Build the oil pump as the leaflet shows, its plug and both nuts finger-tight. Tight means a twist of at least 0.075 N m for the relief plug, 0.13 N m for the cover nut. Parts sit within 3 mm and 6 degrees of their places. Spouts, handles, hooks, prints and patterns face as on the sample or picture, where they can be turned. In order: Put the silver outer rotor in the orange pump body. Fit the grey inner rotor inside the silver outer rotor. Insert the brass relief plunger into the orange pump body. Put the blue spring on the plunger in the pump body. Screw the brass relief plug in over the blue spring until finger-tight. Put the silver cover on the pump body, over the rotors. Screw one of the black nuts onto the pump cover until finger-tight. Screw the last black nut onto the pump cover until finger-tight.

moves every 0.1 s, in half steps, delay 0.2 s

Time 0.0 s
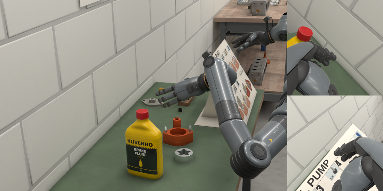C520 R602628736413548495498506600096t517487622i529606624m506607625r482607621e713659730 L521636627463542583585479549096t517513622i529394624m506393625r482393621e569654522

hold
E491503
E467510
E433519
E399529
E376535
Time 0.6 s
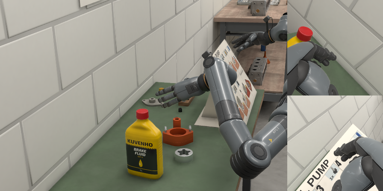C520 R602628736413548495498506600096t517487622i529606624m506607625r482607621e713659730 L521636627463542583585479549096t517513622i529394624m506393625r482393621e569654522

E367538
E374536
E396530
E431520
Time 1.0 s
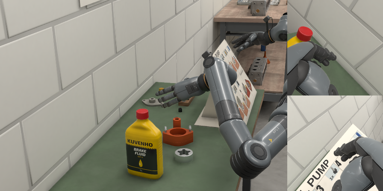C520 R602628736413548495498506600096t517487622i529606624m506607625r482607621e713659730 L521636627463542583585479549096t517513622i529394624m506393625r482393621e569654522

hold
hold
hold
hold
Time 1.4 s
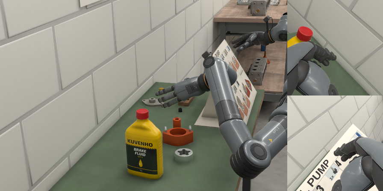C520 R602628736413548495498506600096t517487622i529606624m506607625r482607621e713659730 L521636627463542583585479549096t517513622i529394624m506393625r482393621e569654522

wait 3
R500496500 L500496500
R500488500e500488500 L500488500e500488500
R500476500e501476498 L500476500e500474500
R500464500e501464498 L500464500e503464499
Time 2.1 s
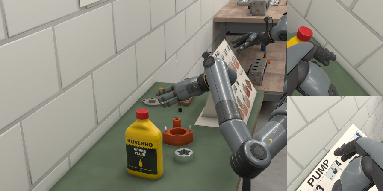C520 R602628736413548495498506600096t517487622i529606624m506607625r482607621e713658731 L521636627463542583585479549096t517513622i529394624m506393625r482393621e569653523

R501456498e500456500 L500456500e500456500
R500446500e499448504 L500446500e497450501
R500442500e496446505 L500442500e496446501
R500450500e499452502 L500450500e498452499
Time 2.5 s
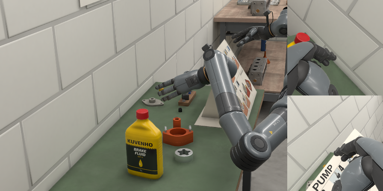C520 R602620736412548495498506600096t517487622i529606624m506607625r482607621e713651731 L521629627463542583585479548096t517513622i529394624m506393625r482393621e569646523

R500456500e500456500 L500456500e500456500
R500458500e501458498 L501458498e500458500
R500454500e500454500 L501454498e500454500
R501458498e500458500 L500456500e500456500
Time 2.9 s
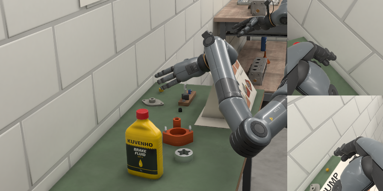C520 R602609736413548495498506600096t517487622i529606624m506607625r482607621e712640731 L521618627463542583585479549096t517513622i529394624m506393625r482393621e568635523

R500458500e500458500 L500458500e500458500
R500458500e500458500 L500458500e500460500
R500458500e500458500 L500458500e500458500
R501460498e501460498 L500460500e500460500
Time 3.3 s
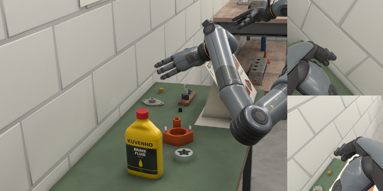C520 R602600736413548495498506600096t517487622i529606624m506607625r482607621e712631731 L521608627463542583585479549096t517513622i529394624m506393625r482393621e568626523

R500458500e501458498 L500460500e500458500
R500456500e500458500 L500458500e500456500
R500456500e500458500 L500456500e500456500
R500458500e501458498 L500456500e500456500
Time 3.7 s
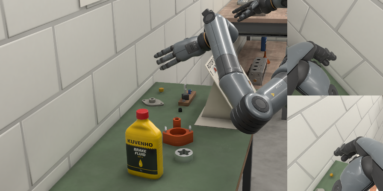C520 R602591736413548495498506600096t517487622i529606624m506607625r482607621e712622731 L521599627463542583585479549096t517513622i529394624m506393625r482393621e568617523

R500466500e504462495 L500464500e503460499
R500476500e506472494 L500476500e505472497
R502486501 L500488500
hold
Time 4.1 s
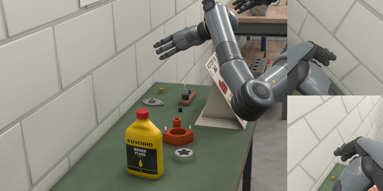C520 R602582736413548495498506600096t517487622i529606624m506607625r482607621e713613731 L521590627463542583585479549096t517513622i529394624m506393625r482393621e568608523

hold
L500498500
hold
hold
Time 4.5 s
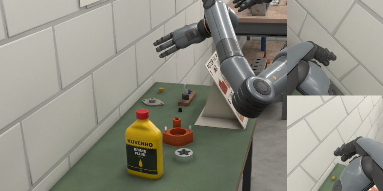C520 R602581736413548495498506600096t517487622i529606624m506607625r482607621e713611730 L521589627463542583585479549096t517513622i529394624m506393625r482393621e569606523

B500500503
B502500511
R498500499 B503500524
B505500536
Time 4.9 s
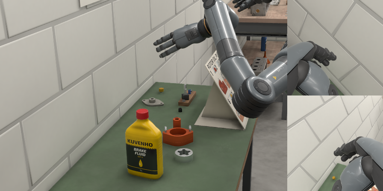C520 R602580736413548495498506600096t517487622i529606624m506607625r482607621e713611730 L521589627463542583585479549096t517513622i529394624m506393625r482393621e569606522

R494500498 L497500497 B506500547
B507500555
R497498497 B508501563
L501500498 B509501569
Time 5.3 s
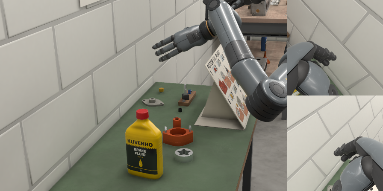C520 R587581730414548485486506599096t517487622i529606623m506607625r482607621e700611736 L519589612454542578579479558096t517513622i529394624m506393625r482393621e577606515

L501500498 B510501575
L499500497 B511501578
R498500499 B511501580
B510501580
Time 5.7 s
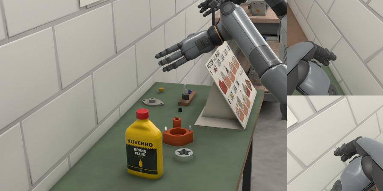C520 R561580714419548468466506594096t517487622i529606623m506607625r482607621e672611744 L519589585438542567565479573096t517513622i529394624m506393625r482393621e596607503

B510501579
B510501576
B510501570
B509501562
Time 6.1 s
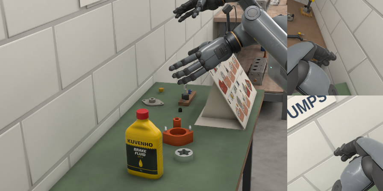C520 R537581690429548449445506583096t517487622i529606623m506607625r482607621e638611745 L527589554425542550546479586096t517513622i529394624m506393625r482393621e621607493

B507501554
R501500502 L499500503 B506501545
B505500536
B503500524
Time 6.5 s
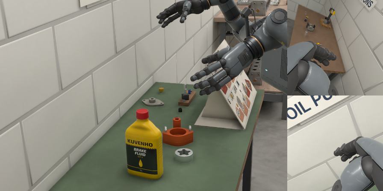C520 R522581669439548437431506572096t517487622i529606623m506607625r482607621e611611741 L537589533417542536530479593096t517513622i529394623m506393625r482393621e642607489

R502500504 L499498503 B501500513
R503500505
hold
hold
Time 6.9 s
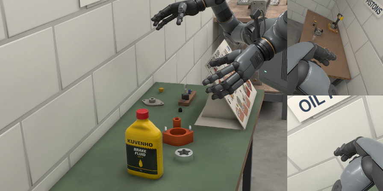C520 R519581661443548434427506568096t517487622i529606623m506607625r482607621e600611737 L542589526415542531524479595096t517513622i529394623m506393625r482393621e651606489

hold
hold
hold
Rm500493500r500499500
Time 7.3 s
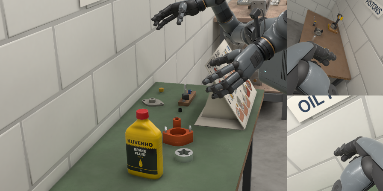C520 R519581661443548434427506568096t517487622i529606623m506607625r482607621e600611737 L542589527415542531524479595096t517513622i529394623m506393625r482393621e650606489

Rm500467495r502480501
Rm500445474r504449488
Ri500499500m500449458r505438458
Rm500472461r503458448
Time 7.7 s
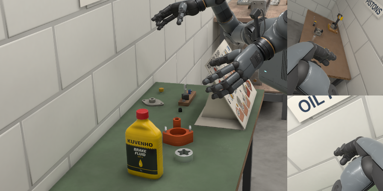C520 R519581661443548434427506568091t517487622i529606623m506585623r483594622e600611737 L542589527415542531524479595096t517513622i529394623m506393625r482393621e650606489

Rm500491478r501485461
hold
Rm500499495r500500495
Rm500500496
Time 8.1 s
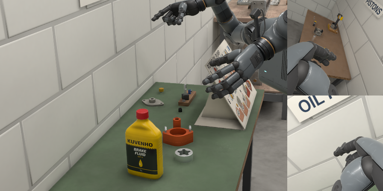C520 R519581661443548434427506568071t517487622i529605624m506544579r487540570e600611737 L542589527415542531524479595096t517513622i529394623m506393625r482393621e650606489

R501500497
R500502491502496499500r500500499
R500502482502494499500e489498501
R501504475504490498500e479500497
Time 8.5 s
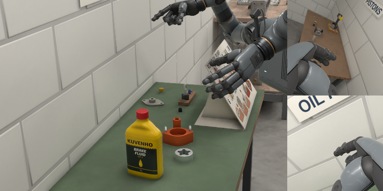C520 R519581661443548434426506567071t517487622i529605624m506544575r487540567e600611737 L542589527415542531524479595096t517513622i529394623m506393625r482393621e650606489

R501506466506486499500e473498495
R502508457506484499500e469494495
R504510449508482498500e464490495
R506510444511478499500e461488492
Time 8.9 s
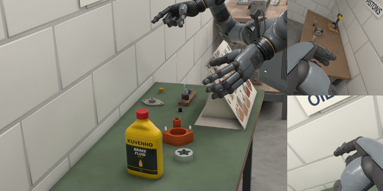C520 R520582655449551431421504561071t517487622i529605624m506544575r487540567e596611737 L542589527415542531524479595096t517513622i529394623m506393625r482393621e650606489

R510512438513474498500e455486489
R514516436517474498500e453482489
R515516435520474499500e449474487
R519518433520472499500e454468487
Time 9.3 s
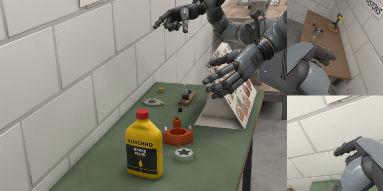C520 R522585642462558428412501547071t517487622i529605624m506544575r487540567e587608735 L542589527415542531524479595096t517513622i529394623m506393625r482393621e650606489

R520522435522472500500e455464484
R522524439525472501500e456460481
R522526445528472502500e460456481
R520530455529474501500e467454482
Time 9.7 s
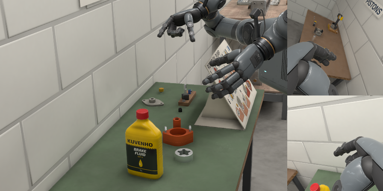C520 R526590628475570433404494529071t517487622i529605624m506544575r487540567e577601732 L542589527415542530524479595096t517513622i529394623m506393625r482393621e650606489

R518532465532478502500e474446483
R515532475532482502500e482444486
R508530485532484502500e489444486
R503528496532488502500e498440486
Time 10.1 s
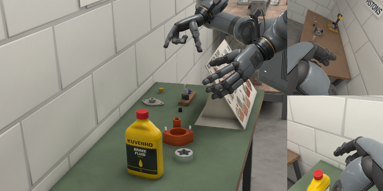C520 R531597620485583447401488509071t517487622i529605624m506544575r487540567e570590729 L542589527415542530524479595096t517513622i529394623m506393625r482393621e650606489

R497526508532492502500
R492522520530494503500e516448492
R487516528528498502500e525450497
R483510539525502501500e535454499
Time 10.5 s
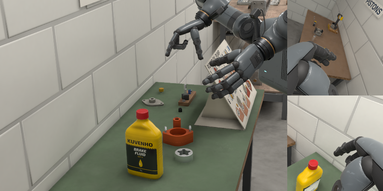C520 R531603621487593467401485498071t517487622i529605624m506544575r487540567e569577726 L542589527415542530524479595096t517513622i529394623m506393625r482393621e650606489

R482504546522506500500e539462503
R482502551519508498500e545466505
R483498553514510498500e546474509
R485492556508510498500e552488511
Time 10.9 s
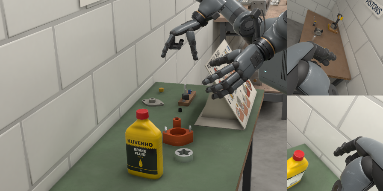C520 R527605630486598485401485498071t517487622i529605624m506544575r487540567e576568726 L542589527415542531524479595096t517513622i529394623m506393625r482393621e650606489

R487492557505510497500e552498515
R491492555502510495500e549506514
R494494552497510495500e547514515
R496494546495510494500e544522517
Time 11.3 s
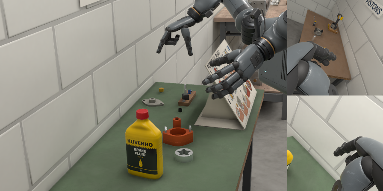C520 R524604642487599491401487504071t517487622i529605624m506544575r487540567e587564728 L542589527415542531524479595096t517513622i529394623m506393625r482393621e650606489

R499496540493508495500e540526514
R503498534490506494500e537530513
R504498527486504494500e535534512
R504500522486502494500e530536512
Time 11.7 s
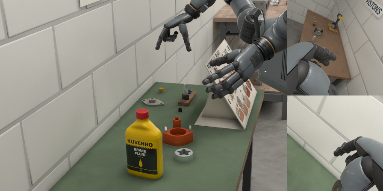C520 R524603651490599487401492511071t517487622i529605624m506544575r487540567e597568731 L542589527415542531524479595096t517513622i529394623m506393625r482393621e650606489

R504502518487500495500e522540509
R506504513487500495500e520540508
R505504506487498495500e516534506
R505504502487498495500e514534506
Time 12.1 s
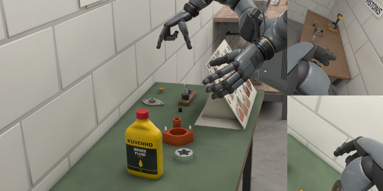C520 R525603655494597476401497513071t517487622i529605624m506544575r487540567e603576734 L542589527415542531524479595096t517513622i529394623m506393625r482393621e650606489

R504504500488498497500
R504502500489498496500e508526503
R504502500492498497500
R504502498495498498500e498520501
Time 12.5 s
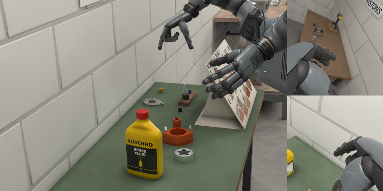C520 R526604655498594467401501511071t517487622i529605624m506544575r487540567e607583735 L542589527415542531524479595096t517513622i529394623m506393625r482393621e650606489

R502502499496498500500
hold
R502500499
hold
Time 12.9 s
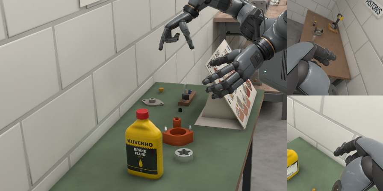C520 R527604655499593463401503510071t517487622i529605624m506544575r487540567e607587735 L542589527415542531524479595096t517513622i529394623m506393625r482393621e650606489

hold
hold
R483512493t500504501i499491501
R467528482t500510502i499490502
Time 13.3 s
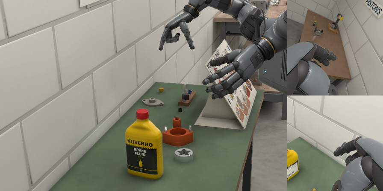C520 R527604655499593463401503510071t517487622i529605624m506544575r487540567e607587735 L542589527415542531524479595096t517513622i529394623m506393625r482393621e650606489

R459550471t500505501i499492502
R458572463t500518503i499481501m500500497r500500498
R466586461500500500500t500502500i500499500m500499500r500499500
R476596460t500511501i500493500m500500499r500500499e447474492
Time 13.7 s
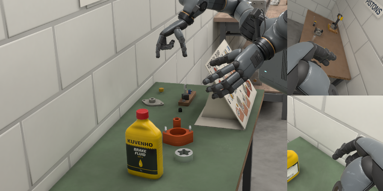C520 R521612650499593463401503510058t517495624i528595626m506544575r487540567e602583735 L542589527415542531524479595096t517513622i529394623m506393625r482393621e650606489

R487600464t500495499i501509499m500500502r500500501
R494600465499502503500t500496499
R504604467496514500500m500500501
R510604466491524500500
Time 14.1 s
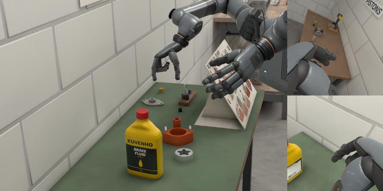C520 R516632642500593463401504510050t517501625i528591626m506544574r487540566e591576733 L542589527415542530524479595096t517513622i529394623m506393625r482393621e650606489

R513602467492530502500
R518602469492530502500e386480437
R524602471490530503500
R527600474490532503500
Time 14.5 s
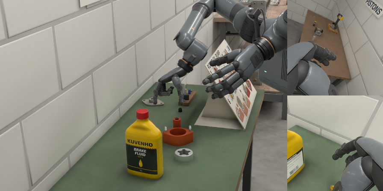C520 R518654636493591459404505526055t517497624i528595625m506544575r487540567e573571726 L542589527415542530524479595096t517513622i529394623m506393625r482393621e650606489

R537600476490532503500
R545596478490530503500
R549586483490528503500e426584416
R549574486493526503500
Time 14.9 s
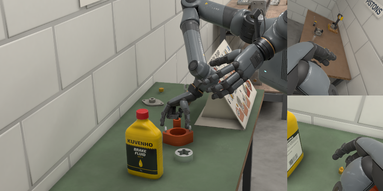C520 R524676630482588455412506546055t517497624i528595625m506544575r487540567e549574709 L542589526415542530524479595096t517513622i529394623m506393625r482393621e650606489

R532558489495518503500
R514544489498510501500
R504524494
R501508497
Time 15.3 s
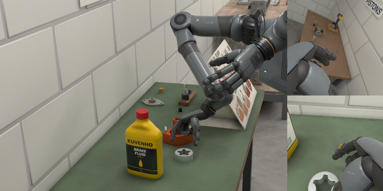C520 R532690627473585455420507560055t517497624i528595625m506544575r487540567e536591694 L542589526415542530524479595096t517513622i529394623m506393625r482393621e650606489

hold
hold
R499512498497500499500
R497526495497502499500
R496532491
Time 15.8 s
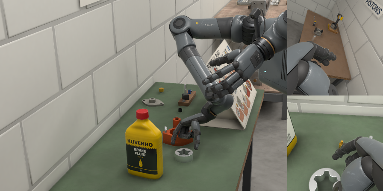C520 R532692627473585455421507560055t517497624i528595625m506544575r487540567e535595691 L542589527415542531524479595096t517513622i529394623m506393625r482393621e650606489

R493528490t500503500i500498500
R494522492t500505500i500496500
R497514495t500505500i500496500
R501506497t500505500i500496500
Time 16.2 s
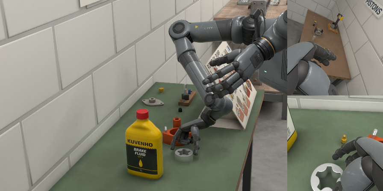C520 R531698625473585454421508561055t517498624i528594625m506544575r487540567e535599689 L542589527415542531524479595096t517513622i529394623m506393625r482393621e650606489

Rt500505500i500496500
Rt500505500i500496500
Rt500499500i500496500
Ri500496500
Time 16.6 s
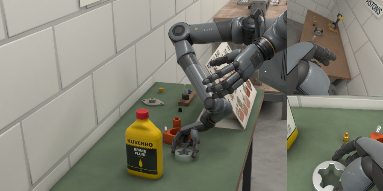C520 R531700624473585454421508561046t517504624i527589625m506544575r487540567e534601688 L542589527415542531524479595096t517513622i529394623m506393625r482393621e650606489

Rt500505500i500496500
R500498500t501517500i499486500m500500497r500500498
R500486500t501527498i498477497r500500497
R501472502500502500500t502527497i498474496m500500497
R500452509500508500500t503526497i498474496m500500497r500500497
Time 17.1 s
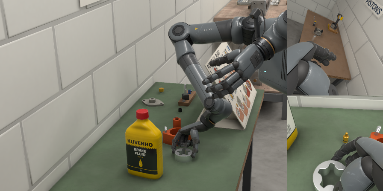C520 R531700624473585454421508561042t517506624i527585625m506544574r487540566e534601688 L542589527415542531524479595096t517513622i529394623m506393625r482393621e650606489

R501436520500518500500t505526497i498474496m500500497r500500497
R499434545500528500500m500500497r500500497
R499442572500534500500t506526497m500500497r500500497
R498450588500536500500e535456559
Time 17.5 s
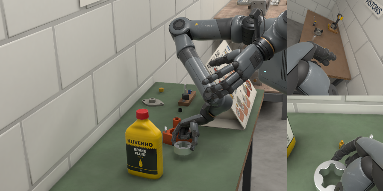C520 R531691626470585456425508566040t514508624i527585625m506544570r487540562e535595691 L541589527415542531524479595096t517513622i529394623m506393625r482393621e650606489

R497456590500536500500m500500497r500501497
R496462593501538502500
R497472590501538502500m500500497
R497506568500532500500m500501498r500501499
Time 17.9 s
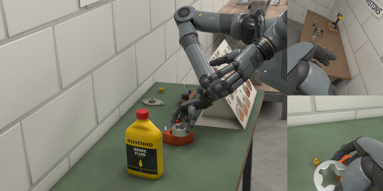C520 R530680644461585465445508583040t515508624i527585625m506544567r487540559e542586704 L542589527415542531524479595096t517513622i529394623m506393625r482393621e650606489

R498540543502526499500
R499552521502516499500
R498544505
R500526500
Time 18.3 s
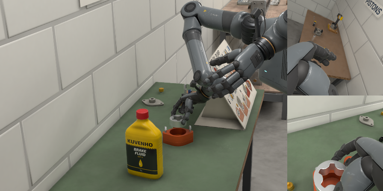C520 R529681659453585476466508594041t515508624i527585625m506545564r487542557e548585711 L542589527415542531524479595096t517513622i529394623m506393625r482393621e650606489

hold
R504498500t506526497m500500499r500501499
hold
hold
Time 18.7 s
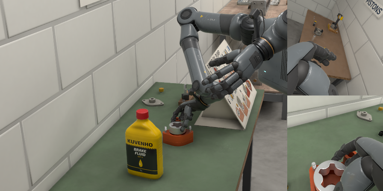C520 R528688660453585478469507595041t515508624i527585625m506545564r487542557e546589709 L541589526415542531524479595096t517513622i529394623m506393625r482393621e650606489

hold
R499504498
R499508498501502497500
R500510500
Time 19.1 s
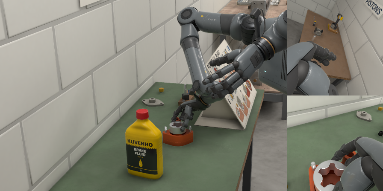C520 R529687660453585478469507595041t516507624i527585625m506545563r486543556e546589708 L542589527415542531524479595096t517513622i529394623m506393625r482393621e650606489

R500510500
R500512500
R498512501
R500508500
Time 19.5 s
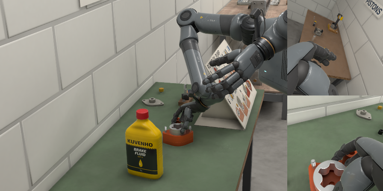C520 R529690659454586479470507595041t517507624i527585625m506545563r486543556e545591707 L542589527415542531524479595096t517513622i529394623m506393625r482393621e650606489

hold
hold
R500500500t504520499i498481498
Rt501507500i499493500
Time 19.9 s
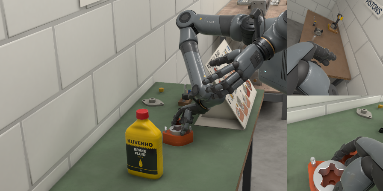C520 R529691659453586479470507595041t517507624i527585625m506545563r486543556e544592707 L542589527415542531524479595096t517513622i529394623m506393625r482393621e650606489

Rt500499500i500501500
Rt500499500
Rt500499500i500502500
Rt500497500i500504500m500500502r500499502
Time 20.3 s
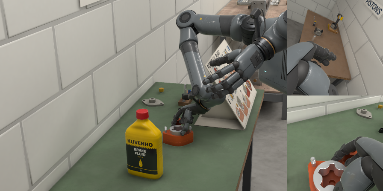C520 R529691659453586479470507595043t516505624i527585625m506545563r486543556e544592706 L542589527415542531524479595096t517513622i529394623m506393625r482393621e650606489

Rt500496500i500506500m500500506r500499505
Rm500499508r500499505
Rt501498500m500499508r500499505
R500498500r500499505
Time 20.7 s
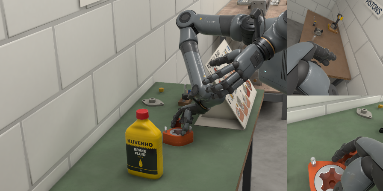C520 R529691659454586478470507595048t516503624i527590625m506545565r487542558e544592707 L542589527415542531524479595096t517513622i529394623m506393625r482393621e650606489

R501494502m500500503r500499505
R503478507t500499500m500500502
R501462515500504500500
R474458534499514498500
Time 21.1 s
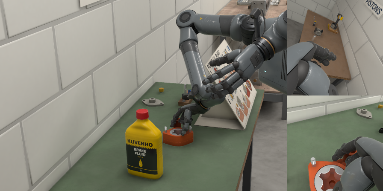C520 R529691659454586478470507595050t517501624i528592625m506544573r487541565e544592707 L542589527415542531524479595096t517513622i529394623m506393625r482393621e650606489

R445462555501522497500e541452538
R428468572501526497500e544454536
R430474580500526496500t500502500i500498500e549466537
R441478590498528496500t500507500i499493500
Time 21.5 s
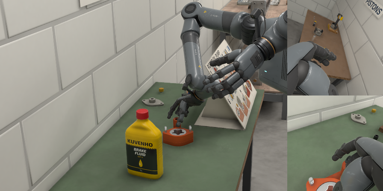C520 R523683667453586483478508597051t517500624i528592625m506544574r487540566e551584714 L542589527415542531524479595096t517513622i529394623m506393625r482393621e650606489

R456480597499528498500t500511500i499489500
R470480603501528497500t500511500i499489500
R482482606500528496500t500510500i499489500
R495484609498528496500t500509500i499488500
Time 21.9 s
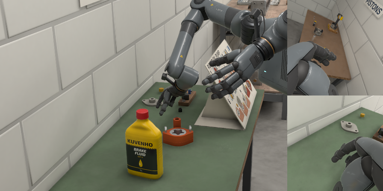C520 R510678686452588492499509600041t517506624i527585625m506544574r487540566e562578722 L541589527415542531524479595096t517513622i529394623m506393625r482393621e650606489

R504484609499528498500t500508500i499489500
R513484609499528498500t500507500i499494500
R518486607498528496500t500499499i500496499
R525486608498528496500t500508498i499489497m500500499r500500499
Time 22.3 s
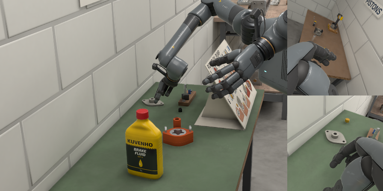C520 R509675709454589501520509598023t517518624i526571625m506544574r487540566e574574728 L542589527415542531524479595096t517513622i529394623m506393625r482393621e650606489

R531488605499526498500t500503500i500499500m500500501r500500501
R538488602499528498500i500503501e552494511
R545490598498528496500t500502500i500501500m500500501r500500501
R558492592496528497500t500501500i500502500
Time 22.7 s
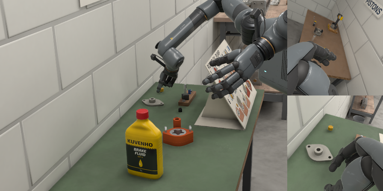C520 R514672732457590509539510591012t517524623i525562624m506544574r487540566e586572731 L542589527415542531524479595096t517513622i529394623m506393625r482393621e650606489

R572496585498528496500
R583500571499528498500e556492502
R589502557497528499500e557494499
R591508543497526499500e552492497
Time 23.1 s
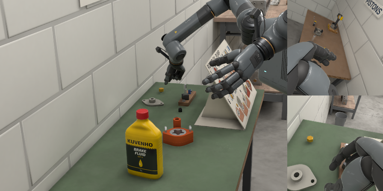C520 R526671752462591516558510581014t517525623i525567625m506543575r487540567e597570732 L542589527415542531524479595096t517513622i529394623m506393625r482393621e650606489

R584514531498522496500
R554524521499516498500
R527530514e481492498
R508520507500504500500
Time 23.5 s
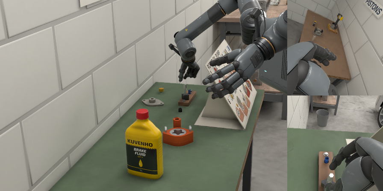C520 R545672762466592521572511568014t517525623i525567625m506543575r487540567e607568731 L542589527415542531524479595096t517513622i529394623m506393625r482393621e650606489

R501508502
hold
hold
hold
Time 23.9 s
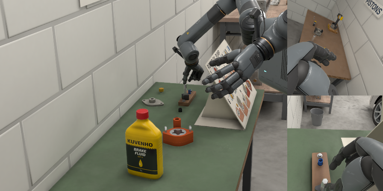C520 R548677764467592522575511565014t517525623i525567625m506543575r487540567e605567731 L541589527415542531524479595096t517513622i529394623m506393625r482393621e650606489

hold
R495514498499500498500
R492528497
R493532499
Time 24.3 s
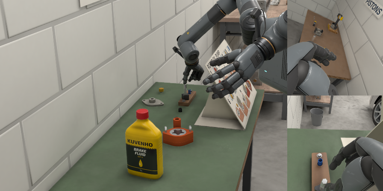C520 R549676764467592522575511565014t517525623i525567625m506543575r487540567e605567731 L542589527415542531524479595096t517513622i529394623m506393625r482393621e650606489

R493532503
R494528505
R495524504t500502500i500498500
R497518504t500504500i500496500
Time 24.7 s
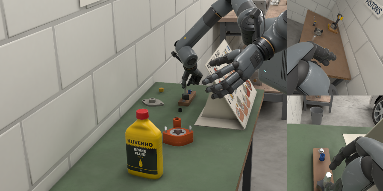C520 R547683764468592522575511565014t517525623i525567625m506543575r487540567e598569732 L542589527415542531524479595096t517513622i529394623m506393625r482393621e650606489

R496514502t500504500
Rt500504500i500496500
Rt500503500i500496500
Rt500503500i500496500
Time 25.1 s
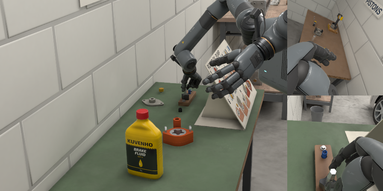C520 R546687765468592522575511565009t517528623i525564625m506543575r487540567e593571732 L542589527415542531524479595096t517513622i529394623m506393625r482393621e650606489

Rt500503500i500496500
Rt500504500i500496500
Rt500499500i500495500
Rt500502499i500498499
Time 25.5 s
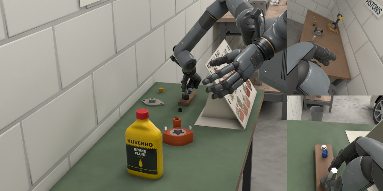C520 R546687765468592522575511565004t517531623i525560625m506543575r487540567e592571732 L542589527415542531524479595096t517513622i529394623m506393625r482393621e650606489

R500494500t501506498i500495497m500500498r500500498
R500488500t501510497i499493497m500500497r500500497
R500478500m500500497r500500497
R501468497m500500497r500500497
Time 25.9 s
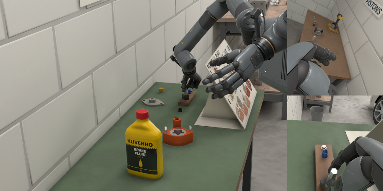C520 R546687765468592522575511565003t517532623i524558624m506544575r487540567e593571732 L542589527415542531524479595096t517513622i529394623m506393625r482393621e650606489

R500446491m500500497r500500497
R499428480i499492497m500500497r500500497e560486496
R495426452500504500500m500500497r500500497e551490495
R488434424500506500500e530494497
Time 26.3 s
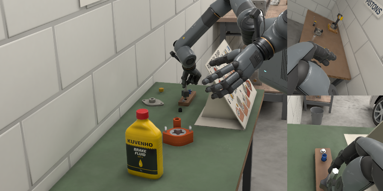C520 R545680764468592522575511565001t516533623i524558625m506544571r487541563e599568732 L541589527415542531524479595096t517513622i529394623m506393625r482393621e650606489

R484450406t503507498m500500497r500501497e508496498
R480466399500504500500e487504502
R480476394500506500500m500500497r500501498e470508503
R479480392500506500500e455512504
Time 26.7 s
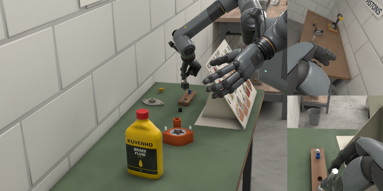C520 R544666750468592523577511563001t516533623i524557624m506544567r487541559e607567731 L542589527415542530524479595096t517513622i529394623m506393625r482393621e650606489

R482486393500506500500m500501498r500501499e444514503
R481488391e436514500
R481490391497504499500
R481490391497506499500
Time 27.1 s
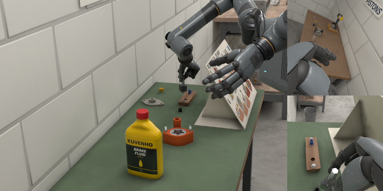C520 R539662728469592525579511560001t516533623i524557624m506544564r487542557e598569732 L542589527415542530524479595096t517513622i529394623m506393625r482393621e650606489

R481492391500506500500
R481494391500504500500
R481496391498504501500
R481498391498504501500
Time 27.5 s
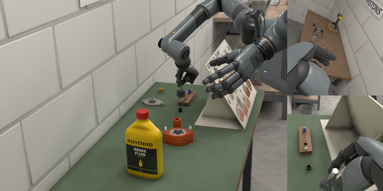C520 R536660705470592526581510557001t516533623i524557624m506545564r486543557e581572729 L542589527415542530524479595096t517513622i529394623m506393625r482393621e650606489

R483502391498504501500e403518442
R484508392499506498500e406516434
R482520393
R484532401498504501500
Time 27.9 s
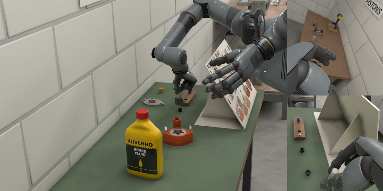C520 R532659682471592526583511554001t516533623i524557624m506545564r486543557e560576720 L542589527415542530524479595096t517513622i529394623m506393625r482393621e650606489

R489550426498504501500
R493564452498504501500
R496562478
R499548494
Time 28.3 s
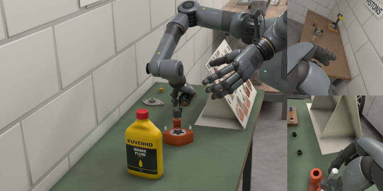C520 R528666661472592528585510551001t516533623i524557624m506545564r486543557e543583705 L541589526415542530524479595096t517513622i529394623m506393625r482393621e650606489

R503526501
hold
hold
hold
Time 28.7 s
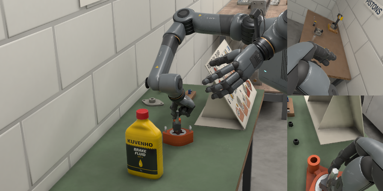C520 R527677659472592528586511550001t516533623i524557624m506545564r486543557e540589700 L541589527415542530524479595096t517513622i529394623m506393625r482393621e650606489

R500508500502510495500
R501516502502518490500
R501518502501514493500
R501514502501506497500
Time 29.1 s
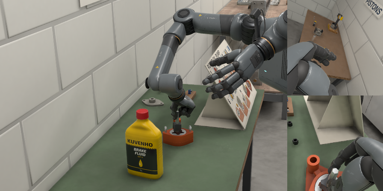C520 R528678659474592529587509548001t516533623i524557624m506545564r486543557e540589700 L542589527415542531524479595096t517513622i529394623m506393625r482393621e650606489

R503516501
R502516499
R500518500
R500520500
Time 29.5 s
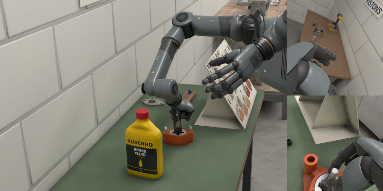C520 R528682659480593531590506542002t517533623i524557624m506545564r486543557e539592699 L541589527415542531524479595096t517513622i529394623m506393625r482393621e650606489

R500520500
R500516500
R502506499500496500500
R503500501500494500500
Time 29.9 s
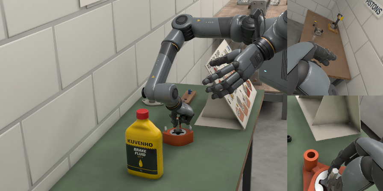C520 R528686659479593531590506542001t517533623i524557624m506545564r486543557e538595697 L542589527415542531524479595096t517513622i529394623m506393625r482393621e650606489

hold
R500500500498498501500
hold
R500500500500500500500
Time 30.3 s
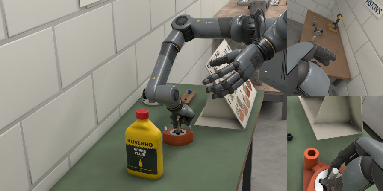C520 R528687659479593531589506545002t517533623i524557624m506545564r486543557e538595697 L542589527415542531524479595096t517513622i529394623m506393625r482393621e651606489

R500502500t502506499i499494498
Rt501502500i500498500
Rt500499500i500501500
Rt500499500i500501500
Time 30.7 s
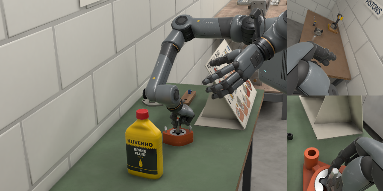C520 R528687659478593530589506545002t517533623i524557624m506545564r486543557e538595697 L542589527415542531524479595096t517513622i529394623m506393625r482393621e651606489

Rt500498500i500502500
Rt500498500i500502500
R500498500t500494500i501507500m500500502r500499501
Ri501507500m500499505r500499505
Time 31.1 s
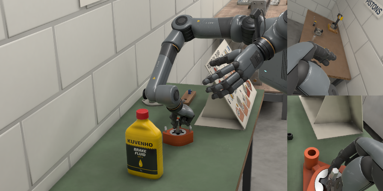C520 R528687659478593530589506545004t517531623i525559625m506545564r486543557e538595697 L542589527415542531524479595096t517513622i529394623m506393625r482393621e651606489

Ri501506500m500500506r500498506
Rm500500506r500498506
Rm500500506r500499505
hold
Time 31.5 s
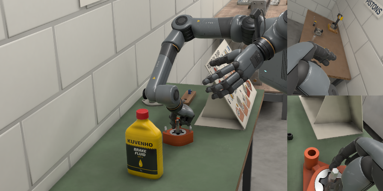C520 R528687659478593530589506545013t517526623i525566625m506544568r487541561e538595697 L542589527415542531524479595096t517513622i529394623m506393625r482393621e650606489

R500496500m500500503
R503480496r500500501
R507464492500498500500i500501500e501476502 Le500498500
R508456489500488500500
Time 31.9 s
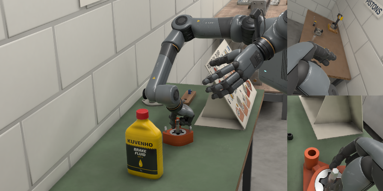C520 R528687659478593530589506545014t517525623i525567625m506544574r487540566e538595697 L542589527415542531524479595096t517513622i529394623m506393625r482393621e650606489

R506456488500478500500
R495464485500472500500
R482480482500468500500
R473496480500464500500
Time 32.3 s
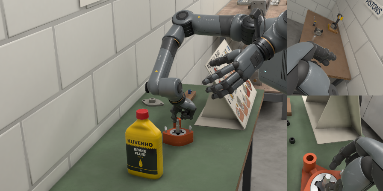C520 R529678657476593528585506552015t517525623i525568625m506544575r487540566e538589698 L542589527415542531524479595096t517513622i529394623m506393625r482393621e651606489

R469510482498464501500
R467516482498466501500
R467516482500466500500
R469518482500464500500
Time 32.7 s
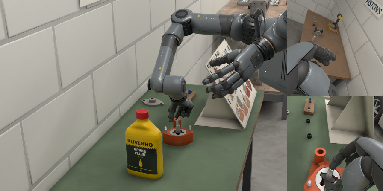C520 R524677653470593520569507572015t517525623i525568625m506544575r487540566e537588694 L542589527415542531524479595096t517513622i529394623m506393625r482393621e651606489

R469518482498464501500
R470520483498466501500
R470522483498466501500
R472524483500464500500
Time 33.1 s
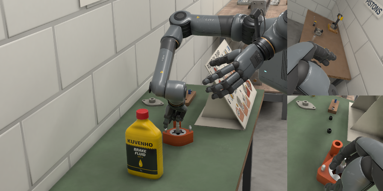C520 R517681648466593511548507587015t517525623i525568625m506544575r487540566e535589690 L542589527415542531524479595096t517513622i529394623m506393625r482393621e651606489

R473524484500466500500
R480526490498470501500
R486528494498474501500
R489530496498480501500
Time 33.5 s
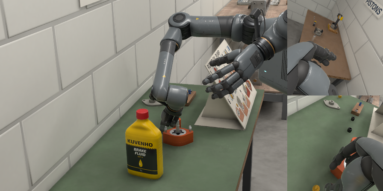C520 R510686645464593502524507597015t517525623i525568625m506544575r487540566e533590686 L542589527415542531524479595096t517513622i529394623m506393625r482393621e651606489

R491528500500490500500
R496518500500496500500
hold
hold
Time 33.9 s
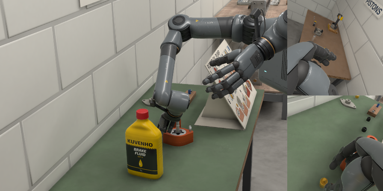C520 R508692643464593496510508599015t517525623i525568625m506544575r487540566e533593685 L542589527415542531524479595096t517513622i529394623m506393625r482393621e651606489

R501498502
R499500503
R496512502
R494524501
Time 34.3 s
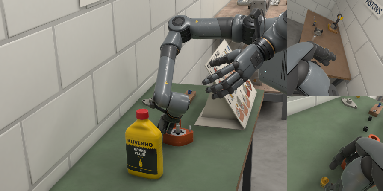C520 R507693643464593495509508599015t517525623i525568625m506544575r487540566e533593685 L542589527415542531524479595096t517513622i529394623m506393625r482393621e651606489

R493528499
R493528499t500501500i500498500
R495522498t500504500i500496500
R496514500
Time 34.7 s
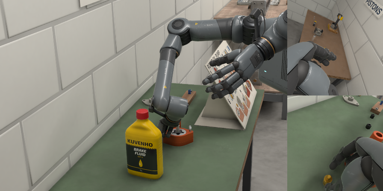C520 R506697643464593496510508599015t517525623i525568625m506544575r487540566e533595684 L542589527415542531524479595096t517513622i529394623m506393625r482393621e651606489

Ri500496500
R501502502t500503500i500496500
Ri500496500
Rt500503500i500496500
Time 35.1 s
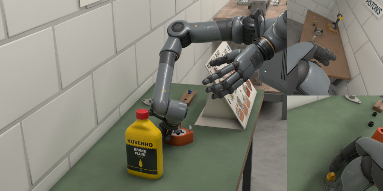C520 R505700643464593495510508599009t517529623i525564625m506544575r487540566e532598683 L542589527415542531524479595096t517513622i529394623m506393625r482393621e651606489

Rt500503500i500496500
Rt500499500i500499500
R500498500t501503499i500496498m500500498r500500499
R500488500t501504499m500500497r500500497
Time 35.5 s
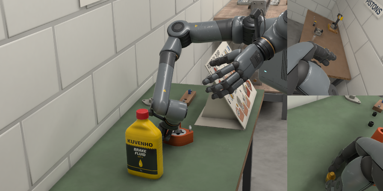C520 R505700643464593495510508599005t517531623i525560625m506544575r487540566e532598683 L542589527415542531524479595096t517513622i529394623m506393625r482393621e651606489

R500474500t501506499i500495499
R502456504i500496499m500500497r500500497
R507442510500498500500m500500497r500500497
R516428524t501504499m500500497e515446540
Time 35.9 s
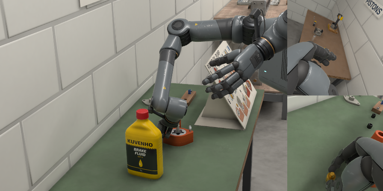C520 R505697643464593495510509599004t517531623i525560625m506544572r487540564e533596684 L542589527415542531524479595096t517513622i529394623m506393625r482393621e651606489

R528422540500498500500m500500497r500501498
R539430554502498499500
R547442566502496499500
R550450571
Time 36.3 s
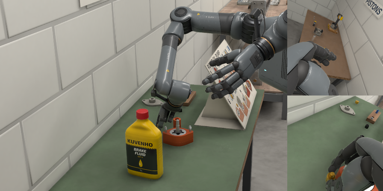C520 R510681650464593495508509599004t517531623i525560625m506544568r487541561e536585692 L542589526415542531524479595096t517513622i529394623m506393625r482393621e651605489

R552460575500498500500
R555474578502498499500
R555490578502498499500
R546518562502498499500
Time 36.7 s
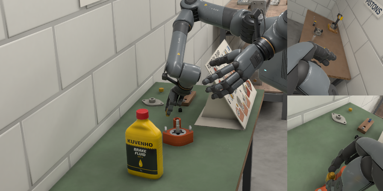C520 R521672665465593494506509599004t517531623i525560625m506544567r487541560e548577709 L542589527415542531524479595096t517513622i529394623m506393625r482393621e651606489

R532544543
R515550522
R503542507499500498500
R498524501
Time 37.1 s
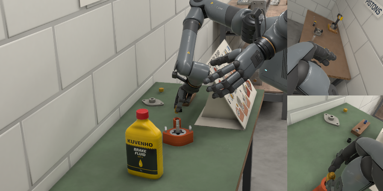C520 R530677677465593494504508600004t517531623i525560625m506544567r487541560e559576719 L542589527415542531524479595096t517513622i529394623m506393625r482393621e651606489

hold
R503500501
hold
hold
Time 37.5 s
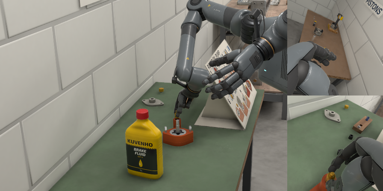C520 R529681677466594493504509600004t517531623i525560625m506544567r487541560e557578718 L541589526415542531524479595096t517513622i529394623m506393625r482393621e651606489

hold
R497506499
R500510500
R501510502
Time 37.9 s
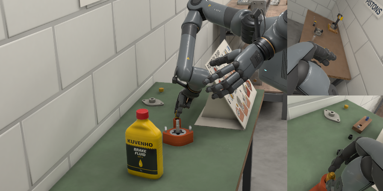C520 R529681677466594493504509600004t517531623i525560625m506544567r487541560e557578718 L542589527415542531524479595096t517513622i529394623m506393625r482393621e651606489

R500510500
R500510500
R500510500
R500506500
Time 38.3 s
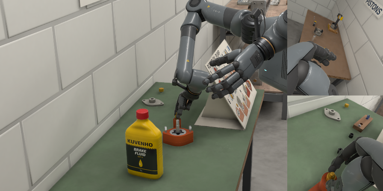C520 R529684677466594493504509600004t517531623i525560625m506544567r487541560e555579717 L542589527415542531524479595096t517513622i529394623m506393625r482393621e651606489

hold
R502500499
hold
hold
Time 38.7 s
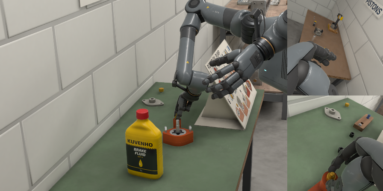C520 R529685677466594493504509600004t517531623i525560625m506544567r487541560e554580717 L542589527415542531524479595096t517513622i529394623m506393625r482393621e651606489

R500500500
Rt501502500i500498500
Rt500499500i500499500
R500498500i500501500
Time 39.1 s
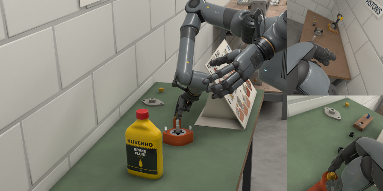C520 R529685677466594493504509600004t517531623i525560625m506544567r487541560e554580717 L542589527415542531524479595096t517513622i529394623m506393625r482393621e651606489

Rt500498500i500502500
Rt500498500i500503500
Rt500497500i500503500
Rt500497500i500505500m500500503r500500503
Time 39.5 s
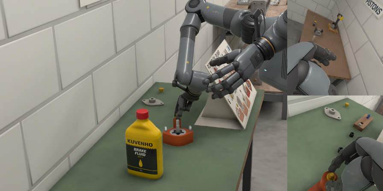C520 R529684677466594493504509600007t517529623i525562625m506544567r487541560e554580717 L542589527415542531524479595096t517513622i529394623m506393625r482393621e651606489

Rt500497500m500500505r500499504
Rm500500505r500499505
Rm500500504
Ri500501500m500500503r500500502
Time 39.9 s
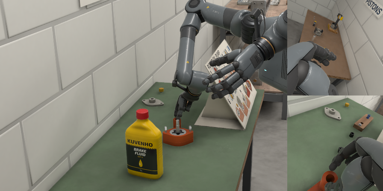C520 R529684677466594493504509600013t516526623i525566625m506544571r487540564e554580717 L542589527415542531524479595096t517513622i529394623m506393625r482393621e651606489

hold
R503488501
R507468505
R499458525501508502500
R482460555500520504500
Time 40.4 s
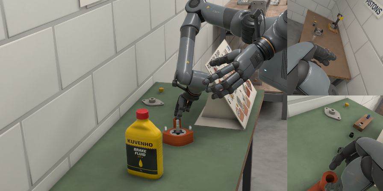C520 R530684677466594493504509600014t516525623i525568625m506544575r487540566e555580717 L542589527415542531524479595096t517513622i529394623m506393625r482393621e651606489

R475472581500528504500
R478484597498532505500
R487494606498532505500
R498500607501532506500e568496527
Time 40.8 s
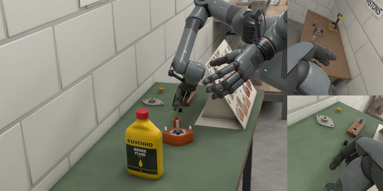C520 R527676687463593498516509598014t516525623i525568625m506544575r487540566e566575724 L542589526415542531524479595096t517513622i529394623m506393625r482393621e651606489

R508504605501532506500e563500521
R513504605501532506500e560498518
R516504603501532506500
R521506603500532504500
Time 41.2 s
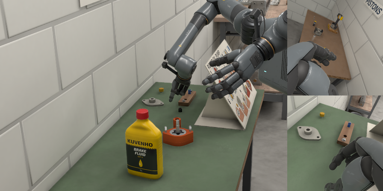C520 R526676710460591506539511591014t516525623i525568625m506544575r487540566e581574730 L542589527415542531524479595096t517513622i529394623m506393625r482393621e650606489

R525508603502532504500
R526508601503532505500
R528510600503532505500
R532510600503532505500e521502503
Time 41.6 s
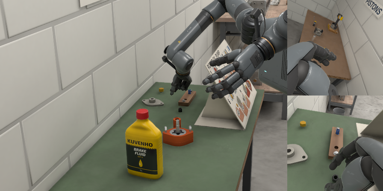C520 R530677733459590516559512580014t516525623i525568625m506544575r487540566e591572732 L542589527415542531524479595096t517513622i529394623m506393625r482393621e651606489

R536510598503532505500
R540512596503532505500
R546516591503532505500
R554518585503532505500e492494497
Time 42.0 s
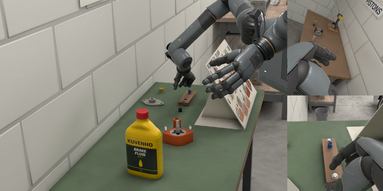C520 R537679754461588527576514564014t516525623i525568625m506544575r487540566e595572732 L542589527415542531524479595096t517513622i529394623m506393625r482393621e651606489

R558520574504530503500e482492495
R560524560504528503500e476496496
R548530544504522503500e470502497
R525534530501514502500e461510497
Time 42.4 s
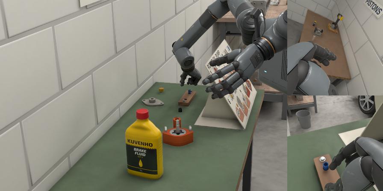C520 R548683773466586538588516544014t516525623i525568625m506544575r487540566e594571732 L542589527415542531524479595096t517513622i529394623m506393625r482393621e650606489

R508528516500506500500e465512497
R501514506
hold
hold
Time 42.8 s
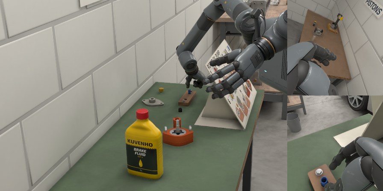C520 R555690781469585543593516534014t516525623i525568625m506544575r487540566e586573731 L542589527415542531524479595096t517513622i529394623m506393625r482393621e651606489

hold
hold
R496512506
R493522512
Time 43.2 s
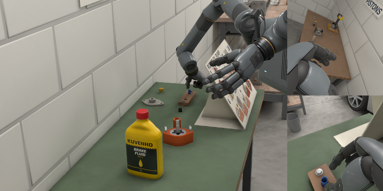C520 R555690781469585543593516534014t516525623i525568625m506544575r487540566e586573731 L542589527415542531524479595096t517513622i529394623m506393625r482393621e651606489

R491526513
R494526510t501502500i500497500
R496520506t500505500i499495500
R498514505i499495500
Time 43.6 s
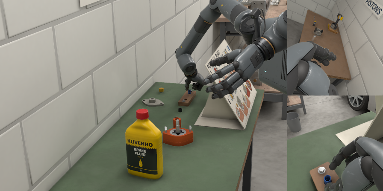C520 R554693783469585543593516534014t516525623i525568625m506544575r487540566e582575731 L542589527415542531524479595096t517513622i529394623m506393625r482393621e651606489

Rt500504500i500494500
Rt500503500i499494500
Rt500503500i499494500
Rt500504500i499494499
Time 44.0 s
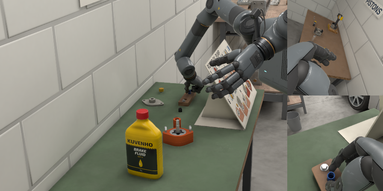C520 R553697784469585543593516534006t517530623i525562625m506544575r487540566e578578730 L542589527415542531524479595096t517513622i529394623m506393625r482393621e651606489

Rt501502499i500496498
Rt501505499i500495498m500500497r500500498
Rt501505498r500500497
R500494500t501507499i500495499m500500497
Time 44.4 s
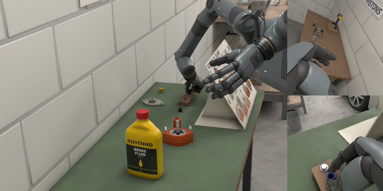C520 R553697784469585543593516534003t516531624i524558625m506544575r487540566e578578730 L542589527415542531524479595096t517513622i529394623m506393625r482393621e651606489

R500488500m500500497r500500497
R500478500i500494498m500500497r500500497
R497468499
R490450494500498500500m500500497r500501498
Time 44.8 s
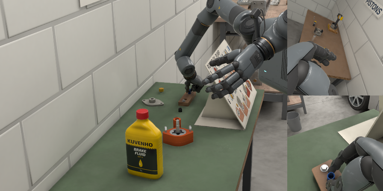C520 R553696784469585543593516534003t517532624i524558625m506544571r487540563e579577731 L542589527415542531524479595096t517513622i529394623m506393625r482393621e651606489

R481436484500492500500
R459442462500486500500
R440458440500480500500
R436472422500476500500
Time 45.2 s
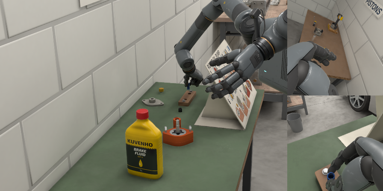C520 R551686782468585542592516536003t516532624i524557625m506544567r487541560e587572731 L542589527415542531524479595096t517513622i529394623m506393625r482393621e651606489

R441480413500476500500
R450484406500476500500
R460486402500476500500
R468486400500476500500
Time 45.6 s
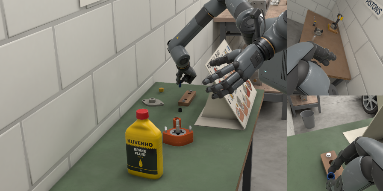C520 R538678767462585536585516551002t516532624i524557625m506544567r487541560e590569731 L542589527415542530524479595096t517513622i529394623m506393625r482393621e651606489

R471488398500476500500
R473490398500478500500
R475490397500478500500
R477490396498476501500
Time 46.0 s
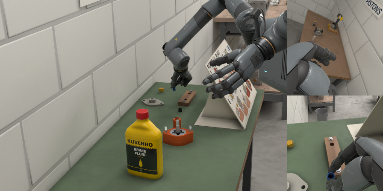C520 R530675745456585529574516565002t516532624i524557625m506544567r487541560e589569731 L542589527415542530524479595096t517513622i529394623m506393625r482393621e651606489

R481490396498476501500
R485492394500476500500
R487492395500476500500
R491494393500476500500
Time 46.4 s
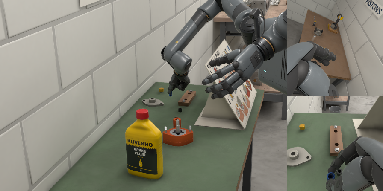C520 R525673723451585520561517577002t516532624i524557625m506544567r487541560e583571730 L542589527415542530524479595096t517513622i529394623m506393625r482393621e651606489

R497496393500478500500
R506500393500478500500
R515504397500476500500e438522472
R527512409500478500500
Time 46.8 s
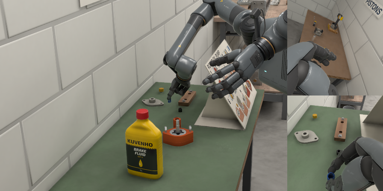C520 R523672700449585512547516587002t516532624i524557625m506544567r487541560e573575727 L542589527415542530524479595096t517513622i529394623m506393625r482393621e651606489

R533520424500480500500
R526532452499488498500
R512536479497494499500
R503526496
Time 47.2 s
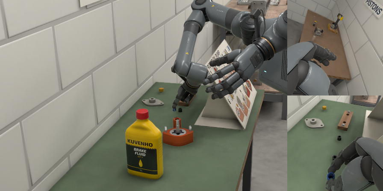C520 R528674680447585504532516593002t516532624i524557625m506544567r487541560e560581721 L542589526415542531524479595096t517513622i529394623m506393625r482393621e650606489

R501510502
hold
hold
R500506500503500501500
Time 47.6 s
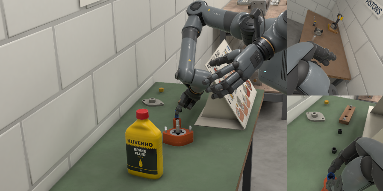C520 R530679677448585502530517594002t516532624i524557625m506544567r487541560e556584719 L542589527415542531524479595096t517513622i529394623m506393625r482393621e651606489

R500514500
R498518501
R500518500
R500518500
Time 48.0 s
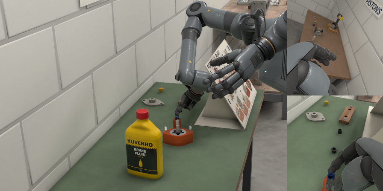C520 R530680677447585503530516594002t516532624i524557625m506544567r487541560e555586718 L542589527415542531524479595096t517513622i529394623m506393625r482393621e651606489

R500516500
hold
hold
hold
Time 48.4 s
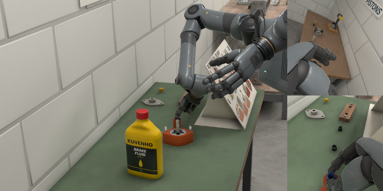C520 R530684677447585503530516594002t516532624i524557625m506544567r487541560e554588717 L542589527415542531524479595096t517513622i529394623m506393625r482393621e650606489

Rt501503499i500498499
Rt500501500i500499500
Rt500499500i500501500
Rt500498500i500501500
Rt500497500i500502500
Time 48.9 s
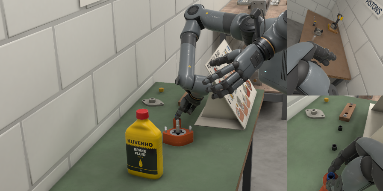C520 R530685677447585502530516594003t516532624i525558625m506544567r487541560e554588717 L542589527415542531524479595096t517513622i529394623m506393625r482393621e651606489

Rt500497500i500503500
Rt500495500i500507500m500500503r500499503
Rt501497500m500500505r500499504
Rm500500506r500499505
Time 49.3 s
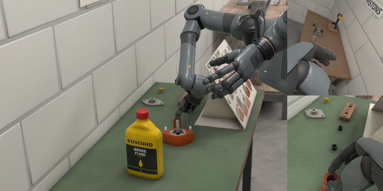C520 R530685677447585502530516594007t516529624i525561625m506544567r487541560e554588717 L542589527415542531524479595096t517513622i529394623m506393625r482393621e651606489

Rr500500504
Rm500500503
hold
Rt500501500
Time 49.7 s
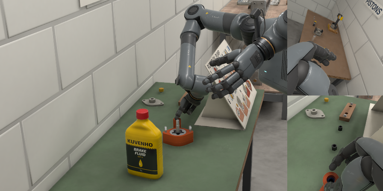C520 R530685677447585502530516594013t517526624i525566625m506544573r487540565e554588717 L542589527415542531524479595096t517513622i529394623m506393625r482393621e651606489

R501498502
R505488502
R512470501
R512452516501498497500t499495500i500504500
R508438540501494493500t500494500i501506500
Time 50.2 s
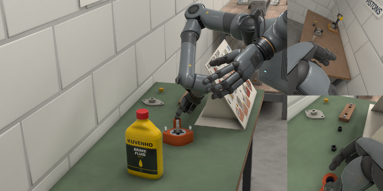C520 R530683677447585502530516594012t517526624i525566625m506544575r487540566e554587717 L542589527415542531524479595096t517513622i529394623m506393625r482393621e651606489

R501436566500492491500
R494444585499492489500
R489456596501492488500
R487470602503492488500
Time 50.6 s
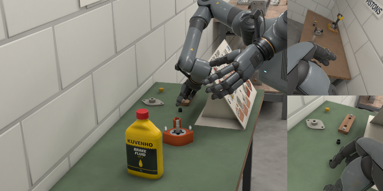C520 R532670687452588500527514595020t517521624i526572625m506544575r487540566e569577726 L542589526415542531524479595096t517513622i529394623m506393625r482393621e651606489

R485480603503492488500e599472512
R485486603501492488500
R486492604502492490500
R487496606504492489500
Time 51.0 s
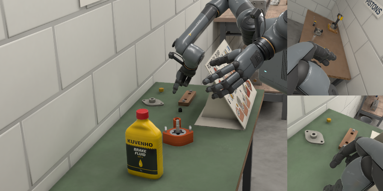C520 R529665708460592498522511597021t517521624i526572625m506544575r487540566e593568731 L542589527415542531524479595096t517513622i529394623m506393625r482393621e651606489

R487498606503492488500
R486500604503492488500e519496498
R485504603504492489500e509502500
R487506602504492489500e498502501
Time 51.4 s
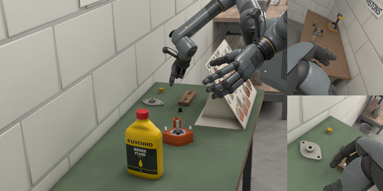C520 R526664731468595498517508598021t517521624i526572625m506544575r487540566e603564730 L542589527415542531524479595096t517513622i529394623m506393625r482393621e651606489

R488508604504492489500e487502502
R488510604504492489500e481506502
R487512602504492489500
R487514602504492489500
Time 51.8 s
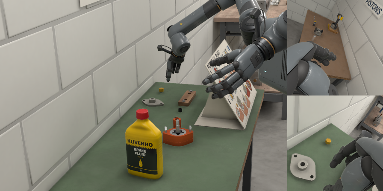C520 R523666753476597498512505599021t517521624i526572625m506544575r487540566e603565730 L542589527415542531524479595096t517513622i529394623m506393625r482393621e651606489

R486518600504492489500
R486520600504492489500
R487526597504494489500
R489534596504494489500
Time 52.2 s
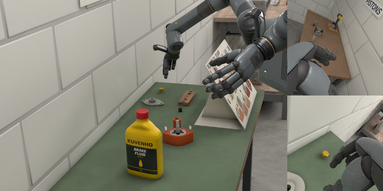C520 R521669775484599499506502600021t517521624i526572625m506544575r487540566e596567731 L542589527415542531524479595096t517513622i529394623m506393625r482393621e650606489

R489542592504492489500
R487548588506492488500
R486556578506492490500
R488562563505492493500
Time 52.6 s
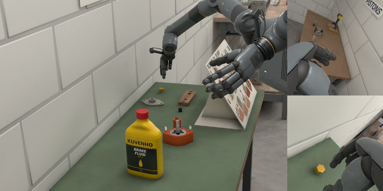C520 R518677796493600500501500600021t517521624i526572625m506544575r487540566e582574731 L542589527415542531524479595096t517513622i529394623m506393625r482393621e651606489

R494560543504494494500
R500554522
R502538508502500499500
R503518501
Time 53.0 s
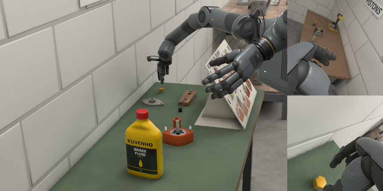C520 R516689808499600503495497600021t517521624i526572625m506544575r487540566e570590728 L541589527415542531524479595096t517513622i529394623m506393625r482393621e651606489

hold
hold
R500500500
hold
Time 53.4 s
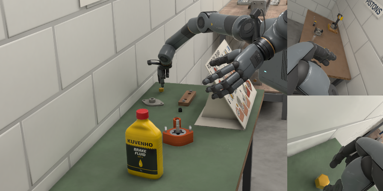C520 R517692809499600504496496600021t517521624i526572625m506544575r487540566e568596728 L542589527415542531524479595096t517513622i529394623m506393625r482393621e650606489

hold
R500512500
R497526499
R497532499
R500530500t500505500i500496500
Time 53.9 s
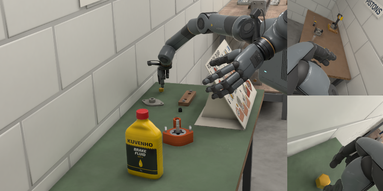C520 R517694809499600504496496600021t517521624i526572625m506544575r487540566e568597728 L542589527415542531524479595096t517513622i529394623m506393625r482393621e650606489

R501524502t500508500i500494500
R501516502i500494500
Rt500506500i500494500
Rt500505500i500494500
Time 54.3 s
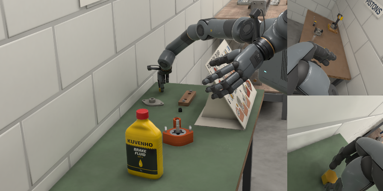C520 R516700809499600504496496600014t517526624i525568625m506544575r487540566e568603727 L542589527415542531524479595096t517513622i529394623m506393625r482393621e650606489

Rt500503499i500496499
Rt501507497i500492497m500500498r500500499
Rt501513496i499488495m500500497r500500497
Rt502514496i499487496m500500497
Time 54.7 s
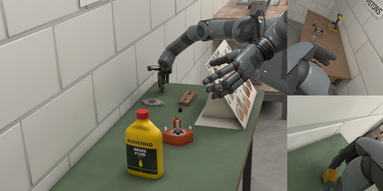C520 R516700809499600504496496600010t517528624i525565626m506544575r487540566e568604727 L542589527415542531524479595096t517513622i529394623m506393625r482393621e650606489

R502496499m500500497r500500497
R501484497m500500497r500500497
R500470496m500500497
R502454481500498500500m500500497r500500497
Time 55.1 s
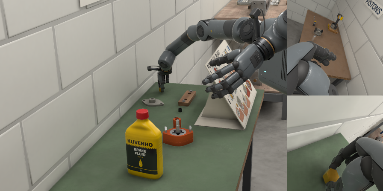C520 R516700809499600504496496600009t516529623i525564625m506544571r487540563e568604727 L542589527415542531524479595096t517513622i529394623m506393625r482393621e650606489

R504448458
R507450428499496498500m500500497r500501497
R511462404499496498500
R511470393500494500500m500500497r500501498
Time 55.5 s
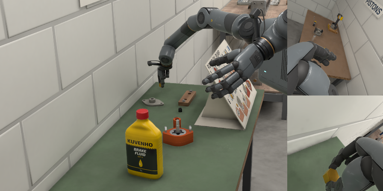C520 R517691803499600504494496600009t516529623i525564625m506544567r487540559e568591728 L542589527415542530524479595096t517513622i529394623m506393625r482393621e650606489

R510476391500494500500
R511478393499494498500
R509480394499496498500t504513497m500501499r500501499
R507482390499496498500
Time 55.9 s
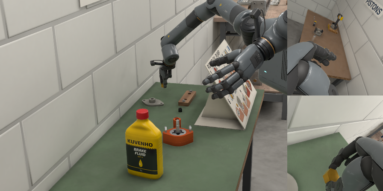C520 R519685780499600504490496599009t516529623i525564625m506544564r487542557e579576730 L542589527415542530524479595096t517513622i529394623m506393625r482393621e650606489

R509484389499494498500
R511484388500494500500
R511484388498496501500
R510486391497494499500
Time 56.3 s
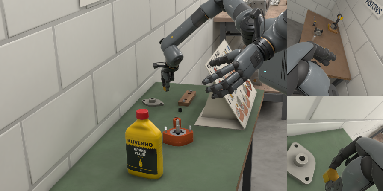C520 R521681757499600504486496599009t517529623i525564625m506545563r486542556e587572731 L542589527415542530524479595096t517513622i529394623m506393625r482393621e650606489

R510488391499494498500
R510488391499496498500
R509488389499496498500
R510488391500494500500
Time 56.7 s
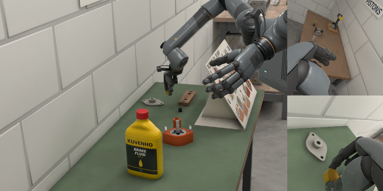C520 R524678734499600504482496598009t517529623i525564625m506545563r486542556e589570731 L542589527415542530524479595096t517513622i529394623m506393625r482393621e650606489

R510490391500494500500
R510490391499494498500
R509492389499494498500
R509494389
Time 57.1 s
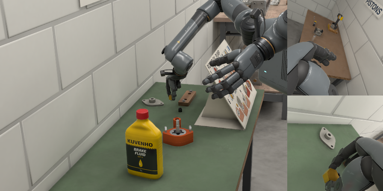C520 R526675711498600504478496598009t517529623i525564625m506545563r486542556e583572730 L542589527415542530524479595096t517513622i529394623m506393625r482393621e650606489

R510498391499496498500e424520472
R509506398497494499500e422520462
R509516413500494500500
R507530446
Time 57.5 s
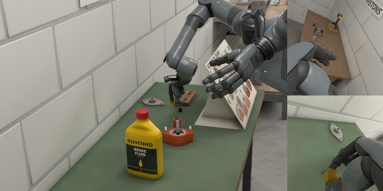C520 R528674687499600504475496597009t517529623i525564625m506545563r486542556e569576726 L542589527415542530524479595096t517513622i529394623m506393625r482393621e650606489

R504536476
R502526495
hold
hold
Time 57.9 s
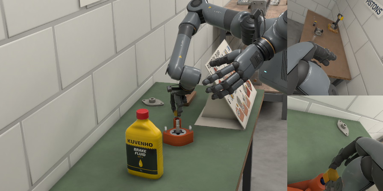C520 R529680677499600504473495596009t517529623i525564625m506545563r486542556e556581718 L542589526415542531524479595096t517513622i529394623m506393625r482393621e651606489

hold
hold
hold
R497500499
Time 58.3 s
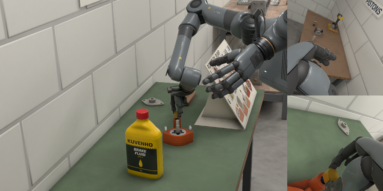C520 R529681677499600504473496596009t517529623i525564625m506545563r486542556e556582718 L542589527415542531524479595096t517513622i529394623m506393625r482393621e650606489

hold
R500498500
hold
hold
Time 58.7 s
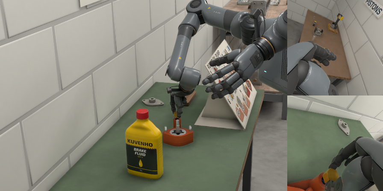C520 R529681677499600504473496596009t517529623i525564625m506545563r486542556e555582718 L542589527415542531524479595096t517513622i529394623m506393625r482393621e650606489

hold
R500506500503500501500
R502510499504500503500
R502512499
R500510500
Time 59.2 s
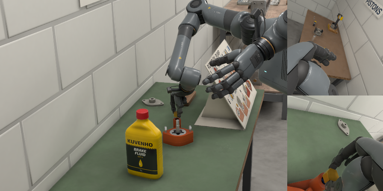C520 R529681677499600505473495596009t517529623i525564625m506545563r486542556e555582717 L542589527415542531524479595096t517513622i529394623m506393625r482393621e650606489

R500504500502500499500
R500502500
hold
hold
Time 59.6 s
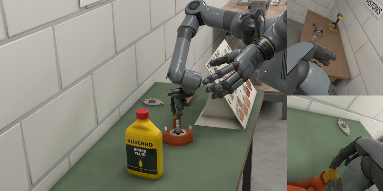C520 R529683677498600506473494596009t517529623i525565625m506545563r486542556e554583716 L542589527415542531524479595096t517513622i529394623m506393625r482393621e651606489

R499502498500546500500
R499502498500592500500t503511497
R496502497499612498500i499488496
R496502497499612498500t503510497e484518485
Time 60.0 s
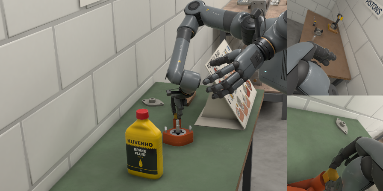C520 R529683677499600506485493599009t517529623i525565625m506545563r486542556e552584715 L542589527415542531524479595096t517513622i529394623m506393625r482393621e650606489

R496502497500612500500
R496502500500614500500
R496500500498614501500
R496500500498614501500
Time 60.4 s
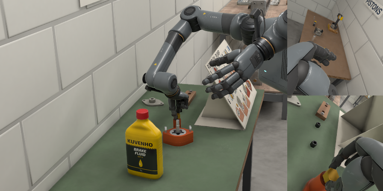C520 R528683676504600506561493579009t517529623i525565625m506545563r486542556e549589712 L542589527415542531524479595096t517513622i529394623m506393625r482393621e651606489

R494500501498612501500t503510498i499489497
R495500503498612501500
R495500503498612501500
R495500504498614501500
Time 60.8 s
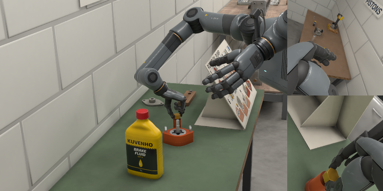C520 R528683676507600501599493507009t517529623i525565625m506545563r486542556e553591717 L542589527415542531524479595096t517513622i529394623m506393625r482393621e651606489

R497500504498612501500
R498500505498612501500t501507498i499491497
R498500505498612501500t501502499i500497499
R500500504498606501500t500499500i500501500
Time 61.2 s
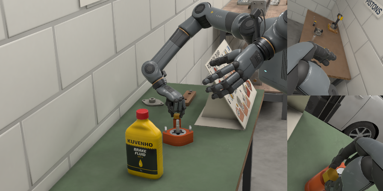C520 R527683676505600496573493432010t518529623i525565625m506545563r486542556e564586725 L542589527415542531524479595096t517513622i529394623m506393625r482393621e651606489

R500500504500568500500t500499500i500501500
R499500503501518502500t500498500i500502500
R498502496499460503500t500498500i500502500
R499502494499414503500t500495500i500505500m500500502r500499502
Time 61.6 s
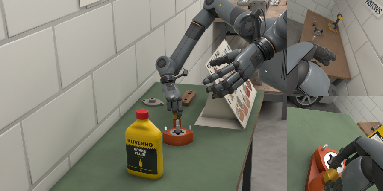C520 R527683677502600493511493401012t517528623i525567625m506545563r486542556e576577730 L542589527415542531524479595096t517513622i529394623m506393625r482393621e651606489

R500500496501394502500t500495500m500499505r500499505e438542477
R501500497502392504500i500502500m500500506r500499505
R503498496502390504500m500500506r500499506
R507498497503390501500m500500506r500499505
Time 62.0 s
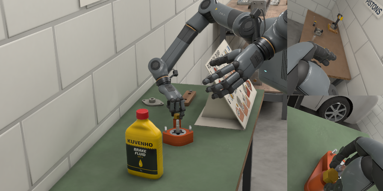C520 R527683676503600494557493418018t517523623i526571625m506545565r487542558e569584727 L542589527415542530524479595096t517513622i529394623m506393625r482393621e651606489

R505498497504390503500m500499505r500499504
R504500498504390503500e453512463
R504500498503390501500r500500501
R504498500503390501500m500500501r500500501
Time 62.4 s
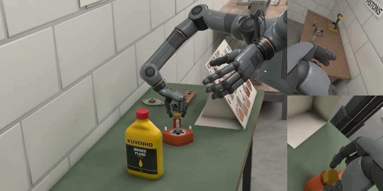C520 R528683676504600497599496484020t517522623i526571625m506544573r487540565e557589720 L542589527415542530524479595096t517513622i529394623m506393625r482393621e651606489

R505498502503390501500
R504498503504390503500
R504500503504390503500e494486492
R502500504503390501500t500502501i500496500
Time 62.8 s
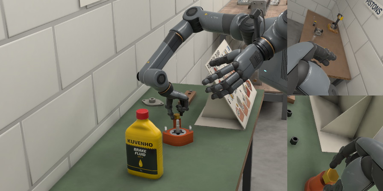C520 R529683676503600501580497559019t517522623i526571625m506544575r487540566e551590715 L541589527415542531524479595096t517513622i529394623m506393625r482393621e651606489

R499498503503390501500t499504501i499494500
R499498503503398501500t499504500i499494500
R503500501502436499500t499506500i499494500
R503500501500478500500t500506500i499494500
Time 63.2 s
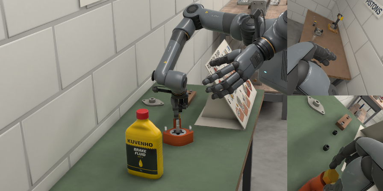C520 R529683677500600503513497599016t517523624i525568625m506544575r487540567e552586715 L542589527415542531524479595096t517513622i529394623m506393625r482393621e650606489

Ri500498500
R499500498500500500500t501503499i500495498
Rt501507498i499491497m500500498r500500498
R500502500500508500500t501510497i499487496m500500497r500500497
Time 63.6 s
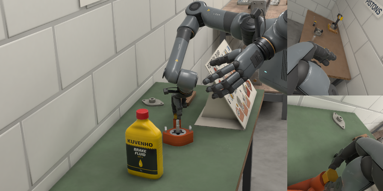C520 R529683677499600503484497599011t516527624i525564626m506544575r487540567e554585717 L542589527415542531524479595096t517513622i529394623m506393625r482393621e650606489

R500500500500546500500m500500497e481504483
R501500497500584500500t502511497i499487496m500500497r500500497
R500500496500604500500m500500497r500500497
R499500494500608500500m500500497r500500497
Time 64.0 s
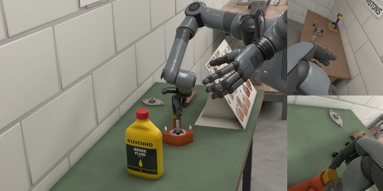C520 R529683677500600503498497600009t516527624i525563625m506544572r487540564e553585716 L542589527415542531524479595096t517513622i529394623m506393625r482393621e650606489

R497500495499608498500
R498500496497606499500m500500497r500500497
R496500497498606501500
R496500497500606500500
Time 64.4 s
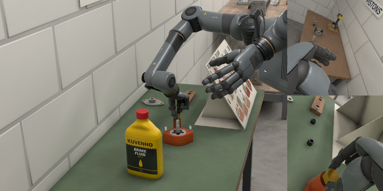C520 R529683677503600503569496572009t515528623i525563625m506544569r487540561e550589714 L542589527415542531524479595096t517513622i529394623m506393625r482393621e651606489

R496500497500604500500m500500497r500501498
R495500498498606501500
R496500500498608501500e542476531
R496500500498608501500m500501499r500502499
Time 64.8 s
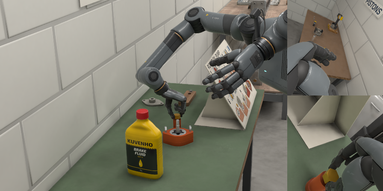C520 R528683676504600501600496502009t516528623i525563625m506544566r487540558e555591718 L542589527415542531524479595096t517513622i529394623m506393625r482393621e651606489

R494500501498608501500
R495500503498608501500t502508498i499490497r500501500
R497500504498606501500t501503499i500497499r500499500
R497500504498600501500t499500500i500501500m500499500
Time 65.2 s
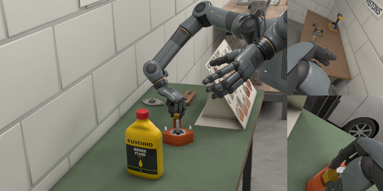C520 R527683676504600498570496429009t516528623i525563625m506545564r486543556e565585725 L542589527415542531524479595096t517513622i529394623m506393625r482393621e651606489

R497500504500562500500t499499500i500501500r500499500
R500500500501516502500t499498500i500501500
R500500496499458503500t500497500i500501500
R500500496498414501500t501494500i501506499m500500502r500499502
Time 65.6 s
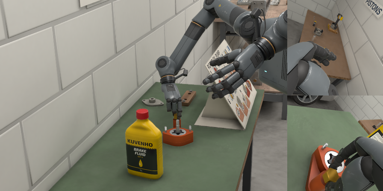C520 R527683677502600496511496401011t515527623i525566626m506544564r487542556e576578729 L542589527415542531524479595096t517513622i529394623m506393625r482393621e651606489

R500500496500394500500m500500506r500499505
R503500496502388499500t501497500m500500508r500499507
R505500496502388499500m500500507e433532461
R505500497502390499500m500500505r500500505
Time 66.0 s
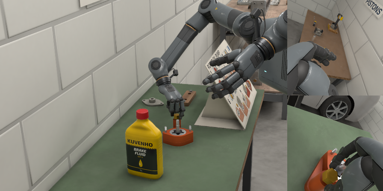C520 R527683676502600496557496418019t516522623i526570625m506544566r487541559e569584727 L542589527415542530524479595096t517513622i529394623m506393625r482393621e651606489

R505498497502388499500m500500503
R506500499502388499500
R505500502502390499500r500500501
R504500503502392499500
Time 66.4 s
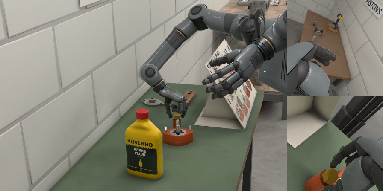C520 R528683676503600499599496485020t516521623i526572625m506544574r487540566e557589720 L542589527415542530524479595096t517513622i529394623m506393625r482393621e650606489

R504498503503392501500
R505498502503390501500
R504498503503390501500
R502500504503390501500t501503500i500498500
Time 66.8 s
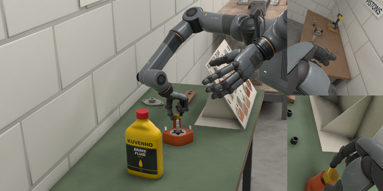C520 R528684676503600501581497559020t516521623i526572625m506544574r487540566e551590715 L542589527415542530524479595096t517513622i529394623m506393625r482393621e650606489

R503500505503390501500t501505500i500496500e510476506
R501498506503398501500
R501498502502436499500t500504500i500496500
Rt500503500i500496500
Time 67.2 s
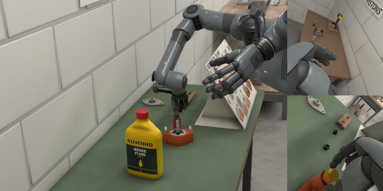C520 R529684677500600503513497599017t517523623i526570625m506544574r487540566e552586715 L542589526415542531524479595096t517513622i529394623m506393625r482393621e650606489

R497500499500498500500t500503500i500496500
R497500499t500503500i500496500
R500500500500508500500t500501500i500498500
R500500500500546500500t501505499i500495499m500500499r500500498
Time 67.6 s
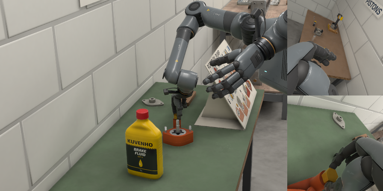C520 R529683677500600503484497599011t517527624i525566625m506544574r487540566e554584717 L542589527415542531524479595096t517513622i529394623m506393625r482393621e650606489

R499500498500586500500t501509497i499491497m500500497r500500497
R498502496500606500500
R497500495500608500500t502511497i499490497m500500497r500500497
R498500496500608500500m500500497r500500497
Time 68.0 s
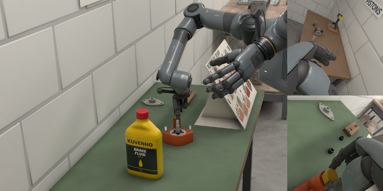C520 R529683677501600503516496599010t516528623i525564625m506544573r487540565e552587715 L542589527415542531524479595096t517513622i529394623m506393625r482393621e651606489

R496500497500606500500t503510498m500500497e505508506
R497498499498604501500m500500497r500500497
R497498499498602501500
R496500500497604499500m500500497r500501497
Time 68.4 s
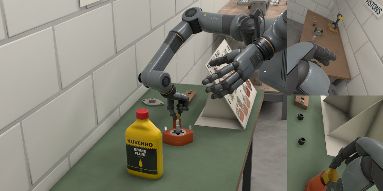C520 R528683676503600503582496557009t516529623i525564625m506544569r487540561e551590714 L542589527415542531524479595096t517513622i529394623m506393625r482393621e651606489

R496500500497606499500
R496498502498608501500m500500497r500501498
R496500502500608500500
R496500502500608500500
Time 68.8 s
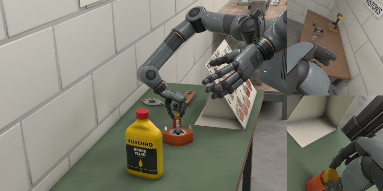C520 R528683676505600500598495483009t516529623i525565625m506544566r487541558e557590720 L542589527415542531524479595096t517513622i529394623m506393625r482393621e650606489

R497500504499608503500t502507499i499492498m500501499r500501499
R497500504499608503500t501502499i500497499m500501500r500501500
R497500504498602501500t500499500i500501500m500500501r500500501
R499500503498564501500i500501500r500499501
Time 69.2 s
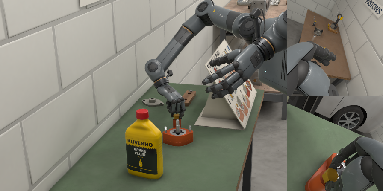C520 R527684676503600497556496417009t517529623i525565625m506544564r487542557e568584727 L542589527415542531524479595096t517513622i529394623m506393625r482393621e650606489

R501500502501516502500t499498500i500502500
R501500497501458502500i500502500
R499500494498414501500t500495500i501504500m500500501r500500501e448538485
R500500496499394498500m500499505r500499505
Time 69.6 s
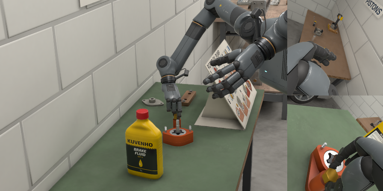C520 R527683677501600496511496401012t516527623i525567625m506544565r487541558e576578729 L542589527415542531524479595096t517513622i529394623m506393625r482393621e650606489

R503500496502390499500m500499507r500499505
R505500497502390499500t500498500i500501500m500500506r500499506
R505498497502388499500m500501505r500500505
R505498497502388499500e449518462
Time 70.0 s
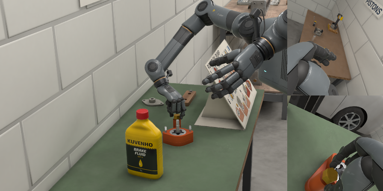C520 R527684676503600497572496431018t516523623i526571625m506543569r487540562e565586725 L541589527415542530524479595096t517513622i529394623m506393625r482393621e651606489

R504500500502388499500
R504500500502390499500m500500501
R504500500502390499500
R503498501503390501500
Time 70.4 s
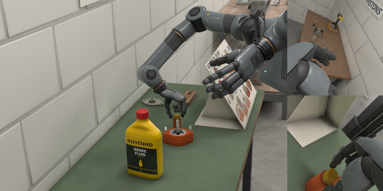C520 R528683676504600500600496504019t516522623i526571625m506544574r487540566e555590718 L542589527415542530524479595096t517513622i529394623m506393625r482393621e651606489

R504498503503390501500
R504500503503390501500e495484494
R502500504503390501500t501502500i500497500
R500500504502390499500t501504500i500495500
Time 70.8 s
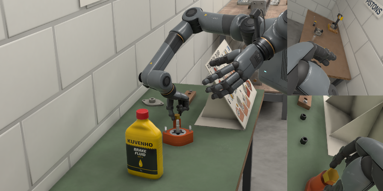C520 R528684676502600502567497574019t516522623i526571625m506544575r487540566e551590714 L542589527415542531524479595096t517513622i529394623m506393625r482393621e651606489

R500498504502398499500i499495500
R501498502501436502500t500504501i500494500
Ri500494500
R500500500500498500500t500504500i500494500
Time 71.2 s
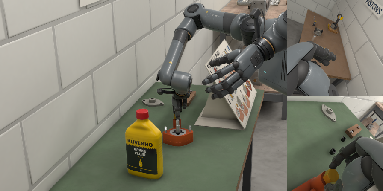C520 R528684677500600504494496600014t517525623i525567625m506544575r487540566e553586716 L542589526415542531524479595096t517513622i529394623m506393625r482393621e650606489

Rt500502499i500497499
Rt500506498i499494497m500500499r500500499
R500500500500508500500t501509497i499490496m500500497r500500497
R502500499500544500500t501511498i499489497e481504485
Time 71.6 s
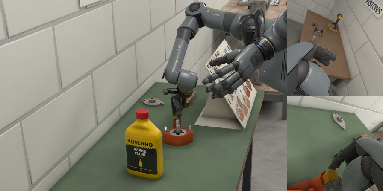C520 R529684677499600504484496599011t517526624i525564626m506544575r487540566e554585717 L542589527415542531524479595096t517513622i529394623m506393625r482393621e650606489

R501500497500584500500m500500497r500500497
R498500496500604500500t502510498m500500497r500500497
R497500495499608498500m500500497r500500497
R498500496499608498500m500500497r500500497
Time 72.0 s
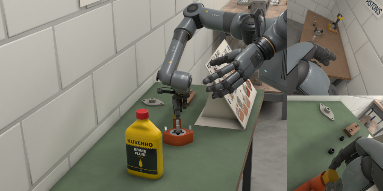C520 R529684677500600504516496599010t516527623i525563625m506544572r487540563e551587715 L542589527415542530524479595096t517513622i529394623m506393625r482393621e651606489

R498500496498606501500
R496500497498606501500i499489496m500500497r500501497
R496500497500606500500
R496500497500606500500m500500497r500501498
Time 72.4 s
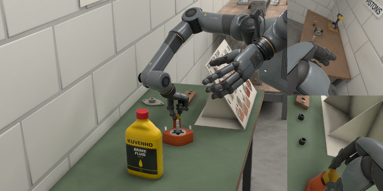C520 R528684676503600503582496557009t516528623i525564625m506544568r487540560e551591715 L542589527415542531524479595096t517513622i529394623m506393625r482393621e651606489

R495498498498608501500
R496498500498606501500e542476531
R496498500498608501500m500501499r500501499
R496498500498608501500
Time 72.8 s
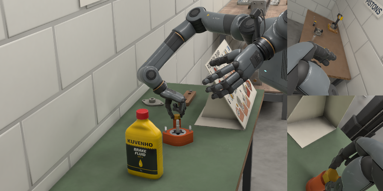C520 R528684676504600500598496482009t517528623i525564625m506544565r487542557e557591720 L542589527415542531524479595096t517513622i529394623m506393625r482393621e651606489

R496500502498606501500t501506499i499491498
R496500502498606501500t500502499i500497499
R497498504498600501500t499500500i500501500m500499501r500499501
R497500504499564503500t500499500i500502500
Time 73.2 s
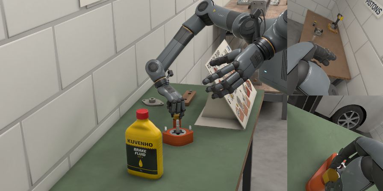C520 R527684676503600497555496417010t517528623i525564625m506545564r486543556e568584727 L542589527415542531524479595096t517513622i529394623m506393625r482393621e650606489

R498500501501516502500t500498500i500502500
R498500496500458500500t500497500i500502500
R497500495498414501500t500495500i500505500m500500501r500500501
R500502496500394500500m500500505r500499505
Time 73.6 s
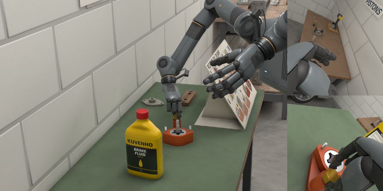C520 R527684677501600496512496401013t516526623i525567625m506544565r487542557e576578729 L542589527415542531524479595096t517513622i529394623m506393625r482393621e650606489

R503502496502390499500m500500506r500498506e434542469
R504500498502390499500m500500506r500499506
R505498497502390499500m500500505r500500505
R506500499502388499500m500500504
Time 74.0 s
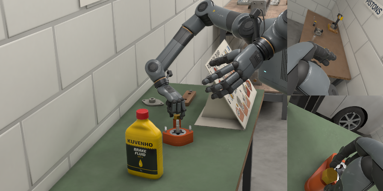C520 R527684676503600497572496431019t516522623i526571625m506544569r487540561e565586725 L541589527415542530524479595096t517513622i529394623m506393625r482393621e651606489

R504500500502388499500
R503500501502390499500
R503500501503392501500e472498474
R504498503503390501500
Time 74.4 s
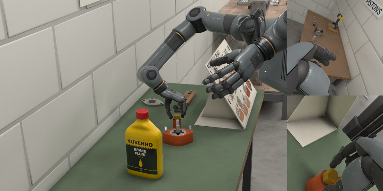C520 R528684676504600499600496504020t516521623i526572625m506544574r487540566e555591718 L542589527415542530524479595096t517513622i529394623m506393625r482393621e651606489

R504498503503390501500
R504500503503390501500
R502500504503390501500t501503500i500496500
R500500504503392501500t500505500i499494500e511478508
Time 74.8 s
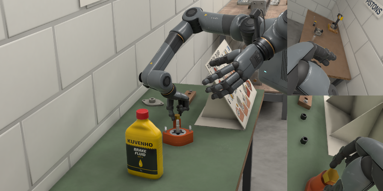C520 R528684676502600502567497574020t516521623i526572625m506544574r487540566e551590715 L542589527415542531524479595096t517513622i529394623m506393625r482393621e650606489

R500500504502398499500i499494500
R501498502502436499500t500504500i499494499
Rt500504500i499493499
Rt500504500i500499500
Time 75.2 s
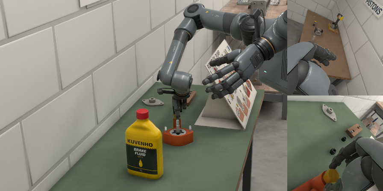C520 R528684677500600503494497600013t517525623i525566625m506544574r487540566e553586716 L542589527415542531524479595096t517513622i529394623m506393625r482393621e650606489

Rt501501499i500497499
R500500500500508500500t501505499i500494498m500500499r500500499
R500500500500544500500t501506498i499492497m500500497r500500497
R501500497500584500500t501505499i500494498
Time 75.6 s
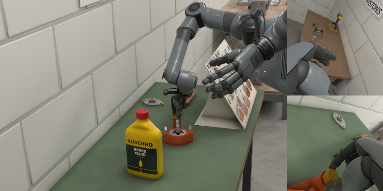C520 R529684677500600504484496599011t516527624i525565625m506544574r487540566e554585717 L542589527415542531524479595096t517513622i529394623m506393625r482393621e650606489

R500500496500604500500t501506499i499494499m500500497r500500497
R497500495500608500500t501507499i499493499m500500497r500500497e489516492
R498498496500608500500t501508499i499491498m500500497
R498498496500608500500t502508498i499490497m500500497r500500497
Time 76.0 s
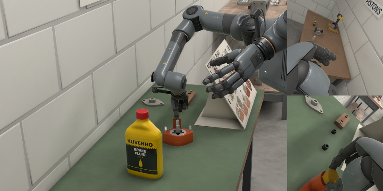C520 R529684677501600504535496594010t516527623i525564625m506544571r487540563e551589715 L542589527415542531524479595096t517513622i529394623m506393625r482393621e650606489

R496500497497606499500t502509498i499488496m500500497
R496500497497606499500i499489496m500500497r500501497
R495500498498606501500m500500497e527492525
R495500498498608501500r500501498
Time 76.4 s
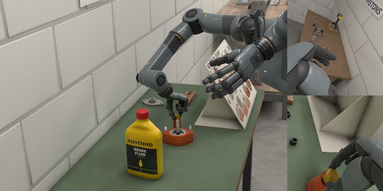C520 R528684676504600502591496540010t516528623i525564625m506544568r487540560e552592716 L542589527415542531524479595096t517513622i529394623m506393625r482393621e651606489

R496498500498608501500
R496498500500608500500m500501498r500501499
R496500502500608500500
R496500502498608501500t501506499i499491498m500501499
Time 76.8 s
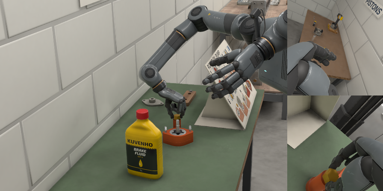C520 R527684676504600499593496462009t516528623i525564625m506544565r487542557e559590722 L542589527415542531524479595096t517513622i529394623m506393625r482393621e651606489

R496498502498606501500t501502499i500497499m500500501
R497498504499598503500t500499500i500501500m500499501r500499500
R497500504499562503500i500501500m500499501
R498500501500516500500t499498500i500502500
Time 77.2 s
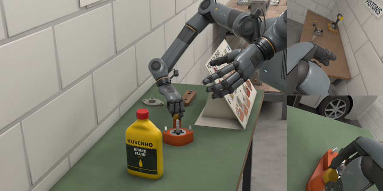C520 R527684676503600497537496407011t517528623i525565625m506545563r486542557e572582728 L542589527415542531524479595096t517513622i529394623m506393625r482393621e651606489

R498500496498460501500t499497500i500502500
R499500494498414501500t500495500i501505500m500500502r500500502
R500502496500394500500m500500506r500499505e438546477
R501502497502390499500m500499507r500498506
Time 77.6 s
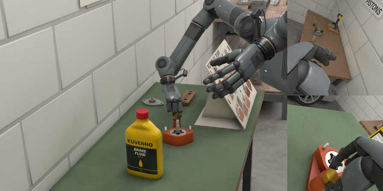C520 R527684676501600496522496403014t516526623i525567625m506544564r487541557e574579729 L542589527415542531524479595096t517513622i529394623m506393625r482393621e651606489

R504498498502388499500m500500506r500499506
R508498498502390499500m500500505r500500505
R505500497502390499500
R506500499502388499500
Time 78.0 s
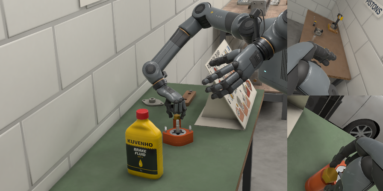C520 R527684676503600497585496447019t516522623i526572625m506543571r487540563e562588724 L541589527415542530524479595096t517513622i529394623m506393625r482393621e651606489

R503500501503388501500r500500501
R503500501503390501500e472496474
R504500503503392501500
R504498505503392501500
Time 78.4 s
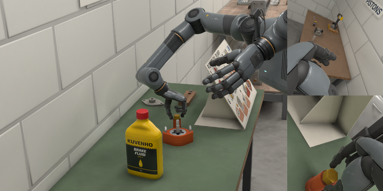C520 R528684676503600500597497524019t516522623i526572625m506543574r487540566e554592717 L542589527415542530524479595096t517513622i529394623m506393625r482393621e651606489

R504500503503390501500
R504500503503390501500t501502500i500496499
R502500504503390501500t500505500i499494499
R500500504503398501500
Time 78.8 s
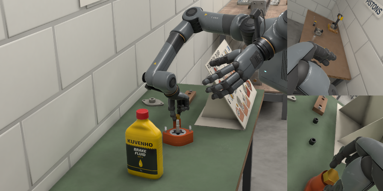C520 R528684677501600502551497586019t516522623i526572625m506543574r487540567e551590715 L542589526415542531524479595096t517513622i529394623m506393625r482393621e651606489

R501498502502436499500t500504500i500496500
Rt501504500i500497500
Ri500501500
Rt501500500i500499500
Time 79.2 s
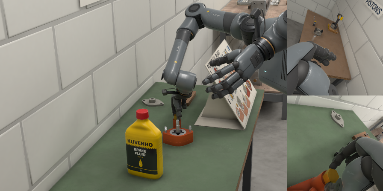C520 R529684677499600503485497599012t516526623i525566625m506543574r487540567e554586717 L542589527415542531524479595096t517513622i529394623m506393625r482393621e651606489

Rt500503499i499496499m500500499r500500499
R501500502500506500500t501508498i499491498m500500497r500500497
R500500500500542500500t501506498i500493498e484506485
R499500498500580500500t501507498m500500497r500500497
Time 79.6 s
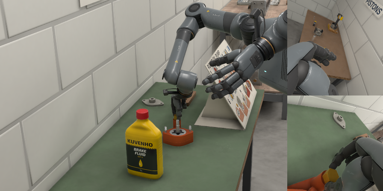C520 R529684677499600503484496599011t517527623i525566625m506543574r487540567e554586717 L542589527415542531524479595096t517513622i529394623m506393625r482393621e651606489

R498500496500600500500t501508498i499494498m500500497r500500497
R498500496500602500500t501509498i499493498m500500497r500500497
R498500496500602500500t502510498i499491498m500500497r500500497
R498500496500600500500m500500497r500500497
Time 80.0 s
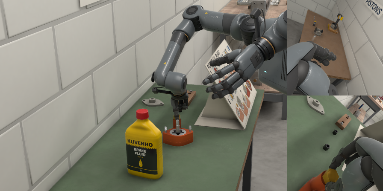C520 R529684677501600504533496594010t516528623i525564624m506544570r487540563e551589714 L542589526415542531524479595096t517513622i529394623m506393625r482393621e651606489

R497500499497600499500m500500497
R497500499497600499500i499490497m500500497r500501498e517498516
R497500499498600501500
R497500499498600501500
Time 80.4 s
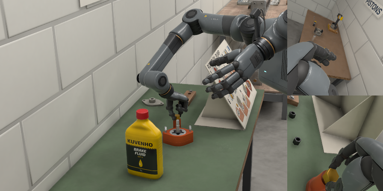C520 R528684676504600502588496547009t516528623i525565625m506544566r487540559e552592715 L542589527415542531524479595096t517513622i529394623m506393625r482393621e650606489

R496500500498600501500m500501499r500501499
R496500500500602500500
R496500500500602500500
R496500502498594501500
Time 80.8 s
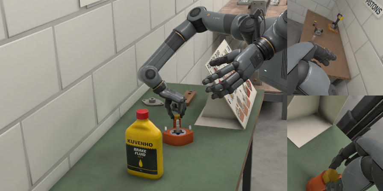C520 R528684676504600499596496474009t516528623i525564625m506544564r487541558e558591721 L542589527415542531524479595096t517513622i529394623m506393625r482393621e651606489

R496498502498560501500
hold
hold
hold
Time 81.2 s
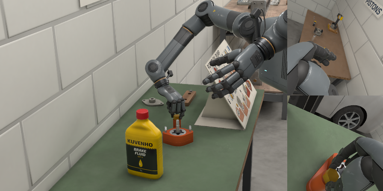C520 R527684676504600497562496421009t516529623i525565625m506545564r487542557e567586727 L542589527415542531524479595096t517513622i529394623m506393625r482393621e651606489

R497500499501538502500
R498500501501580502500
R504500503498596501500
R504500503498590501500
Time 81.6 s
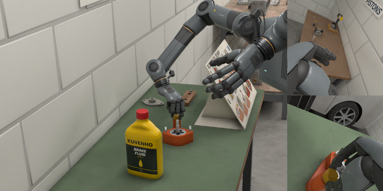C520 R526684676503600497551496414010t517528623i525564625m506545564r487542557e569584727 L541589527415542531524479595096t517513622i529394623m506393625r482393621e651606489

R503500501500556500500
R503500501500520500500
hold
hold
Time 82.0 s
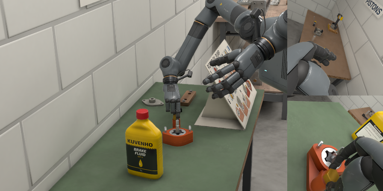C520 R526684677501600496493496400009t515529623i525564625m506545564r487542557e578575730 L542589527415542531524479595096t517513622i529394623m506393625r482393621e651606489

Rt504509498r500501499
hold
Rt502504499i500495498
Rt499500500i500499500r500499501
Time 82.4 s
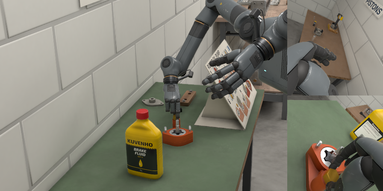C520 R526684677501600496492496400009t515529623i525564625m506545564r487542557e579575730 L542589527415542531524479595096t517513622i529394623m506393625r482393621e651606489

R502500499t499499500i500501500
Rt500499500i500502500
Rt500498500i500502500
Rt500497500i500503500
Rt501495500i500504500m500499504r500499503
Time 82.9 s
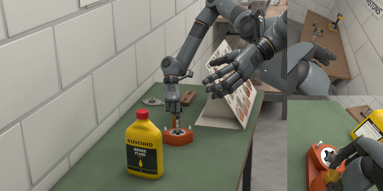C520 R527684677501600496493496400012t515527623i525566625m506545564r487542557e579575730 L542589527415542531524479595096t517513622i529394623m506393625r482393621e651606489

Rm500500506r500499505
Rm500500506r500499505
Rt501499500i500501500m500500506r500499506
R500498500m500500505
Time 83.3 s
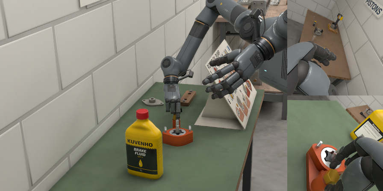C520 R527684677501600496493496400018t515523623i526570625m506544567r487541560e579575730 L542589527415542531524479595096t517513622i529394623m506393625r482393621e651606489

Rr500500503
R499498498500476500500m500500502
R500500496500432500500
R498502496500402500500
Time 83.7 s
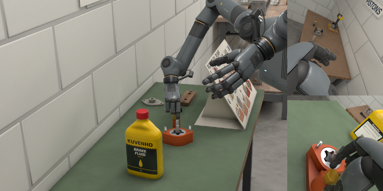C520 R527684677501600496493496400019t516522623i526571625m506544574r487540566e579575730 L542589527415542531524479595096t517513622i529394623m506393625r482393621e651606489

R499502498500392500500e439550478
R501500497502390499500
R501498497502388499500
R504498498502388499500
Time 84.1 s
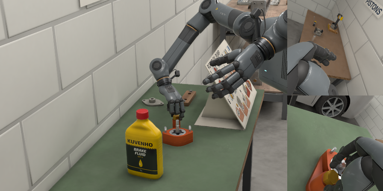C520 R527684676502600496552495415019t516522623i526571625m506544575r487540566e569584728 L542589527415542530524479595096t517513622i529394623m506393625r482393621e651606489

R505498497502388499500
R504500498502388499500
R503500501503388501500
R503500501503388501500
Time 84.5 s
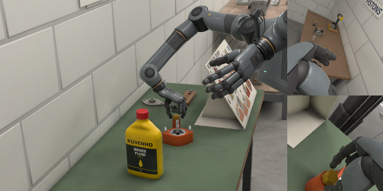C520 R528684676504600499598496480019t516522623i526571625m506544575r487540566e557591720 L542589527415542530524479595096t517513622i529394623m506393625r482393621e651606489

R504500500502388499500e474492475
R503498501502388499500
R504498503500388500500
R504500505501388502500t501504500i500496500
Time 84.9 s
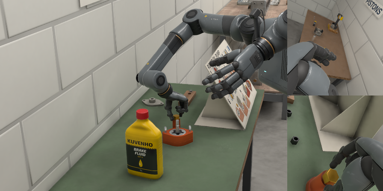C520 R528684676503600502581496558019t516522623i526571625m506544575r487540566e551592715 L541589527415542530524479595096t517513622i529394623m506393625r482393621e651606489

R502500504501390502500
R501500502502414499500i499496500
R501500502502458499500t500503500i500496500
Ri500496500
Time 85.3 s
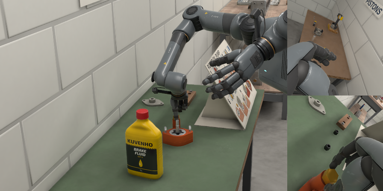C520 R528684677500600503513497599015t517524623i525568625m506544575r487540566e552588715 L542589527415542531524479595096t517513622i529394623m506393625r482393621e651606489

Rt500503500i500495500
Rt500499500i500499500
Rt500503500i499496499m500500499
R499500498500522500500t501507498i500492497m500500497r500500497
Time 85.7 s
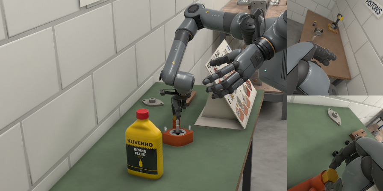C520 R528684677500600504494496600011t517526623i525565625m506544575r487540566e553587716 L542589527415542531524479595096t517513622i529394623m506393625r482393621e651606489

R499500498500560500500t501510498i499490497
R498500496500590500500m500500497r500500497
R498500496500598500500t501510498i499490497m500500497r500500497
R498500496500576500500t502509498m500500497r500500497e496510495
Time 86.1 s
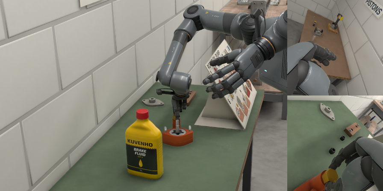C520 R528684677500600504514496599010t516527623i525564625m506544572r487540564e552589715 L542589527415542531524479595096t517513622i529394623m506393625r482393621e651606489

R499500498500538500500m500500497r500500497
Rm500500497r500500497
hold
Rt503509498m500500497r500501498
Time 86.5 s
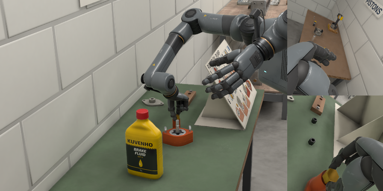C520 R528684676502600504562496578009t515528623i525564625m506544569r487540560e550591714 L542589527415542531524479595096t517513622i529394623m506393625r482393621e650606489

R500500500500522500500
R499500498500562500500
R497500499498590501500m500501498r500501499
R496500500498596501500
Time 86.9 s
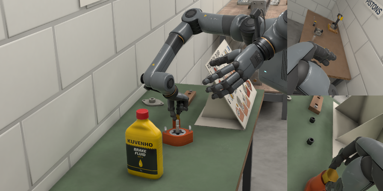C520 R528684676502600504567496574009t516528623i525564625m506544565r487541558e550592714 L542589527415542531524479595096t517513622i529394623m506393625r482393621e650606489

R496500500500576500500
R497500499500538500500
hold
hold
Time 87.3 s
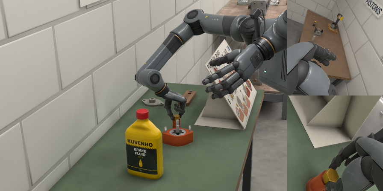C520 R527684676504600502598496520010t516528623i525564625m506545563r487542557e553593717 L542589527415542531524479595096t517513622i529394623m506393625r482393621e650606489

R497500499500538500500
R496500500500578500500e522488518
R496498500498596501500
R496498500498594501500
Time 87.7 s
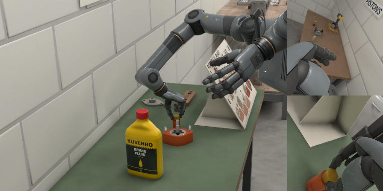C520 R527684676504600501600496505010t516528623i525564625m506545563r487542557e554593718 L542589526415542531524479595096t517513622i529394623m506393625r482393621e650606489

R496498500498560501500t505508498r500501499
R497498499498522501500
hold
R496498497500500500500t508508499i499489497
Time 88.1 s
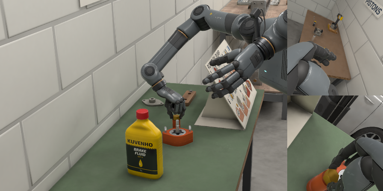C520 R527684676504600499585496447009t513529623i525564625m506545563r486542557e561590723 L542589527415542531524479595096t517513622i529394623m506393625r482393621e650606489

hold
R498498496500502500500
R498500496500516500500t509508498
R496500497500532500500
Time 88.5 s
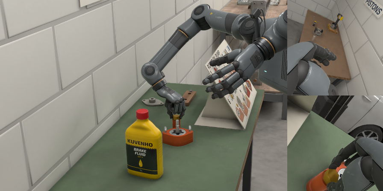C520 R527684676504600499584496446009t513529623i525564625m506545563r486543556e562589724 L542589527415542531524479595096t517513622i529394623m506393625r482393621e651606489

R496500497498540501500
R495500498498538501500
R497500504500524500500
hold
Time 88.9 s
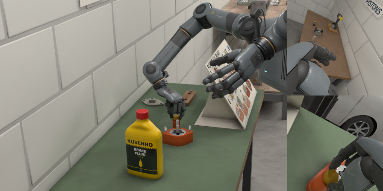C520 R527684675504600497572495431010t513528623i525565625m506545563r486543556e564588725 L542589527415542531524479595096t517513622i529394623m506393625r482393621e651606489

R505500506
R506500508 L503498505
R506500508500500500500
hold
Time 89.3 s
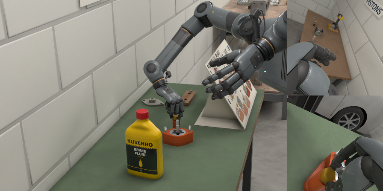C520 R525684675504600497565495424009t517528623i525563625m506545563r486543556e566587726 L542589526415542530524479595096t517513622i529394623m506393625r482393621e651606489

hold
Rt504507499i499492498
R504500505t502502499i500497499 L503498501
R504498505t500499500i500501500
Rt500498500i500501500
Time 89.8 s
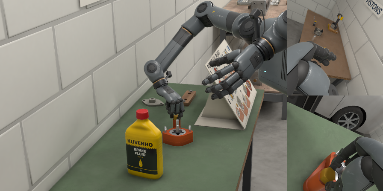C520 R526684675503600496564495423009t517529623i525563625m506545563r486543556e566587726 L541589526415542531524479595096t517513622i529394623m506393625r482393621e650606489

Rt501498500i500502500 L501500502
Rt501498500i500502500
Rt501495500i501506499m500500502r500499502
Rt501494500i501506499m500499505r500499505
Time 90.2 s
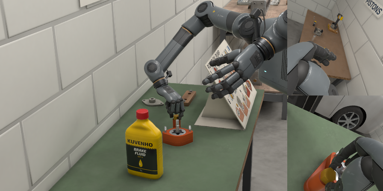C520 R526684676503600497564495423013t516526623i525566625m506545563r486543556e566586726 L542589527415542531524479595096t517513622i529394623m506393625r482393621e651606489

Ri500504500m500498507r500499505
Rt500499500m500499507r500499505
Rm500500506r500499505
Ri500499500r500499505
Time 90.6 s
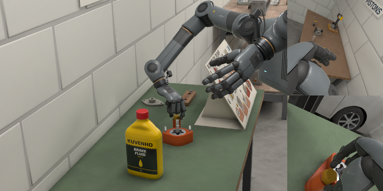C520 R526684676504600497564495424021t517521623i526572624m506544568r487542560e566586726 L542589527415542531524479595096t517513622i529394623m506393625r482393621e650606489

R500496500
R498480501500498500500m500500501
R498464505503494501500t500497501i500503500m500500501
R496460515503482501500t500495501i501505500
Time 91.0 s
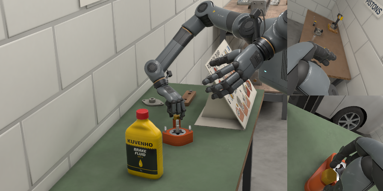C520 R526684676504600497564495424020t517521623i526572625m506544574r487541566e566586726 L542589527415542531524479595096t517513622i529394623m506393625r482393621e651606489

R494466525502472499500
R490478536501466497500
R489488541501464497500
R489496545502462499500
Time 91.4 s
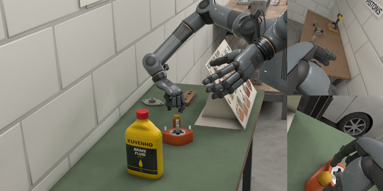C520 R526676679503600498573497432026t517517624i526576625m506544575r487541566e567584726 L542589527415542531524479595096t517513622i529394623m506393625r482393621e651606489

R489498547504462500500
R489498547504464500500
R489500545503464501500
R490502545502462499500
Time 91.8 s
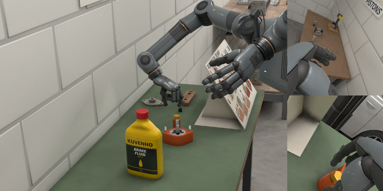C520 R523675689504600501589496455027t517516624i526576625m506544575r487541566e565585725 L542589527415542531524479595096t517513622i529394623m506393625r482393621e651606489

R490502545504462498500
R489502547504464500500
R489504547503464501500
R489504547503462501500
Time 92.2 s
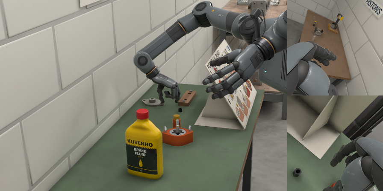C520 R521675699504600503598497481027t517516624i526576625m506544575r487541566e563586724 L542589527415542531524479595096t517513622i529394623m506393625r482393621e651606489

R491504546503462501500
R490504545503464501500
R489504547504464503500
R489504547504464503500
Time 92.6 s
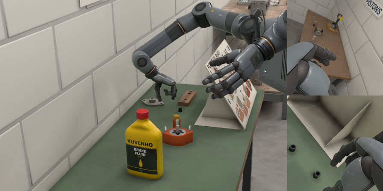C520 R518676709502600505600498508027t517516624i526576625m506544575r487541566e562586724 L542589527415542531524479595096t517513622i529394623m506393625r482393621e651606489

R491504546503462501500
R491504546503462501500
R489504547501464502500
R491504546501464502500
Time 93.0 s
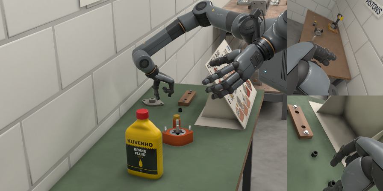C520 R516677719499600507594498535027t517516624i526576625m506544575r487541566e563585724 L542589527415542531524479595096t517513622i529394623m506393625r482393621e651606489

R491504546502464504500
R491504546504464503500
R489506547503462501500
R489506547501462502500
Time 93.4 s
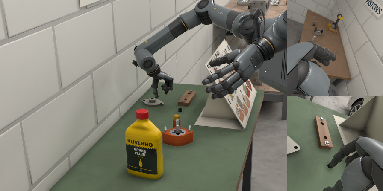C520 R514678729496600507581499559027t517516624i526576625m506544575r487541566e566583726 L542589527415542531524479595096t517513622i529394623m506393625r482393621e651606489

R489506547501464502500
R491504546502464504500
R491506546502462504500
R492506548501464502500
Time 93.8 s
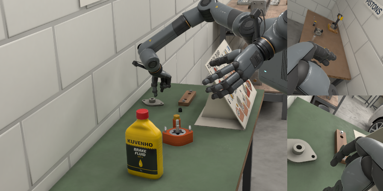C520 R511679739493600506561499579027t517516624i526576625m506544575r487541566e569581727 L542589527415542531524479595096t517513622i529394623m506393625r482393621e651606489

R489508547499464503500
R489508547499462503500
R489508547501462502500
R491508546502464504500
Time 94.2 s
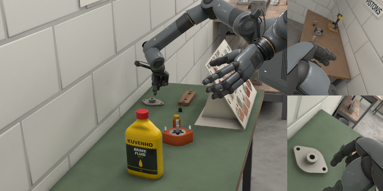C520 R509681749490599504538500593027t517516624i526576625m506544575r487541566e573578728 L542589527415542531524479595096t517513622i529394623m506393625r482393621e651606489

R491512546500464504500
R491514546499464503500
R490516545499464503500
R490520540499466503500
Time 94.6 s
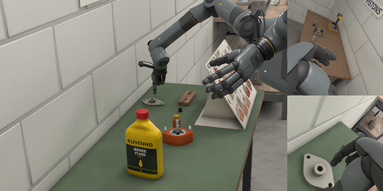C520 R507683759488599500511501599027t517516624i526576625m506544575r487541566e576577729 L542589527415542531524479595096t517513622i529394623m506393625r482393621e651606489

R493524532499470503500
R493528519501480502500
R495528507500490500500
R498518501500496500500
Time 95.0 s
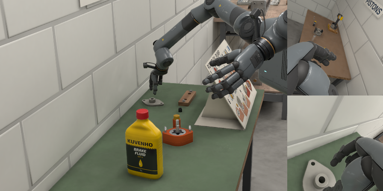C520 R505688767487599496485502599027t517516624i526576625m506544575r487541566e576578730 L542589527415542531524479595096t517513622i529394623m506393625r482393621e651606489

R500506500
hold
hold
hold
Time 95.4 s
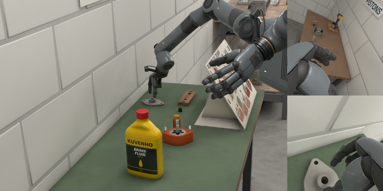C520 R504692768487599496480502598027t517516624i526576625m506544575r487541566e575580729 L541589527415542531524479595096t517513622i529394623m506393625r482393621e651606489

R497512499
R495526498
R496532497500498500500
R498528501t500505500i500497500e484514494
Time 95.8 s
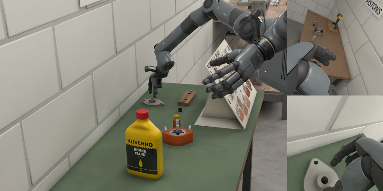C520 R504692768487599496481502598027t517516624i526576625m506544575r487541566e574581729 L542589527415542531524479595096t517513622i529394623m506393625r482393621e651606489

R500522500t500507500i500495500
R497512499t500507500
R500508500t500506500i500495500
R500502500t500502500i500495500
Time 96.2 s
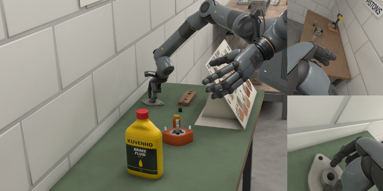C520 R503698768487599495480502598022t517520624i526574625m506544575r487541566e571585729 L542589527415542531524479595096t517513622i529394623m506393625r482393621e651606489

Rt500500499i500495500
Rt500504499i500497499
Rt501512498i500491498m500500498r500500498
Rt501518496i499486496m500500497r500500497
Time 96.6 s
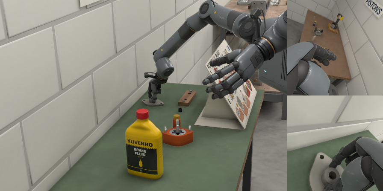C520 R503699768487599496480502598017t517523624i526569625m506544575r487541566e570586728 L542589527415542531524479595096t517513622i529394623m506393625r482393621e651606489

R502496499t502519495i499485495m500500497
R500486500t502518495i498483495m500500497r500500497
R499472498500502500500m500500497r500500497
R503460492500512500500t504517496m500500497
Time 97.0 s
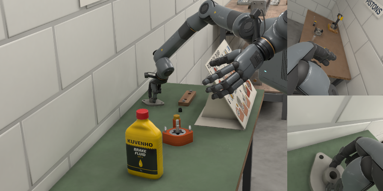C520 R503699768487599496480502598014t515526623i526569625m506544572r487541564e571585728 L542589527415542531524479595096t517513622i529394623m506393625r482393621e651606489

R505456482500522500500m500500497r500500497
R507458468500530500500
R510464455500534500500t505517496m500500497r500501497
R510472446500536500500
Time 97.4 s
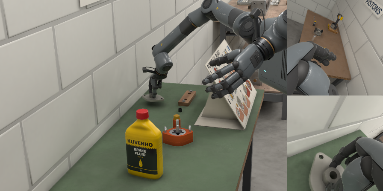C520 R504691766486599497491502600014t515526623i526569625m506544568r487541560e573581729 L542589527415542531524479595096t517513622i529394623m506393625r482393621e651606489

R511476444500538500500m500500497r500501498
R511480444500538500500
R511482444500538500500
R513484443499538498500m500501499r500501499
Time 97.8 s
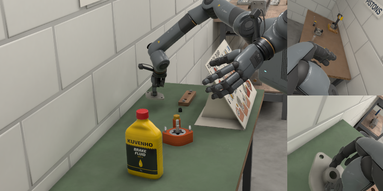C520 R506685755486599501518501598014t516526624i526569625m506544565r487542557e574578729 L542589527415542530524479595096t517513622i529394623m506393625r482393621e651606489

R512484441499538498500
R512486441499538498500
R512486441500538500500
R512486441500538500500
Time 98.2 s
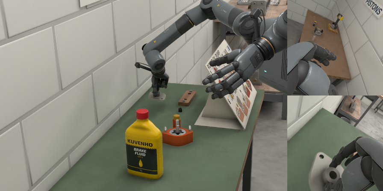C520 R509682743487599505545501590014t516526624i526569625m506545564r486543556e572579728 L542589527415542530524479595096t517513622i529394623m506393625r482393621e651606489

R513486443499538498500
R513486443497538499500
R510486442498536501500
R511486444500536500500
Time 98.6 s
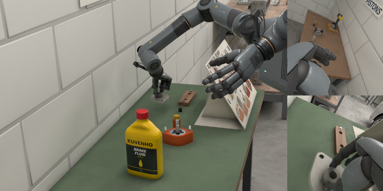C520 R511679731489599509568501573014t516526624i526569625m506545563r486543556e568581726 L542589527415542531524479595096t517513622i529394623m506393625r482393621e651606489

R513486443499538498500
R513486443499538498500
R512488441500538500500e481506489
R511488444500538500500e484504490
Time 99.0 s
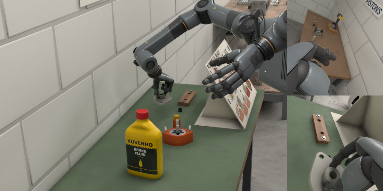C520 R514676718492599511586501552014t516526624i526569625m506545563r486543556e565583725 L542589527415542531524479595096t517513622i529394623m506393625r482393621e651606489

R511486444500538500500e488506493
R513486443499538498500e487502491
R513488443497536499500e490504494
R510488442498536501500
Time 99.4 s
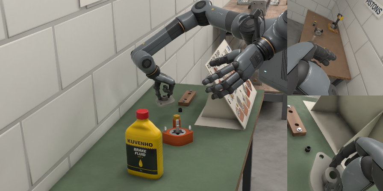C520 R516673706495599514597501526014t516526624i526569625m506545563r486543556e562584723 L542589527415542531524479595096t517513622i529394623m506393625r482393621e651606489

R513488443500538500500
R511488444500538500500
R513488443497538499500
R513488443497538499500
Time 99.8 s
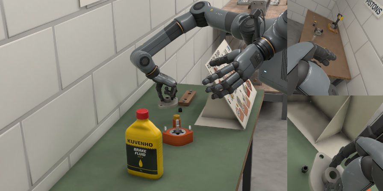C520 R519671694499599514600501498014t516526624i526569625m506545563r486543556e560585722 L542589527415542531524479595096t517513622i529394623m506393625r482393621e651606489

R513488443500538500500
R511490444500536500500
R513490443498536501500
R513492443498538501500
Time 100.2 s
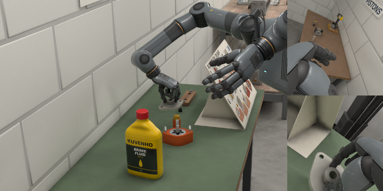C520 R522668682503599514596501470014t516526624i526569625m506545563r486543556e559586721 L542589527415542531524479595096t517513622i529394623m506393625r482393621e651606489

R513492443497538499500
R511494444497538499500
R511498444500538500500
R512506450500534500500
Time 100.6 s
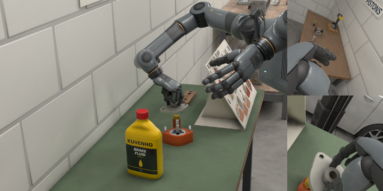C520 R524667669507599512584500445014t516526624i526569625m506545563r486543556e560586722 L542589527415542531524479595096t517513622i529394623m506393625r482393621e651606489

R509514458498530501500t505517496
R506526475498520501500
R504532489498510501500
R501522497
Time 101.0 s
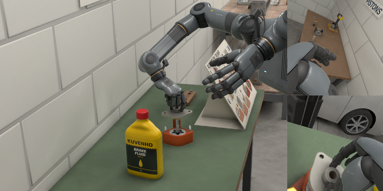C520 R526669659510599510568501427015t517526624i526569625m506545563r486543556e560587722 L542589527415542531524479595096t517513622i529394623m506393625r482393621e651606489

hold
R500500500500500500500
hold
hold
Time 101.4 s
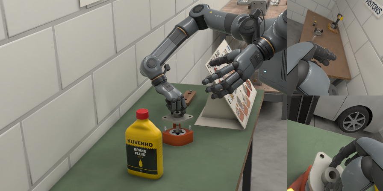C520 R526673658510599509566500425015t517526624i526569625m506545563r486543556e559588722 L541589527415542531524479595096t517513622i529394623m506393625r482393621e651606489

R499500503496500502500
R500502504493498503500
R500506504
R501508502
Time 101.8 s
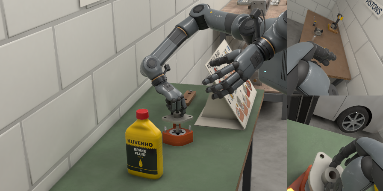C520 R526673659509599508566500425015t517526624i526569625m506545563r486543556e560588722 L542589527415542531524479595096t517513622i529394623m506393625r482393621e651606489

R499512498498500501500
R499516498
R500522500
R501524502e494504496
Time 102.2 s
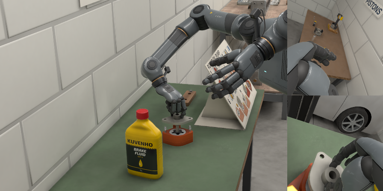C520 R526676659508600505567499426015t518526624i526569625m506545563r486543556e560589722 L542589527415542531524479595096t517513622i529394623m506393625r482393621e651606489

R502516499
hold
hold
hold
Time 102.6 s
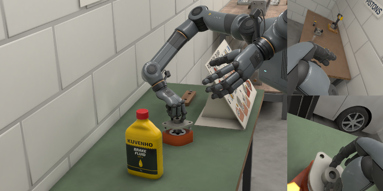C520 R526680659508600505567499426015t518526624i526569625m506545563r486543556e559590721 L542589527415542531524479595096t517513622i529394623m506393625r482393621e651606489

hold
R501498502t502517496
hold
hold
hold
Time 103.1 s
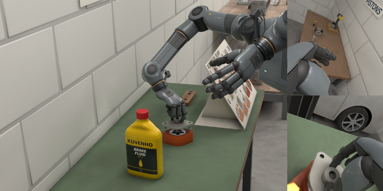C520 R526680659508600505567499426015t517526624i526569625m506545563r486543556e559590721 L542589527415542531524479595096t517513622i529394623m506393625r482393621e651606489

R502504499502502499500
R501510502502504499500
R501514502
R500516500
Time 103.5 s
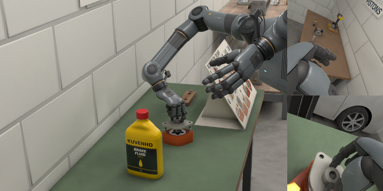C520 R526680659508599506566499425015t516526624i526569625m506545563r486543556e559590721 L542589527415542531524479595096t517513622i529394623m506393625r482393621e651606489

R500520500
R502522499
R502518499
R500514500
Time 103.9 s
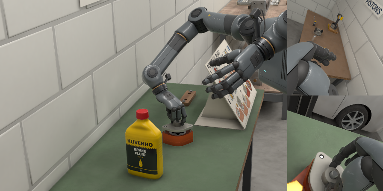C520 R526684659509599506565499424015t516526624i525569625m506545563r486543556e558592721 L542589527415542531524479595096t517513622i529394623m506393625r482393621e651606489

R500508500
hold
hold
hold
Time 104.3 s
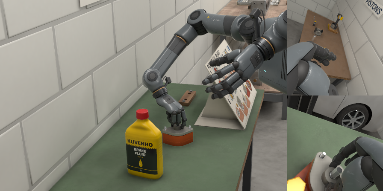C520 R526687659509599506565499424015t516526624i525569625m506545563r486543556e557594720 L542589527415542531524479595096t517513622i529394623m506393625r482393621e651606489

Re496488495 Le500498500
Rt504517495e492478493
Re492476493
Re491480491
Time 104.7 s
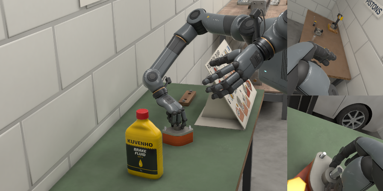C520 R527687659509599506565499424015t516526624i525569625m506545563r486543556e557593720 L542589527415542530524479595096t517513622i529394623m506393625r482393621e651606489

Re491480491
Re490480489
hold
hold
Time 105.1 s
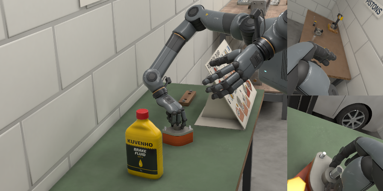C520 R526687659509599506565499424015t517526623i526569625m506545563r486543556e555589718 L542589527415542530524479595096t517513622i529394623m506393625r482393621e651606489

hold
hold
Rt502510498i499489497
Rt501502500i500498500
Rt500499500i500501500
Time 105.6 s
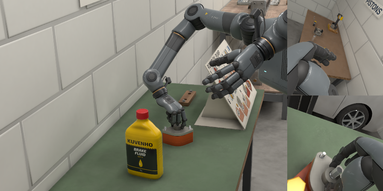C520 R527687659509599506565499424015t517526623i526569625m506545563r486543556e554587717 L542589527415542531524479595096t517513622i529394623m506393625r482393621e651606489

Rt500499500i500502500
Rt500498500i500502500
Rt500498500i500502500
Rt500493500i500505500m500499503r500499503
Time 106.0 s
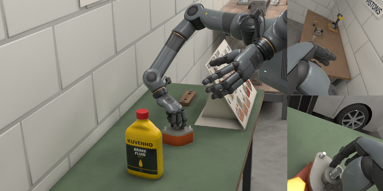C520 R526687659509599506565499424018t516523624i526571625m506545563r486543556e554587717 L542589527415542531524479595096t517513622i529394623m506393625r482393621e651606489

Rt500494500i500504500m500500506r500498506
Ri500502500m500500506r500498507
Rm500500506r500499506
Rm500500505r500499505
R500498500m500500504
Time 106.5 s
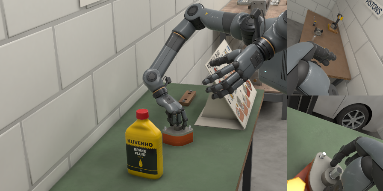C520 R527687659509599506565499424026t516517624i526576625m506544569r487541562e554587717 L542589527415542531524479595096t517513622i529394623m506393625r482393621e651606489

R500490500m500500503
R499470498
R499454503500496500500
R499442516498484501500
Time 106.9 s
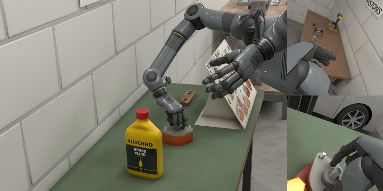C520 R527686659509599506565499424026t516517624i526575625m506544574r487540566e554587717 L542589527415542531524479595096t517513622i529394623m506393625r482393621e651606489

R502448532498472501500
R505468553498464501500
R508490567498462501500t501505500i500495500
R510502573497462499500t500506500
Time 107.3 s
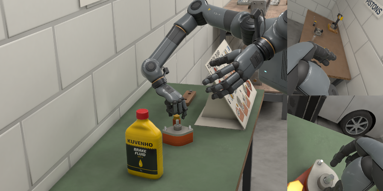C520 R526676662507600506573499432026t516517624i526575625m506544575r487540566e558583720 L542589527415542531524479595096t517513622i529394623m506393625r482393621e651606489

R511506574499462498500i499494500
R511508574500462500500t500502500i500498500
R510510573498464501500t501507499i500493499m500500499r500500499
R510512571497462499500t500501500i500499500m500499500r500500501
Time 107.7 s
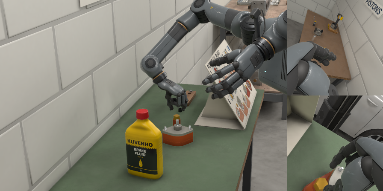C520 R528675677505600505589498455019t517522624i526570625m506544575r487540566e561581722 L542589527415542531524479595096t517513622i529394623m506393625r482393621e651606489

R510512573499462498500t500501500m500500501
R510512573500462500500m500500501r500500501
R510512573500462500500
R510512573499464498500
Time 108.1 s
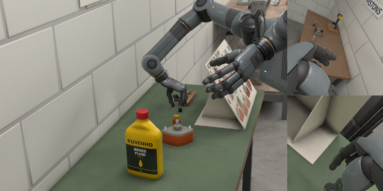C520 R531677693504600504598497482014t517525624i525567625m506543575r487540567e564581724 L542589527415542531524479595096t517513622i529394623m506393625r482393621e651606489

R510514573499464498500
R510516571499462498500
R510516571499462498500
R510516571499462498500
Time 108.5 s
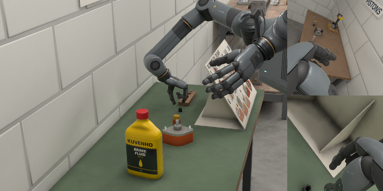C520 R533680708503600504600497509015t517524624i525568625m506544575r487540567e567580726 L542589527415542531524479595096t517513622i529394623m506393625r482393621e651606489

R510518571499462498500
R510522571499462498500
R510524566499464498500
R508528558499468498500
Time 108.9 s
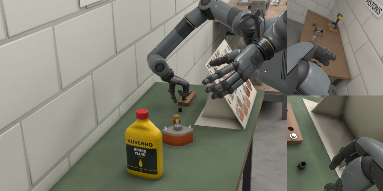C520 R535684724503600503593496537015t517524624i525568625m506544575r487540567e570579727 L542589527415542531524479595096t517513622i529394623m506393625r482393621e651606489

R506534544499472498500
R503538525500482500500e483506493
R503532510501490502500e483506493
R498516501
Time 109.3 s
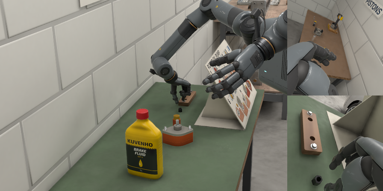C520 R536690736504600503581495558015t517524624i525568625m506544575r487540567e571580728 L542589527415542531524479595096t517513622i529394623m506393625r482393621e651606489

hold
hold
R502510499
R500522500
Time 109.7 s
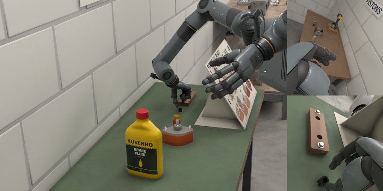C520 R537695738504600503578495562015t517524624i525568625m506544575r487540567e569581727 L541589527415542531524479595096t517513622i529394623m506393625r482393621e651606489

R500528500
R500526500t500504500i500496500
R500520500t500506500i499494500
R501512502500502500500
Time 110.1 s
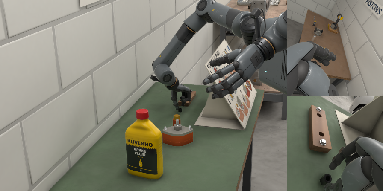C520 R537698737504600503579495562015t517524624i525568625m506544575r487540567e567582726 L542589527415542531524479595096t517513622i529394623m506393625r482393621e651606489

Rt500505500i499494500
Rt500505500i499494500
R500500500t500500499i500498500
Rt501504499i500495498m500500499r500500499
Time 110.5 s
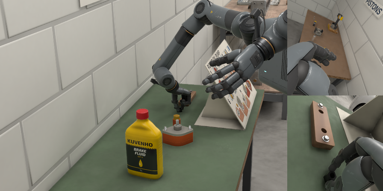C520 R537701738504600503579495561006t517530624i525562625m506544575r487540567e565584725 L542589527415542531524479595096t517513622i529394623m506393625r482393621e651606489

Rt501508497i499492496m500500497r500500497
Rt501512497i499490496
R500498500m500500497r500500497
R500486500m500500497r500500497
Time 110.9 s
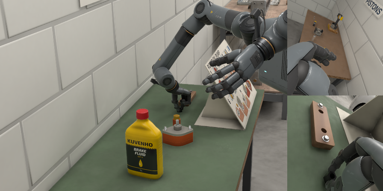C520 R537701738504600503579495561005t516530624i525560625m506544574r487540566e565584725 L542589527415542531524479595096t517513622i529394623m506393625r482393621e651606489

R501470497500498500500t503510498m500500497r500500497
R502456486500490500500m500500497r500500497
R502446472500480500500
R502450448500470500500t503510497m500500497r500500497
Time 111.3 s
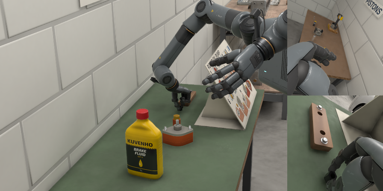C520 R537699737504600503579495561004t515532623i525560625m506544570r487540562e567583726 L542589527415542531524479595096t517513622i529394623m506393625r482393621e651606489

R503458428500464500500
R503466414502462499500m500500497r500501498
R504472412502464499500
R506476411499464498500m500500497r500501499
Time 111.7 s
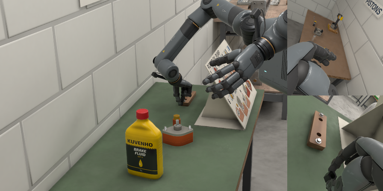C520 R537688727503600503565496576004t516532623i525560625m506544567r487540559e573577728 L542589527415542531524479595096t517513622i529394623m506393625r482393621e651606489

R506478411499462498500
R505478409500462500500
R505480409500462500500m500501500r500501499
R505482409499464498500
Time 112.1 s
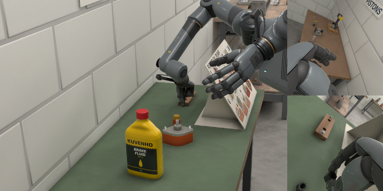C520 R538683708502600504541495591004t516532623i525560625m506544564r487541557e572577727 L542589527415542531524479595096t517513622i529394623m506393625r482393621e651606489

R505482409499464498500e450504469
R505484409500462500500e445506464
R505484409500462500500
R507488408500464500500
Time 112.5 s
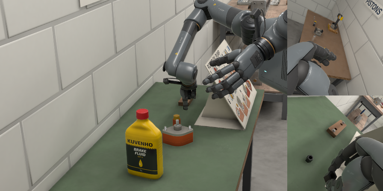C520 R539678689501600505514495599004t516532623i525560625m506545564r487542557e563578723 L542589527415542530524479595096t517513622i529394623m506393625r482393621e651606489

R506490411500464500500
R507502417499464498500
R504516429500470500500
R502530457500480500500
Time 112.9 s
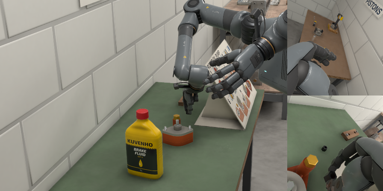C520 R541675670499600506486494599004t516532623i525560625m506545564r487542557e550581713 L542589527415542530524479595096t517513622i529394623m506393625r482393621e651606489

R500536482500490500500
R501526497e489508486
hold
hold
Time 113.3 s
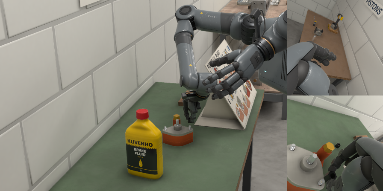C520 R541681659499600506471494595004t516532623i525560625m506545564r487542557e542587703 L542589526415542531524479595096t517513622i529394623m506393625r482393621e651606489

hold
R499506498499498498500
R499512498
R500514500
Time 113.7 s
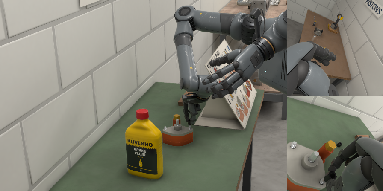C520 R541682660499600506471494595004t516532623i525560625m506545564r487542557e541586702 L542589527415542531524479595096t517513622i529394623m506393625r482393621e651606489

R500512500
R500512500
R500512500
hold
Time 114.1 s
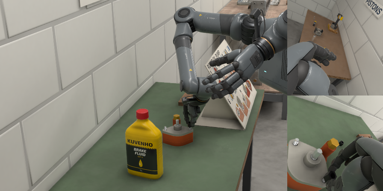C520 R541685659500600505470495595004t516532623i525560625m506545564r487542557e541588702 L542589527415542531524479595096t517513622i529394623m506393625r482393621e651606489

hold
hold
hold
R502502499499544498500
R501502497499586498500
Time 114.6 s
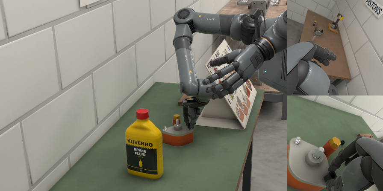C520 R541686659499600505470495595004t516532623i525560625m506545564r487542557e540589701 L542589527415542531524479595096t517513622i529394623m506393625r482393621e651606489

R501502497502602499500
R501502497502604499500
R499502498500606500500
R499500498499606498500e517506525
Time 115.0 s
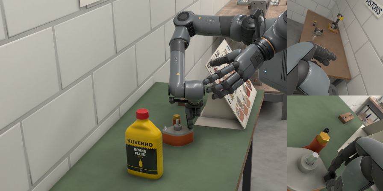C520 R541686659502600505518495598004t516532623i525560625m506545564r487542557e540592701 L542589527415542531524479595096t517513622i529394623m506393625r482393621e651606489

R499500498499606498500
R499502498500606500500t502507498i499492497r500501500
R498500501500606500500t501503499i500497499r500501500
R498500501500596500500t500499500i500501500r500499500
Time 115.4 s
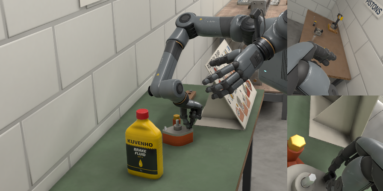C520 R540686658506600503581494558004t516532623i525560625m506545564r487542557e544594706 L542589527415542531524479595096t517513622i529394623m506393625r482393621e651606489

R498500501500562500500i500502500r500499500
R500500500498518501500t500499500i500502500
R502500499498464501500t500498500i500503500
R504500498500422500500t501497500i501504500
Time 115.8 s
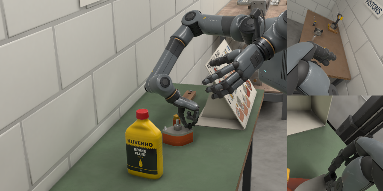C520 R540686658506600500600494497007t516530623i525561625m506545564r487542557e551594715 L542589527415542531524479595096t517513622i529394623m506393625r482393621e651606489

R504500498500402500500t501497500e460502455
R503498501501398502500
R504498503501400502500t500499500i500501500m500499504r500499503
R504498503501400502500i500501500m500499507r500499505
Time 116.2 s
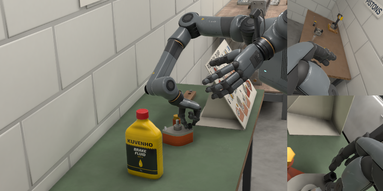C520 R541686658506600501591494541012t516527623i525565625m506545564r487542557e546595709 L541589527415542530524479595096t517513622i529394623m506393625r482393621e651606489

R502498504501398502500m500499507r500498506
R502498504501398502500m500500506r500499506
R502500504501400502500m500500504r500500505e491480482
R499500503501402502500t500503500i500499500m500500503
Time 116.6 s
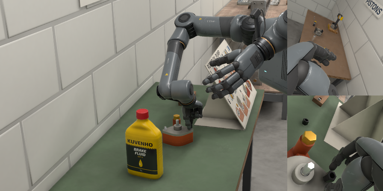C520 R541686659502600504539496592013t517526623i525566625m506544570r487540561e541593703 L542589527415542530524479595096t517513622i529394623m506393625r482393621e651606489

R499498503501400502500t500505500i499496500m500500502r500500502
R499498503501408502500r500500501
R501500502501442502500t500504500i499496500
R501500502t500504500i499496500
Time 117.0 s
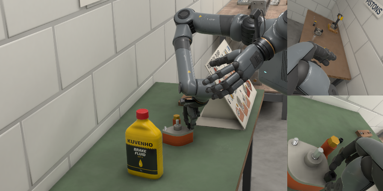C520 R541686659499600504466496594010t517528623i525565625m506544574r487540566e541588702 L542589526415542531524479595096t517513622i529394623m506393625r482393621e651606489

hold
Rt500501500i500499500
Rt501505498i500495498m500500499r500500499
R500500500500506500500t501509497i499492497m500500497r500500497
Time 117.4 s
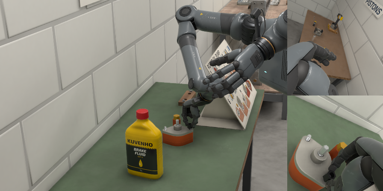C520 R541686660497600504443495582005t516531624i525562625m506544575r487540567e543586704 L542589527415542531524479595096t517513622i529394623m506393625r482393621e651606489

R500500500500540500500t502509497i499490496
R501500497500578500500t502510498m500500497r500500497
R500500496502598499500i499491497m500500497r500500497
R500500496499600498500m500500497r500500497e496518495
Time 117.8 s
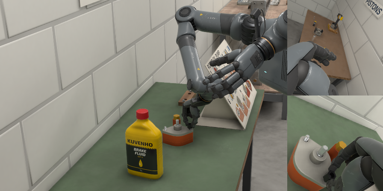C520 R541686659497600504453495588004t516532623i525561624m506544572r487540564e542588703 L542589527415542531524479595096t517513622i529394623m506393625r482393621e651606489

R501500497500600500500m500500497r500500497
R499500498500600500500
R499500498499598498500t503509497m500500497r500501497
R499500498499598498500
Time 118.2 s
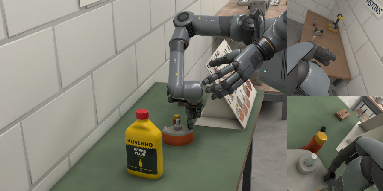C520 R541686658501600505525494597003t515533623i525561624m506544569r487540561e540593701 L541589526415542531524479595096t517513622i529394623m506393625r482393621e651606489

R497500499500600500500m500500497r500501498
R498500501500600500500t502507498i499493498
R498500501498600501500t501502500i500498500m500500501r500500501e534490543
R498498501498592501500t500500501i500501500
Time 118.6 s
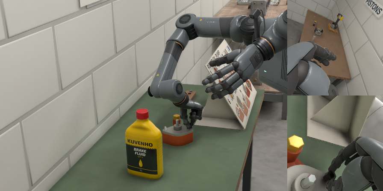C520 R541686658505600504583494555003t516532623i525561624m506544566r487541558e544595707 L541589527415542531524479595096t517513622i529394623m506393625r482393621e651606489

R499500503500558500500t500499500i500502500
R501500502500514500500t500499500i500502500
R503500501498462501500t501498499i500503500
R504500500498422501500t501497500i500503500
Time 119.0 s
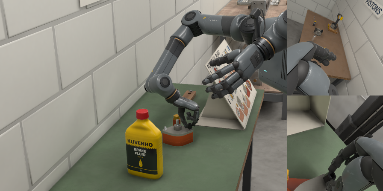C520 R540686658506600501600494496006t515530624i525562625m506544567r487541559e550594714 L542589527415542531524479595096t517513622i529394623m506393625r482393621e651606489

R504500500500402500500
R504500500501398502500t500499500
R503500501501398502500e470494461
R502500504501398502500t500499500m500500502r500499502
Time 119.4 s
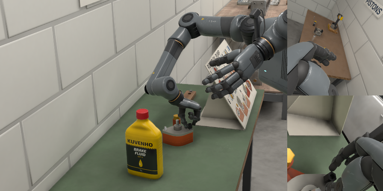C520 R541686658506600502591494541011t516527624i525565625m506544567r487541559e546595709 L541589527415542531524479595096t517513622i529394623m506393625r482393621e651606489

R502500504500398500500t501499500i500501500m500500505r500499505
R502500504500398500500m500500506r500499506
R502500504501400502500i500501500m500500505r500500505
R502498504501400502500t501503500i500498500m500500504r500500504e498474496
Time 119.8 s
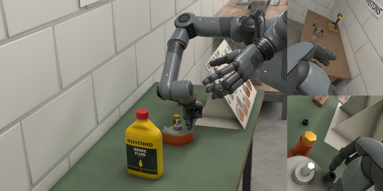C520 R541686658502600504539495592012t516526624i525565625m506544569r487540561e541594703 L542589527415542531524479595096t517513622i529394623m506393625r482393621e651606489

R500498504501400502500t500505500i499496500r500500502
R499500503501408502500t500505500
R500500500500442500500t500505500i500496500
Rt500504500i500496500
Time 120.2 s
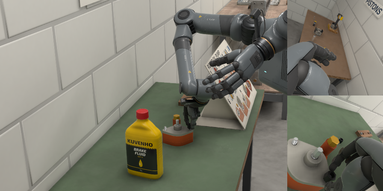C520 R541686659498600504466495594009t517528624i525564625m506544575r487540567e541589702 L542589527415542531524479595096t517513622i529394623m506393625r482393621e651606489

Rt500500499i500499500
Rt501504499i500496499m500500499
R500500500t501508497i500493497m500500497r500500497
Rt501511497i499490496
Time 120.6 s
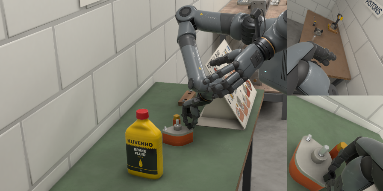C520 R541686659497600503443496582005t517531624i525562625m506544575r487540567e543587704 L542589527415542531524479595096t517513622i529394623m506393625r482393621e651606489

R500500500500522500500m500500497r500500497
R502500499500562500500m500500497r500500497
R501500497500590500500m500500497r500500497
R501500497502598499500m500500497r500500497
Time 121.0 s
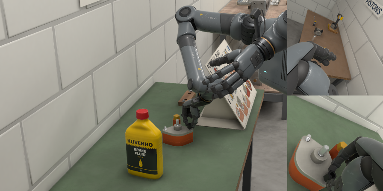C520 R541686659497600504448496586003t516532623i525561624m506544572r487540564e542587704 L542589527415542531524479595096t517513622i529394623m506393625r482393621e651606489

R501498497502600499500m500500497r500500497e496520497
R501498497500600500500
R501500497498598501500t503510498m500500497r500501498
R499498498497598499500
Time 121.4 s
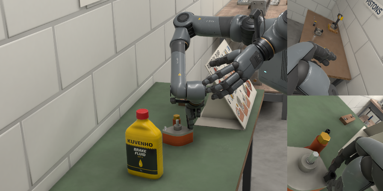C520 R541686659501600506516494599003t515532623i525561624m506544568r487540560e540593701 L541589526415542531524479595096t517513622i529394623m506393625r482393621e651606489

R499498498499600498500
R499500498500600500500t503510497m500501498r500501499e525498533 Le500498500
R500500500500598500500t502505499i500496499m500500499
R500498500500598500500t499500500i500499500m500500501r500499500
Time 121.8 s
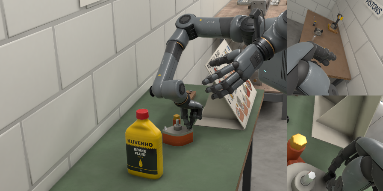C520 R541686658504600504578494562003t516532623i525561624m506544565r487541558e544596706 L541589527415542531524479595096t517513622i529394623m506393625r482393621e651606489

R501498502500576500500t500499500i500501500r500499501
R501500502498538501500t500499500i500502500
R503500501498488501500t501498500i500503500
R504500500498438501500t501498500i500503500
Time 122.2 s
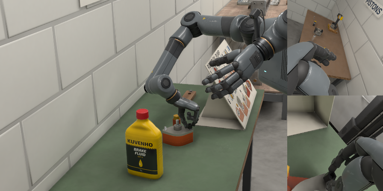C520 R540686657506600502600494500006t515531624i525561625m506544565r487541558e550594714 L541589527415542531524479595096t517513622i529394623m506393625r482393621e651605489

R504500498500408500500t501498500
R502500499500400500500t501498499e463502456
R503500501500398500500
R504500503500398500500i500501500m500499503r500500503
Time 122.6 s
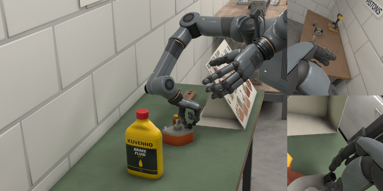C520 R541686658505600502594494533010t516527624i525564624m506544566r487541558e547595710 L542589527415542531524479595096t517513622i529394623m506393625r482393621e651605489

R504500503501398502500t500499500i500502500m500500506r500499505
R502498504501398502500m500500506r500499506
R502498504501400502500m500500505r500500505e490482485
R500500504501400502500m500500504 Le496504502
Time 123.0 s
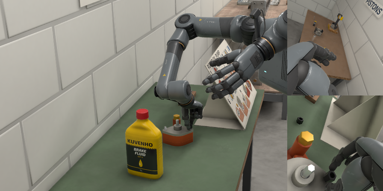C520 R541686658503600504547495588012t516526623i525565624m506543569r487540561e542595703 L542589527415542531524479595096t517513622i529394623m506393625r482393621e651605489

R499500503500400500500t501504501i500497501r500500502
R500500504502400499500r500500501
R502500504501424502500t501505500i500496500
R501500502501462502500t500506500i499494500
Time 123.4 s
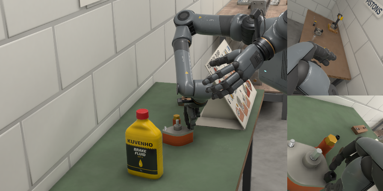C520 R541686659499600504475496597012t516526623i525566625m506543574r487540566e541590702 L542589526415542531524479595096t517513622i529394623m506393625r482393621e651606489

Rt500505500i500494500
R499500498t500500499i500496500
Rt501504498i500496498
Rt501508497i499492496m500500497r500500498
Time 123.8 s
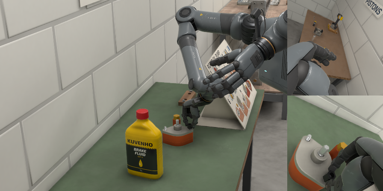C520 R541686660497600504443495582005t517531624i525561626m506544575r487540567e543587704 L542589527415542531524479595096t517513622i529394623m506393625r482393621e651606489

R500500500500522500500t501511497i499489496r500500497
R501500497500562500500m500500497e487516482
R501500497500590500500i499490497m500500497r500500497
R500498496499598498500m500500497r500500497
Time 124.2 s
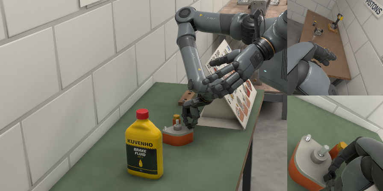C520 R541686659497600504448495585004t516532623i525560625m506544573r487540565e542588704 L542589527415542531524479595096t517513622i529394623m506393625r482393621e650606489

R500498496499600498500t503510498m500500497r500500497
R501498497500600500500
R501498497500598500500m500500497r500500497
R499500498500598500500e516506524
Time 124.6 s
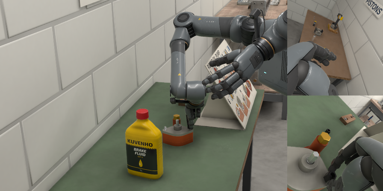C520 R541686659501600506515494599003t515532623i525560625m506544569r487540561e541593702 L541589526415542531524479595096t517513622i529394623m506393625r482393621e650607489

R499500498500600500500
R499500498498600501500m500500497r500501498
R498500501498598501500t502505499i500495499m500500499r500501500
R498500501497598499500t499500500i500499500m500500501r500500501
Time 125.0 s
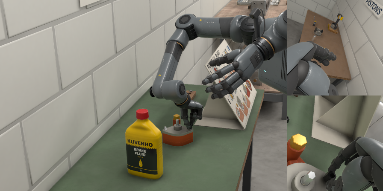C520 R541686658504600505578494562004t516532623i525560625m506544566r487540558e543596706 L541589526415542531524479595096t517513622i529394623m506393625r482393621e651606489

R498500501499578498500t500499500i500501500
R500500500500538500500t500498500i500502500
R503500501500486500500t501498500i500502500e492494493
R504500500498438501500t501498500i500503500
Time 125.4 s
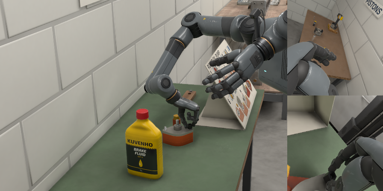C520 R540686657506600501600494499006t515530624i525561625m506544566r487541559e551595714 L542589527415542531524479595096t517513622i529394623m506393625r482393621e651606489

R504500498498410501500t501496500i500505500m500500503r500500503
R504500498500400500500t501496500m500500506r500500505
R503500501503398501500t501498500m500500506r500500506
R504500503501398502500m500500505
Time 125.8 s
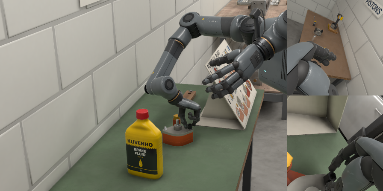C520 R541686658505600501594494532010t516527624i525564625m506544567r487540560e547595710 L542589527415542531524479595096t517513622i529394623m506393625r482393621e650606489

R503498505500398500500r500500503
R503498505502398499500e484486476
R502500504501400502500m500500501
R501500502501400502500
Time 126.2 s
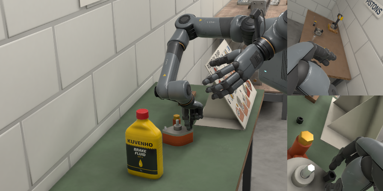C520 R541686658503600504547495588014t517525624i525567625m506543574r487540566e542595704 L542589527415542530524479595096t517513622i529394623m506393625r482393621e650606489

R499500503501400502500t500506500i499493500
R500500504501400502500e508468512
R502500504500422500500t500506500i499493500
R500498500500462500500t500505499i499492499
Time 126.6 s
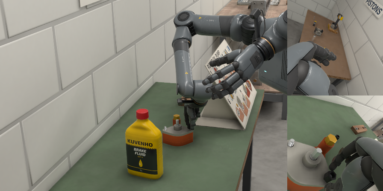C520 R541686659499600505475495597012t517526624i525566626m506543575r487540566e541591702 L542589526415542531524479595096t517513622i529394623m506393625r482393621e650606489

Rt500503500i500497499
R499500498t500504499i499493498
Rt501508497i499490496m500500497r500500498
Rt502511496i499487495r500500497
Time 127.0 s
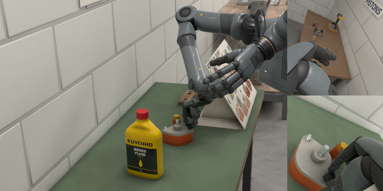C520 R541686660497600504443495582005t516531624i525561626m506543575r487540566e543587704 L542589527415542531524479595096t517513622i529394623m506393625r482393621e650606489

R500500500500506500500t502510497i499487495m500500497
R501498497500540500500m500500497r500500497
R503498496500578500500t502509498i499490497m500500497r500500497
R502500495500596500500t502508498i499491497m500500497
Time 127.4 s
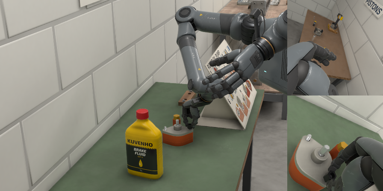C520 R541687660497600504445495583003t516532623i525560625m506544572r487540564e542588704 L542589527415542531524479595096t517513622i529394623m506393625r482393621e650606489

R500498496500600500500t503509498i499490497m500500497r500500497
R500498496499600498500t503509498i499488496m500500497
R501498497499598498500t503510498i499487496m500500497r500501497
R499498498500600500500m500500497e510504517
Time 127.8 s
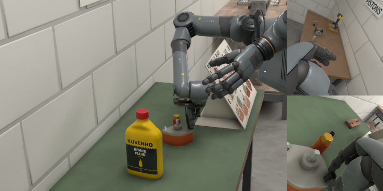C520 R541686659500600505506495600003t515532623i525560625m506544568r487540561e541593702 L541589526415542531524479595096t517513622i529394623m506393625r482393621e650606489

R498500496500600500500t503511497m500501498r500501498
R498500496500600500500t503511497i499489496m500501498r500501499
R497500499499598498500t502508498i499491497
R497500499497598499500t501503499i500497499m500499500
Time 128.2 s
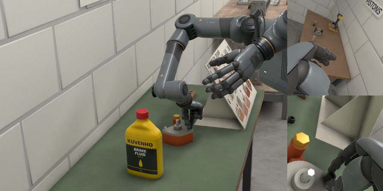C520 R541686658504600504572494569004t516531624i525559626m506544565r487541558e543595705 L542589527415542531524479595096t517513622i529394623m506393625r482393621e650607489

R498500501498592501500t500499500i500501500m500499501r500499501
R498498501500558500500t500499500i500501500
R500498500500514500500t500498500i500502500
R504500498500462500500t500498500i500502500
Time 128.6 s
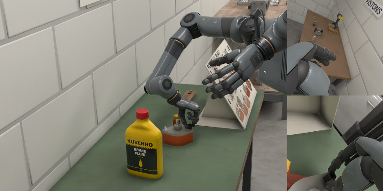C520 R540686657506600501600494505005t515530624i525560626m506544564r487542557e550595714 L542589527415542531524479595096t517513622i529394623m506393625r482393621e650606489

R504502500500420500500t501495500i501506500m500500502r500500501
R504500500500402500500t501494500m500500506r500499505e464504457
R503500501500398500500t501497500i500504499m500500506r500499506
R504500503500398500500t501500500m500500506r500499506
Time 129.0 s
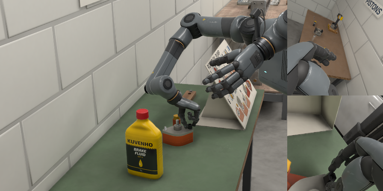C520 R541686658506600502597494524010t515527624i525564626m506544565r487541558e548596711 L542589527415542531524479595096t517513622i529394623m506393625r482393621e650606489

R504500505501398502500t501502500m500500505r500500504
R502498504501398502500
R499500503501398502500e485482478
R499500503501398502500r500500501
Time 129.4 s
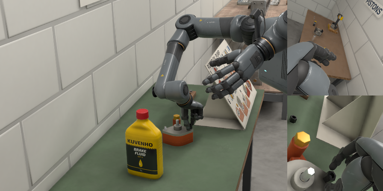C520 R541687658503600504556495583014t517525624i525567625m506543573r487540565e542596704 L542589527415542531524479595096t517513622i529394623m506393625r482393621e651606489

R501498502502400499500t500503500i500498500
R500498504502400499500t500505500i500496500
R500500504501406502500t500505500i500496500
R502500504501442502500t500505500i500495500
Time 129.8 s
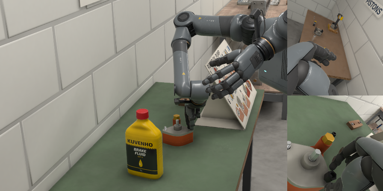C520 R541687659499600505484495599013t517526624i525567625m506543574r487540567e541592702 L542589526415542531524479595096t517513622i529394623m506393625r482393621e651606489

R501500502500480500500t500505500i500495500
Rt500505500i500495500
Rt500503499i500497499
Rt501507497i500494497m500500498r500500498
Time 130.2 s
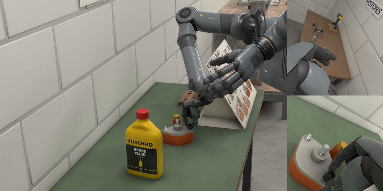C520 R541687660497600504443495582005t517531624i525562625m506543574r487540567e543588705 L542589527415542531524479595096t517513622i529394623m506393625r482393621e651606489

R500500500500508500500t502511496i499490496m500500497r500500497
R499500498500542500500t502510497m500500497
R501498497500578500500m500500497r500500497
R501498497500596500500m500500497r500500497e488524484
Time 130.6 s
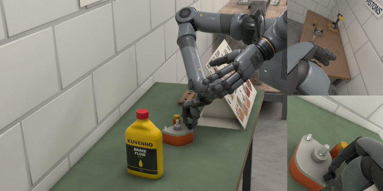C520 R541687659497600504445495583003t516532623i525561624m506543573r487540565e543588705 L542589527415542531524479595096t517513622i529394623m506393625r482393621e651606489

R500500496500600500500m500500497r500500497
R498498496500600500500
R499498498500600500500m500500497r500500497
R499498498500600500500
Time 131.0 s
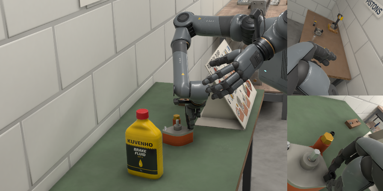C520 R541687659500600505506495600003t516533623i525561624m506544569r487540561e541593702 L541589526415542531524479595096t517513622i529394623m506393625r482393621e651606489

R499500498499600498500
R497500499499600498500t503510497m500501498r500501498e522498532
R498498501500600500500t502508498i499493498r500501499
R498498501500600500500t501503499i500498499m500499500
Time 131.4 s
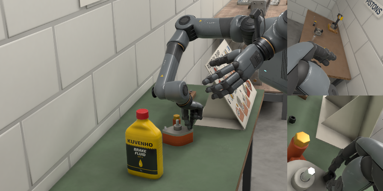C520 R541687658504600504571494570003t516532623i525561624m506544566r487540559e543597705 L541589527415542531524479595096t517513622i529394623m506393625r482393621e651606489

R498498501498594501500t500499500i500501500m500499501r500499501
R501498502498558501500t500499500i500501500
R501500502498514501500t500498500i500502500
R503500501500462500500t500498500i500503500
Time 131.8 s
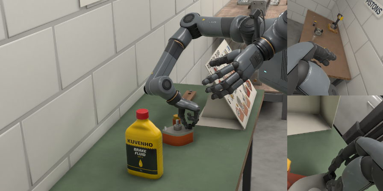C520 R540687657506600501600494505005t515531623i525562625m506543565r487541558e550596713 L541589527415542531524479595096t517513622i529394623m506393625r482393621e650606489

R504500500500422500500t501497500i500504500
R504500498500404500500i500502500
R503500501500398500500e468500460
R504500503501398502500t501499500i500501500m500500504r500500503
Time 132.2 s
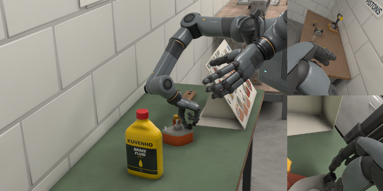C520 R541686658506600501597494524010t515528624i525565625m506543566r487540558e548596712 L542589527415542531524479595096t517513622i529394623m506393625r482393621e650606489

R504500503501398502500t501499500m500500506r500500505
R502500504501398502500m500500506r500500505
R502500504501398502500m500500505r500500505
R502500504500400500500i500501500e491478486
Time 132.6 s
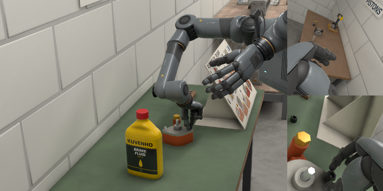C520 R541687658503600504555495583012t516526624i525566625m506543569r487540561e542596704 L542589527415542531524479595096t517513622i529394623m506393625r482393621e650606489

R500500504502400499500t500503500i500499500m500501502r500500503
R499498503501400502500t500505500i499496500
R499498503501408502500
R501498502501442502500t500504500i499496500
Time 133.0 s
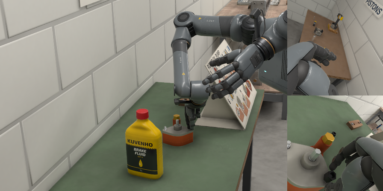C520 R541687659500600505484495599012t516526624i525567625m506543574r487540566e541592702 L542589526415542531524479595096t517513622i529394623m506393625r482393621e650606489

R501500502t500504500i499496500
R500500500500498500500t500504500i500501500
Rt501501499i500499499
R500500500500508500500t501505498i500495498m500500499r500501498
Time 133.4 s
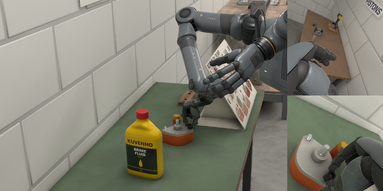C520 R541687659496600504443495582006t517531624i525562625m506544575r487540567e543588705 L542589527415542531524479595096t517513622i529394623m506393625r482393621e650606489

R500502500500542500500t501508497i499490497m500500497r500500497
R500500500500578500500t501506498i499493498r500500497
R501500497499596498500t501507498m500500497r500500497
R500500496499600498500t502508498i500493498m500500497r500500497
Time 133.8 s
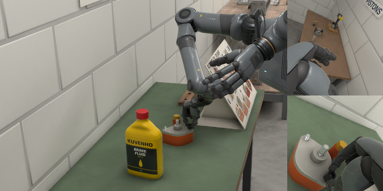C520 R541687659497600504454495588004t516532623i525561624m506544573r487540565e542590704 L542589527415542531524479595096t517513622i529394623m506393625r482393621e650606489

R500500496500600500500t502509498i499492498m500500497r500500497e499516498
R501500497500600500500t502510498m500500497r500500497
R499500498500598500500m500500497r500500497
R499500498499598498500m500500497
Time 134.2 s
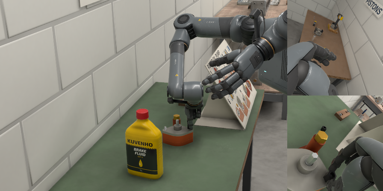C520 R541687658501600505524494597004t516532623i525561624m506544569r487540562e541595702 L541589527415542531524479595096t517513622i529394623m506393625r482393621e650606489

R499500498499598498500m500500497r500501498
R500500500498600501500t502507498i500494498
R500500500498600501500t501502499i500498499m500500501r500500501
R500500500500592500500t500499500i500501500
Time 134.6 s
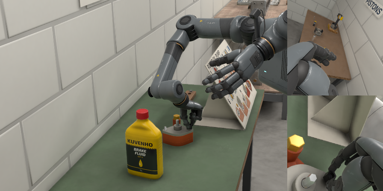C520 R540687658505600504583494556004t516532623i525561625m506544566r487540558e544597707 L541589527415542531524479595096t517513622i529394623m506393625r482393621e650606489

R500500500500558500500t500499500i500502500
R501500502498514501500t500499500i500502500
R503500501498462501500t500498500i500503500e482498482
R504500500500420500500t501497500i500504500
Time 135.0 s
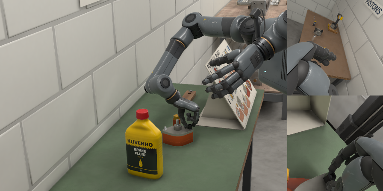C520 R540687657506600501600494497007t515530623i525562624m506544566r487540559e551596715 L542589527415542531524479595096t517513622i529394623m506393625r482393621e650606489

R504500500500402500500t501497500i500503500
R503500501500398500500t501499500
R503500501500398500500t500499500m500500502r500500502
R504500503501398502500t500499500m500499505r500500504
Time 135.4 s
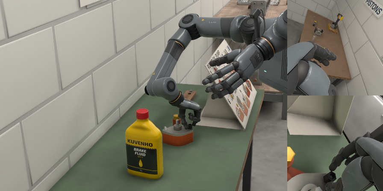C520 R541687658505600502591494541012t516527624i525566624m506544567r487540559e546596709 L541589527415542531524479595096t517513622i529394623m506393625r482393621e650606489

R502500504501398502500t501499500i500501500m500500506r500500505e481484474
R502498504501400502500m500500505r500500505
R499498503503400501500m500500503
R499500503502400499500t500503500i500499500m500500502r500500502
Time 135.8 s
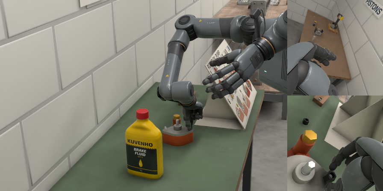C520 R541687659502600504539495592013t516526623i525566624m506544571r487540563e542595703 L542589527415542531524479595096t517513622i529394623m506393625r482393621e650606489

R500500504500400500500t500505500i500497500
R500500504500406500500t500505500m500500501
R501498502501442502500t500504500i500497500
Rt500504500i500497500
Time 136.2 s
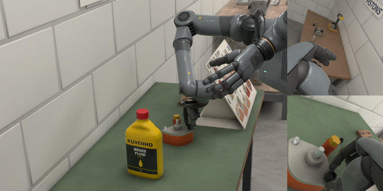C520 R541687659499600505466495594010t517528624i525566624m506544574r487540566e542591703 L542589526415542531524479595096t517513622i529394623m506393625r482393621e650606489

R500500500500498500500t500504500i500497500
Rt500499500i500496501
Rt500502499i500499500
R500500500500508500500t501506498i500496498m500500499r500500499
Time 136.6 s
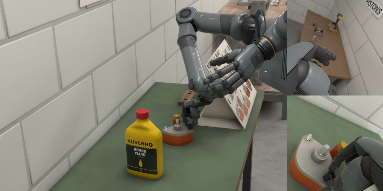C520 R541687659497600504443495582005t517531624i525563625m506544575r487540566e543589705 L542589527415542531524479595096t517513622i529394623m506393625r482393621e650606489

R500500500500542500500t501511497i499493496m500500497r500500497
R501500497500578500500t501508498i499494498
R500500496500596500500m500500497r500500497e487524482
R500500496500600500500t502509498i499494498m500500497r500500497
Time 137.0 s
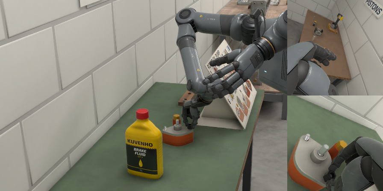C520 R541687659498600504454495588004t516532623i525561624m506544574r487540565e542590704 L542589527415542531524479595096t517513622i529394623m506393625r482393621e650606489

R499500498500600500500t502509498i499492498m500500497r500500497
R499500498500600500500t503509498i499491497m500500497r500500497
R499500498499600498500m500500497r500500497
R499500498499600498500t503510497m500500497
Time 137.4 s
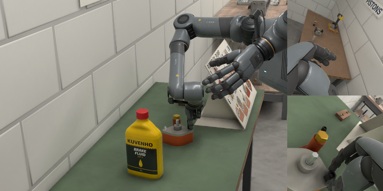C520 R541687658501600506524494597003t515533623i525562624m506544570r487540561e541595702 L542589526415542531524479595096t517513622i529394623m506393625r482393621e650606489

R500500500500600500500m500500497r500501498
R500500500500600500500t502508498i500494498e530496539
R498500501498600501500t501503499i500498499m500500501r500500501
R498500501498594501500t500499500i500501500
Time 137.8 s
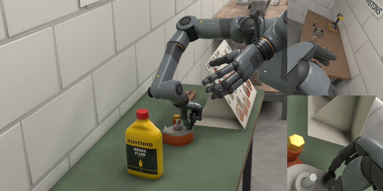C520 R541687658505600504583494556003t516532623i525561624m506544566r487541558e545598707 L541589527415542531524479595096t517513622i529394623m506393625r482393621e650606489

R501500502500558500500i500501500
R501500502500516500500t500499500i500502500
R503500501498462501500t501499500i500503500
R504500500498420501500t501497500i500503500
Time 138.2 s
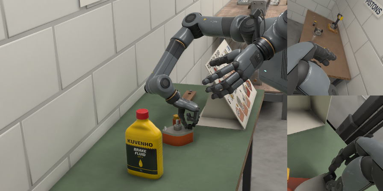C520 R540687657506600501600494497006t515530624i525562624m506544567r487541559e551596715 L542589527415542531524479595096t517513622i529394623m506393625r482393621e651606489

R504500500500402500500e460500455
R504500500500400500500
R503498501501400502500
R502498504501398502500t500499500m500500503r500500502
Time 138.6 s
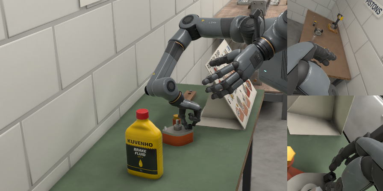C520 R541687658505600502591494542011t516527624i525565624m506544567r487541559e546597709 L541589527415542531524479595096t517513622i529394623m506393625r482393621e650606489

R502500504501398502500t501499500i500501501m500500505r500499505
R502500504502398499500m500500506r500500505
R501500502502400499500i500501500r500500504
R499500503501400502500t500503500i500497500m500500503r500500503
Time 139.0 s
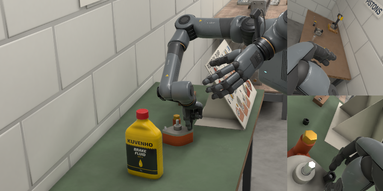C520 R541687659502600504539495592012t516526624i525566625m506544570r487540561e542596703 L542589527415542531524479595096t517513622i529394623m506393625r482393621e650606489

R500500504501400502500t500506500i499495500m500500502
R500500504500408500500e511468513
R501500502500442500500t500505500i499494500
Rt500500499i499494500
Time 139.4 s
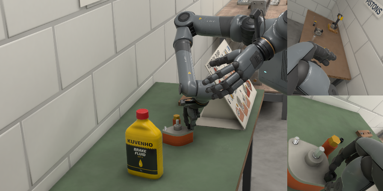C520 R541687659498600505466495594009t517528624i525564625m506544574r487540566e542592703 L542589526415542531524479595096t517513622i529394623m506393625r482393621e650606489

R500500500500498500500t500503499i499496499
R499500498500500500500t501507498i500493497m500500498r500501498
Rt501512497i499490495m500500497r500500497
R502500499500508500500i499490496m500500497
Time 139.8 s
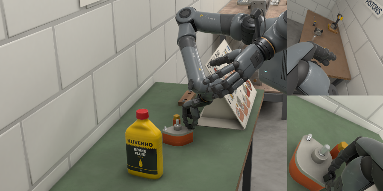C520 R541687660497600504443495582006t517530623i525561626m506544575r487540566e543588705 L542589527415542531524479595096t517513622i529394623m506393625r482393621e650606489

R502500499500542500500i499489496m500500497r500500497
R501500497500578500500m500500497r500500497
R501500497500596500500m500500497r500500497
R501498497500600500500
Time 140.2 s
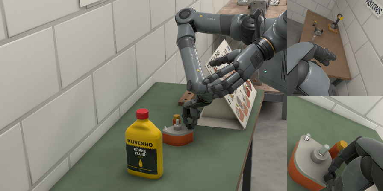C520 R541687659497600504454495589003t516532623i525560625m506544571r487540563e542590704 L542589527415542531524479595096t517513622i529394623m506393625r482393621e650606489

R501498497500600500500t503510498m500500497r500500497
R501498497500598500500
R501498497499598498500
R499500498499600498500m500500497r500501499e516500524
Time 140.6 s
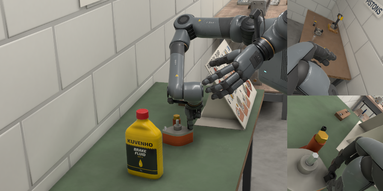C520 R541687659501600506524494597003t515532623i525560625m506544568r487540560e541596703 L541589526415542531524479595096t517513622i529394623m506393625r482393621e650606489

R499500498500600500500
R499498498500598500500t502508498i499492498
R498498501498598501500t501502499i500497499m500500501
R498500501498592501500t500499500i500501500m500500502r500499501
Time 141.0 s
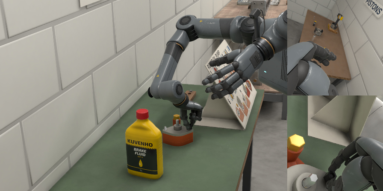C520 R540687658505600504583494555003t516532624i525560625m506544565r487541558e544597707 L541589527415542531524479595096t517513622i529394623m506393625r482393621e650606489

R501500502500558500500t500499500i500501500
R501498502500514500500t500498500i500502500
R503500501498462501500t501498500i500503500
R504500498498422501500t501496500i500505500m500500502r500500501
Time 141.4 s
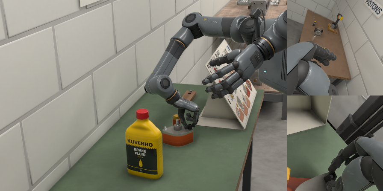C520 R540687658506600501600494497006t515530624i525561625m506544566r487540558e551596715 L542589527415542531524479595096t517513622i529394623m506393625r482393621e650606489

R504500498500402500500t502496500m500500505r500500504
R504500500500398500500m500500506r500500505
R504500503500398500500t501499500m500500506r500500505e470492461
R502500504501398502500r500500504
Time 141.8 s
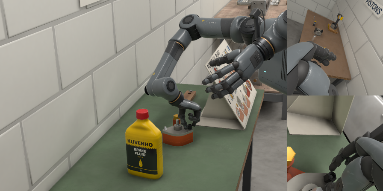C520 R541687658505600502591494541012t516526624i525566625m506544568r487540560e547597710 L542589527415542531524479595096t517513622i529394623m506393625r482393621e650606489

R502498504501398502500t500501500r500500503
R501500502503398501500m500500501
R499500503501398502500
R500500504501400502500t500503500i500497500
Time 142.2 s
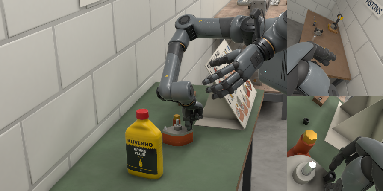C520 R541687659502600504539495592014t517525624i525567625m506544574r487540566e542596703 L542589527415542530524479595096t517513622i529394623m506393625r482393621e650606489

R502498504500402500500t500505500i500495500
R501498502500408500500t500505500i500495500
R501500502501442502500t500505500i500494500
R501500502501480502500t500505500i500494500
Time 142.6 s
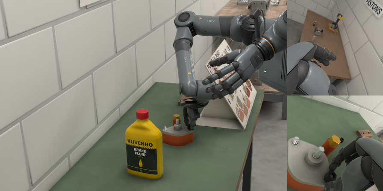C520 R541687659498600504466495594010t517528624i525564625m506544575r487540566e542592704 L542589526415542531524479595096t517513622i529394623m506393625r482393621e650606489

Rt500501499i500498499
Rt500505499i499495498
R500500500500500500500t501509497i499491496m500500497r500500497
R500500500500506500500t501511497i499489496
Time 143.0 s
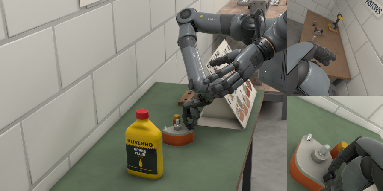C520 R541687660497600504443495582005t517531624i525561626m506544575r487540566e543589706 L542589527415542531524479595096t517513622i529394623m506393625r482393621e650606489

R500500500500542500500m500500497r500500497
R501500497500578500500t502511497m500500497r500500497e483522479
R500500496499596498500m500500497r500500497
R500500496499600498500m500500497r500500497
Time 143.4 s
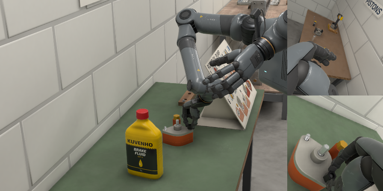C520 R541687660497600504454495588004t516531623i525560625m506544572r487540563e543591705 L542589527415542531524479595096t517513622i529394623m506393625r482393621e650606489

R501498497500600500500
R501498497500600500500t504510497m500500497r500501497
R498500496500600500500
R499500498500598500500e516502524
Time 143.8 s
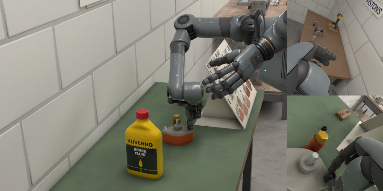C520 R541687659501600505524495597003t515532623i525560625m506544568r487540560e541596703 L542589527415542531524479595096t517513622i529394623m506393625r482393621e651606489

R499498498500598500500m500501498r500501499
R497498499497600499500t502508498i499492498
R498500501497600499500t501503499i500497499m500499500
R498498501500592500500t499500500i500501500m500499501r500499501
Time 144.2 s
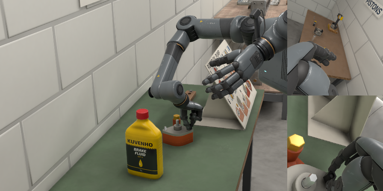C520 R541687658504600504583494556004t516532623i525560625m506544566r487541558e545598707 L542589527415542531524479595096t517513622i529394623m506393625r482393621e651606489

R499498503500558500500t500499500i500501500
R501500502498514501500t500499500i500502500
R503500501498462501500t501498500i500503500
R504500498500420500500t501496500i500505500m500500502r500500501
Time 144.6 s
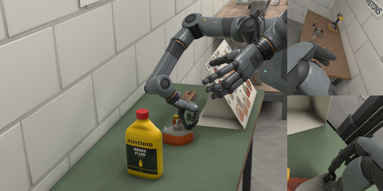C520 R540687658506600501600494497006t515530623i525561625m506543566r487541558e551597715 L542589527415542531524479595096t517513622i529394623m506393625r482393621e650606489

R504500498500402500500t502496500m500500505r500500504e460502455
R503500501500398500500t501498500m500500506r500499506
R504500503501398502500m500500506r500499506
R504500503501398502500i500501500r500500504
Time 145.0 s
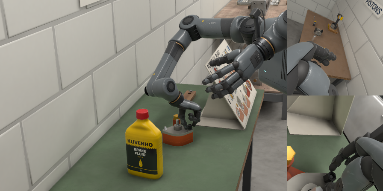C520 R541687658506600502591494541012t516526624i525566625m506543568r487541560e546598710 L542589527415542531524479595096t517513622i529394623m506393625r482393621e650606489

R502500504501400502500m500500503
R502498504501400502500r500500501
R502500504500400500500r500500501
R499500503502400499500t500503500i500497500
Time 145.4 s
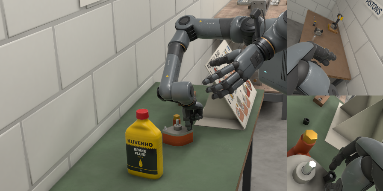C520 R541687659502600505539495592013t517525624i525567625m506543574r487540566e542596704 L542589527415542531524479595096t517513622i529394623m506393625r482393621e650606489

R499500503501400502500t500505500i499495500e504474503
R500498504501408502500t500505500
R501498502500442500500t500504500i499495500
Rt500504500i499495500
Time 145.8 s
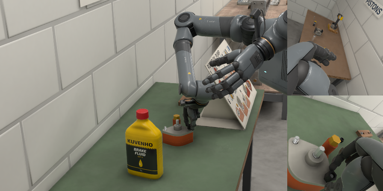C520 R541687659498600505466495594010t517528624i525565625m506543575r487540566e542592703 L542589527415542531524479595096t517513622i529394623m506393625r482393621e650606489

R500500500500498500500t500504500i500499500
Rt500502499i500496498
R500502500500508500500t501506498i500492497m500500498r500500498
R500502500500542500500t501508497i499490496m500500497r500500497
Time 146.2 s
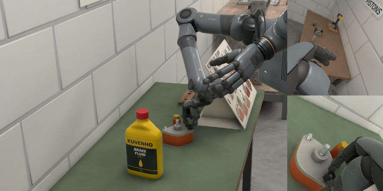C520 R541687659497600504443495582005t517531624i525562626m506543575r487540567e543589705 L542589527415542531524479595096t517513622i529394623m506393625r482393621e650606489

R501500497500578500500i499491497m500500497
R500500496500596500500t501509498m500500497r500500497
R500500496500600500500t502510497i499490497m500500497r500500497
R500498496500600500500m500500497
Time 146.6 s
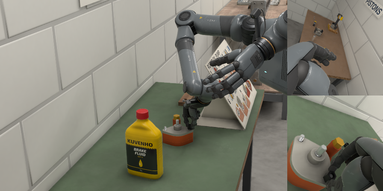C520 R541687659498600505469495595004t516531623i525560624m506543572r487540564e542592703 L542589527415542531524479595096t517513622i529394623m506393625r482393621e650606489

R501498497500600500500m500500497r500500497e506512508
R499500498499600498500t503509498m500500497
R499500498499598498500
R499500498500598500500m500500497r500501498
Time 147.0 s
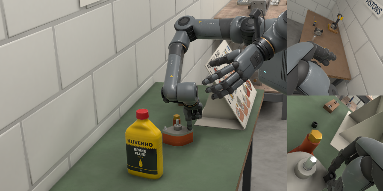C520 R541687658502600505542494591003t515532623i525560625m506543568r487540561e542597703 L542589527415542531524479595096t517513622i529394623m506393625r482393621e650606489

R499500498498598501500t502508498i499493498m500500498
R497500499498598501500t501503499i500498499m500500501r500499500
R498500501500592500500t500499500i500501500r500499501
R498500501500558500500t500499500i500501500
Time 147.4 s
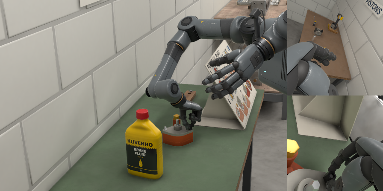C520 R541687658505600503592494539004t516531623i525560625m506544565r487541558e547598710 L542589527415542531524479595096t517513622i529394623m506393625r482393621e650606489

R500500500498514501500t500499500i500502500
R503500501498460501500t500498500i500503500e482498482
R504500500500420500500t500496500i500504500
R504500498500402500500
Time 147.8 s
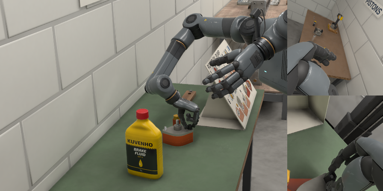C520 R540687658506600501600494497007t515529623i525561625m506543567r487540559e552597715 L542589527415542531524479595096t517513622i529394623m506393625r482393621e650606489

R504500500500400500500t501498500i500503500m500500501r500500502
R504498503500398500500m500500504r500500504
R504498503501398502500t501500500m500500506r500500505
R502500504501398502500t501500500m500500506r500500505
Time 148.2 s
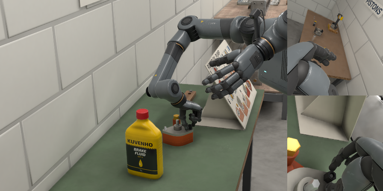C520 R541687658505600503582495557012t515526623i525565625m506543567r487540559e545598708 L541589526415542531524479595096t517513622i529394623m506393625r482393621e650606489

R502500504503398501500e484480481
R500500504503400501500r500500502
R499500503501400502500t501502500i500498500m500501501r500500501
R499500503500400500500t500505500i499495500
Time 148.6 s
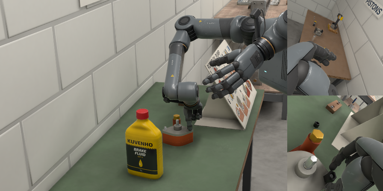C520 R541687659501600505521495598013t516526623i525567625m506543574r487540565e542596703 L542589527415542531524479595096t517513622i529394623m506393625r482393621e650606489

R500498504500408500500
R501498502500442500500t500504500i500495500
Rt500504500i499495500
R500500500501498502500t500504500i500499500
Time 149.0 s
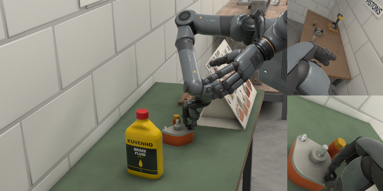C520 R541687659498600504451495587008t517529623i525563625m506544575r487540566e543591705 L542589526415542531524479595096t517513622i529394623m506393625r482393621e650606489

Rt500501500i500497499
Rt501505498i500493497m500500498r500500499
R500502500500508500500t501508497i499490496m500500497r500500497
R500502500500540500500i499491497m500500497
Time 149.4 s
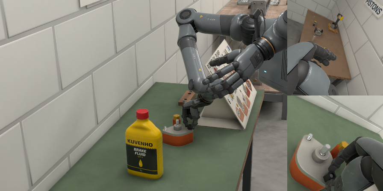C520 R541687659497600504443495582005t516531624i525562625m506544575r487540566e543590706 L542589527415542531524479595096t517513622i529394623m506393625r482393621e650606489

R501500497499576498500t501508498i499491497m500500497r500500497
R500500496499594498500t502509498m500500497r500500497
R500500496500598500500t502510498i499490497m500500497r500500497e494520492
R501500497500598500500m500500497r500500497
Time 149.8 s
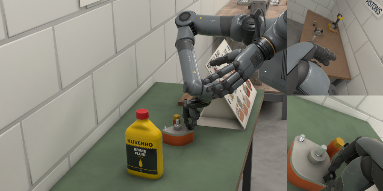C520 R541687659498600505469495595004t516531623i525560624m506544571r487540563e542593704 L542589527415542530524479595096t517513622i529394623m506393625r482393621e650606489

R501500497500592500500t503509498m500500497r500500497
R501500497499558498500m500500497
R500500500499520498500
R500500500500502500500t503510497m500500497r500501499
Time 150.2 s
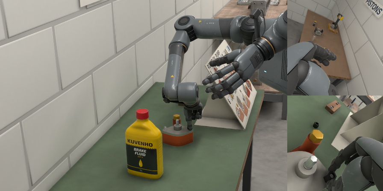C520 R541687658501600505539495592004t515532623i525560625m506544567r487540559e542597703 L542589527415542531524479595096t517513622i529394623m506393625r482393621e650606489

hold
Rt503508498i499492497m500501498r500501499
R500500500500506500500i499491497r500501499
R500500500500540500500t502509498i499490497r500501499
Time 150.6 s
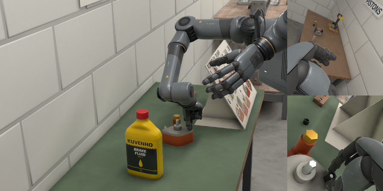C520 R541687658502600505547494588004t516532623i525560625m506544564r487541558e542598704 L542589527415542531524479595096t517513622i529394623m506393625r482393621e650606489

R499500498500578500500r500501499
R499500498500596500500
R499500498499592498500t503511497i499489496r500501500
R500500500497558499500
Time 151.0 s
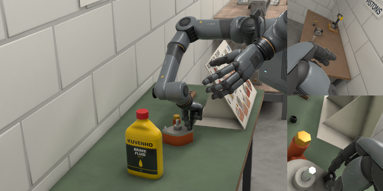C520 R541687658504600505570494571005t516531623i525560625m506545563r487542557e544599706 L542589527415542531524479595096t517513622i529394623m506393625r482393621e650606489

R500500500498520501500
hold
hold
R500500500500526500500t503507498i500495498
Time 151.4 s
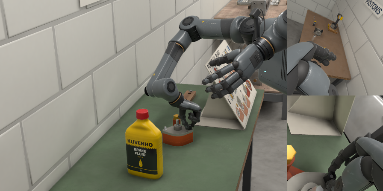C520 R540687658505600502594494534005t516531623i525559625m506545563r486543557e547599711 L542589527415542531524479595096t517513622i529394623m506393625r482393621e650606489

R500500500500554500500m500500501e516488519
R499500503500564500500t502506498m500499501r500500501
R499500503500560500500t502507498
R501500502500538500500t502509498i499492498
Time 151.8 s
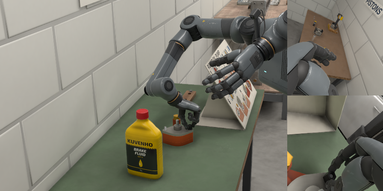C520 R540687657506600502599494515005t517531623i525560625m506545563r486543557e549598713 L541589527415542531524479595096t517513622i529394623m506393625r482393621e650606489

Rt502510498
R501500502t503511497i499491497r500500499
Rt503513496i499490496
Rt502509497i499492497
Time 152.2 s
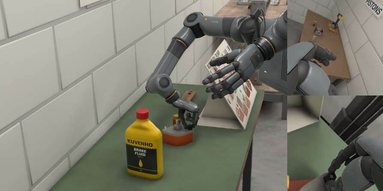C520 R540687657506600500599494487005t516531623i525559625m506544564r486543557e553596716 L542589527415542531524479595096t517513622i529394623m506393625r482393621e650606489

Rt501503499i500497499r500500501
Rt500499500i500501500r500500501
Rt500499500i500502500
Rt500498500i500502500
Rt500498500i500503500
Rt501495500i501506500m500500502r500499501
Rm500499505r500499504
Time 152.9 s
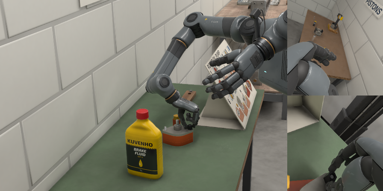C520 R540687658506600500599494487008t515528623i525561625m506544564r486543558e553596717 L542589527415542531524479595096t517513622i529394623m506393625r482393621e650606489

Rt501499500m500500506r500499505
Rm500500506r500499505
Rm500500506r500499505
Rr500499504
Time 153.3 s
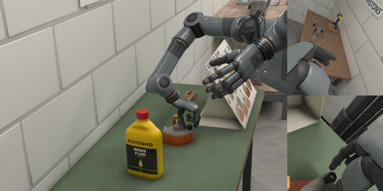C520 R540687658506600500599494487014t516525623i525567625m506544569r487542562e553596717 L542589527415542531524479595096t517513622i529394623m506393625r482393621e650606489

R500498500500494500500
R502498499500462500500
R504500498500426500500
R504502498500408500500
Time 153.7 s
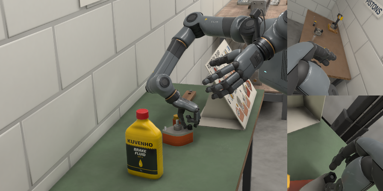C520 R540687658506600500600494492013t516526623i525567625m506544574r487541566e553596716 L542589527415542531524479595096t517513622i529394623m506393625r482393621e650606489

R502500499500404500500
R503498501500402500500
R504498503503402501500
R504500505503404501500
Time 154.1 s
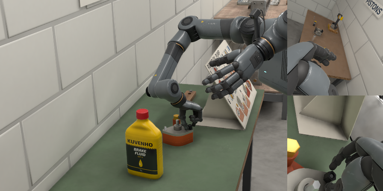C520 R541687658505600503583495555013t516526623i525567625m506544574r487541566e546598709 L541589526415542531524479595096t517513622i529394623m506393625r482393621e650606489

R502500504501404502500e484488476
R502500504500404500500
R501500502500404500500t501502500i500498500
R499500503501404502500t501504500i500496500
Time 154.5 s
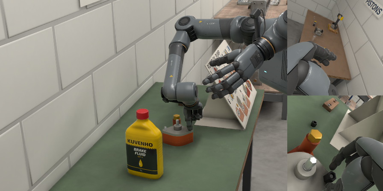C520 R541687659501600505526495596013t516526623i525567625m506544574r487541566e542597704 L542589527415542530524479595096t517513622i529394623m506393625r482393621e650606489

R500500504501412502500
R502500504501446502500t500503500i500496500
R501500502500480500500t500503500i500496500
Ri500496500
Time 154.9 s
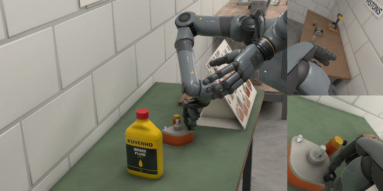C520 R541688659498600504462495592008t517529623i525564625m506544574r487541566e542593704 L542589527415542531524479595096t517513622i529394623m506393625r482393621e650606489

Rt500498500
R499500498t501503499i500496499
R499500498500508500500t501508498i499493497m500500497r500500497
R502500499500542500500t501509498i499491497e489508487
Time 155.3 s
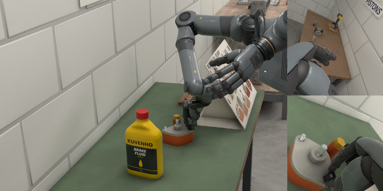C520 R541688659498600504458495591007t517529623i525561625m506544574r487541566e543592705 L542589527415542531524479595096t517513622i529394623m506393625r482393621e650606489

R501500497500578500500t501506499i500493498m500500497r500500497
R500500496502596499500t501508498i499492497m500500497r500500497
R500500496500592500500t501509498i499491497m500500497r500500497
R499500498500558500500i499490496m500500497r500500497
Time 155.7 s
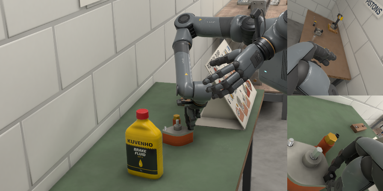C520 R541688659499600505496495600005t516531623i525560625m506544571r487541563e541594703 L542589527415542531524479595096t517513622i529394623m506393625r482393621e650606489

Rt502509497i499489496m500500497r500500497
Rm500500497
Rt503510498m500500497r500501498
R502498499500506500500
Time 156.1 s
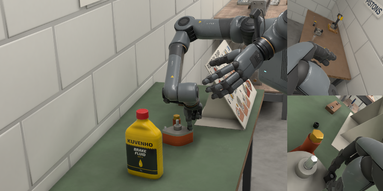C520 R541688659501600506531494595004t515531623i525559624m506544567r487541559e542597703 L542589527415542531524479595096t517513622i529394623m506393625r482393621e650606489

R502498499500538500500t503510498m500501498r500501498
R499500498500572500500
R499500498499590498500
R499498498498586501500
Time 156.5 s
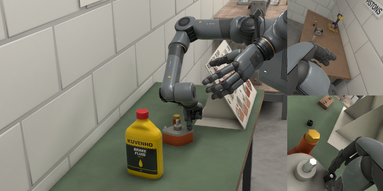C520 R541688658502600505548494588004t516531623i525560624m506544564r487542557e542598704 L542589527415542531524479595096t517513622i529394623m506393625r482393621e650606489

R500498500500554500500
R500500500500520500500
hold
hold
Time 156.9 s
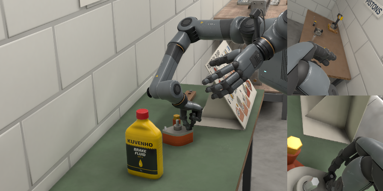C520 R541688658505600504584494554005t515531623i525559624m506545564r487542557e545599708 L542589527415542531524479595096t517513622i529394623m506393625r482393621e650606489

R500500500500538500500
R497500499500576500500e522492527
R498500501499592498500
R498498501497588499500
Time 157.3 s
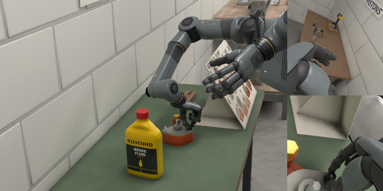C520 R541688658505600503593494537005t516531623i525559624m506545564r487542557e546599709 L542589526415542531524479595096t517513622i529394623m506393625r482393621e650606489

R498498501500556500500
R500498500500522500500t504511497i499490497m500500499r500501500
hold
hold
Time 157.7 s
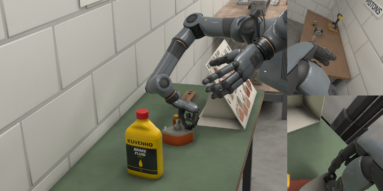C520 R540688657506600500599494487004t515531623i525559624m506545564r487542557e553597716 L542589527415542531524479595096t517513622i529394623m506393625r482393621e650606489

Rt503508498i499492497
Rt501503499i500497499
Rt500499500i500501500
Rt500499500i500501500
Rt500498500i500502500
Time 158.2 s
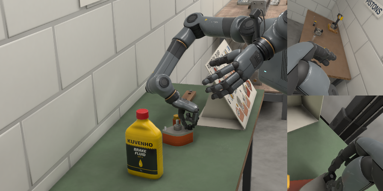C520 R540688657506600500599494487005t515531623i525560625m506545563r486543557e553597717 L542589527415542531524479595096t517513622i529394623m506393625r482393621e650606489

Rt500498500i500502500
R501500502t500496500i500505500m500500502r500499501
Rt501497500m500500506r500499505
Rm500500507r500497507
Rt501500500i500502500m500500506r500498507
Rt501500500m500500505r500499505
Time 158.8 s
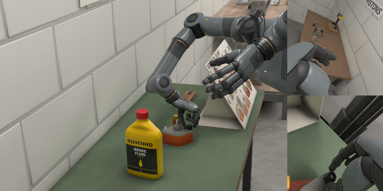C520 R540687658506600500599494487012t515526623i525565625m506545565r487542558e553597717 L542589527415542531524479595096t517513622i529394623m506393625r482393621e650606489

Rm500499504
R500500500500492500500m500499503
R502500499500458500500r500500501
R504500500500422500500m500500501
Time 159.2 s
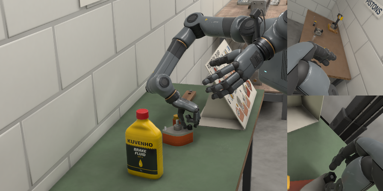C520 R540687658506600500599494487013t516526623i525567625m506544573r487540566e553597717 L542589527415542531524479595096t517513622i529394623m506393625r482393621e650606489

R504500498501404502500
R502498499501398502500e463502456
R503498501500398500500
R504500503502398499500
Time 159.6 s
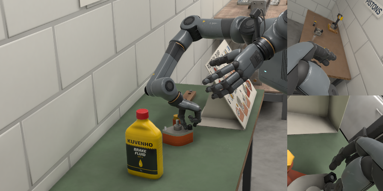C520 R541688658505600502594495533013t516526623i525567625m506544575r487540566e548599711 L542589527415542530524479595096t517513622i529394623m506393625r482393621e650606489

R504500505503398501500
R502500504501398502500
R501500502501400502500
R501500502501400502500t501502500i500497500e496478495
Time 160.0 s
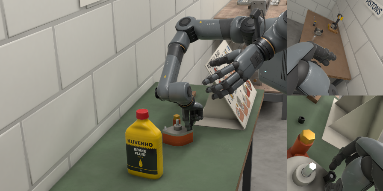C520 R541688659502600505546495589013t516526623i525567625m506544575r487540566e543598704 L542589527415542530524479595096t517513622i529394623m506393625r482393621e650606489

R500498504500400500500t500504500i499495500
R500498504502406499500t500504500
R501500502503442501500t500504500i500495500
R500500500501480502500t500504500i499495500
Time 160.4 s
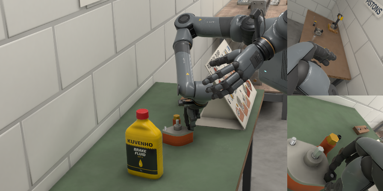C520 R541688659498600504473496596010t517527623i525565625m506544575r487540566e542593704 L542589526415542531524479595096t517513622i529394623m506393625r482393621e651606489

Ri500496500
R500500500500500500500t500501500i500497499
R500500500t501505498i499493497m500500499r500500499
R500500500500508500500t501510497i499489496m500500497r500500497
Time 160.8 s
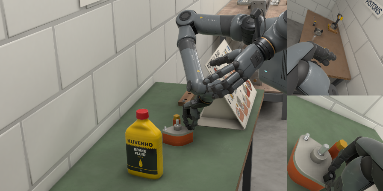C520 R541688660497600504449495586005t516530624i525561626m506544575r487540566e543592705 L542589527415542531524479595096t517513622i529394623m506393625r482393621e650606489

R502500499500542500500t502511497i499488496
R501500497500578500500t502511497m500500497r500500497
R500500496499596498500m500500497r500500497e492522488
R500500496499592498500m500500497r500500497
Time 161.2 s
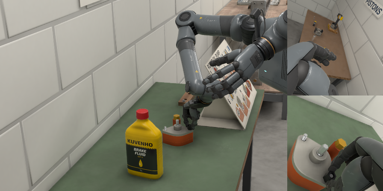C520 R541688660497600505460495592004t516531623i525560625m506544572r487540564e542593704 L542589527415542531524479595096t517513622i529394623m506393625r482393621e650606489

R501500497500558500500t504511497m500500497r500500497
hold
Rm500500497r500501497
hold
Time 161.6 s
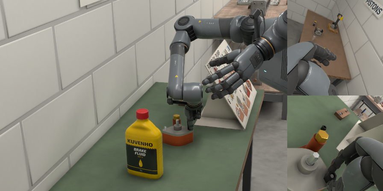C520 R541688659501600506519494598003t514532623i525560625m506544569r487540560e542597703 L541589527415542531524479595096t517513622i529394623m506393625r482393621e651606489

R502498499500502500500t505511497m500500497
R502500499500518500500r500501499
R502500499500534500500
R501498497498540501500t506510498m500501499r500501499
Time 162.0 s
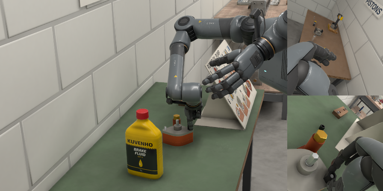C520 R541688659501600506520494598003t514532623i525560625m506544566r487541558e542597703 L542589527415542531524479595096t517513622i529394623m506393625r482393621e651606489

R501498497498538501500
R502500499500524500500
R500500500500510500500
hold
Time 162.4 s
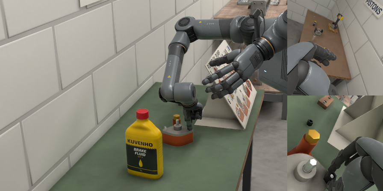C520 R541688659502600505545495589004t514532623i525560625m506545564r487542557e542598704 L541589527415542531524479595096t517513622i529394623m506393625r482393621e651606489

hold
Rt505508498i499491497r500501500
Rt502503499i500497499r500501500
Rt500499500i500501500r500499500
Rt500499500i500501500r500499500
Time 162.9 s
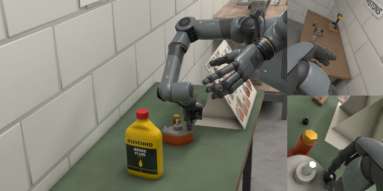C520 R541688659502600505548495587004t514531623i525560625m506545564r486543556e543598704 L542589527415542531524479595096t517513622i529394623m506393625r482393621e651606489

Rt501498500i500502500
R500498500t501497500i500502500
Rt501495500i500506500m500500502r500500502
Rt502496500m500499505r500499505
Rt502498501i500503500m500500506r500498506
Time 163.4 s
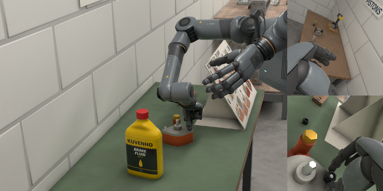C520 R541688659502600505548495587008t514529623i525563625m506545564r487542557e543598704 L542589527415542531524479595096t517513622i529394623m506393625r482393621e651606489

Rm500500506r500499506
Rt501500500m500500506r500500505
hold
R500500500500494500500t501505500i500496500m500500503r500500502
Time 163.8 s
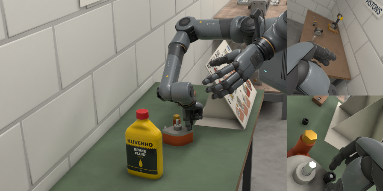C520 R541687659502600505548495587014t516525624i525567625m506544570r487540563e543598705 L542589527415542531524479595096t517513622i529394623m506393625r482393621e651606489

R501500502500462500500i500494500
R503500501500432500500i499494500m500500501r500500501
R503500501500448500500t501500500i499494500
R502500499500480500500t500499500i499494500
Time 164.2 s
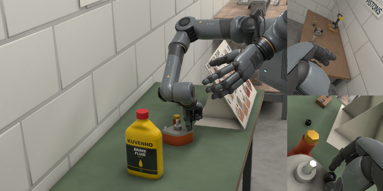C520 R541687659501600505538495592010t516528624i525564625m506544575r487540566e542598704 L542589527415542531524479595096t517513622i529394623m506393625r482393621e651606489

R500500500t500506499i499494498
Rt501513497i499488495m500500497r500500497
Rt502518494i499483492
R499500498500504500500t502512496i499488495m500500497r500500497
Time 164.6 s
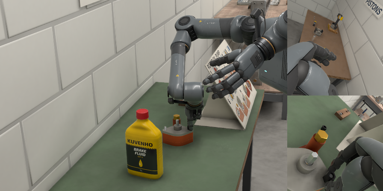C520 R541687659500600505515495599006t517529624i525560626m506544575r487541567e542597704 L542589527415542531524479595096t517513622i529394623m506393625r482393621e651606489

R499500498500516500500m500500497r500500497
R499500498500528500500t502511497m500500497r500500497
R501498497500534500500m500500497r500500497
R501498497500536500500
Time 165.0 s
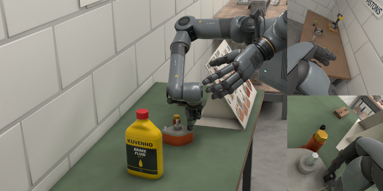C520 R541688659501600505521495598004t516531623i525559625m506544571r487541563e542597704 L542589527415542531524479595096t517513622i529394623m506393625r482393621e651606489

R501500497500538500500t504511498m500500497r500500497
R501500497500538500500t506513496i499486494m500500497
R501500497500536500500t507516495i498483493m500500497r500501498e503496505
R501500497500534500500t508518494i498481492m500500497r500501498
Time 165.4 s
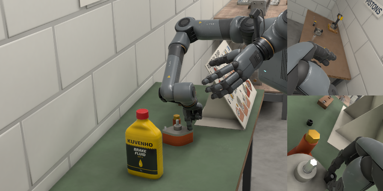C520 R541688659502600505545495589003t513532623i525559625m506544568r487541560e543599704 L541589527415542531524479595096t517513622i529394623m506393625r482393621e651606489

R501500497499522498500t509521493i498478490m500501498r500501499
Rt511523492i498476489r500501499
Rt511524491i498475488r500501499
Rt512524491
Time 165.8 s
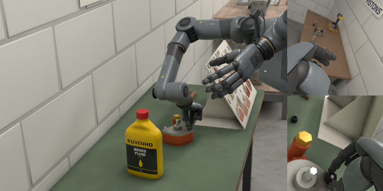C520 R541688659503600505564494577002t511533622i525559625m506544564r487542557e543599705 L542589527415542531524479595096t517513622i529394623m506393625r482393621e650606489

Rt509518494i498481492
R504498498t503506499i499493498
Rt500499500i500501500r500500501
Rt500499500i500501500
Rt500498500i500501500
Rt500498500i500501500
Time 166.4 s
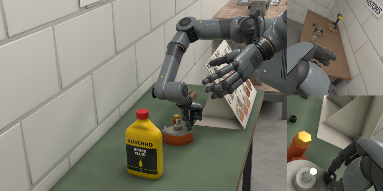C520 R541688658503600504564494576004t511532623i525560625m506545564r486543556e543599706 L541589527415542531524479595096t517513622i529394623m506393625r482393621e650606489

Rt501495500i500505499m500499502r500499501
R498500501t503495500i500506499m500499505r500499505
Rt504497501i500504500m500498507r500499505
Rt504498501m500499507r500499506
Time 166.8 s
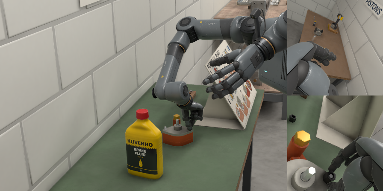C520 R541688658504600504564494576008t511529623i525563625m506545564r487542557e543599706 L542589527415542531524479595096t517513622i529394623m506393625r482393621e651606489

Rm500500506r500499505
Rt502500500r500499504
R500494500
R500478500
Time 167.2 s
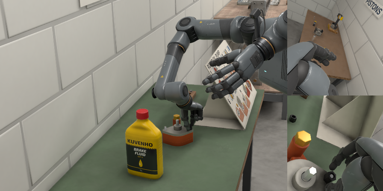C520 R541688658504600504564494576013t516525624i525567625m506543573r487541564e543599705 L542589527415542531524479595096t517513622i529394623m506393625r482393621e651606489

R499460503t500498500i500502500
R494444520t500498500
R490436545501498502500
R486452573500496500500
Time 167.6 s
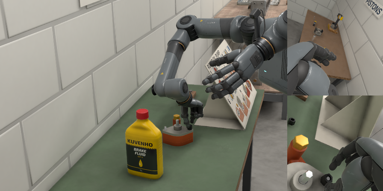C520 R541683658504600504564494576013t516526623i525567625m506544574r487540566e544596707 L542589527415542531524479595096t517513622i529394623m506393625r482393621e650606489

R482476593500496500500
R480498601500496500500
R480510601
R481518600502496499500
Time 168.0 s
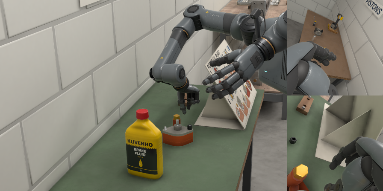C520 R538673672503600504563495578016t516524623i525569625m506544574r487540566e553587717 L542589526415542531524479595096t517513622i529394623m506393625r482393621e651606489

R481526598
R482536593501496502500
R483546586501496502500
R486556569
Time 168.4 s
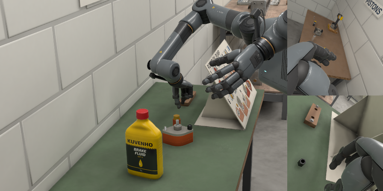C520 R534677693503600504561495579016t516524623i525569625m506544574r487540566e563582724 L542589527415542531524479595096t517513622i529394623m506393625r482393621e650606489

R488562550500498500500
R495556527
R498542510501498502500
R501522502
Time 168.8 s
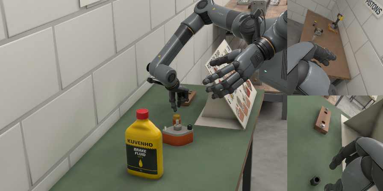C520 R531689709503600504559495581016t516524623i525569625m506544574r487540566e564584725 L542589527415542531524479595096t517513622i529394623m506393625r482393621e650606489

hold
R502500499500500500500
hold
R500502500
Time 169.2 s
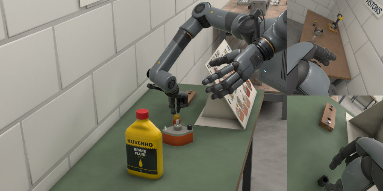C520 R530695710502600504558495581016t516524623i525569625m506544574r487540566e563587724 L542589527415542531524479595096t517513622i529394623m506393625r482393621e650606489

R498512501500502500500
R500522500
R500526500500502500500
R501524502t501503500i500497500e487508491
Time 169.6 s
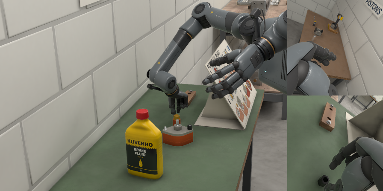C520 R530696710503600504559495581016t516524623i525569625m506544574r487540566e562588724 L542589527415542531524479595096t517513622i529394623m506393625r482393621e650606489

R503520501t500505500i499495500
R500512500t500505500
R500506500t500504500i500495500
Rt500504500i499495500
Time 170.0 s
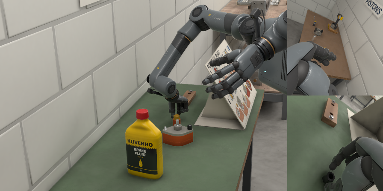C520 R531701710503600504560495580012t517526623i525566625m506544574r487540566e560590722 L542589527415542531524479595096t517513622i529394623m506393625r482393621e650606489

Ri499495500
Rt500501500
Rt501503499i500496498
Rt501507498i499493497m500500498r500500498
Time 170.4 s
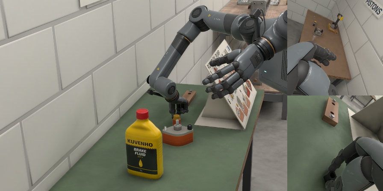C520 R531702710503600504560495580006t517530624i525561625m506544574r487540566e560591722 L542589527415542531524479595096t517513622i529394623m506393625r482393621e650606489

R500498500t501511497i499491496m500500497r500500497
R500486500m500500497
R499468498i499491497m500500497r500500497
R497446490500492500500m500500497r500500497
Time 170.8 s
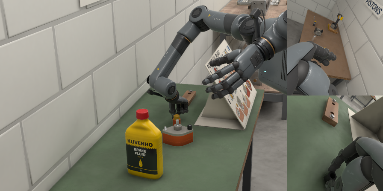C520 R531701710503600504559495580004t516531623i525560624m506544573r487540565e560590722 L542589527415542531524479595096t517513622i529394623m506393625r482393621e650606489

R494430478500484500500t503510497m500500497
R487422455500480500500m500500497r500500497
R481424432502476499500
R475436416502474499500t503509498m500500497r500501497
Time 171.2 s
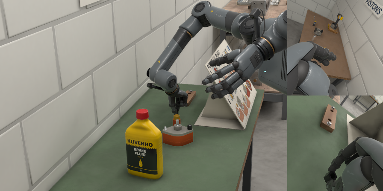C520 R530691708502600504555495584004t515531623i525560624m506544569r487540561e563585724 L542589527415542531524479595096t517513622i529394623m506393625r482393621e650606489

R472448405502472499500
R471458398499472498500
R470466397499474498500m500501498r500501499
R469476395500474500500
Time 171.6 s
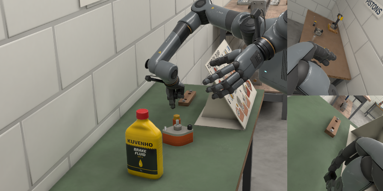C520 R525677692501600505538494592004t516531623i525560624m506544566r487541558e560583721 L542589527415542531524479595096t517513622i529394623m506393625r482393621e650606489

R470490397500472500500
R476516409500474500500e443524436
R481540427500478500500
R489550459500486500500
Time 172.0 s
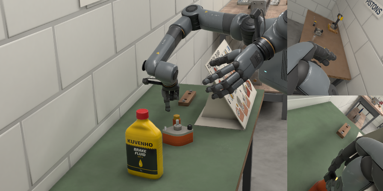C520 R518672670501600506518494598005t516531623i525560624m506545564r487542557e548588711 L542589527415542530524479595096t517513622i529394623m506393625r482393621e650606489

R496548487500492500500
R500526500
R501508502
hold
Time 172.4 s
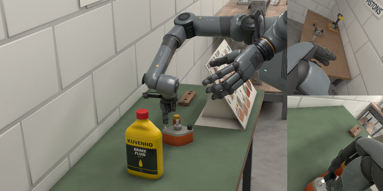C520 R515681659501600507507493600005t516531623i525560624m506545564r487542557e541594702 L542589526415542531524479595096t517513622i529394623m506393625r482393621e651606489

hold
R500506500497500499500
R497512499495500498500
R498514501
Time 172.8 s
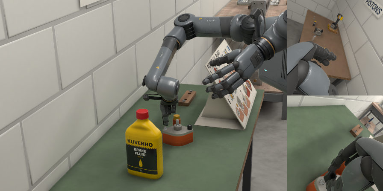C520 R516682659500600506506494600005t516531623i525560624m506545564r487542557e541594702 L542589527415542531524479595096t517513622i529394623m506393625r482393621e651606489

R500512500
R502512499
R502512499
hold
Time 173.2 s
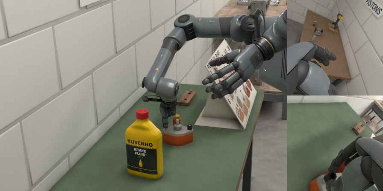C520 R515685659501600504506496600005t516531623i525560624m506545564r487542557e541595702 L542589527415542531524479595096t517513622i529394623m506393625r482393621e651606489

R500502500
hold
hold
hold
hold
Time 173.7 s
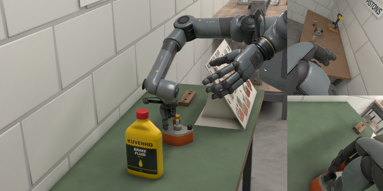C520 R515686659501600504506496600004t517531623i525560624m506545564r487542557e541596701 L542589527415542531524479595096t517513622i529394623m506393625r482393621e651606489

R500502500
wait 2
R500502500500546500500
R499502498500590500500
R498502496499608498500
R497502499499610498500
R497500499500610500500
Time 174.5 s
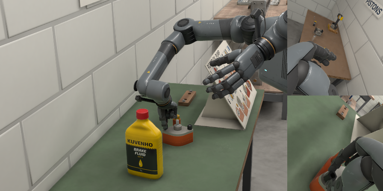C520 R515686659502600503546496589004t516532623i525560625m506545564r487542557e540599700 L542589526415542531524479595096t517513622i529394623m506393625r482393621e651606489

R497500499500610500500
R498500501500610500500
R496500502498610501500
R497502504498610501500e538496551
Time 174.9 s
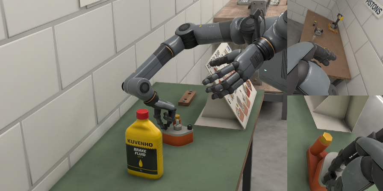C520 R515686658504600501596496528004t516532623i525560625m506545564r487542557e542604702 L542589527415542531524479595096t517513622i529394623m506393625r482393621e651606489

R497500504498610501500
R499500503497610499500
R500502504497610499500
R500500504500610500500
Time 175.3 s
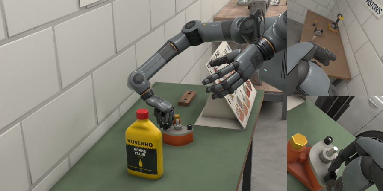C520 R514686658503600498586496450004t516531623i525560625m506545564r487542557e550604713 L542589527415542531524479595096t517513622i529394623m506393625r482393621e651606489

R500500504500610500500t502507498i499493498r500501499
R501500506498610501500t501502499i500498499r500501500
R503500505498602501500t500499500i500501500r500499500
R502500504500564500500t500498500i500501500r500499501
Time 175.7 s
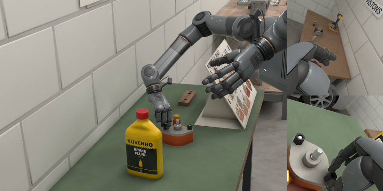C520 R514686658501600496523496403005t516531623i525560625m506545564r486543557e563597725 L542589527415542531524479595096t517513622i529394623m506393625r482393621e651606489

R501500502500518500500t500498500i500501500
R499502498500460500500t500497500i500501500
R498502496500414500500t500497500i500503499
R498500496500392500500m500500501e436552460
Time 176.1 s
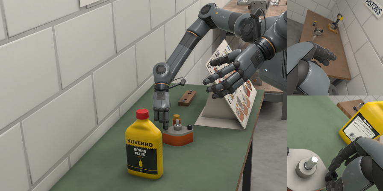C520 R514686659500600496490496401008t515529623i525563625m506545564r487542557e570590729 L542589527415542531524479595096t517513622i529394623m506393625r482393621e651606489

R500498496502388499500t501498500i500503500m500499505r500499504
R502498495504388498500m500500506r500499505
R505498496504388498500m500500506r500499506
R504498498501388497500i500501500m500500506r500499505
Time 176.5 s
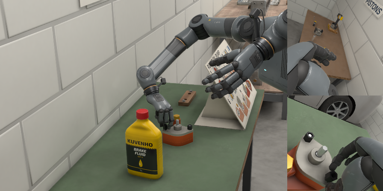C520 R514686658502600497562496421012t516526623i525566624m506544567r487541560e559599722 L541589527415542530524479595096t517513622i529394623m506393625r482393621e651606489

R504498498501386497500m500499505r500500504
R502498499504388498500
R503498501503388501500
R504498500503388501500r500500501
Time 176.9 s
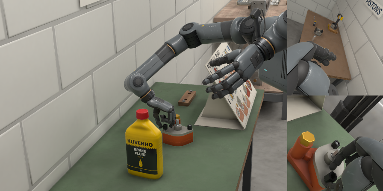C520 R515686658505600500600495491013t516526623i525567625m506544574r487540566e547605709 L542589527415542530524479595096t517513622i529394623m506393625r482393621e651606489

R504498503503388501500
R504498503502388499500
R502498504502388499500t501501500i500499500
R502498504503388501500t501504500i500496500
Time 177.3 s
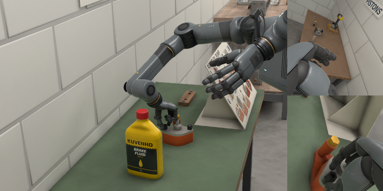C520 R515686659503600503575496566013t516526623i525567625m506543574r487540567e541603701 L542589526415542530524479595096t517513622i529394623m506393625r482393621e651606489

R502498504503396501500e500466504
R501498502502434499500t500500501i500496500
R500500500500476500500t500497500i500496500
Ri500496500
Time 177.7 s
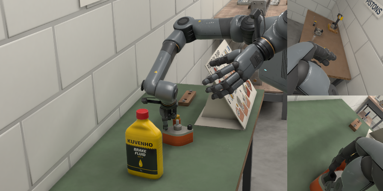C520 R516686659500600505507495600008t517529623i525564625m506543574r487540567e540597701 L542589527415542531524479595096t517513622i529394623m506393625r482393621e651606489

Rt500498500i500496500
Rt500505499i500498499r500500499
R500500500500508500500t500509499i499495498m500500498r500500497
R501498497500546500500t501512498i500492497m500500497
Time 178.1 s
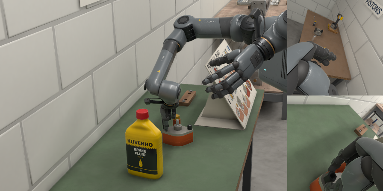C520 R515686659499600505503495600010t517526623i525560625m506543574r487540567e540596701 L542589527415542531524479595096t517513622i529394623m506393625r482393621e651606489

R501498497500586500500t501507499i500494498m500500497r500500497
R498500496499606498500m500500497r500500497
R498500496499610498500t501507498i499493497m500500497r500500497
R499498498500610500500t501508498i499492497m500500497r500500497
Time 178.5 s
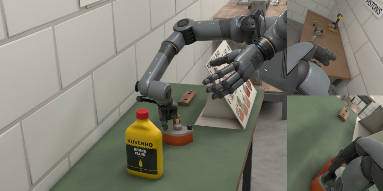C520 R515686659501600505544495590005t517530623i525560624m506543571r487540563e540599700 L542589526415542531524479595096t517513622i529394623m506393625r482393621e651606489

R497498499500610500500i499491497m500500497r500500497
R497498499498610501500m500500497
R498498501498610501500t502508498m500500497r500501497
R498500501498610501500i499491497m500500497e536492552
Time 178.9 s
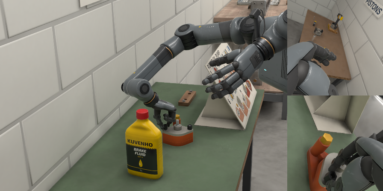C520 R515686658505600503595494529005t516531623i525560624m506543568r487541559e542605702 L542589527415542531524479595096t517513622i529394623m506393625r482393621e651606489

R498500501500610500500
R499498503500610500500t502509498m500501498r500501499
R499500503498610501500
R500500504498610501500
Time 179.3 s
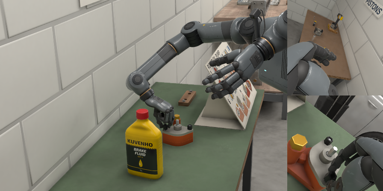C520 R514686658505600499586495450005t516531623i525560624m506544564r487542557e549605712 L542589527415542531524479595096t517513622i529394623m506393625r482393621e651606489

R500498504498608501500t502506499i499493498
R500500504498610501500t501502499i500498499
R502500504498602501500t500499500i500500499
R502500504501564502500t500498500i500501500
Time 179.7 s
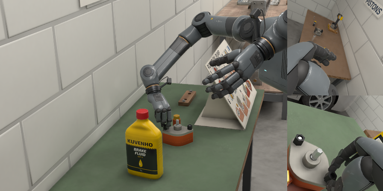C520 R514686658503600495523495403005t516531623i525560625m506545563r486542556e563598724 L542589527415542531524479595096t517513622i529394623m506393625r482393621e651606489

R503500501501516502500t500498500i500501500
R501500497499458503500t500497500i500501500
R500502496498412501500i500502500
R500500496500392500500t500498500m500499502r500499501
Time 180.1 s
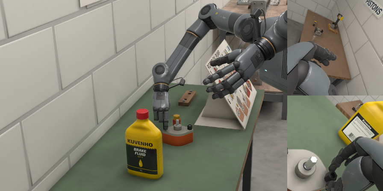C520 R514686659501600495489495401008t516529623i525563625m506545563r486542556e570590729 L542589527415542531524479595096t517513622i529394623m506393625r482393621e651606489

R501500497502388499500i500503500m500499506r500499505
R503500496503386501500t501499500r500498506
R505500496503386501500m500500506r500498506
R505498496502386499500m500500506r500499505e436518431
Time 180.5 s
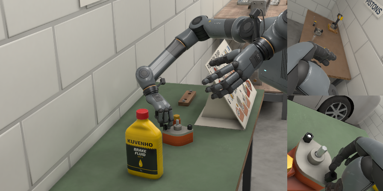C520 R514686658504600496561494421011t516527623i525565625m506543567r487541559e559601722 L541589527415542530524479595096t517513622i529394623m506393625r482393621e651606489

R505498497502386499500i500501500r500500504
R504498498503388501500
R503500501503388501500m500501501
R503500501503386501500
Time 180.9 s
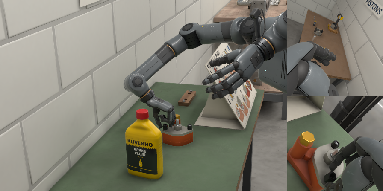C520 R515686658505600499599495491012t517526623i525567625m506543574r487540566e547606709 L542589527415542530524479595096t517513622i529394623m506393625r482393621e651606489

R505498502503386501500m500500501
R505498502503388501500
R504500503503388501500t500501500i500499500
R502500504502388499500t500503500i500496500
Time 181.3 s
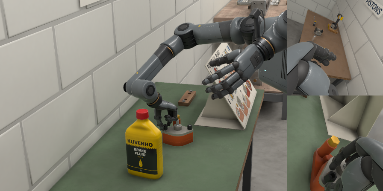C520 R515686658503600503574495567013t517526623i525567625m506544575r487540566e541604701 L542589527415542530524479595096t517513622i529394623m506393625r482393621e651606489

R500498504502396499500
R501498502501436502500t500503500i500496500
R501500502501476502500t500503500i500496500
R500500500500496500500i500496500
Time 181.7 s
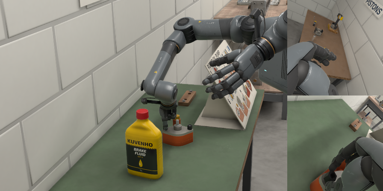C520 R515686659500600505507495600009t517529623i525564625m506544575r487540566e540598701 L542589527415542531524479595096t517513622i529394623m506393625r482393621e651606489

Rt500498500i500496500
R500500500500510500500t501500500i500499500
R500500500500546500500t501505499i500496498m500500499r500500499
R499500498500586500500t501507499i500494498m500500497r500500497
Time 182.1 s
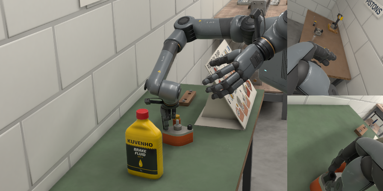C520 R515686659499600505503495600007t517529623i525561625m506544575r487540566e541597702 L542589527415542531524479595096t517513622i529394623m506393625r482393621e651606489

R498502496499606498500i500495498e497526490
R498502496499612498500i500495498m500500497r500500497
R497500499500612500500t501507499i500493498m500500497r500500497
R497500499498610501500t501507498i499492497m500500497r500500497
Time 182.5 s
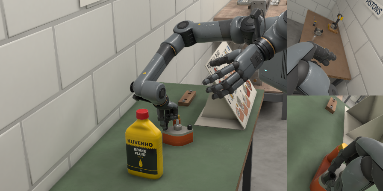C520 R515686659503600505561495579005t516530623i525560624m506544572r487540564e540601700 L542589526415542531524479595096t517513622i529394623m506393625r482393621e651606489

R497500499498610501500t501508498i499491497m500500497r500500497
R498500501497610499500m500500497r500500497
R496500502497610499500t502509497i499491497m500500497
R496500502500608500500m500500497r500501498
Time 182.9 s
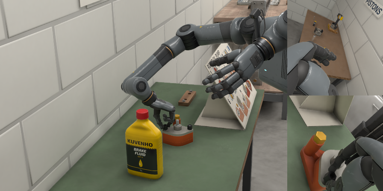C520 R515686658505600501599495509005t516531623i525560624m506544569r487540560e543606704 L542589527415542531524479595096t517513622i529394623m506393625r482393621e651606489

R499500503500610500500
R500500504498610501500m500501498r500501499e557466564
R500500504498608501500
R500500504498610501500t502507499i499493498r500501499
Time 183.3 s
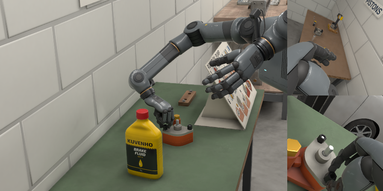C520 R514686658505600497574494433004t516531623i525560624m506544565r487541558e553605715 L542589527415542531524479595096t517513622i529394623m506393625r482393621e651606489

R500500504498610501500t501502500i500498500m500499500r500501500
R503500505501602502500t500499500i500501500m500499501r500499500
R502500504501564502500t500498500r500499501
R503502501501516502500t500497500i500501500
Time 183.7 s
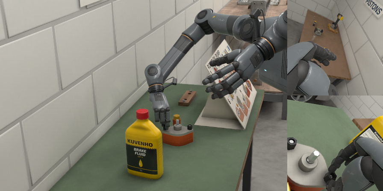C520 R514686658502600494504494400005t516531623i525561625m506544565r487542557e566595727 L542589527415542531524479595096t517513622i529394623m506393625r482393621e651606489

R501502497499458503500t500497500i500501500
R500502496498414501500
R498500496500392500500i500503500m500500502r500500502
R501500497502388499500t501499500m500500505r500499505
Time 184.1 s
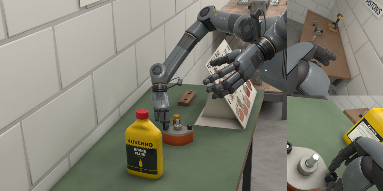C520 R514686658501600494506494400009t516528623i525563625m506544565r487541558e569592728 L542589527415542531524479595096t517513622i529394623m506393625r482393621e651606489

R503498496502388499500i500503500m500500506r500499506
R505498496501386502500m500500506r500500506
R505498496501386502500m500500505r500500504
R504500498503388501500t500499501
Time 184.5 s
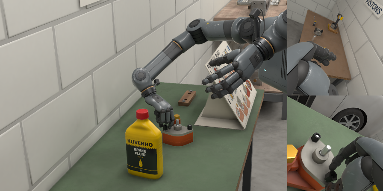C520 R514687658505600496576494435012t516527623i525566625m506543571r487540563e556604719 L541589527415542530524479595096t517513622i529394623m506393625r482393621e651606489

R504500498503388501500
R504498500503386501500r500500501e460488448
R504498500503386501500
R503498501503386501500
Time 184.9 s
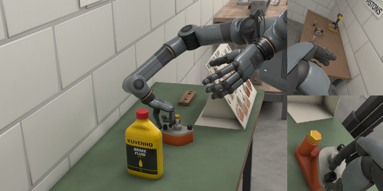C520 R515687658505600500599495511013t516526624i525567625m506543575r487540566e545607706 L542589527415542530524479595096t517513622i529394623m506393625r482393621e651606489

R504500503503388501500
R502498504503388501500t501504500i500497500
R502498504503388501500t501506500i500495500
R502500504503396501500t500506500i499495500
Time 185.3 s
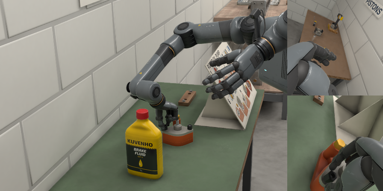C520 R515687659502600504559496580013t516526624i525567625m506543575r487540567e541603700 L542589526415542531524479595096t517513622i529394623m506393625r482393621e651606489

R502500504502434499500t500501500i500495500
R501500502500476500500i500494500
Rt501505499i500497499
R500500500t501510498i500495498m500500498r500500498
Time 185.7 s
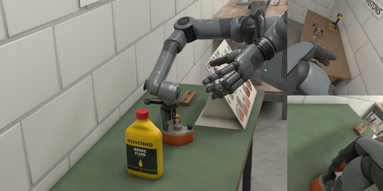C520 R515686659500600505503495600007t517529624i525561625m506543575r487540567e541597701 L542589527415542531524479595096t517513622i529394623m506393625r482393621e651606489

Rt501513496i499492496m500500497r500500497
R500500500500508500500t501509498i499494498m500500497
R500498500500546500500t501505499i500497499m500500497r500500497
R499498498500586500500m500500497r500500497
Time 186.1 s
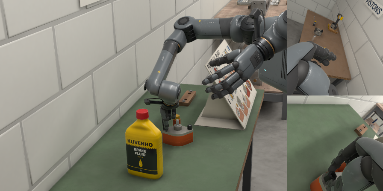C520 R515687659499600505504495600004t516531624i525560625m506544572r487540565e541597702 L542589527415542531524479595096t517513622i529394623m506393625r482393621e651606489

R499500498499606498500t502506499i500496499m500500497r500500497
R498500496499610498500t502507498i500494498m500500497
R497498499500610500500t502508498i499493498m500500497r500501498
R497498499500610500500t502509497i499492497m500500497r500501498
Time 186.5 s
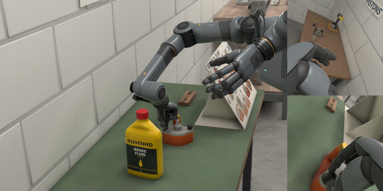C520 R515687658503600504561495579005t516531624i525561625m506544569r487540561e540602700 L542589526415542531524479595096t517513622i529394623m506393625r482393621e651606489

R498500501498610501500t502510497i499491497r500501498e522510532
R498500501498610501500t502511497i499490497m500501498r500501498
R498498501498610501500i499491497m500501498r500501498
R499498503498610501500
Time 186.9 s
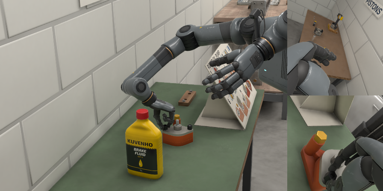C520 R515687658505600502599495509004t516531623i525560625m506544565r487541559e543606703 L541589527415542531524479595096t517513622i529394623m506393625r482393621e651606489

R499500503498610501500t503511497r500501499
R499500503497610499500
R500498504498610501500
R502500504498610501500t502508498i499493498
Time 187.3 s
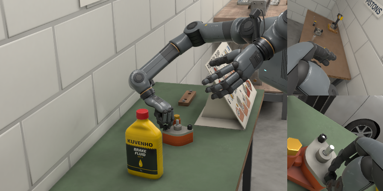C520 R514687658505600497575495434004t516532623i525560625m506545564r486543557e553605715 L541589527415542531524479595096t517513622i529394623m506393625r482393621e651606489

R502500504498610501500t501503499i500497499
R502498504500602500500t500499500i500501500
R502498504501566502500t500498500
R503500501499518503500t500498500i500501500
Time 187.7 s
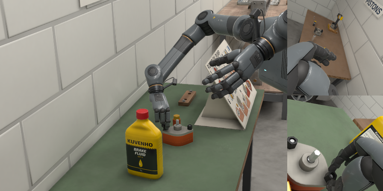C520 R514687658502600495504494400005t515531623i525561625m506545564r486543557e567596727 L542589527415542531524479595096t517513622i529394623m506393625r482393621e651606489

R501500497499458503500t500497500i500501499
R500502496500412500500t500496500i500503500e454546473
R498502496500392500500m500500501r500499501
R500500496500388500500t501498500i500503500m500499505r500499505
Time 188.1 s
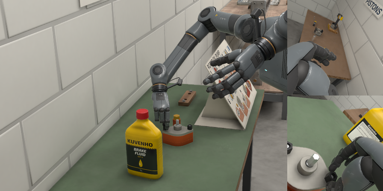C520 R514686658501600494506494400009t515528623i525563624m506545564r486543557e569593729 L542589527415542531524479595096t517513622i529394623m506393625r482393621e651606489

R503500496503388501500m500498507r500499505
R505498496503388501500i500501500m500499507r500499505
R505498496503388501500t501500500m500500506r500499505
R504498498502388499500m500501504r500499504
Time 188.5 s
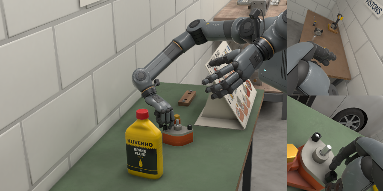C520 R514687658504600496576494435012t516526623i525567625m506543569r487542561e556604719 L541589527415542530524479595096t517513622i529394623m506393625r482393621e651606489

R504500498502386499500r500499503
R502500499503386501500
R503498501503386501500m500500501
R505498502501386502500e478476473
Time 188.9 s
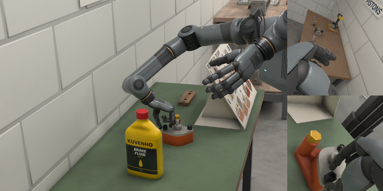C520 R515687658505600500599495511013t517526623i525567625m506544574r487540566e545607706 L542589527415542530524479595096t517513622i529394623m506393625r482393621e651606489

R504498503501388502500
R502498504503388501500t500502500i500497500
R502500504503390501500t500504500i499495500
R502500504503398501500t500504500
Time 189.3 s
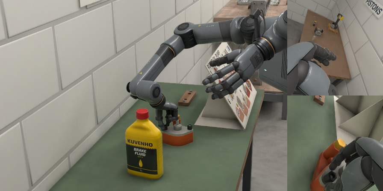C520 R515687659502600504559496581013t517526623i525567625m506544575r487540566e541603700 L542589526415542530524479595096t517513622i529394623m506393625r482393621e651606489

R501498502500436500500t500501500i500495500
R500498500500476500500t500498500i499495500
R500500500t500498500i499494500
Rt501503500i500497499
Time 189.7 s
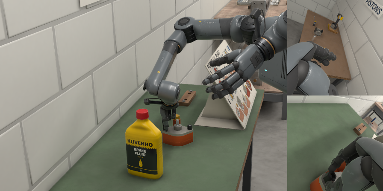C520 R515687659500600505504495600008t517529623i525561625m506544575r487540566e541598702 L542589527415542531524479595096t517513622i529394623m506393625r482393621e651606489

Rt501508498i500494497m500500498r500501498
R501500497500508500500t501511498i499491496m500500497r500500497
R501500497500546500500t500507498i499493497m500500497
R501500497500586500500t501503500i500496499m500500497r500500497
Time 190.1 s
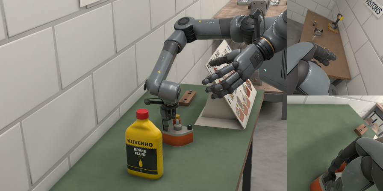C520 R515687659499600505504495600006t517529623i525560625m506544574r487540565e541598702 L541589527415542531524479595096t517513622i529394623m506393625r482393621e651606489

R498500496499606498500i500495498m500500497r500500497
R498500496499610498500t501504499i500494498m500500497r500500497
R499500498500610500500t501506499i500493498m500500497r500500497
R497500499500610500500t501507498i499492497m500500497e513512518
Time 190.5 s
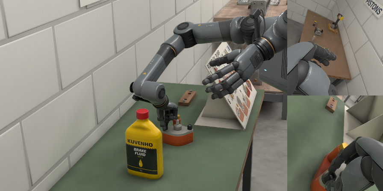C520 R515687659503600504561495579006t517530624i525560625m506544570r487540562e540603700 L542589527415542531524479595096t517513622i529394623m506393625r482393621e651606489

R497500499500610500500i499491497m500500497r500501498
R497502499498608501500t501509498i499490497m500500497r500501498
R496502502498608501500
R497500504498610501500m500501498r500501498
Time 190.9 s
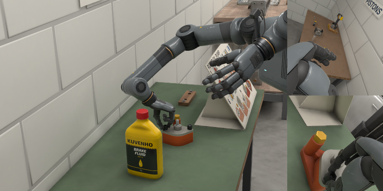C520 R515687658505600502599495509005t516530623i525560625m506544566r487541559e543606703 L542589527415542531524479595096t517513622i529394623m506393625r482393621e651606489

R497502504500610500500t502509498
R497502504499610498500
R500502504498610501500
R500502504498608501500t502507498i499492497r500501500
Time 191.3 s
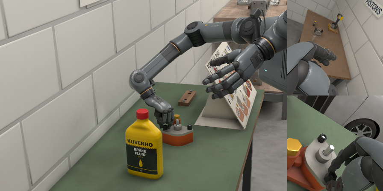C520 R514687658505600498574495433005t516531623i525559625m506545564r487542557e553606715 L542589527415542531524479595096t517513622i529394623m506393625r482393621e651606489

R500502504498608501500t501502499i500497499r500501500
R501502506500602500500t500499500i500501500r500499500
R503502505501566502500t500498500i500501500r500499500
R503502501501516502500t500498500i500501500
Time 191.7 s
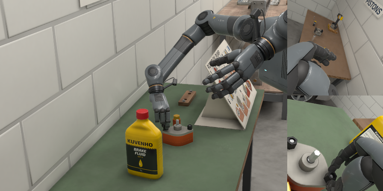C520 R514687658502600494504494400006t516530623i525561625m506545564r486543556e566597727 L542589527415542531524479595096t517513622i529394623m506393625r482393621e651606489

R501504497499456503500t500497500i500501499
R500502496498412501500t500496500i500505499m500500502r500500502
R500502496500392500500m500499505r500499505
R500502496502388499500t501499500m500500506r500499507
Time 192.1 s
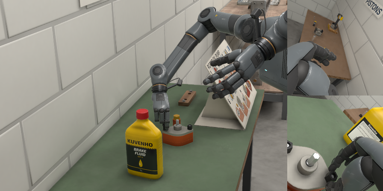C520 R514687658501600494506494400010t516528623i525563625m506545564r487542556e569594729 L542589527415542531524479595096t517513622i529394623m506393625r482393621e651606489

R503500496502388499500m500500506r500499506
R505498496503386501500m500500506r500499505e433526435
R505498496503386501500
R505498497502386499500r500500502
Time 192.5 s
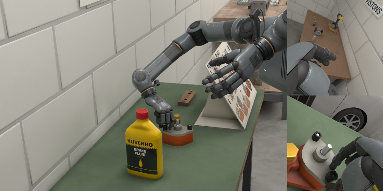C520 R514687658505600496576494435014t516526623i525567624m506544571r487540564e557605719 L541589527415542530524479595096t517513622i529394623m506393625r482393621e651606489

R504498500502388499500m500500501
R503498501503386501500
R504498500503386501500
R504498500503386501500
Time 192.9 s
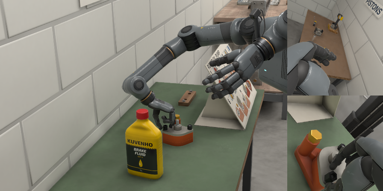C520 R515687658505600500599495511013t517526623i525567624m506544574r487540566e545608706 L542589527415542530524479595096t517513622i529394623m506393625r482393621e651606489

R504498503503388501500
R502500504503388501500t500501501i500499501
R502500504503388501500t500504501i500497501
R501498502502396499500t500504500i499496500
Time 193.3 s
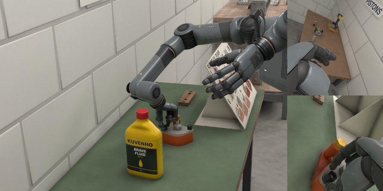C520 R515687659502600504560495580013t517526623i525567624m506544574r487540566e541604700 L542589526415542530524479595096t517513622i529394623m506393625r482393621e651606489

R501498502500434500500t500506500i499494500
R501500502500476500500t500501500i499494500
Ri499495500
Rt501502499i500498499
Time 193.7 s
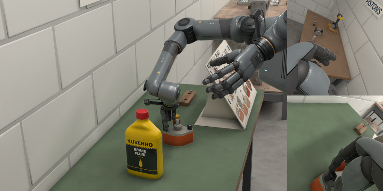C520 R515687659499600505503495600007t516530624i525563625m506544574r487540566e541599702 L542589527415542531524479595096t517513622i529394623m506393625r482393621e651606489

Rt501508498i500495498
R500500500500508500500t501512497i499492497m500500497r500500497
R499500498500546500500t501513497i499490497
R501500497500586500500t502512497m500500497r500500497
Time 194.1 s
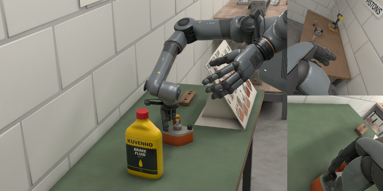C520 R515687659500600505504495600005t516530624i525560625m506544574r487540566e541599702 L542589527415542531524479595096t517513622i529394623m506393625r482393621e651606489

R499500498500606500500m500500497r500500497
R499498498500610500500i499490496m500500497r500500497e504524500
R499500498500610500500m500500497r500500497
R497500499498610501500
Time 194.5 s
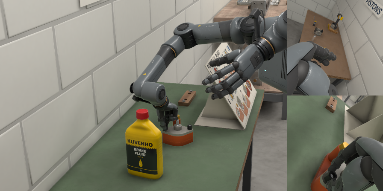C520 R515687659502600505561495579004t515532623i525560625m506544570r487540562e541603700 L541589526415542531524479595096t517513622i529394623m506393625r482393621e651606489

R497498499497610499500m500500497r500501497
R498500501497610499500
R498500501500610500500
R499500503500610500500t503511497m500500497r500501498
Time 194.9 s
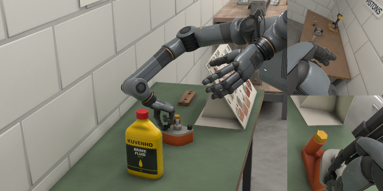C520 R515687658505600501599494509004t515532623i525560625m506544567r487541559e544608704 L542589527415542531524479595096t517513622i529394623m506393625r482393621e651606489

R499500503498610501500e553480563
R499500503498610501500
R500500504498610501500
R500500504498610501500t503508498i499492498m500501500r500501500
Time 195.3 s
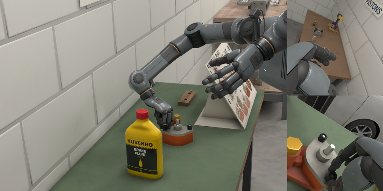C520 R514687658505600497575495434004t515532623i525560625m506544564r487542556e553607715 L542589527415542531524479595096t517513622i529394623m506393625r482393621e651606489

R502500504501610502500t501503499i500497499m500501500r500501500
R502500504501602502500t500499500i500500499m500500501r500499500
R504500503499564503500t500498500i500501500m500499500r500499500
R503500501499516503500t500498500i500501500
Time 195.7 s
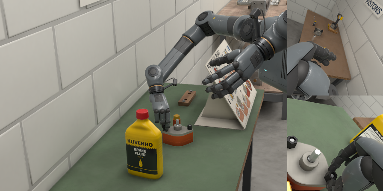C520 R514687658502600495503495400005t515532623i525561625m506545563r486543556e567597727 L542589527415542531524479595096t517513622i529394623m506393625r482393621e651606489

R501500497498458501500t500497500i500501500
R500500496500412500500t500495500i500503500m500500502r500500502
R500502496500392500500t501496500m500500506r500499505
R500502496500388500500i500503500r500498506
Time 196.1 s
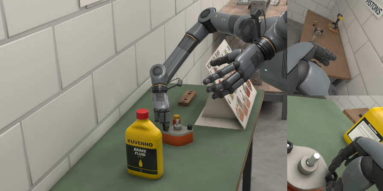C520 R514687658501600494506494400008t515529623i525563625m506544564r487542556e570594729 L542589527415542531524479595096t517513622i529394623m506393625r482393621e651606489

R502500495501386502500m500500506r500498506
R505498496503386501500t501500500m500500506r500500505e430528432
R505498497503388501500r500500504
R504498498503388501500m500500503
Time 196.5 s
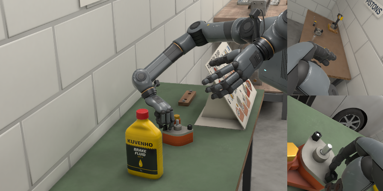C520 R514688658504600496576494436013t516526623i525567625m506544571r487540563e557606719 L541589527415542530524479595096t517513622i529394623m506393625r482393621e651606489

R502498499503386501500r500500501
R503498501503386501500
R503498501503388501500
R505500502503388501500
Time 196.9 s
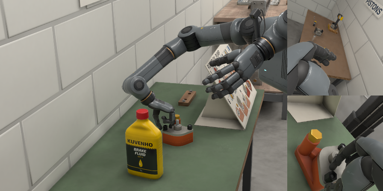C520 R515687658505600500599495512013t517525623i525567625m506544575r487540566e546608706 L542589527415542530524479595096t517513622i529394623m506393625r482393621e651606489

R505500502503386501500
R504500503503386501500t500502500i500497500
R500498504503388501500t500505500i499495500
R500498504503396501500
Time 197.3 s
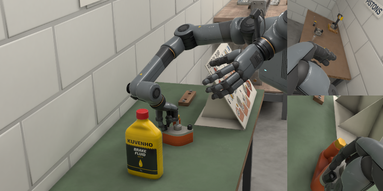C520 R515688659502600504559495581013t517526623i525567625m506544575r487540566e541605700 L542589527415542530524479595096t517513622i529394623m506393625r482393621e651606489

R501498502502434499500t500504500i499495500
R503500501500476500500t500499500i499495500
Rt500499500i500498500
Rt501504499i500496498
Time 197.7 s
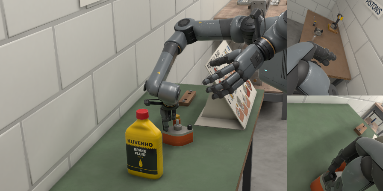C520 R515687659500600505503495600007t517530624i525562625m506544575r487540566e541599702 L542589527415542531524479595096t517513622i529394623m506393625r482393621e651606489

R499500498500508500500t501507499i500495498m500500497r500500497
R499500498500540500500t501505499i500496498
R499500498500574500500m500500497r500500497
R498500496499592498500t501505499i500495499m500500497r500500497
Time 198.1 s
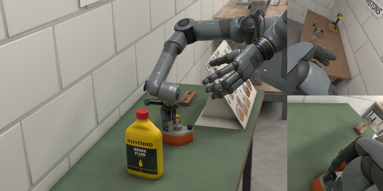C520 R515687659499600505508495600005t517530623i525560625m506544573r487540565e541599702 L542589527415542531524479595096t517513622i529394623m506393625r482393621e651606489

R498500496499596498500t501506499i500494499m500500497r500500497e498520492
R497500499500596500500t501507499i499492498m500500497r500500497
R497500499500594500500t501507498i499491497m500500497r500500497
R497500499498594501500t502508498i499490497m500500497r500501498
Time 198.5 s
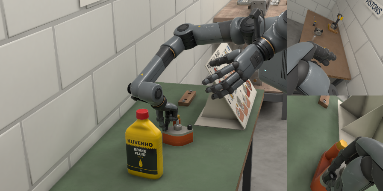C520 R515687658503600504568495573005t516531623i525560625m506544569r487540561e541604700 L541589527415542531524479595096t517513622i529394623m506393625r482393621e651606489

R497500499498596501500t502509497i499490496m500500497r500501498
R498500501500594500500m500500497
R496500502499588498500m500501498r500501498
R498500501500556500500
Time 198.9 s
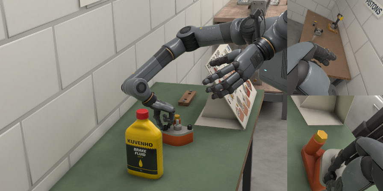C520 R515687658505600501599495510004t516531623i525559625m506544566r487541558e544608704 L542589527415542531524479595096t517513622i529394623m506393625r482393621e651606489

hold
hold
hold
R498500501498540501500
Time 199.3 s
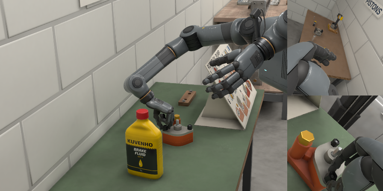C520 R514688658505600500597495477005t515531623i525559624m506545564r487542557e548608709 L542589527415542531524479595096t517513622i529394623m506393625r482393621e651606489

R499500503498582501500
R499500503498600501500
R499500503499602498500
R500500504499602498500
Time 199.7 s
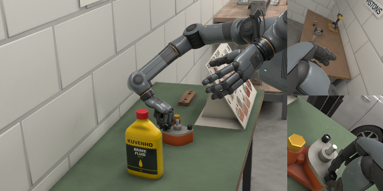C520 R514688658505600498582495442005t516531623i525560624m506545564r487542557e552608714 L542589526415542531524479595096t517513622i529394623m506393625r482393621e651606489

R500500504498602501500t502507499i499493498m500500499r500501500
R502498504499602503500t501502499i500497499m500500499
R502498504500594500500t500499500i500501500m500500501r500499500
R502500504500560500500t500499500i500501500m500500501r500499500
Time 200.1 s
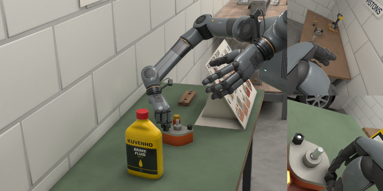C520 R514688658502600495520495402005t515531623i525560625m506545564r486542557e564600725 L542589526415542531524479595096t517513622i529394623m506393625r482393621e651606489

R501500502498516501500t500498500i500501500
R501500497498458501500t500497500i500501499
R500502496500412500500t500497500i500502499
R498502496500392500500i500503500m500500501r500500502e434554456
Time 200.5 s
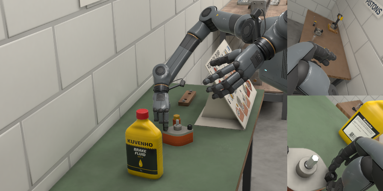C520 R514687659501600494490494401008t515529623i525563625m506545564r487542557e571593729 L542589527415542531524479595096t517513622i529394623m506393625r482393621e651606489

R500502496500388500500t501499500i500503500m500499505r500499505
R502498495503388501500i500502501m500499507r500498506
R505498496503388501500t501499501m500499507r500499506
R505498496502388499500m500500505r500500505
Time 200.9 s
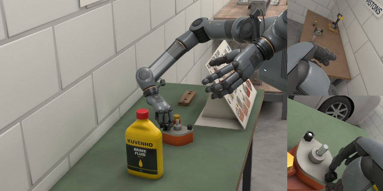C520 R514688658504600495561494421011t516527623i525565624m506544567r487541560e560603722 L541589527415542530524479595096t517513622i529394623m506393625r482393621e651606489

R505500497502386499500i500501500m500500503
R504500500503386501500t501500500m500500502r500500502
R503498501503388501500
R503498501503388501500
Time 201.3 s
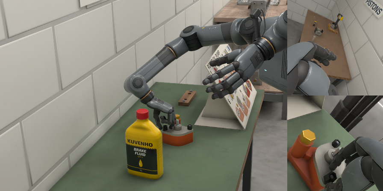C520 R515688658505600499600495491013t516526624i525567625m506543574r487540566e548608709 L542589527415542530524479595096t517513622i529394623m506393625r482393621e651606489

R503498501503386501500
R504498503503388501500
R504498503503388501500t500503500i500497500
R502500504503388501500t500505500i500494500
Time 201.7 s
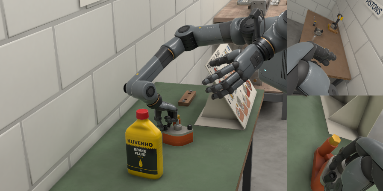C520 R515688658503600503575496567013t517526624i525567625m506543574r487540566e542606701 L542589527415542530524479595096t517513622i529394623m506393625r482393621e651606489

R502500504503396501500
R501500502502434499500t500505500i500494500
Rt500499500i500494500
R500500500500498500500t500503499i500496498
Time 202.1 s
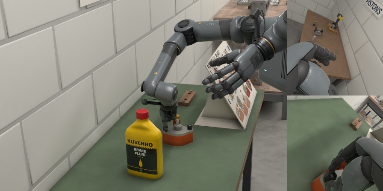C520 R515688659500600505507495600007t517529624i525563625m506543574r487540566e541600701 L542589527415542531524479595096t517513622i529394623m506393625r482393621e651606489

Rt500507498i499493497m500500498r500500498
R499500498500506500500i500495497m500500497r500500497
R499498498500536500500t501505499i500496499m500500497
R499498498500570500500i500495499m500500497r500500497
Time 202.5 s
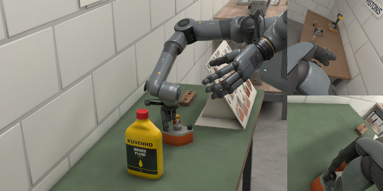C520 R515688659500600505504495600005t516530623i525561625m506543573r487540565e541599702 L541589527415542531524479595096t517513622i529394623m506393625r482393621e651606489

R499500498500586500500t502505499m500500497r500500497
R499500498500584500500t502507498i500493497m500500497
R497498499500552500500t502508498i499492497m500500497r500500497
R500498500t502509498i499491497m500500497
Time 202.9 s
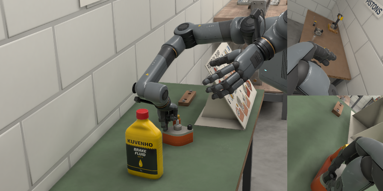C520 R515688659502600505551495586005t516531623i525561625m506544569r487540561e541603700 L542589527415542531524479595096t517513622i529394623m506393625r482393621e651606489

R501498502500502500500t502510498i499490497m500500497r500501498
Rt502510497i499489496m500500497r500501498
R500498500500506500500t503512497i499489496m500501498
R500498500500534500500r500501498
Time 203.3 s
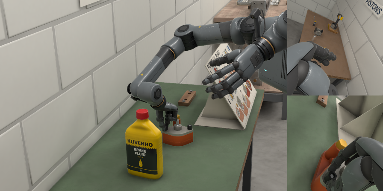C520 R515688659503600505564495577004t516531623i525560625m506544566r487541559e541605700 L542589527415542531524479595096t517513622i529394623m506393625r482393621e651606489

R499498498500562500500m500501499
R499500498500578500500
R500500500498576501500
R500498500498548501500
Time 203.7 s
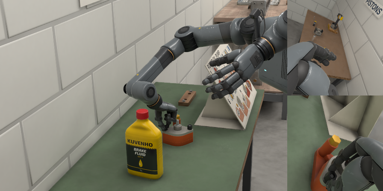C520 R515688658504600504584494554005t516531623i525560625m506545564r487542557e542607700 L542589527415542531524479595096t517513622i529394623m506393625r482393621e651606489

hold
hold
hold
hold
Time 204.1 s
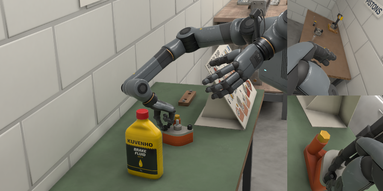C520 R515688658505600502596495527005t516531623i525560625m506545564r487542556e544609703 L542589527415542531524479595096t517513622i529394623m506393625r482393621e651606489

hold
R503496501
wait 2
R500498500500536500500e504496509
R500498500500570500500
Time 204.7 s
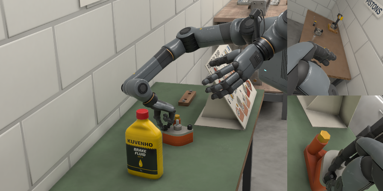C520 R515688658505600502596495528005t516531624i525560625m506545564r487542556e544609703 L541589527415542531524479595096t517513622i529394623m506393625r482393621e651606489

R501498502500584500500
R501498502499580498500
R501498502499550498500
R503498501500518500500
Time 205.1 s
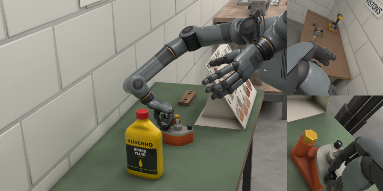C520 R515688658505600500598495480005t516531624i525560624m506545564r487542556e547608708 L541589527415542531524479595096t517513622i529394623m506393625r482393621e651606489

hold
hold
R503498501498534501500
R501498502498570501500
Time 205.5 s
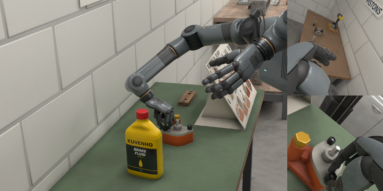C520 R514688658505600499594495465005t516531624i525559624m506545564r487542556e549608711 L541589527415542531524479595096t517513622i529394623m506393625r482393621e651606489

R501498502500584500500
R502498504500580500500t504512497r500501500
R501498502500550500500
R503498501498520501500t505513496
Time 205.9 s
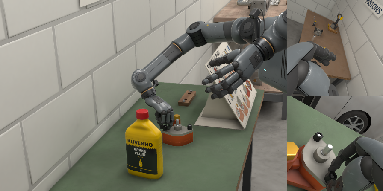C520 R514688658504600497567495426005t515531624i525559624m506545564r487542556e556606718 L541589527415542531524479595096t517513622i529394623m506393625r482393621e651606489

hold
hold
R503498501500536500500
R502498504500574500500
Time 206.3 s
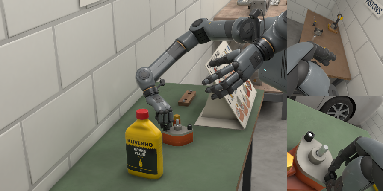C520 R514688658504600496555495416005t516531623i525560624m506545564r486543556e560604722 L541589527415542531524479595096t517513622i529394623m506393625r482393621e651606489

R502498504500592500500
R502498504500588500500
R504498503500554500500
R503498501498520501500
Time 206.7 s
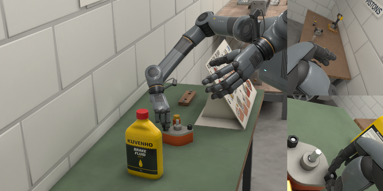C520 R514688658502600495506495400004t517531623i525560625m506545564r486543556e567598727 L542589527415542531524479595096t517513622i529394623m506393625r482393621e651606489

hold
R503498501500500500500
hold
hold
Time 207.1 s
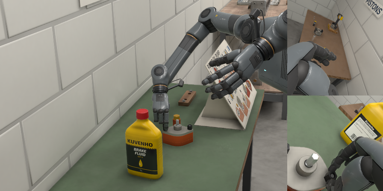C520 R514688658501600494490494401004t517532623i525560625m506545564r486543556e571594729 L541589527415542531524479595096t517513622i529394623m506393625r482393621e651606489

Rt503509498i499491498
Rt501503499i500497499
Rt500499500i500501500
Rt500499500
R502498499t500498500i500502500
Rt500498500i500502500
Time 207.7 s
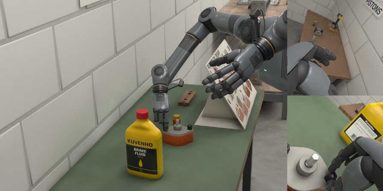C520 R514688659501600494490494401006t516530623i525562625m506545564r486543556e571594729 L542589527415542531524479595096t517513622i529394623m506393625r482393621e651606489

Rt500496500i500504500
hold
Rm500499504r500499504
Rt501499500i500501500m500499507r500499505
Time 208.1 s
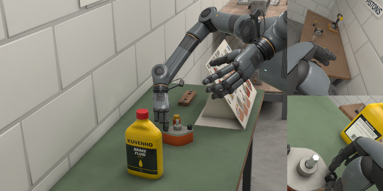C520 R514687658501600494490495401011t516527623i525565625m506545564r486543556e571594729 L542589527415542531524479595096t517513622i529394623m506393625r482393621e651606489

Rm500498507r500499505
Rm500500506r500499505
R500500500500492500500m500500504r500499505
R499500498500456500500m500501503r500499504
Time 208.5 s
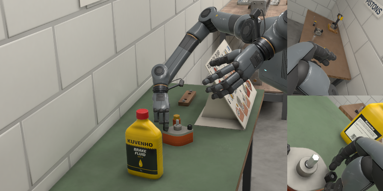C520 R514687658501600494490495401012t517526623i525566625m506543571r487542562e571594729 L542589527415542531524479595096t517513622i529394623m506393625r482393621e651606489

R501500497500416500500
R500500496500396500500
R500500496500390500500m500500501
R501500497502390499500
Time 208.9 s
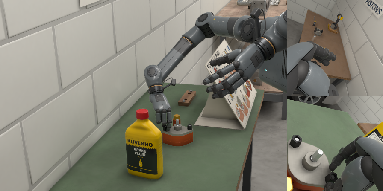C520 R514687658502600495531494405013t517526623i525566625m506544574r487540566e566599727 L542589527415542531524479595096t517513622i529394623m506393625r482393621e651606489

R503498496502388499500
R505498496503390501500
R504498498503390501500
R504500500502390499500e456494446
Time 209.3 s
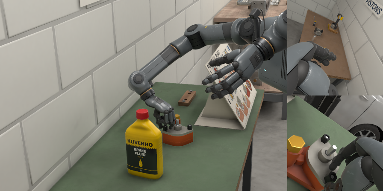C520 R514687658505600497590494457013t517526623i525566625m506544575r487540566e553608715 L542589527415542530524479595096t517513622i529394623m506393625r482393621e651606489

R504500498502390499500
R502498499503390501500
R503498501503390501500
R504500503500388500500
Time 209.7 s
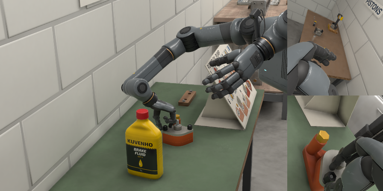C520 R515687658505600502594495535013t517526623i525566625m506544575r487540566e544608704 L542589527415542530524479595096t517513622i529394623m506393625r482393621e651606489

R504500503500390500500t500502500i500497500
R502500504503390501500t500505500i500495500
R502500504503398501500i500495500
R501498502500436500500t500504500i500494500
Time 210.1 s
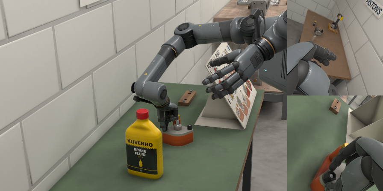C520 R515687659501600504539495592011t517527623i525565625m506544575r487540566e541603700 L542589527415542531524479595096t517513622i529394623m506393625r482393621e651606489

R500498500500478500500t500499500i500494500
R500500500t500501500i500497499
Rt500507498i499494497m500500498r500500499
Rt501509498i500493497m500500497r500500497
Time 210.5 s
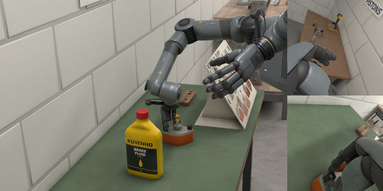C520 R515687659499600505501495600007t517529624i525560626m506544575r487540566e541599702 L542589527415542531524479595096t517513622i529394623m506393625r482393621e651606489

R502500499500506500500t501505499i500496499
R502500499500540500500t501504499i500496499m500500497r500500497
R499500498500578500500i500495498m500500497r500500497
R499500498500596500500t501505499i500494498m500500497
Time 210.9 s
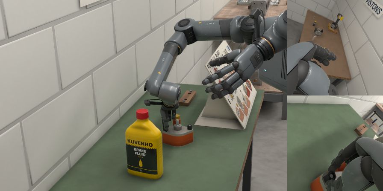C520 R516687659500600505506495600005t517531623i525561625m506544572r487540564e541599702 L542589527415542531524479595096t517513622i529394623m506393625r482393621e651606489

R499500498499592498500t501506499i500493498m500500497r500500497
R499500498499558498500t501508498i499492497m500500497
R500498500500520500500t501509498i499491497m500500497r500501497
Rm500500497
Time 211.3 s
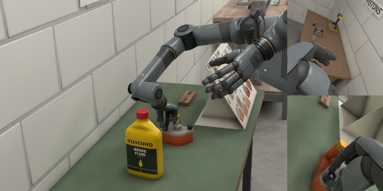C520 R515687658503600504565494576005t516531623i525560625m506544568r487540560e541605700 L541589527415542531524479595096t517513622i529394623m506393625r482393621e651606489

Rt502509497i499491497m500500497r500501498
R502500499500506500500t502510497m500501498r500501499
R500500500500540500500t503511497i499489496r500501499
R499498498500576500500m500501499r500501499
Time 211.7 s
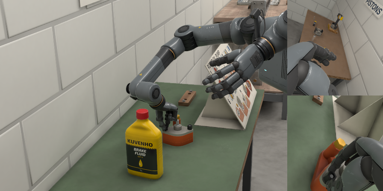C520 R515687658503600505568495573004t516531623i525560625m506544564r487542558e541606700 L542589527415542531524479595096t517513622i529394623m506393625r482393621e651606489

R499498498500594500500
R498500501498590501500
R501498502498556501500
R501498502500520500500
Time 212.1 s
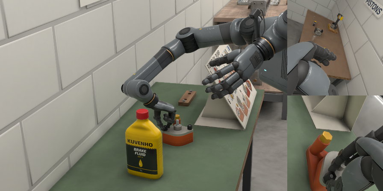C520 R515687658505600503596494527005t516531623i525560625m506545563r486543556e543609702 L541589527415542531524479595096t517513622i529394623m506393625r482393621e651606489

hold
hold
R500500500500540500500
R500500500500580500500e526496536
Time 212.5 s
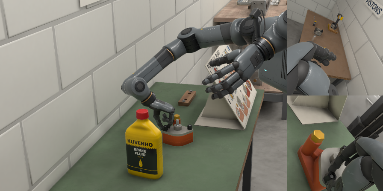C520 R515687658505600501599495510005t516531623i525559624m506545563r486543556e545610705 L542589526415542531524479595096t517513622i529394623m506393625r482393621e651606489

R499500503498598501500
R499500503498592501500
R501498502500558500500
R501498502500522500500
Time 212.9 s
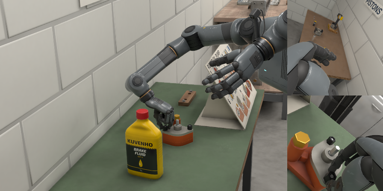C520 R514688658505600499590495456005t516531623i525559624m506545563r486543556e550609711 L541589527415542531524479595096t517513622i529394623m506393625r482393621e651606489

Rt505512497
hold
R503500501498506501500
R501500502498536501500
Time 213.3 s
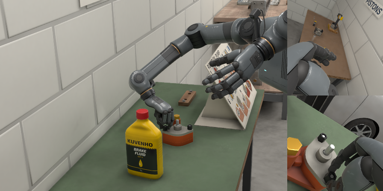C520 R514687658505600498581495441004t515531623i525559624m506545563r486543556e554608716 L541589526415542531524479595096t517513622i529394623m506393625r482393621e651606489

R501500502500570500500
R502500504500588500500
R502500504499586498500
R502498504499556498500
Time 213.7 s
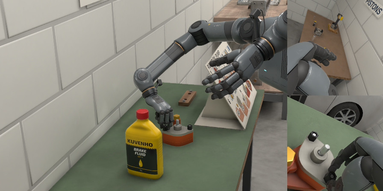C520 R514688658504600496556495417004t515531623i525559624m506545563r486543556e558606720 L541589527415542531524479595096t517513622i529394623m506393625r482393621e651606489

Rt508511497
R500500500
hold
R503498501499504503500
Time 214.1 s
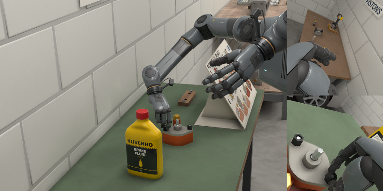C520 R514688658503600495526495404004t513532623i525559624m506545563r486543556e565601726 L542589527415542531524479595096t517513622i529394623m506393625r482393621e651606489

R501500502501518502500
R501500502500532500500
R501500502500540500500t509512497i499489496
R501500502500538500500
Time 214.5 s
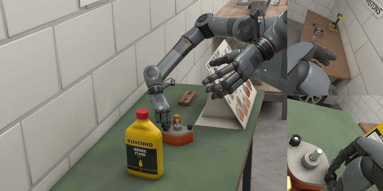C520 R514688658502600495519495402004t514532623i525560624m506545563r486543556e566600727 L542589527415542531524479595096t517513622i529394623m506393625r482393621e651606489

R501500502500526500500
hold
hold
Rt508509498i499491497
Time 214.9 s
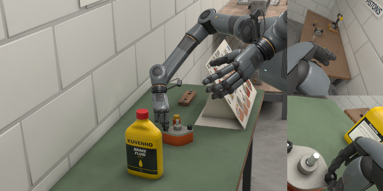C520 R514688658501600495497495400004t513532623i525560625m506545563r486543556e570596729 L542589527415542531524479595096t517513622i529394623m506393625r482393621e651606489

Rt503503499i500497499
R501498502t500499500i500501500
Rt500499500i500501500
Rt500498500i500501500
Rt501498500i500502500
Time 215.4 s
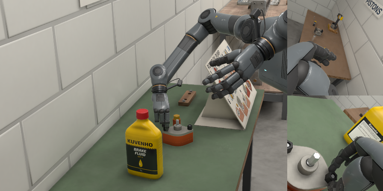C520 R514687659501600495497495400006t512531623i525562625m506545563r486543556e570595729 L542589527415542531524479595096t517513622i529394623m506393625r482393621e651606489

Rt501496500i501504500
hold
Rm500500501r500500501
Rt502499500m500499505r500499505
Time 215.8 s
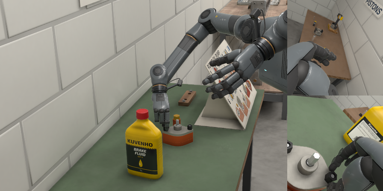C520 R514687659501600495496495400011t513527623i525565625m506545563r486543556e570595729 L542589527415542531524479595096t517513622i529394623m506393625r482393621e651606489

Rt503499501m500498507
Rm500499508r500499505
R499500498500492500500m500500506r500499505
R501500497500460500500t501500500m500500504r500499505
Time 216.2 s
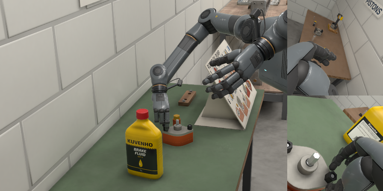C520 R514687659501600495496495400013t515526623i525566625m506543569r487542561e570595729 L542589527415542531524479595096t517513622i529394623m506393625r482393621e651606489

R501500497500424500500i500501500
R501500497500406500500m500500501
R500500496500402500500
R501500497502400499500
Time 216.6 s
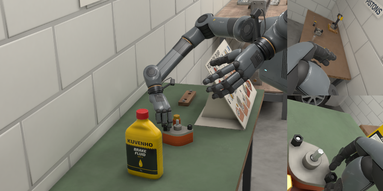C520 R514687658502600495533495406013t516525624i525567625m506543574r487541566e566600726 L542589527415542531524479595096t517513622i529394623m506393625r482393621e651606489

R503500496502400499500m500500501
R504498498502400499500
R504498498502402499500
R504500498502402499500
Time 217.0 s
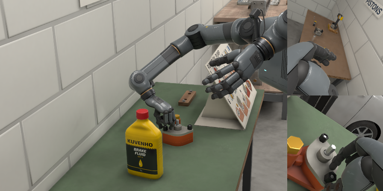C520 R514688658505600497587495452013t517525624i525567625m506543575r487541566e554608716 L542589527415542530524479595096t517513622i529394623m506393625r482393621e651606489

R502500499503400501500
R503500501503400501500e468484460
R504498503502402499500t500503500i500497500
R505498502502402499500t500505500i499495500
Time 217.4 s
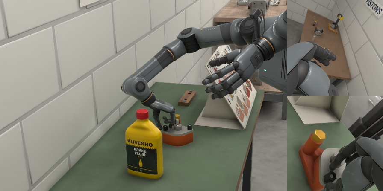C520 R515687658505600501597495522013t517525624i525567625m506543575r487541566e545610705 L542589527415542530524479595096t517513622i529394623m506393625r482393621e651606489

R503500501501408502500t500505500
R501500502501440502500t500505500i499495500
R501498502502478499500t500505500i499495500
Rt501500500i499494500
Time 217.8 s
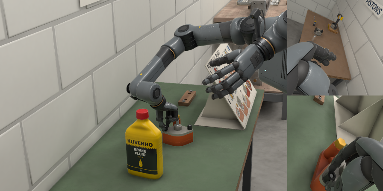C520 R515687658502600504562495578007t517530624i525563625m506543575r487541566e541605700 L542589526415542531524479595096t517513622i529394623m506393625r482393621e651606489

Rt501504499i500497499
Rt501508497i500493497m500500498r500500498
R500500500500506500500t501512497i499491496m500500497r500500497
R500500500500540500500t501511497m500500497
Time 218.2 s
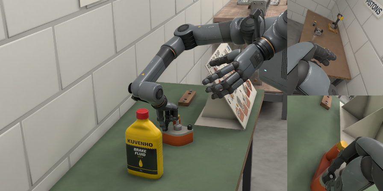C520 R515687659503600505559494580005t517530624i525560625m506543575r487541566e541605700 L542589527415542531524479595096t517513622i529394623m506393625r482393621e651606489

R499500498500578500500t501511497i499490497m500500497r500500497
R499500498500596500500t502511497m500500497r500500497
R499500498498592501500t505509498i500492497m500500497
R499500498498558501500t508509498i499490497m500500497r500500497
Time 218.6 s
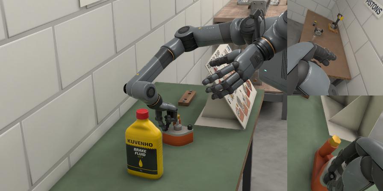C520 R515687658504600504585494553003t513532623i525560625m506544571r487541563e542607701 L541589527415542531524479595096t517513622i529394623m506393625r482393621e651606489

R499500503500522500500t508510498i499489496m500500497
R499500503500504500500t507512497i499489496m500500497r500501497
Rm500500497
Rt504509498i499492497
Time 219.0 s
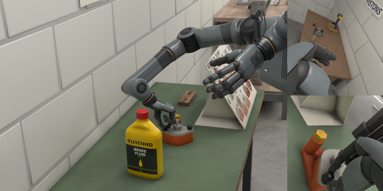C520 R515687658505600502598494520002t514532623i525558625m506544567r487541559e544609704 L542589526415542531524479595096t517513622i529394623m506393625r482393621e651606489

Rt501502499i500497499m500500501r500499501
Rt500499500i500501500m500500502
Rt500498500
Rt500498500i500501500
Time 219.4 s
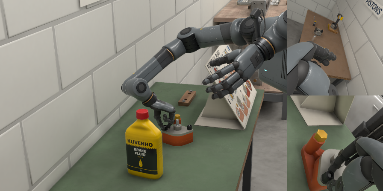C520 R515687658505600502598495520003t514532623i525559625m506544566r487541558e544609704 L542589527415542531524479595096t517513622i529394623m506393625r482393621e651606489

Rt500497500i500502500
Rt501494500i501506500m500500501r500500502
R500498500t502495500i501506500m500500504r500500504
Rt502497500m500500506r500500505
Rm500500505r500500505
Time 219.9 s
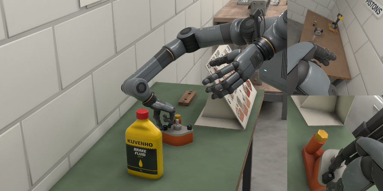C520 R515687658505600502598495520010t514527623i525564625m506544568r487540560e544609704 L542589527415542531524479595096t517513622i529394623m506393625r482393621e651606489

Rt501500500m500500504
Rr500500502
R500500500500496500500
R501500502500472500500r500500501
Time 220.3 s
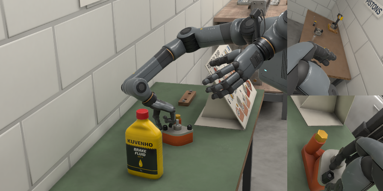C520 R515687658505600502598495520014t516525623i525567625m506543574r487540565e544609704 L542589527415542531524479595096t517513622i529394623m506393625r482393621e651606489

R503500501500446500500
R503500501500434500500
R503500501500434500500t501502500i500497500
R502500504501436502500t500504500i499495500
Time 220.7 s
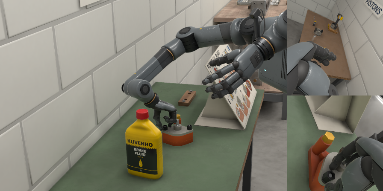C520 R515687658504600503589495545014t516525623i525567625m506543575r487540566e543608702 L542589527415542531524479595096t517513622i529394623m506393625r482393621e651606489

R502500504501442502500
R501498502502464499500t500503500i500495500
Rt500503501i500499500
hold
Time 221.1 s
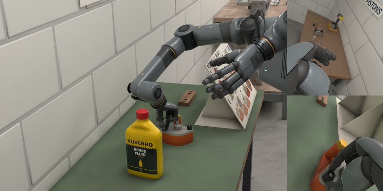C520 R515687659502600504561495579008t517529623i525563625m506543575r487540567e541605701 L542589527415542531524479595096t517513622i529394623m506393625r482393621e651606489

Rt500504500
Rt500506500
R500500500500504500500t500504500
R500500500500516500500t501510497i499489496m500500499r500500499
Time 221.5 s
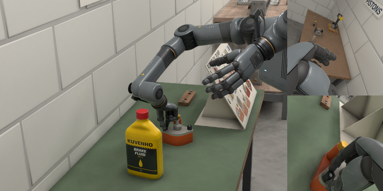C520 R515687659503600505560494580005t517532624i525563625m506543575r487540567e541605700 L542589527415542531524479595096t517513622i529394623m506393625r482393621e651606489

R501500502500528500500t502518493i498479492m500500497r500500497
R500500500500534500500t504526489i498473488
R500500500500536500500m500500497r500500497
R500500500498538501500m500500497r500500497
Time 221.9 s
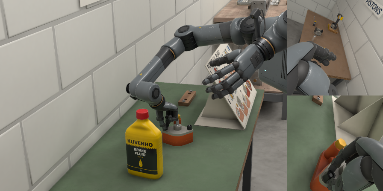C520 R515687659503600505570494571002t515534623i525561625m506544573r487540565e541606700 L542589527415542531524479595096t517513622i529394623m506393625r482393621e651606489

R501500497498538501500t508525490m500500497r500500497
R501500497500536500500m500500497r500500497
R501500497500532500500
R501500497500522500500t511525490m500500497r500501497
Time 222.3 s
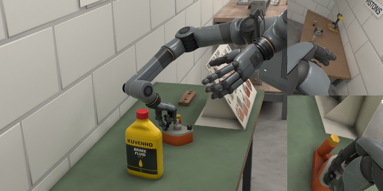C520 R515688659504600503587495549000t511535623i525560624m506544569r487540561e542608702 L542589527415542531524479595096t517513622i529394623m506393625r482393621e651606489

Rt510522492i498478491m500500497
Rt509523491i498478490m500500497r500501498
Rt508521492i498479491m500501498r500501498
Rt506513496i499487495r500501499
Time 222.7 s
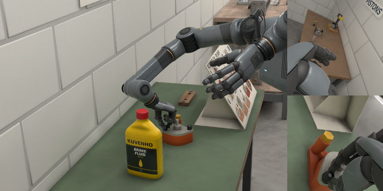C520 R515688658505600503593494537000t514536623i525559624m506544566r487541558e543609702 L542589526415542531524479595096t517513622i529394623m506393625r482393621e651606489

Rt502505499i500495499m500500501r500500501
Rt499500500i500501500r500499501
R498498501t499499500i500501500
Rt500499500i500501500
Rt501498500i500501500
Rt501493500i500505500m500500502r500500502
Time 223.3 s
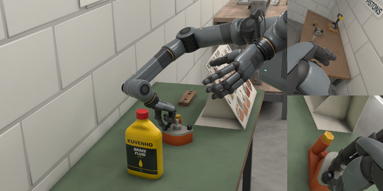C520 R515687659505600503593495538002t513534623i525562625m506544565r487541558e543609702 L542589527415542531524479595096t517513622i529394623m506393625r482393621e651606489

Rt503491500i501507500m500499505r500499505
Rt502494500m500500506r500499506
Ri500501500m500500506r500499506
Rt501500500m500501504r500500504
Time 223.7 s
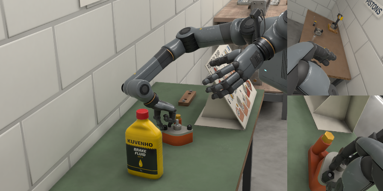C520 R515687659505600503593495538012t515527623i525567625m506543569r487540561e543609702 L542589527415542531524479595096t517513622i529394623m506393625r482393621e651606489

Rm500500503
R500496500r500500501
R500482500m500500501r500500501
R500466500501498502500t500497500i500503500
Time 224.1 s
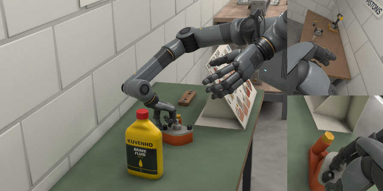C520 R515687659505600503593495538013t516526623i525567625m506544574r487540566e543609702 L542589527415542531524479595096t517513622i529394623m506393625r482393621e651606489

R498458501508490507500t500491500i501508500
R497458504514482515500t500491500i501509500
R495458509518480518500
R494460514518478520500t500497500e497460504
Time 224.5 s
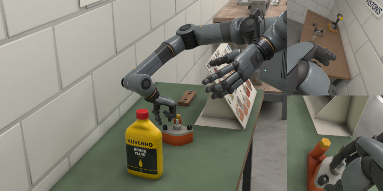C520 R514680659501600507591497542021t517521623i526572625m506544575r487540567e543605704 L542589527415542531524479595096t517513622i529394623m506393625r482393621e651606489

R492462520518478520500e497452504
R491464522517478521500e502454508
R490464525515478522500
R490466525515478522500
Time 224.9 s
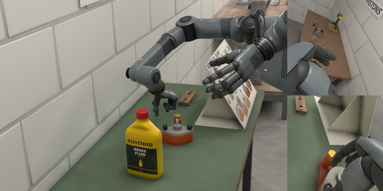C520 R512672663483597518583504556027t516516623i526576625m506544575r487540567e543597704 L542589527415542531524479595096t517513622i529394623m506393625r482393621e651606489

R491470522514480520500
R493474521511484519500
R493480517508486516500
R494488514505490511500
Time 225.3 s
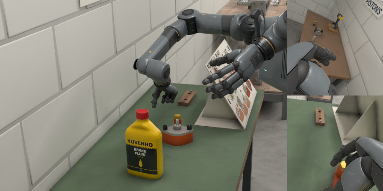C520 R510665668465591523572510569027t516516623i526577625m506544575r487540567e545590707 L542589527415542531524479595096t517513622i529394623m506393625r482393621e651606489

R497494508
hold
hold
hold
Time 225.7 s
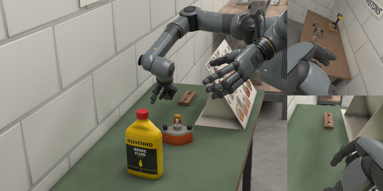C520 R508662670458588524567512573027t516516623i526577625m506544575r487540567e547588710 L542589527415542531524479595096t517513622i529394623m506393625r482393621e651606489

hold
R500500500
R498502501
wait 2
R500500500501500502500
hold
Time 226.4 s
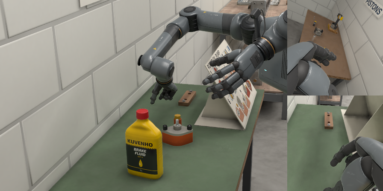C520 R508663670458588524567512573027t516516623i526577625m506544575r487540567e546588709 L542589527415542531524479595096t517513622i529394623m506393625r482393621e651606489

hold
hold
hold
hold
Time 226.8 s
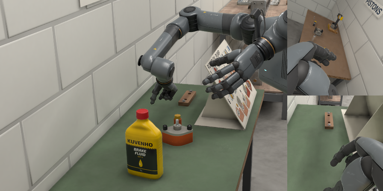C520 R508663670457587524567512573027t516516623i526577625m506544575r487540567e546588709 L542589527415542531524479595096t517513622i529394623m506393625r482393621e651606489

hold
hold
hold
hold
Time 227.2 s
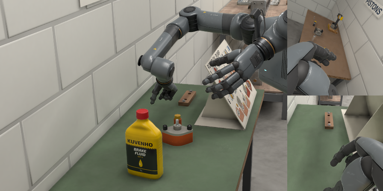C520 R508663670457587524567512573027t516516623i526577625m506544575r487540567e546588709 L542589527415542531524479595096t517513622i529394623m506393625r482393621e651606489

hold
hold
hold
hold
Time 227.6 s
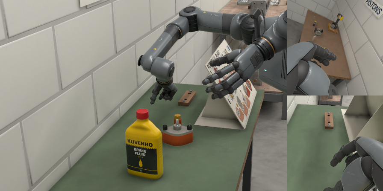C520 R508663670457587524567512573027t516516623i526577625m506544575r487540567e546588709 L542589527415542531524479595096t517513622i529394623m506393625r482393621e651606489

done
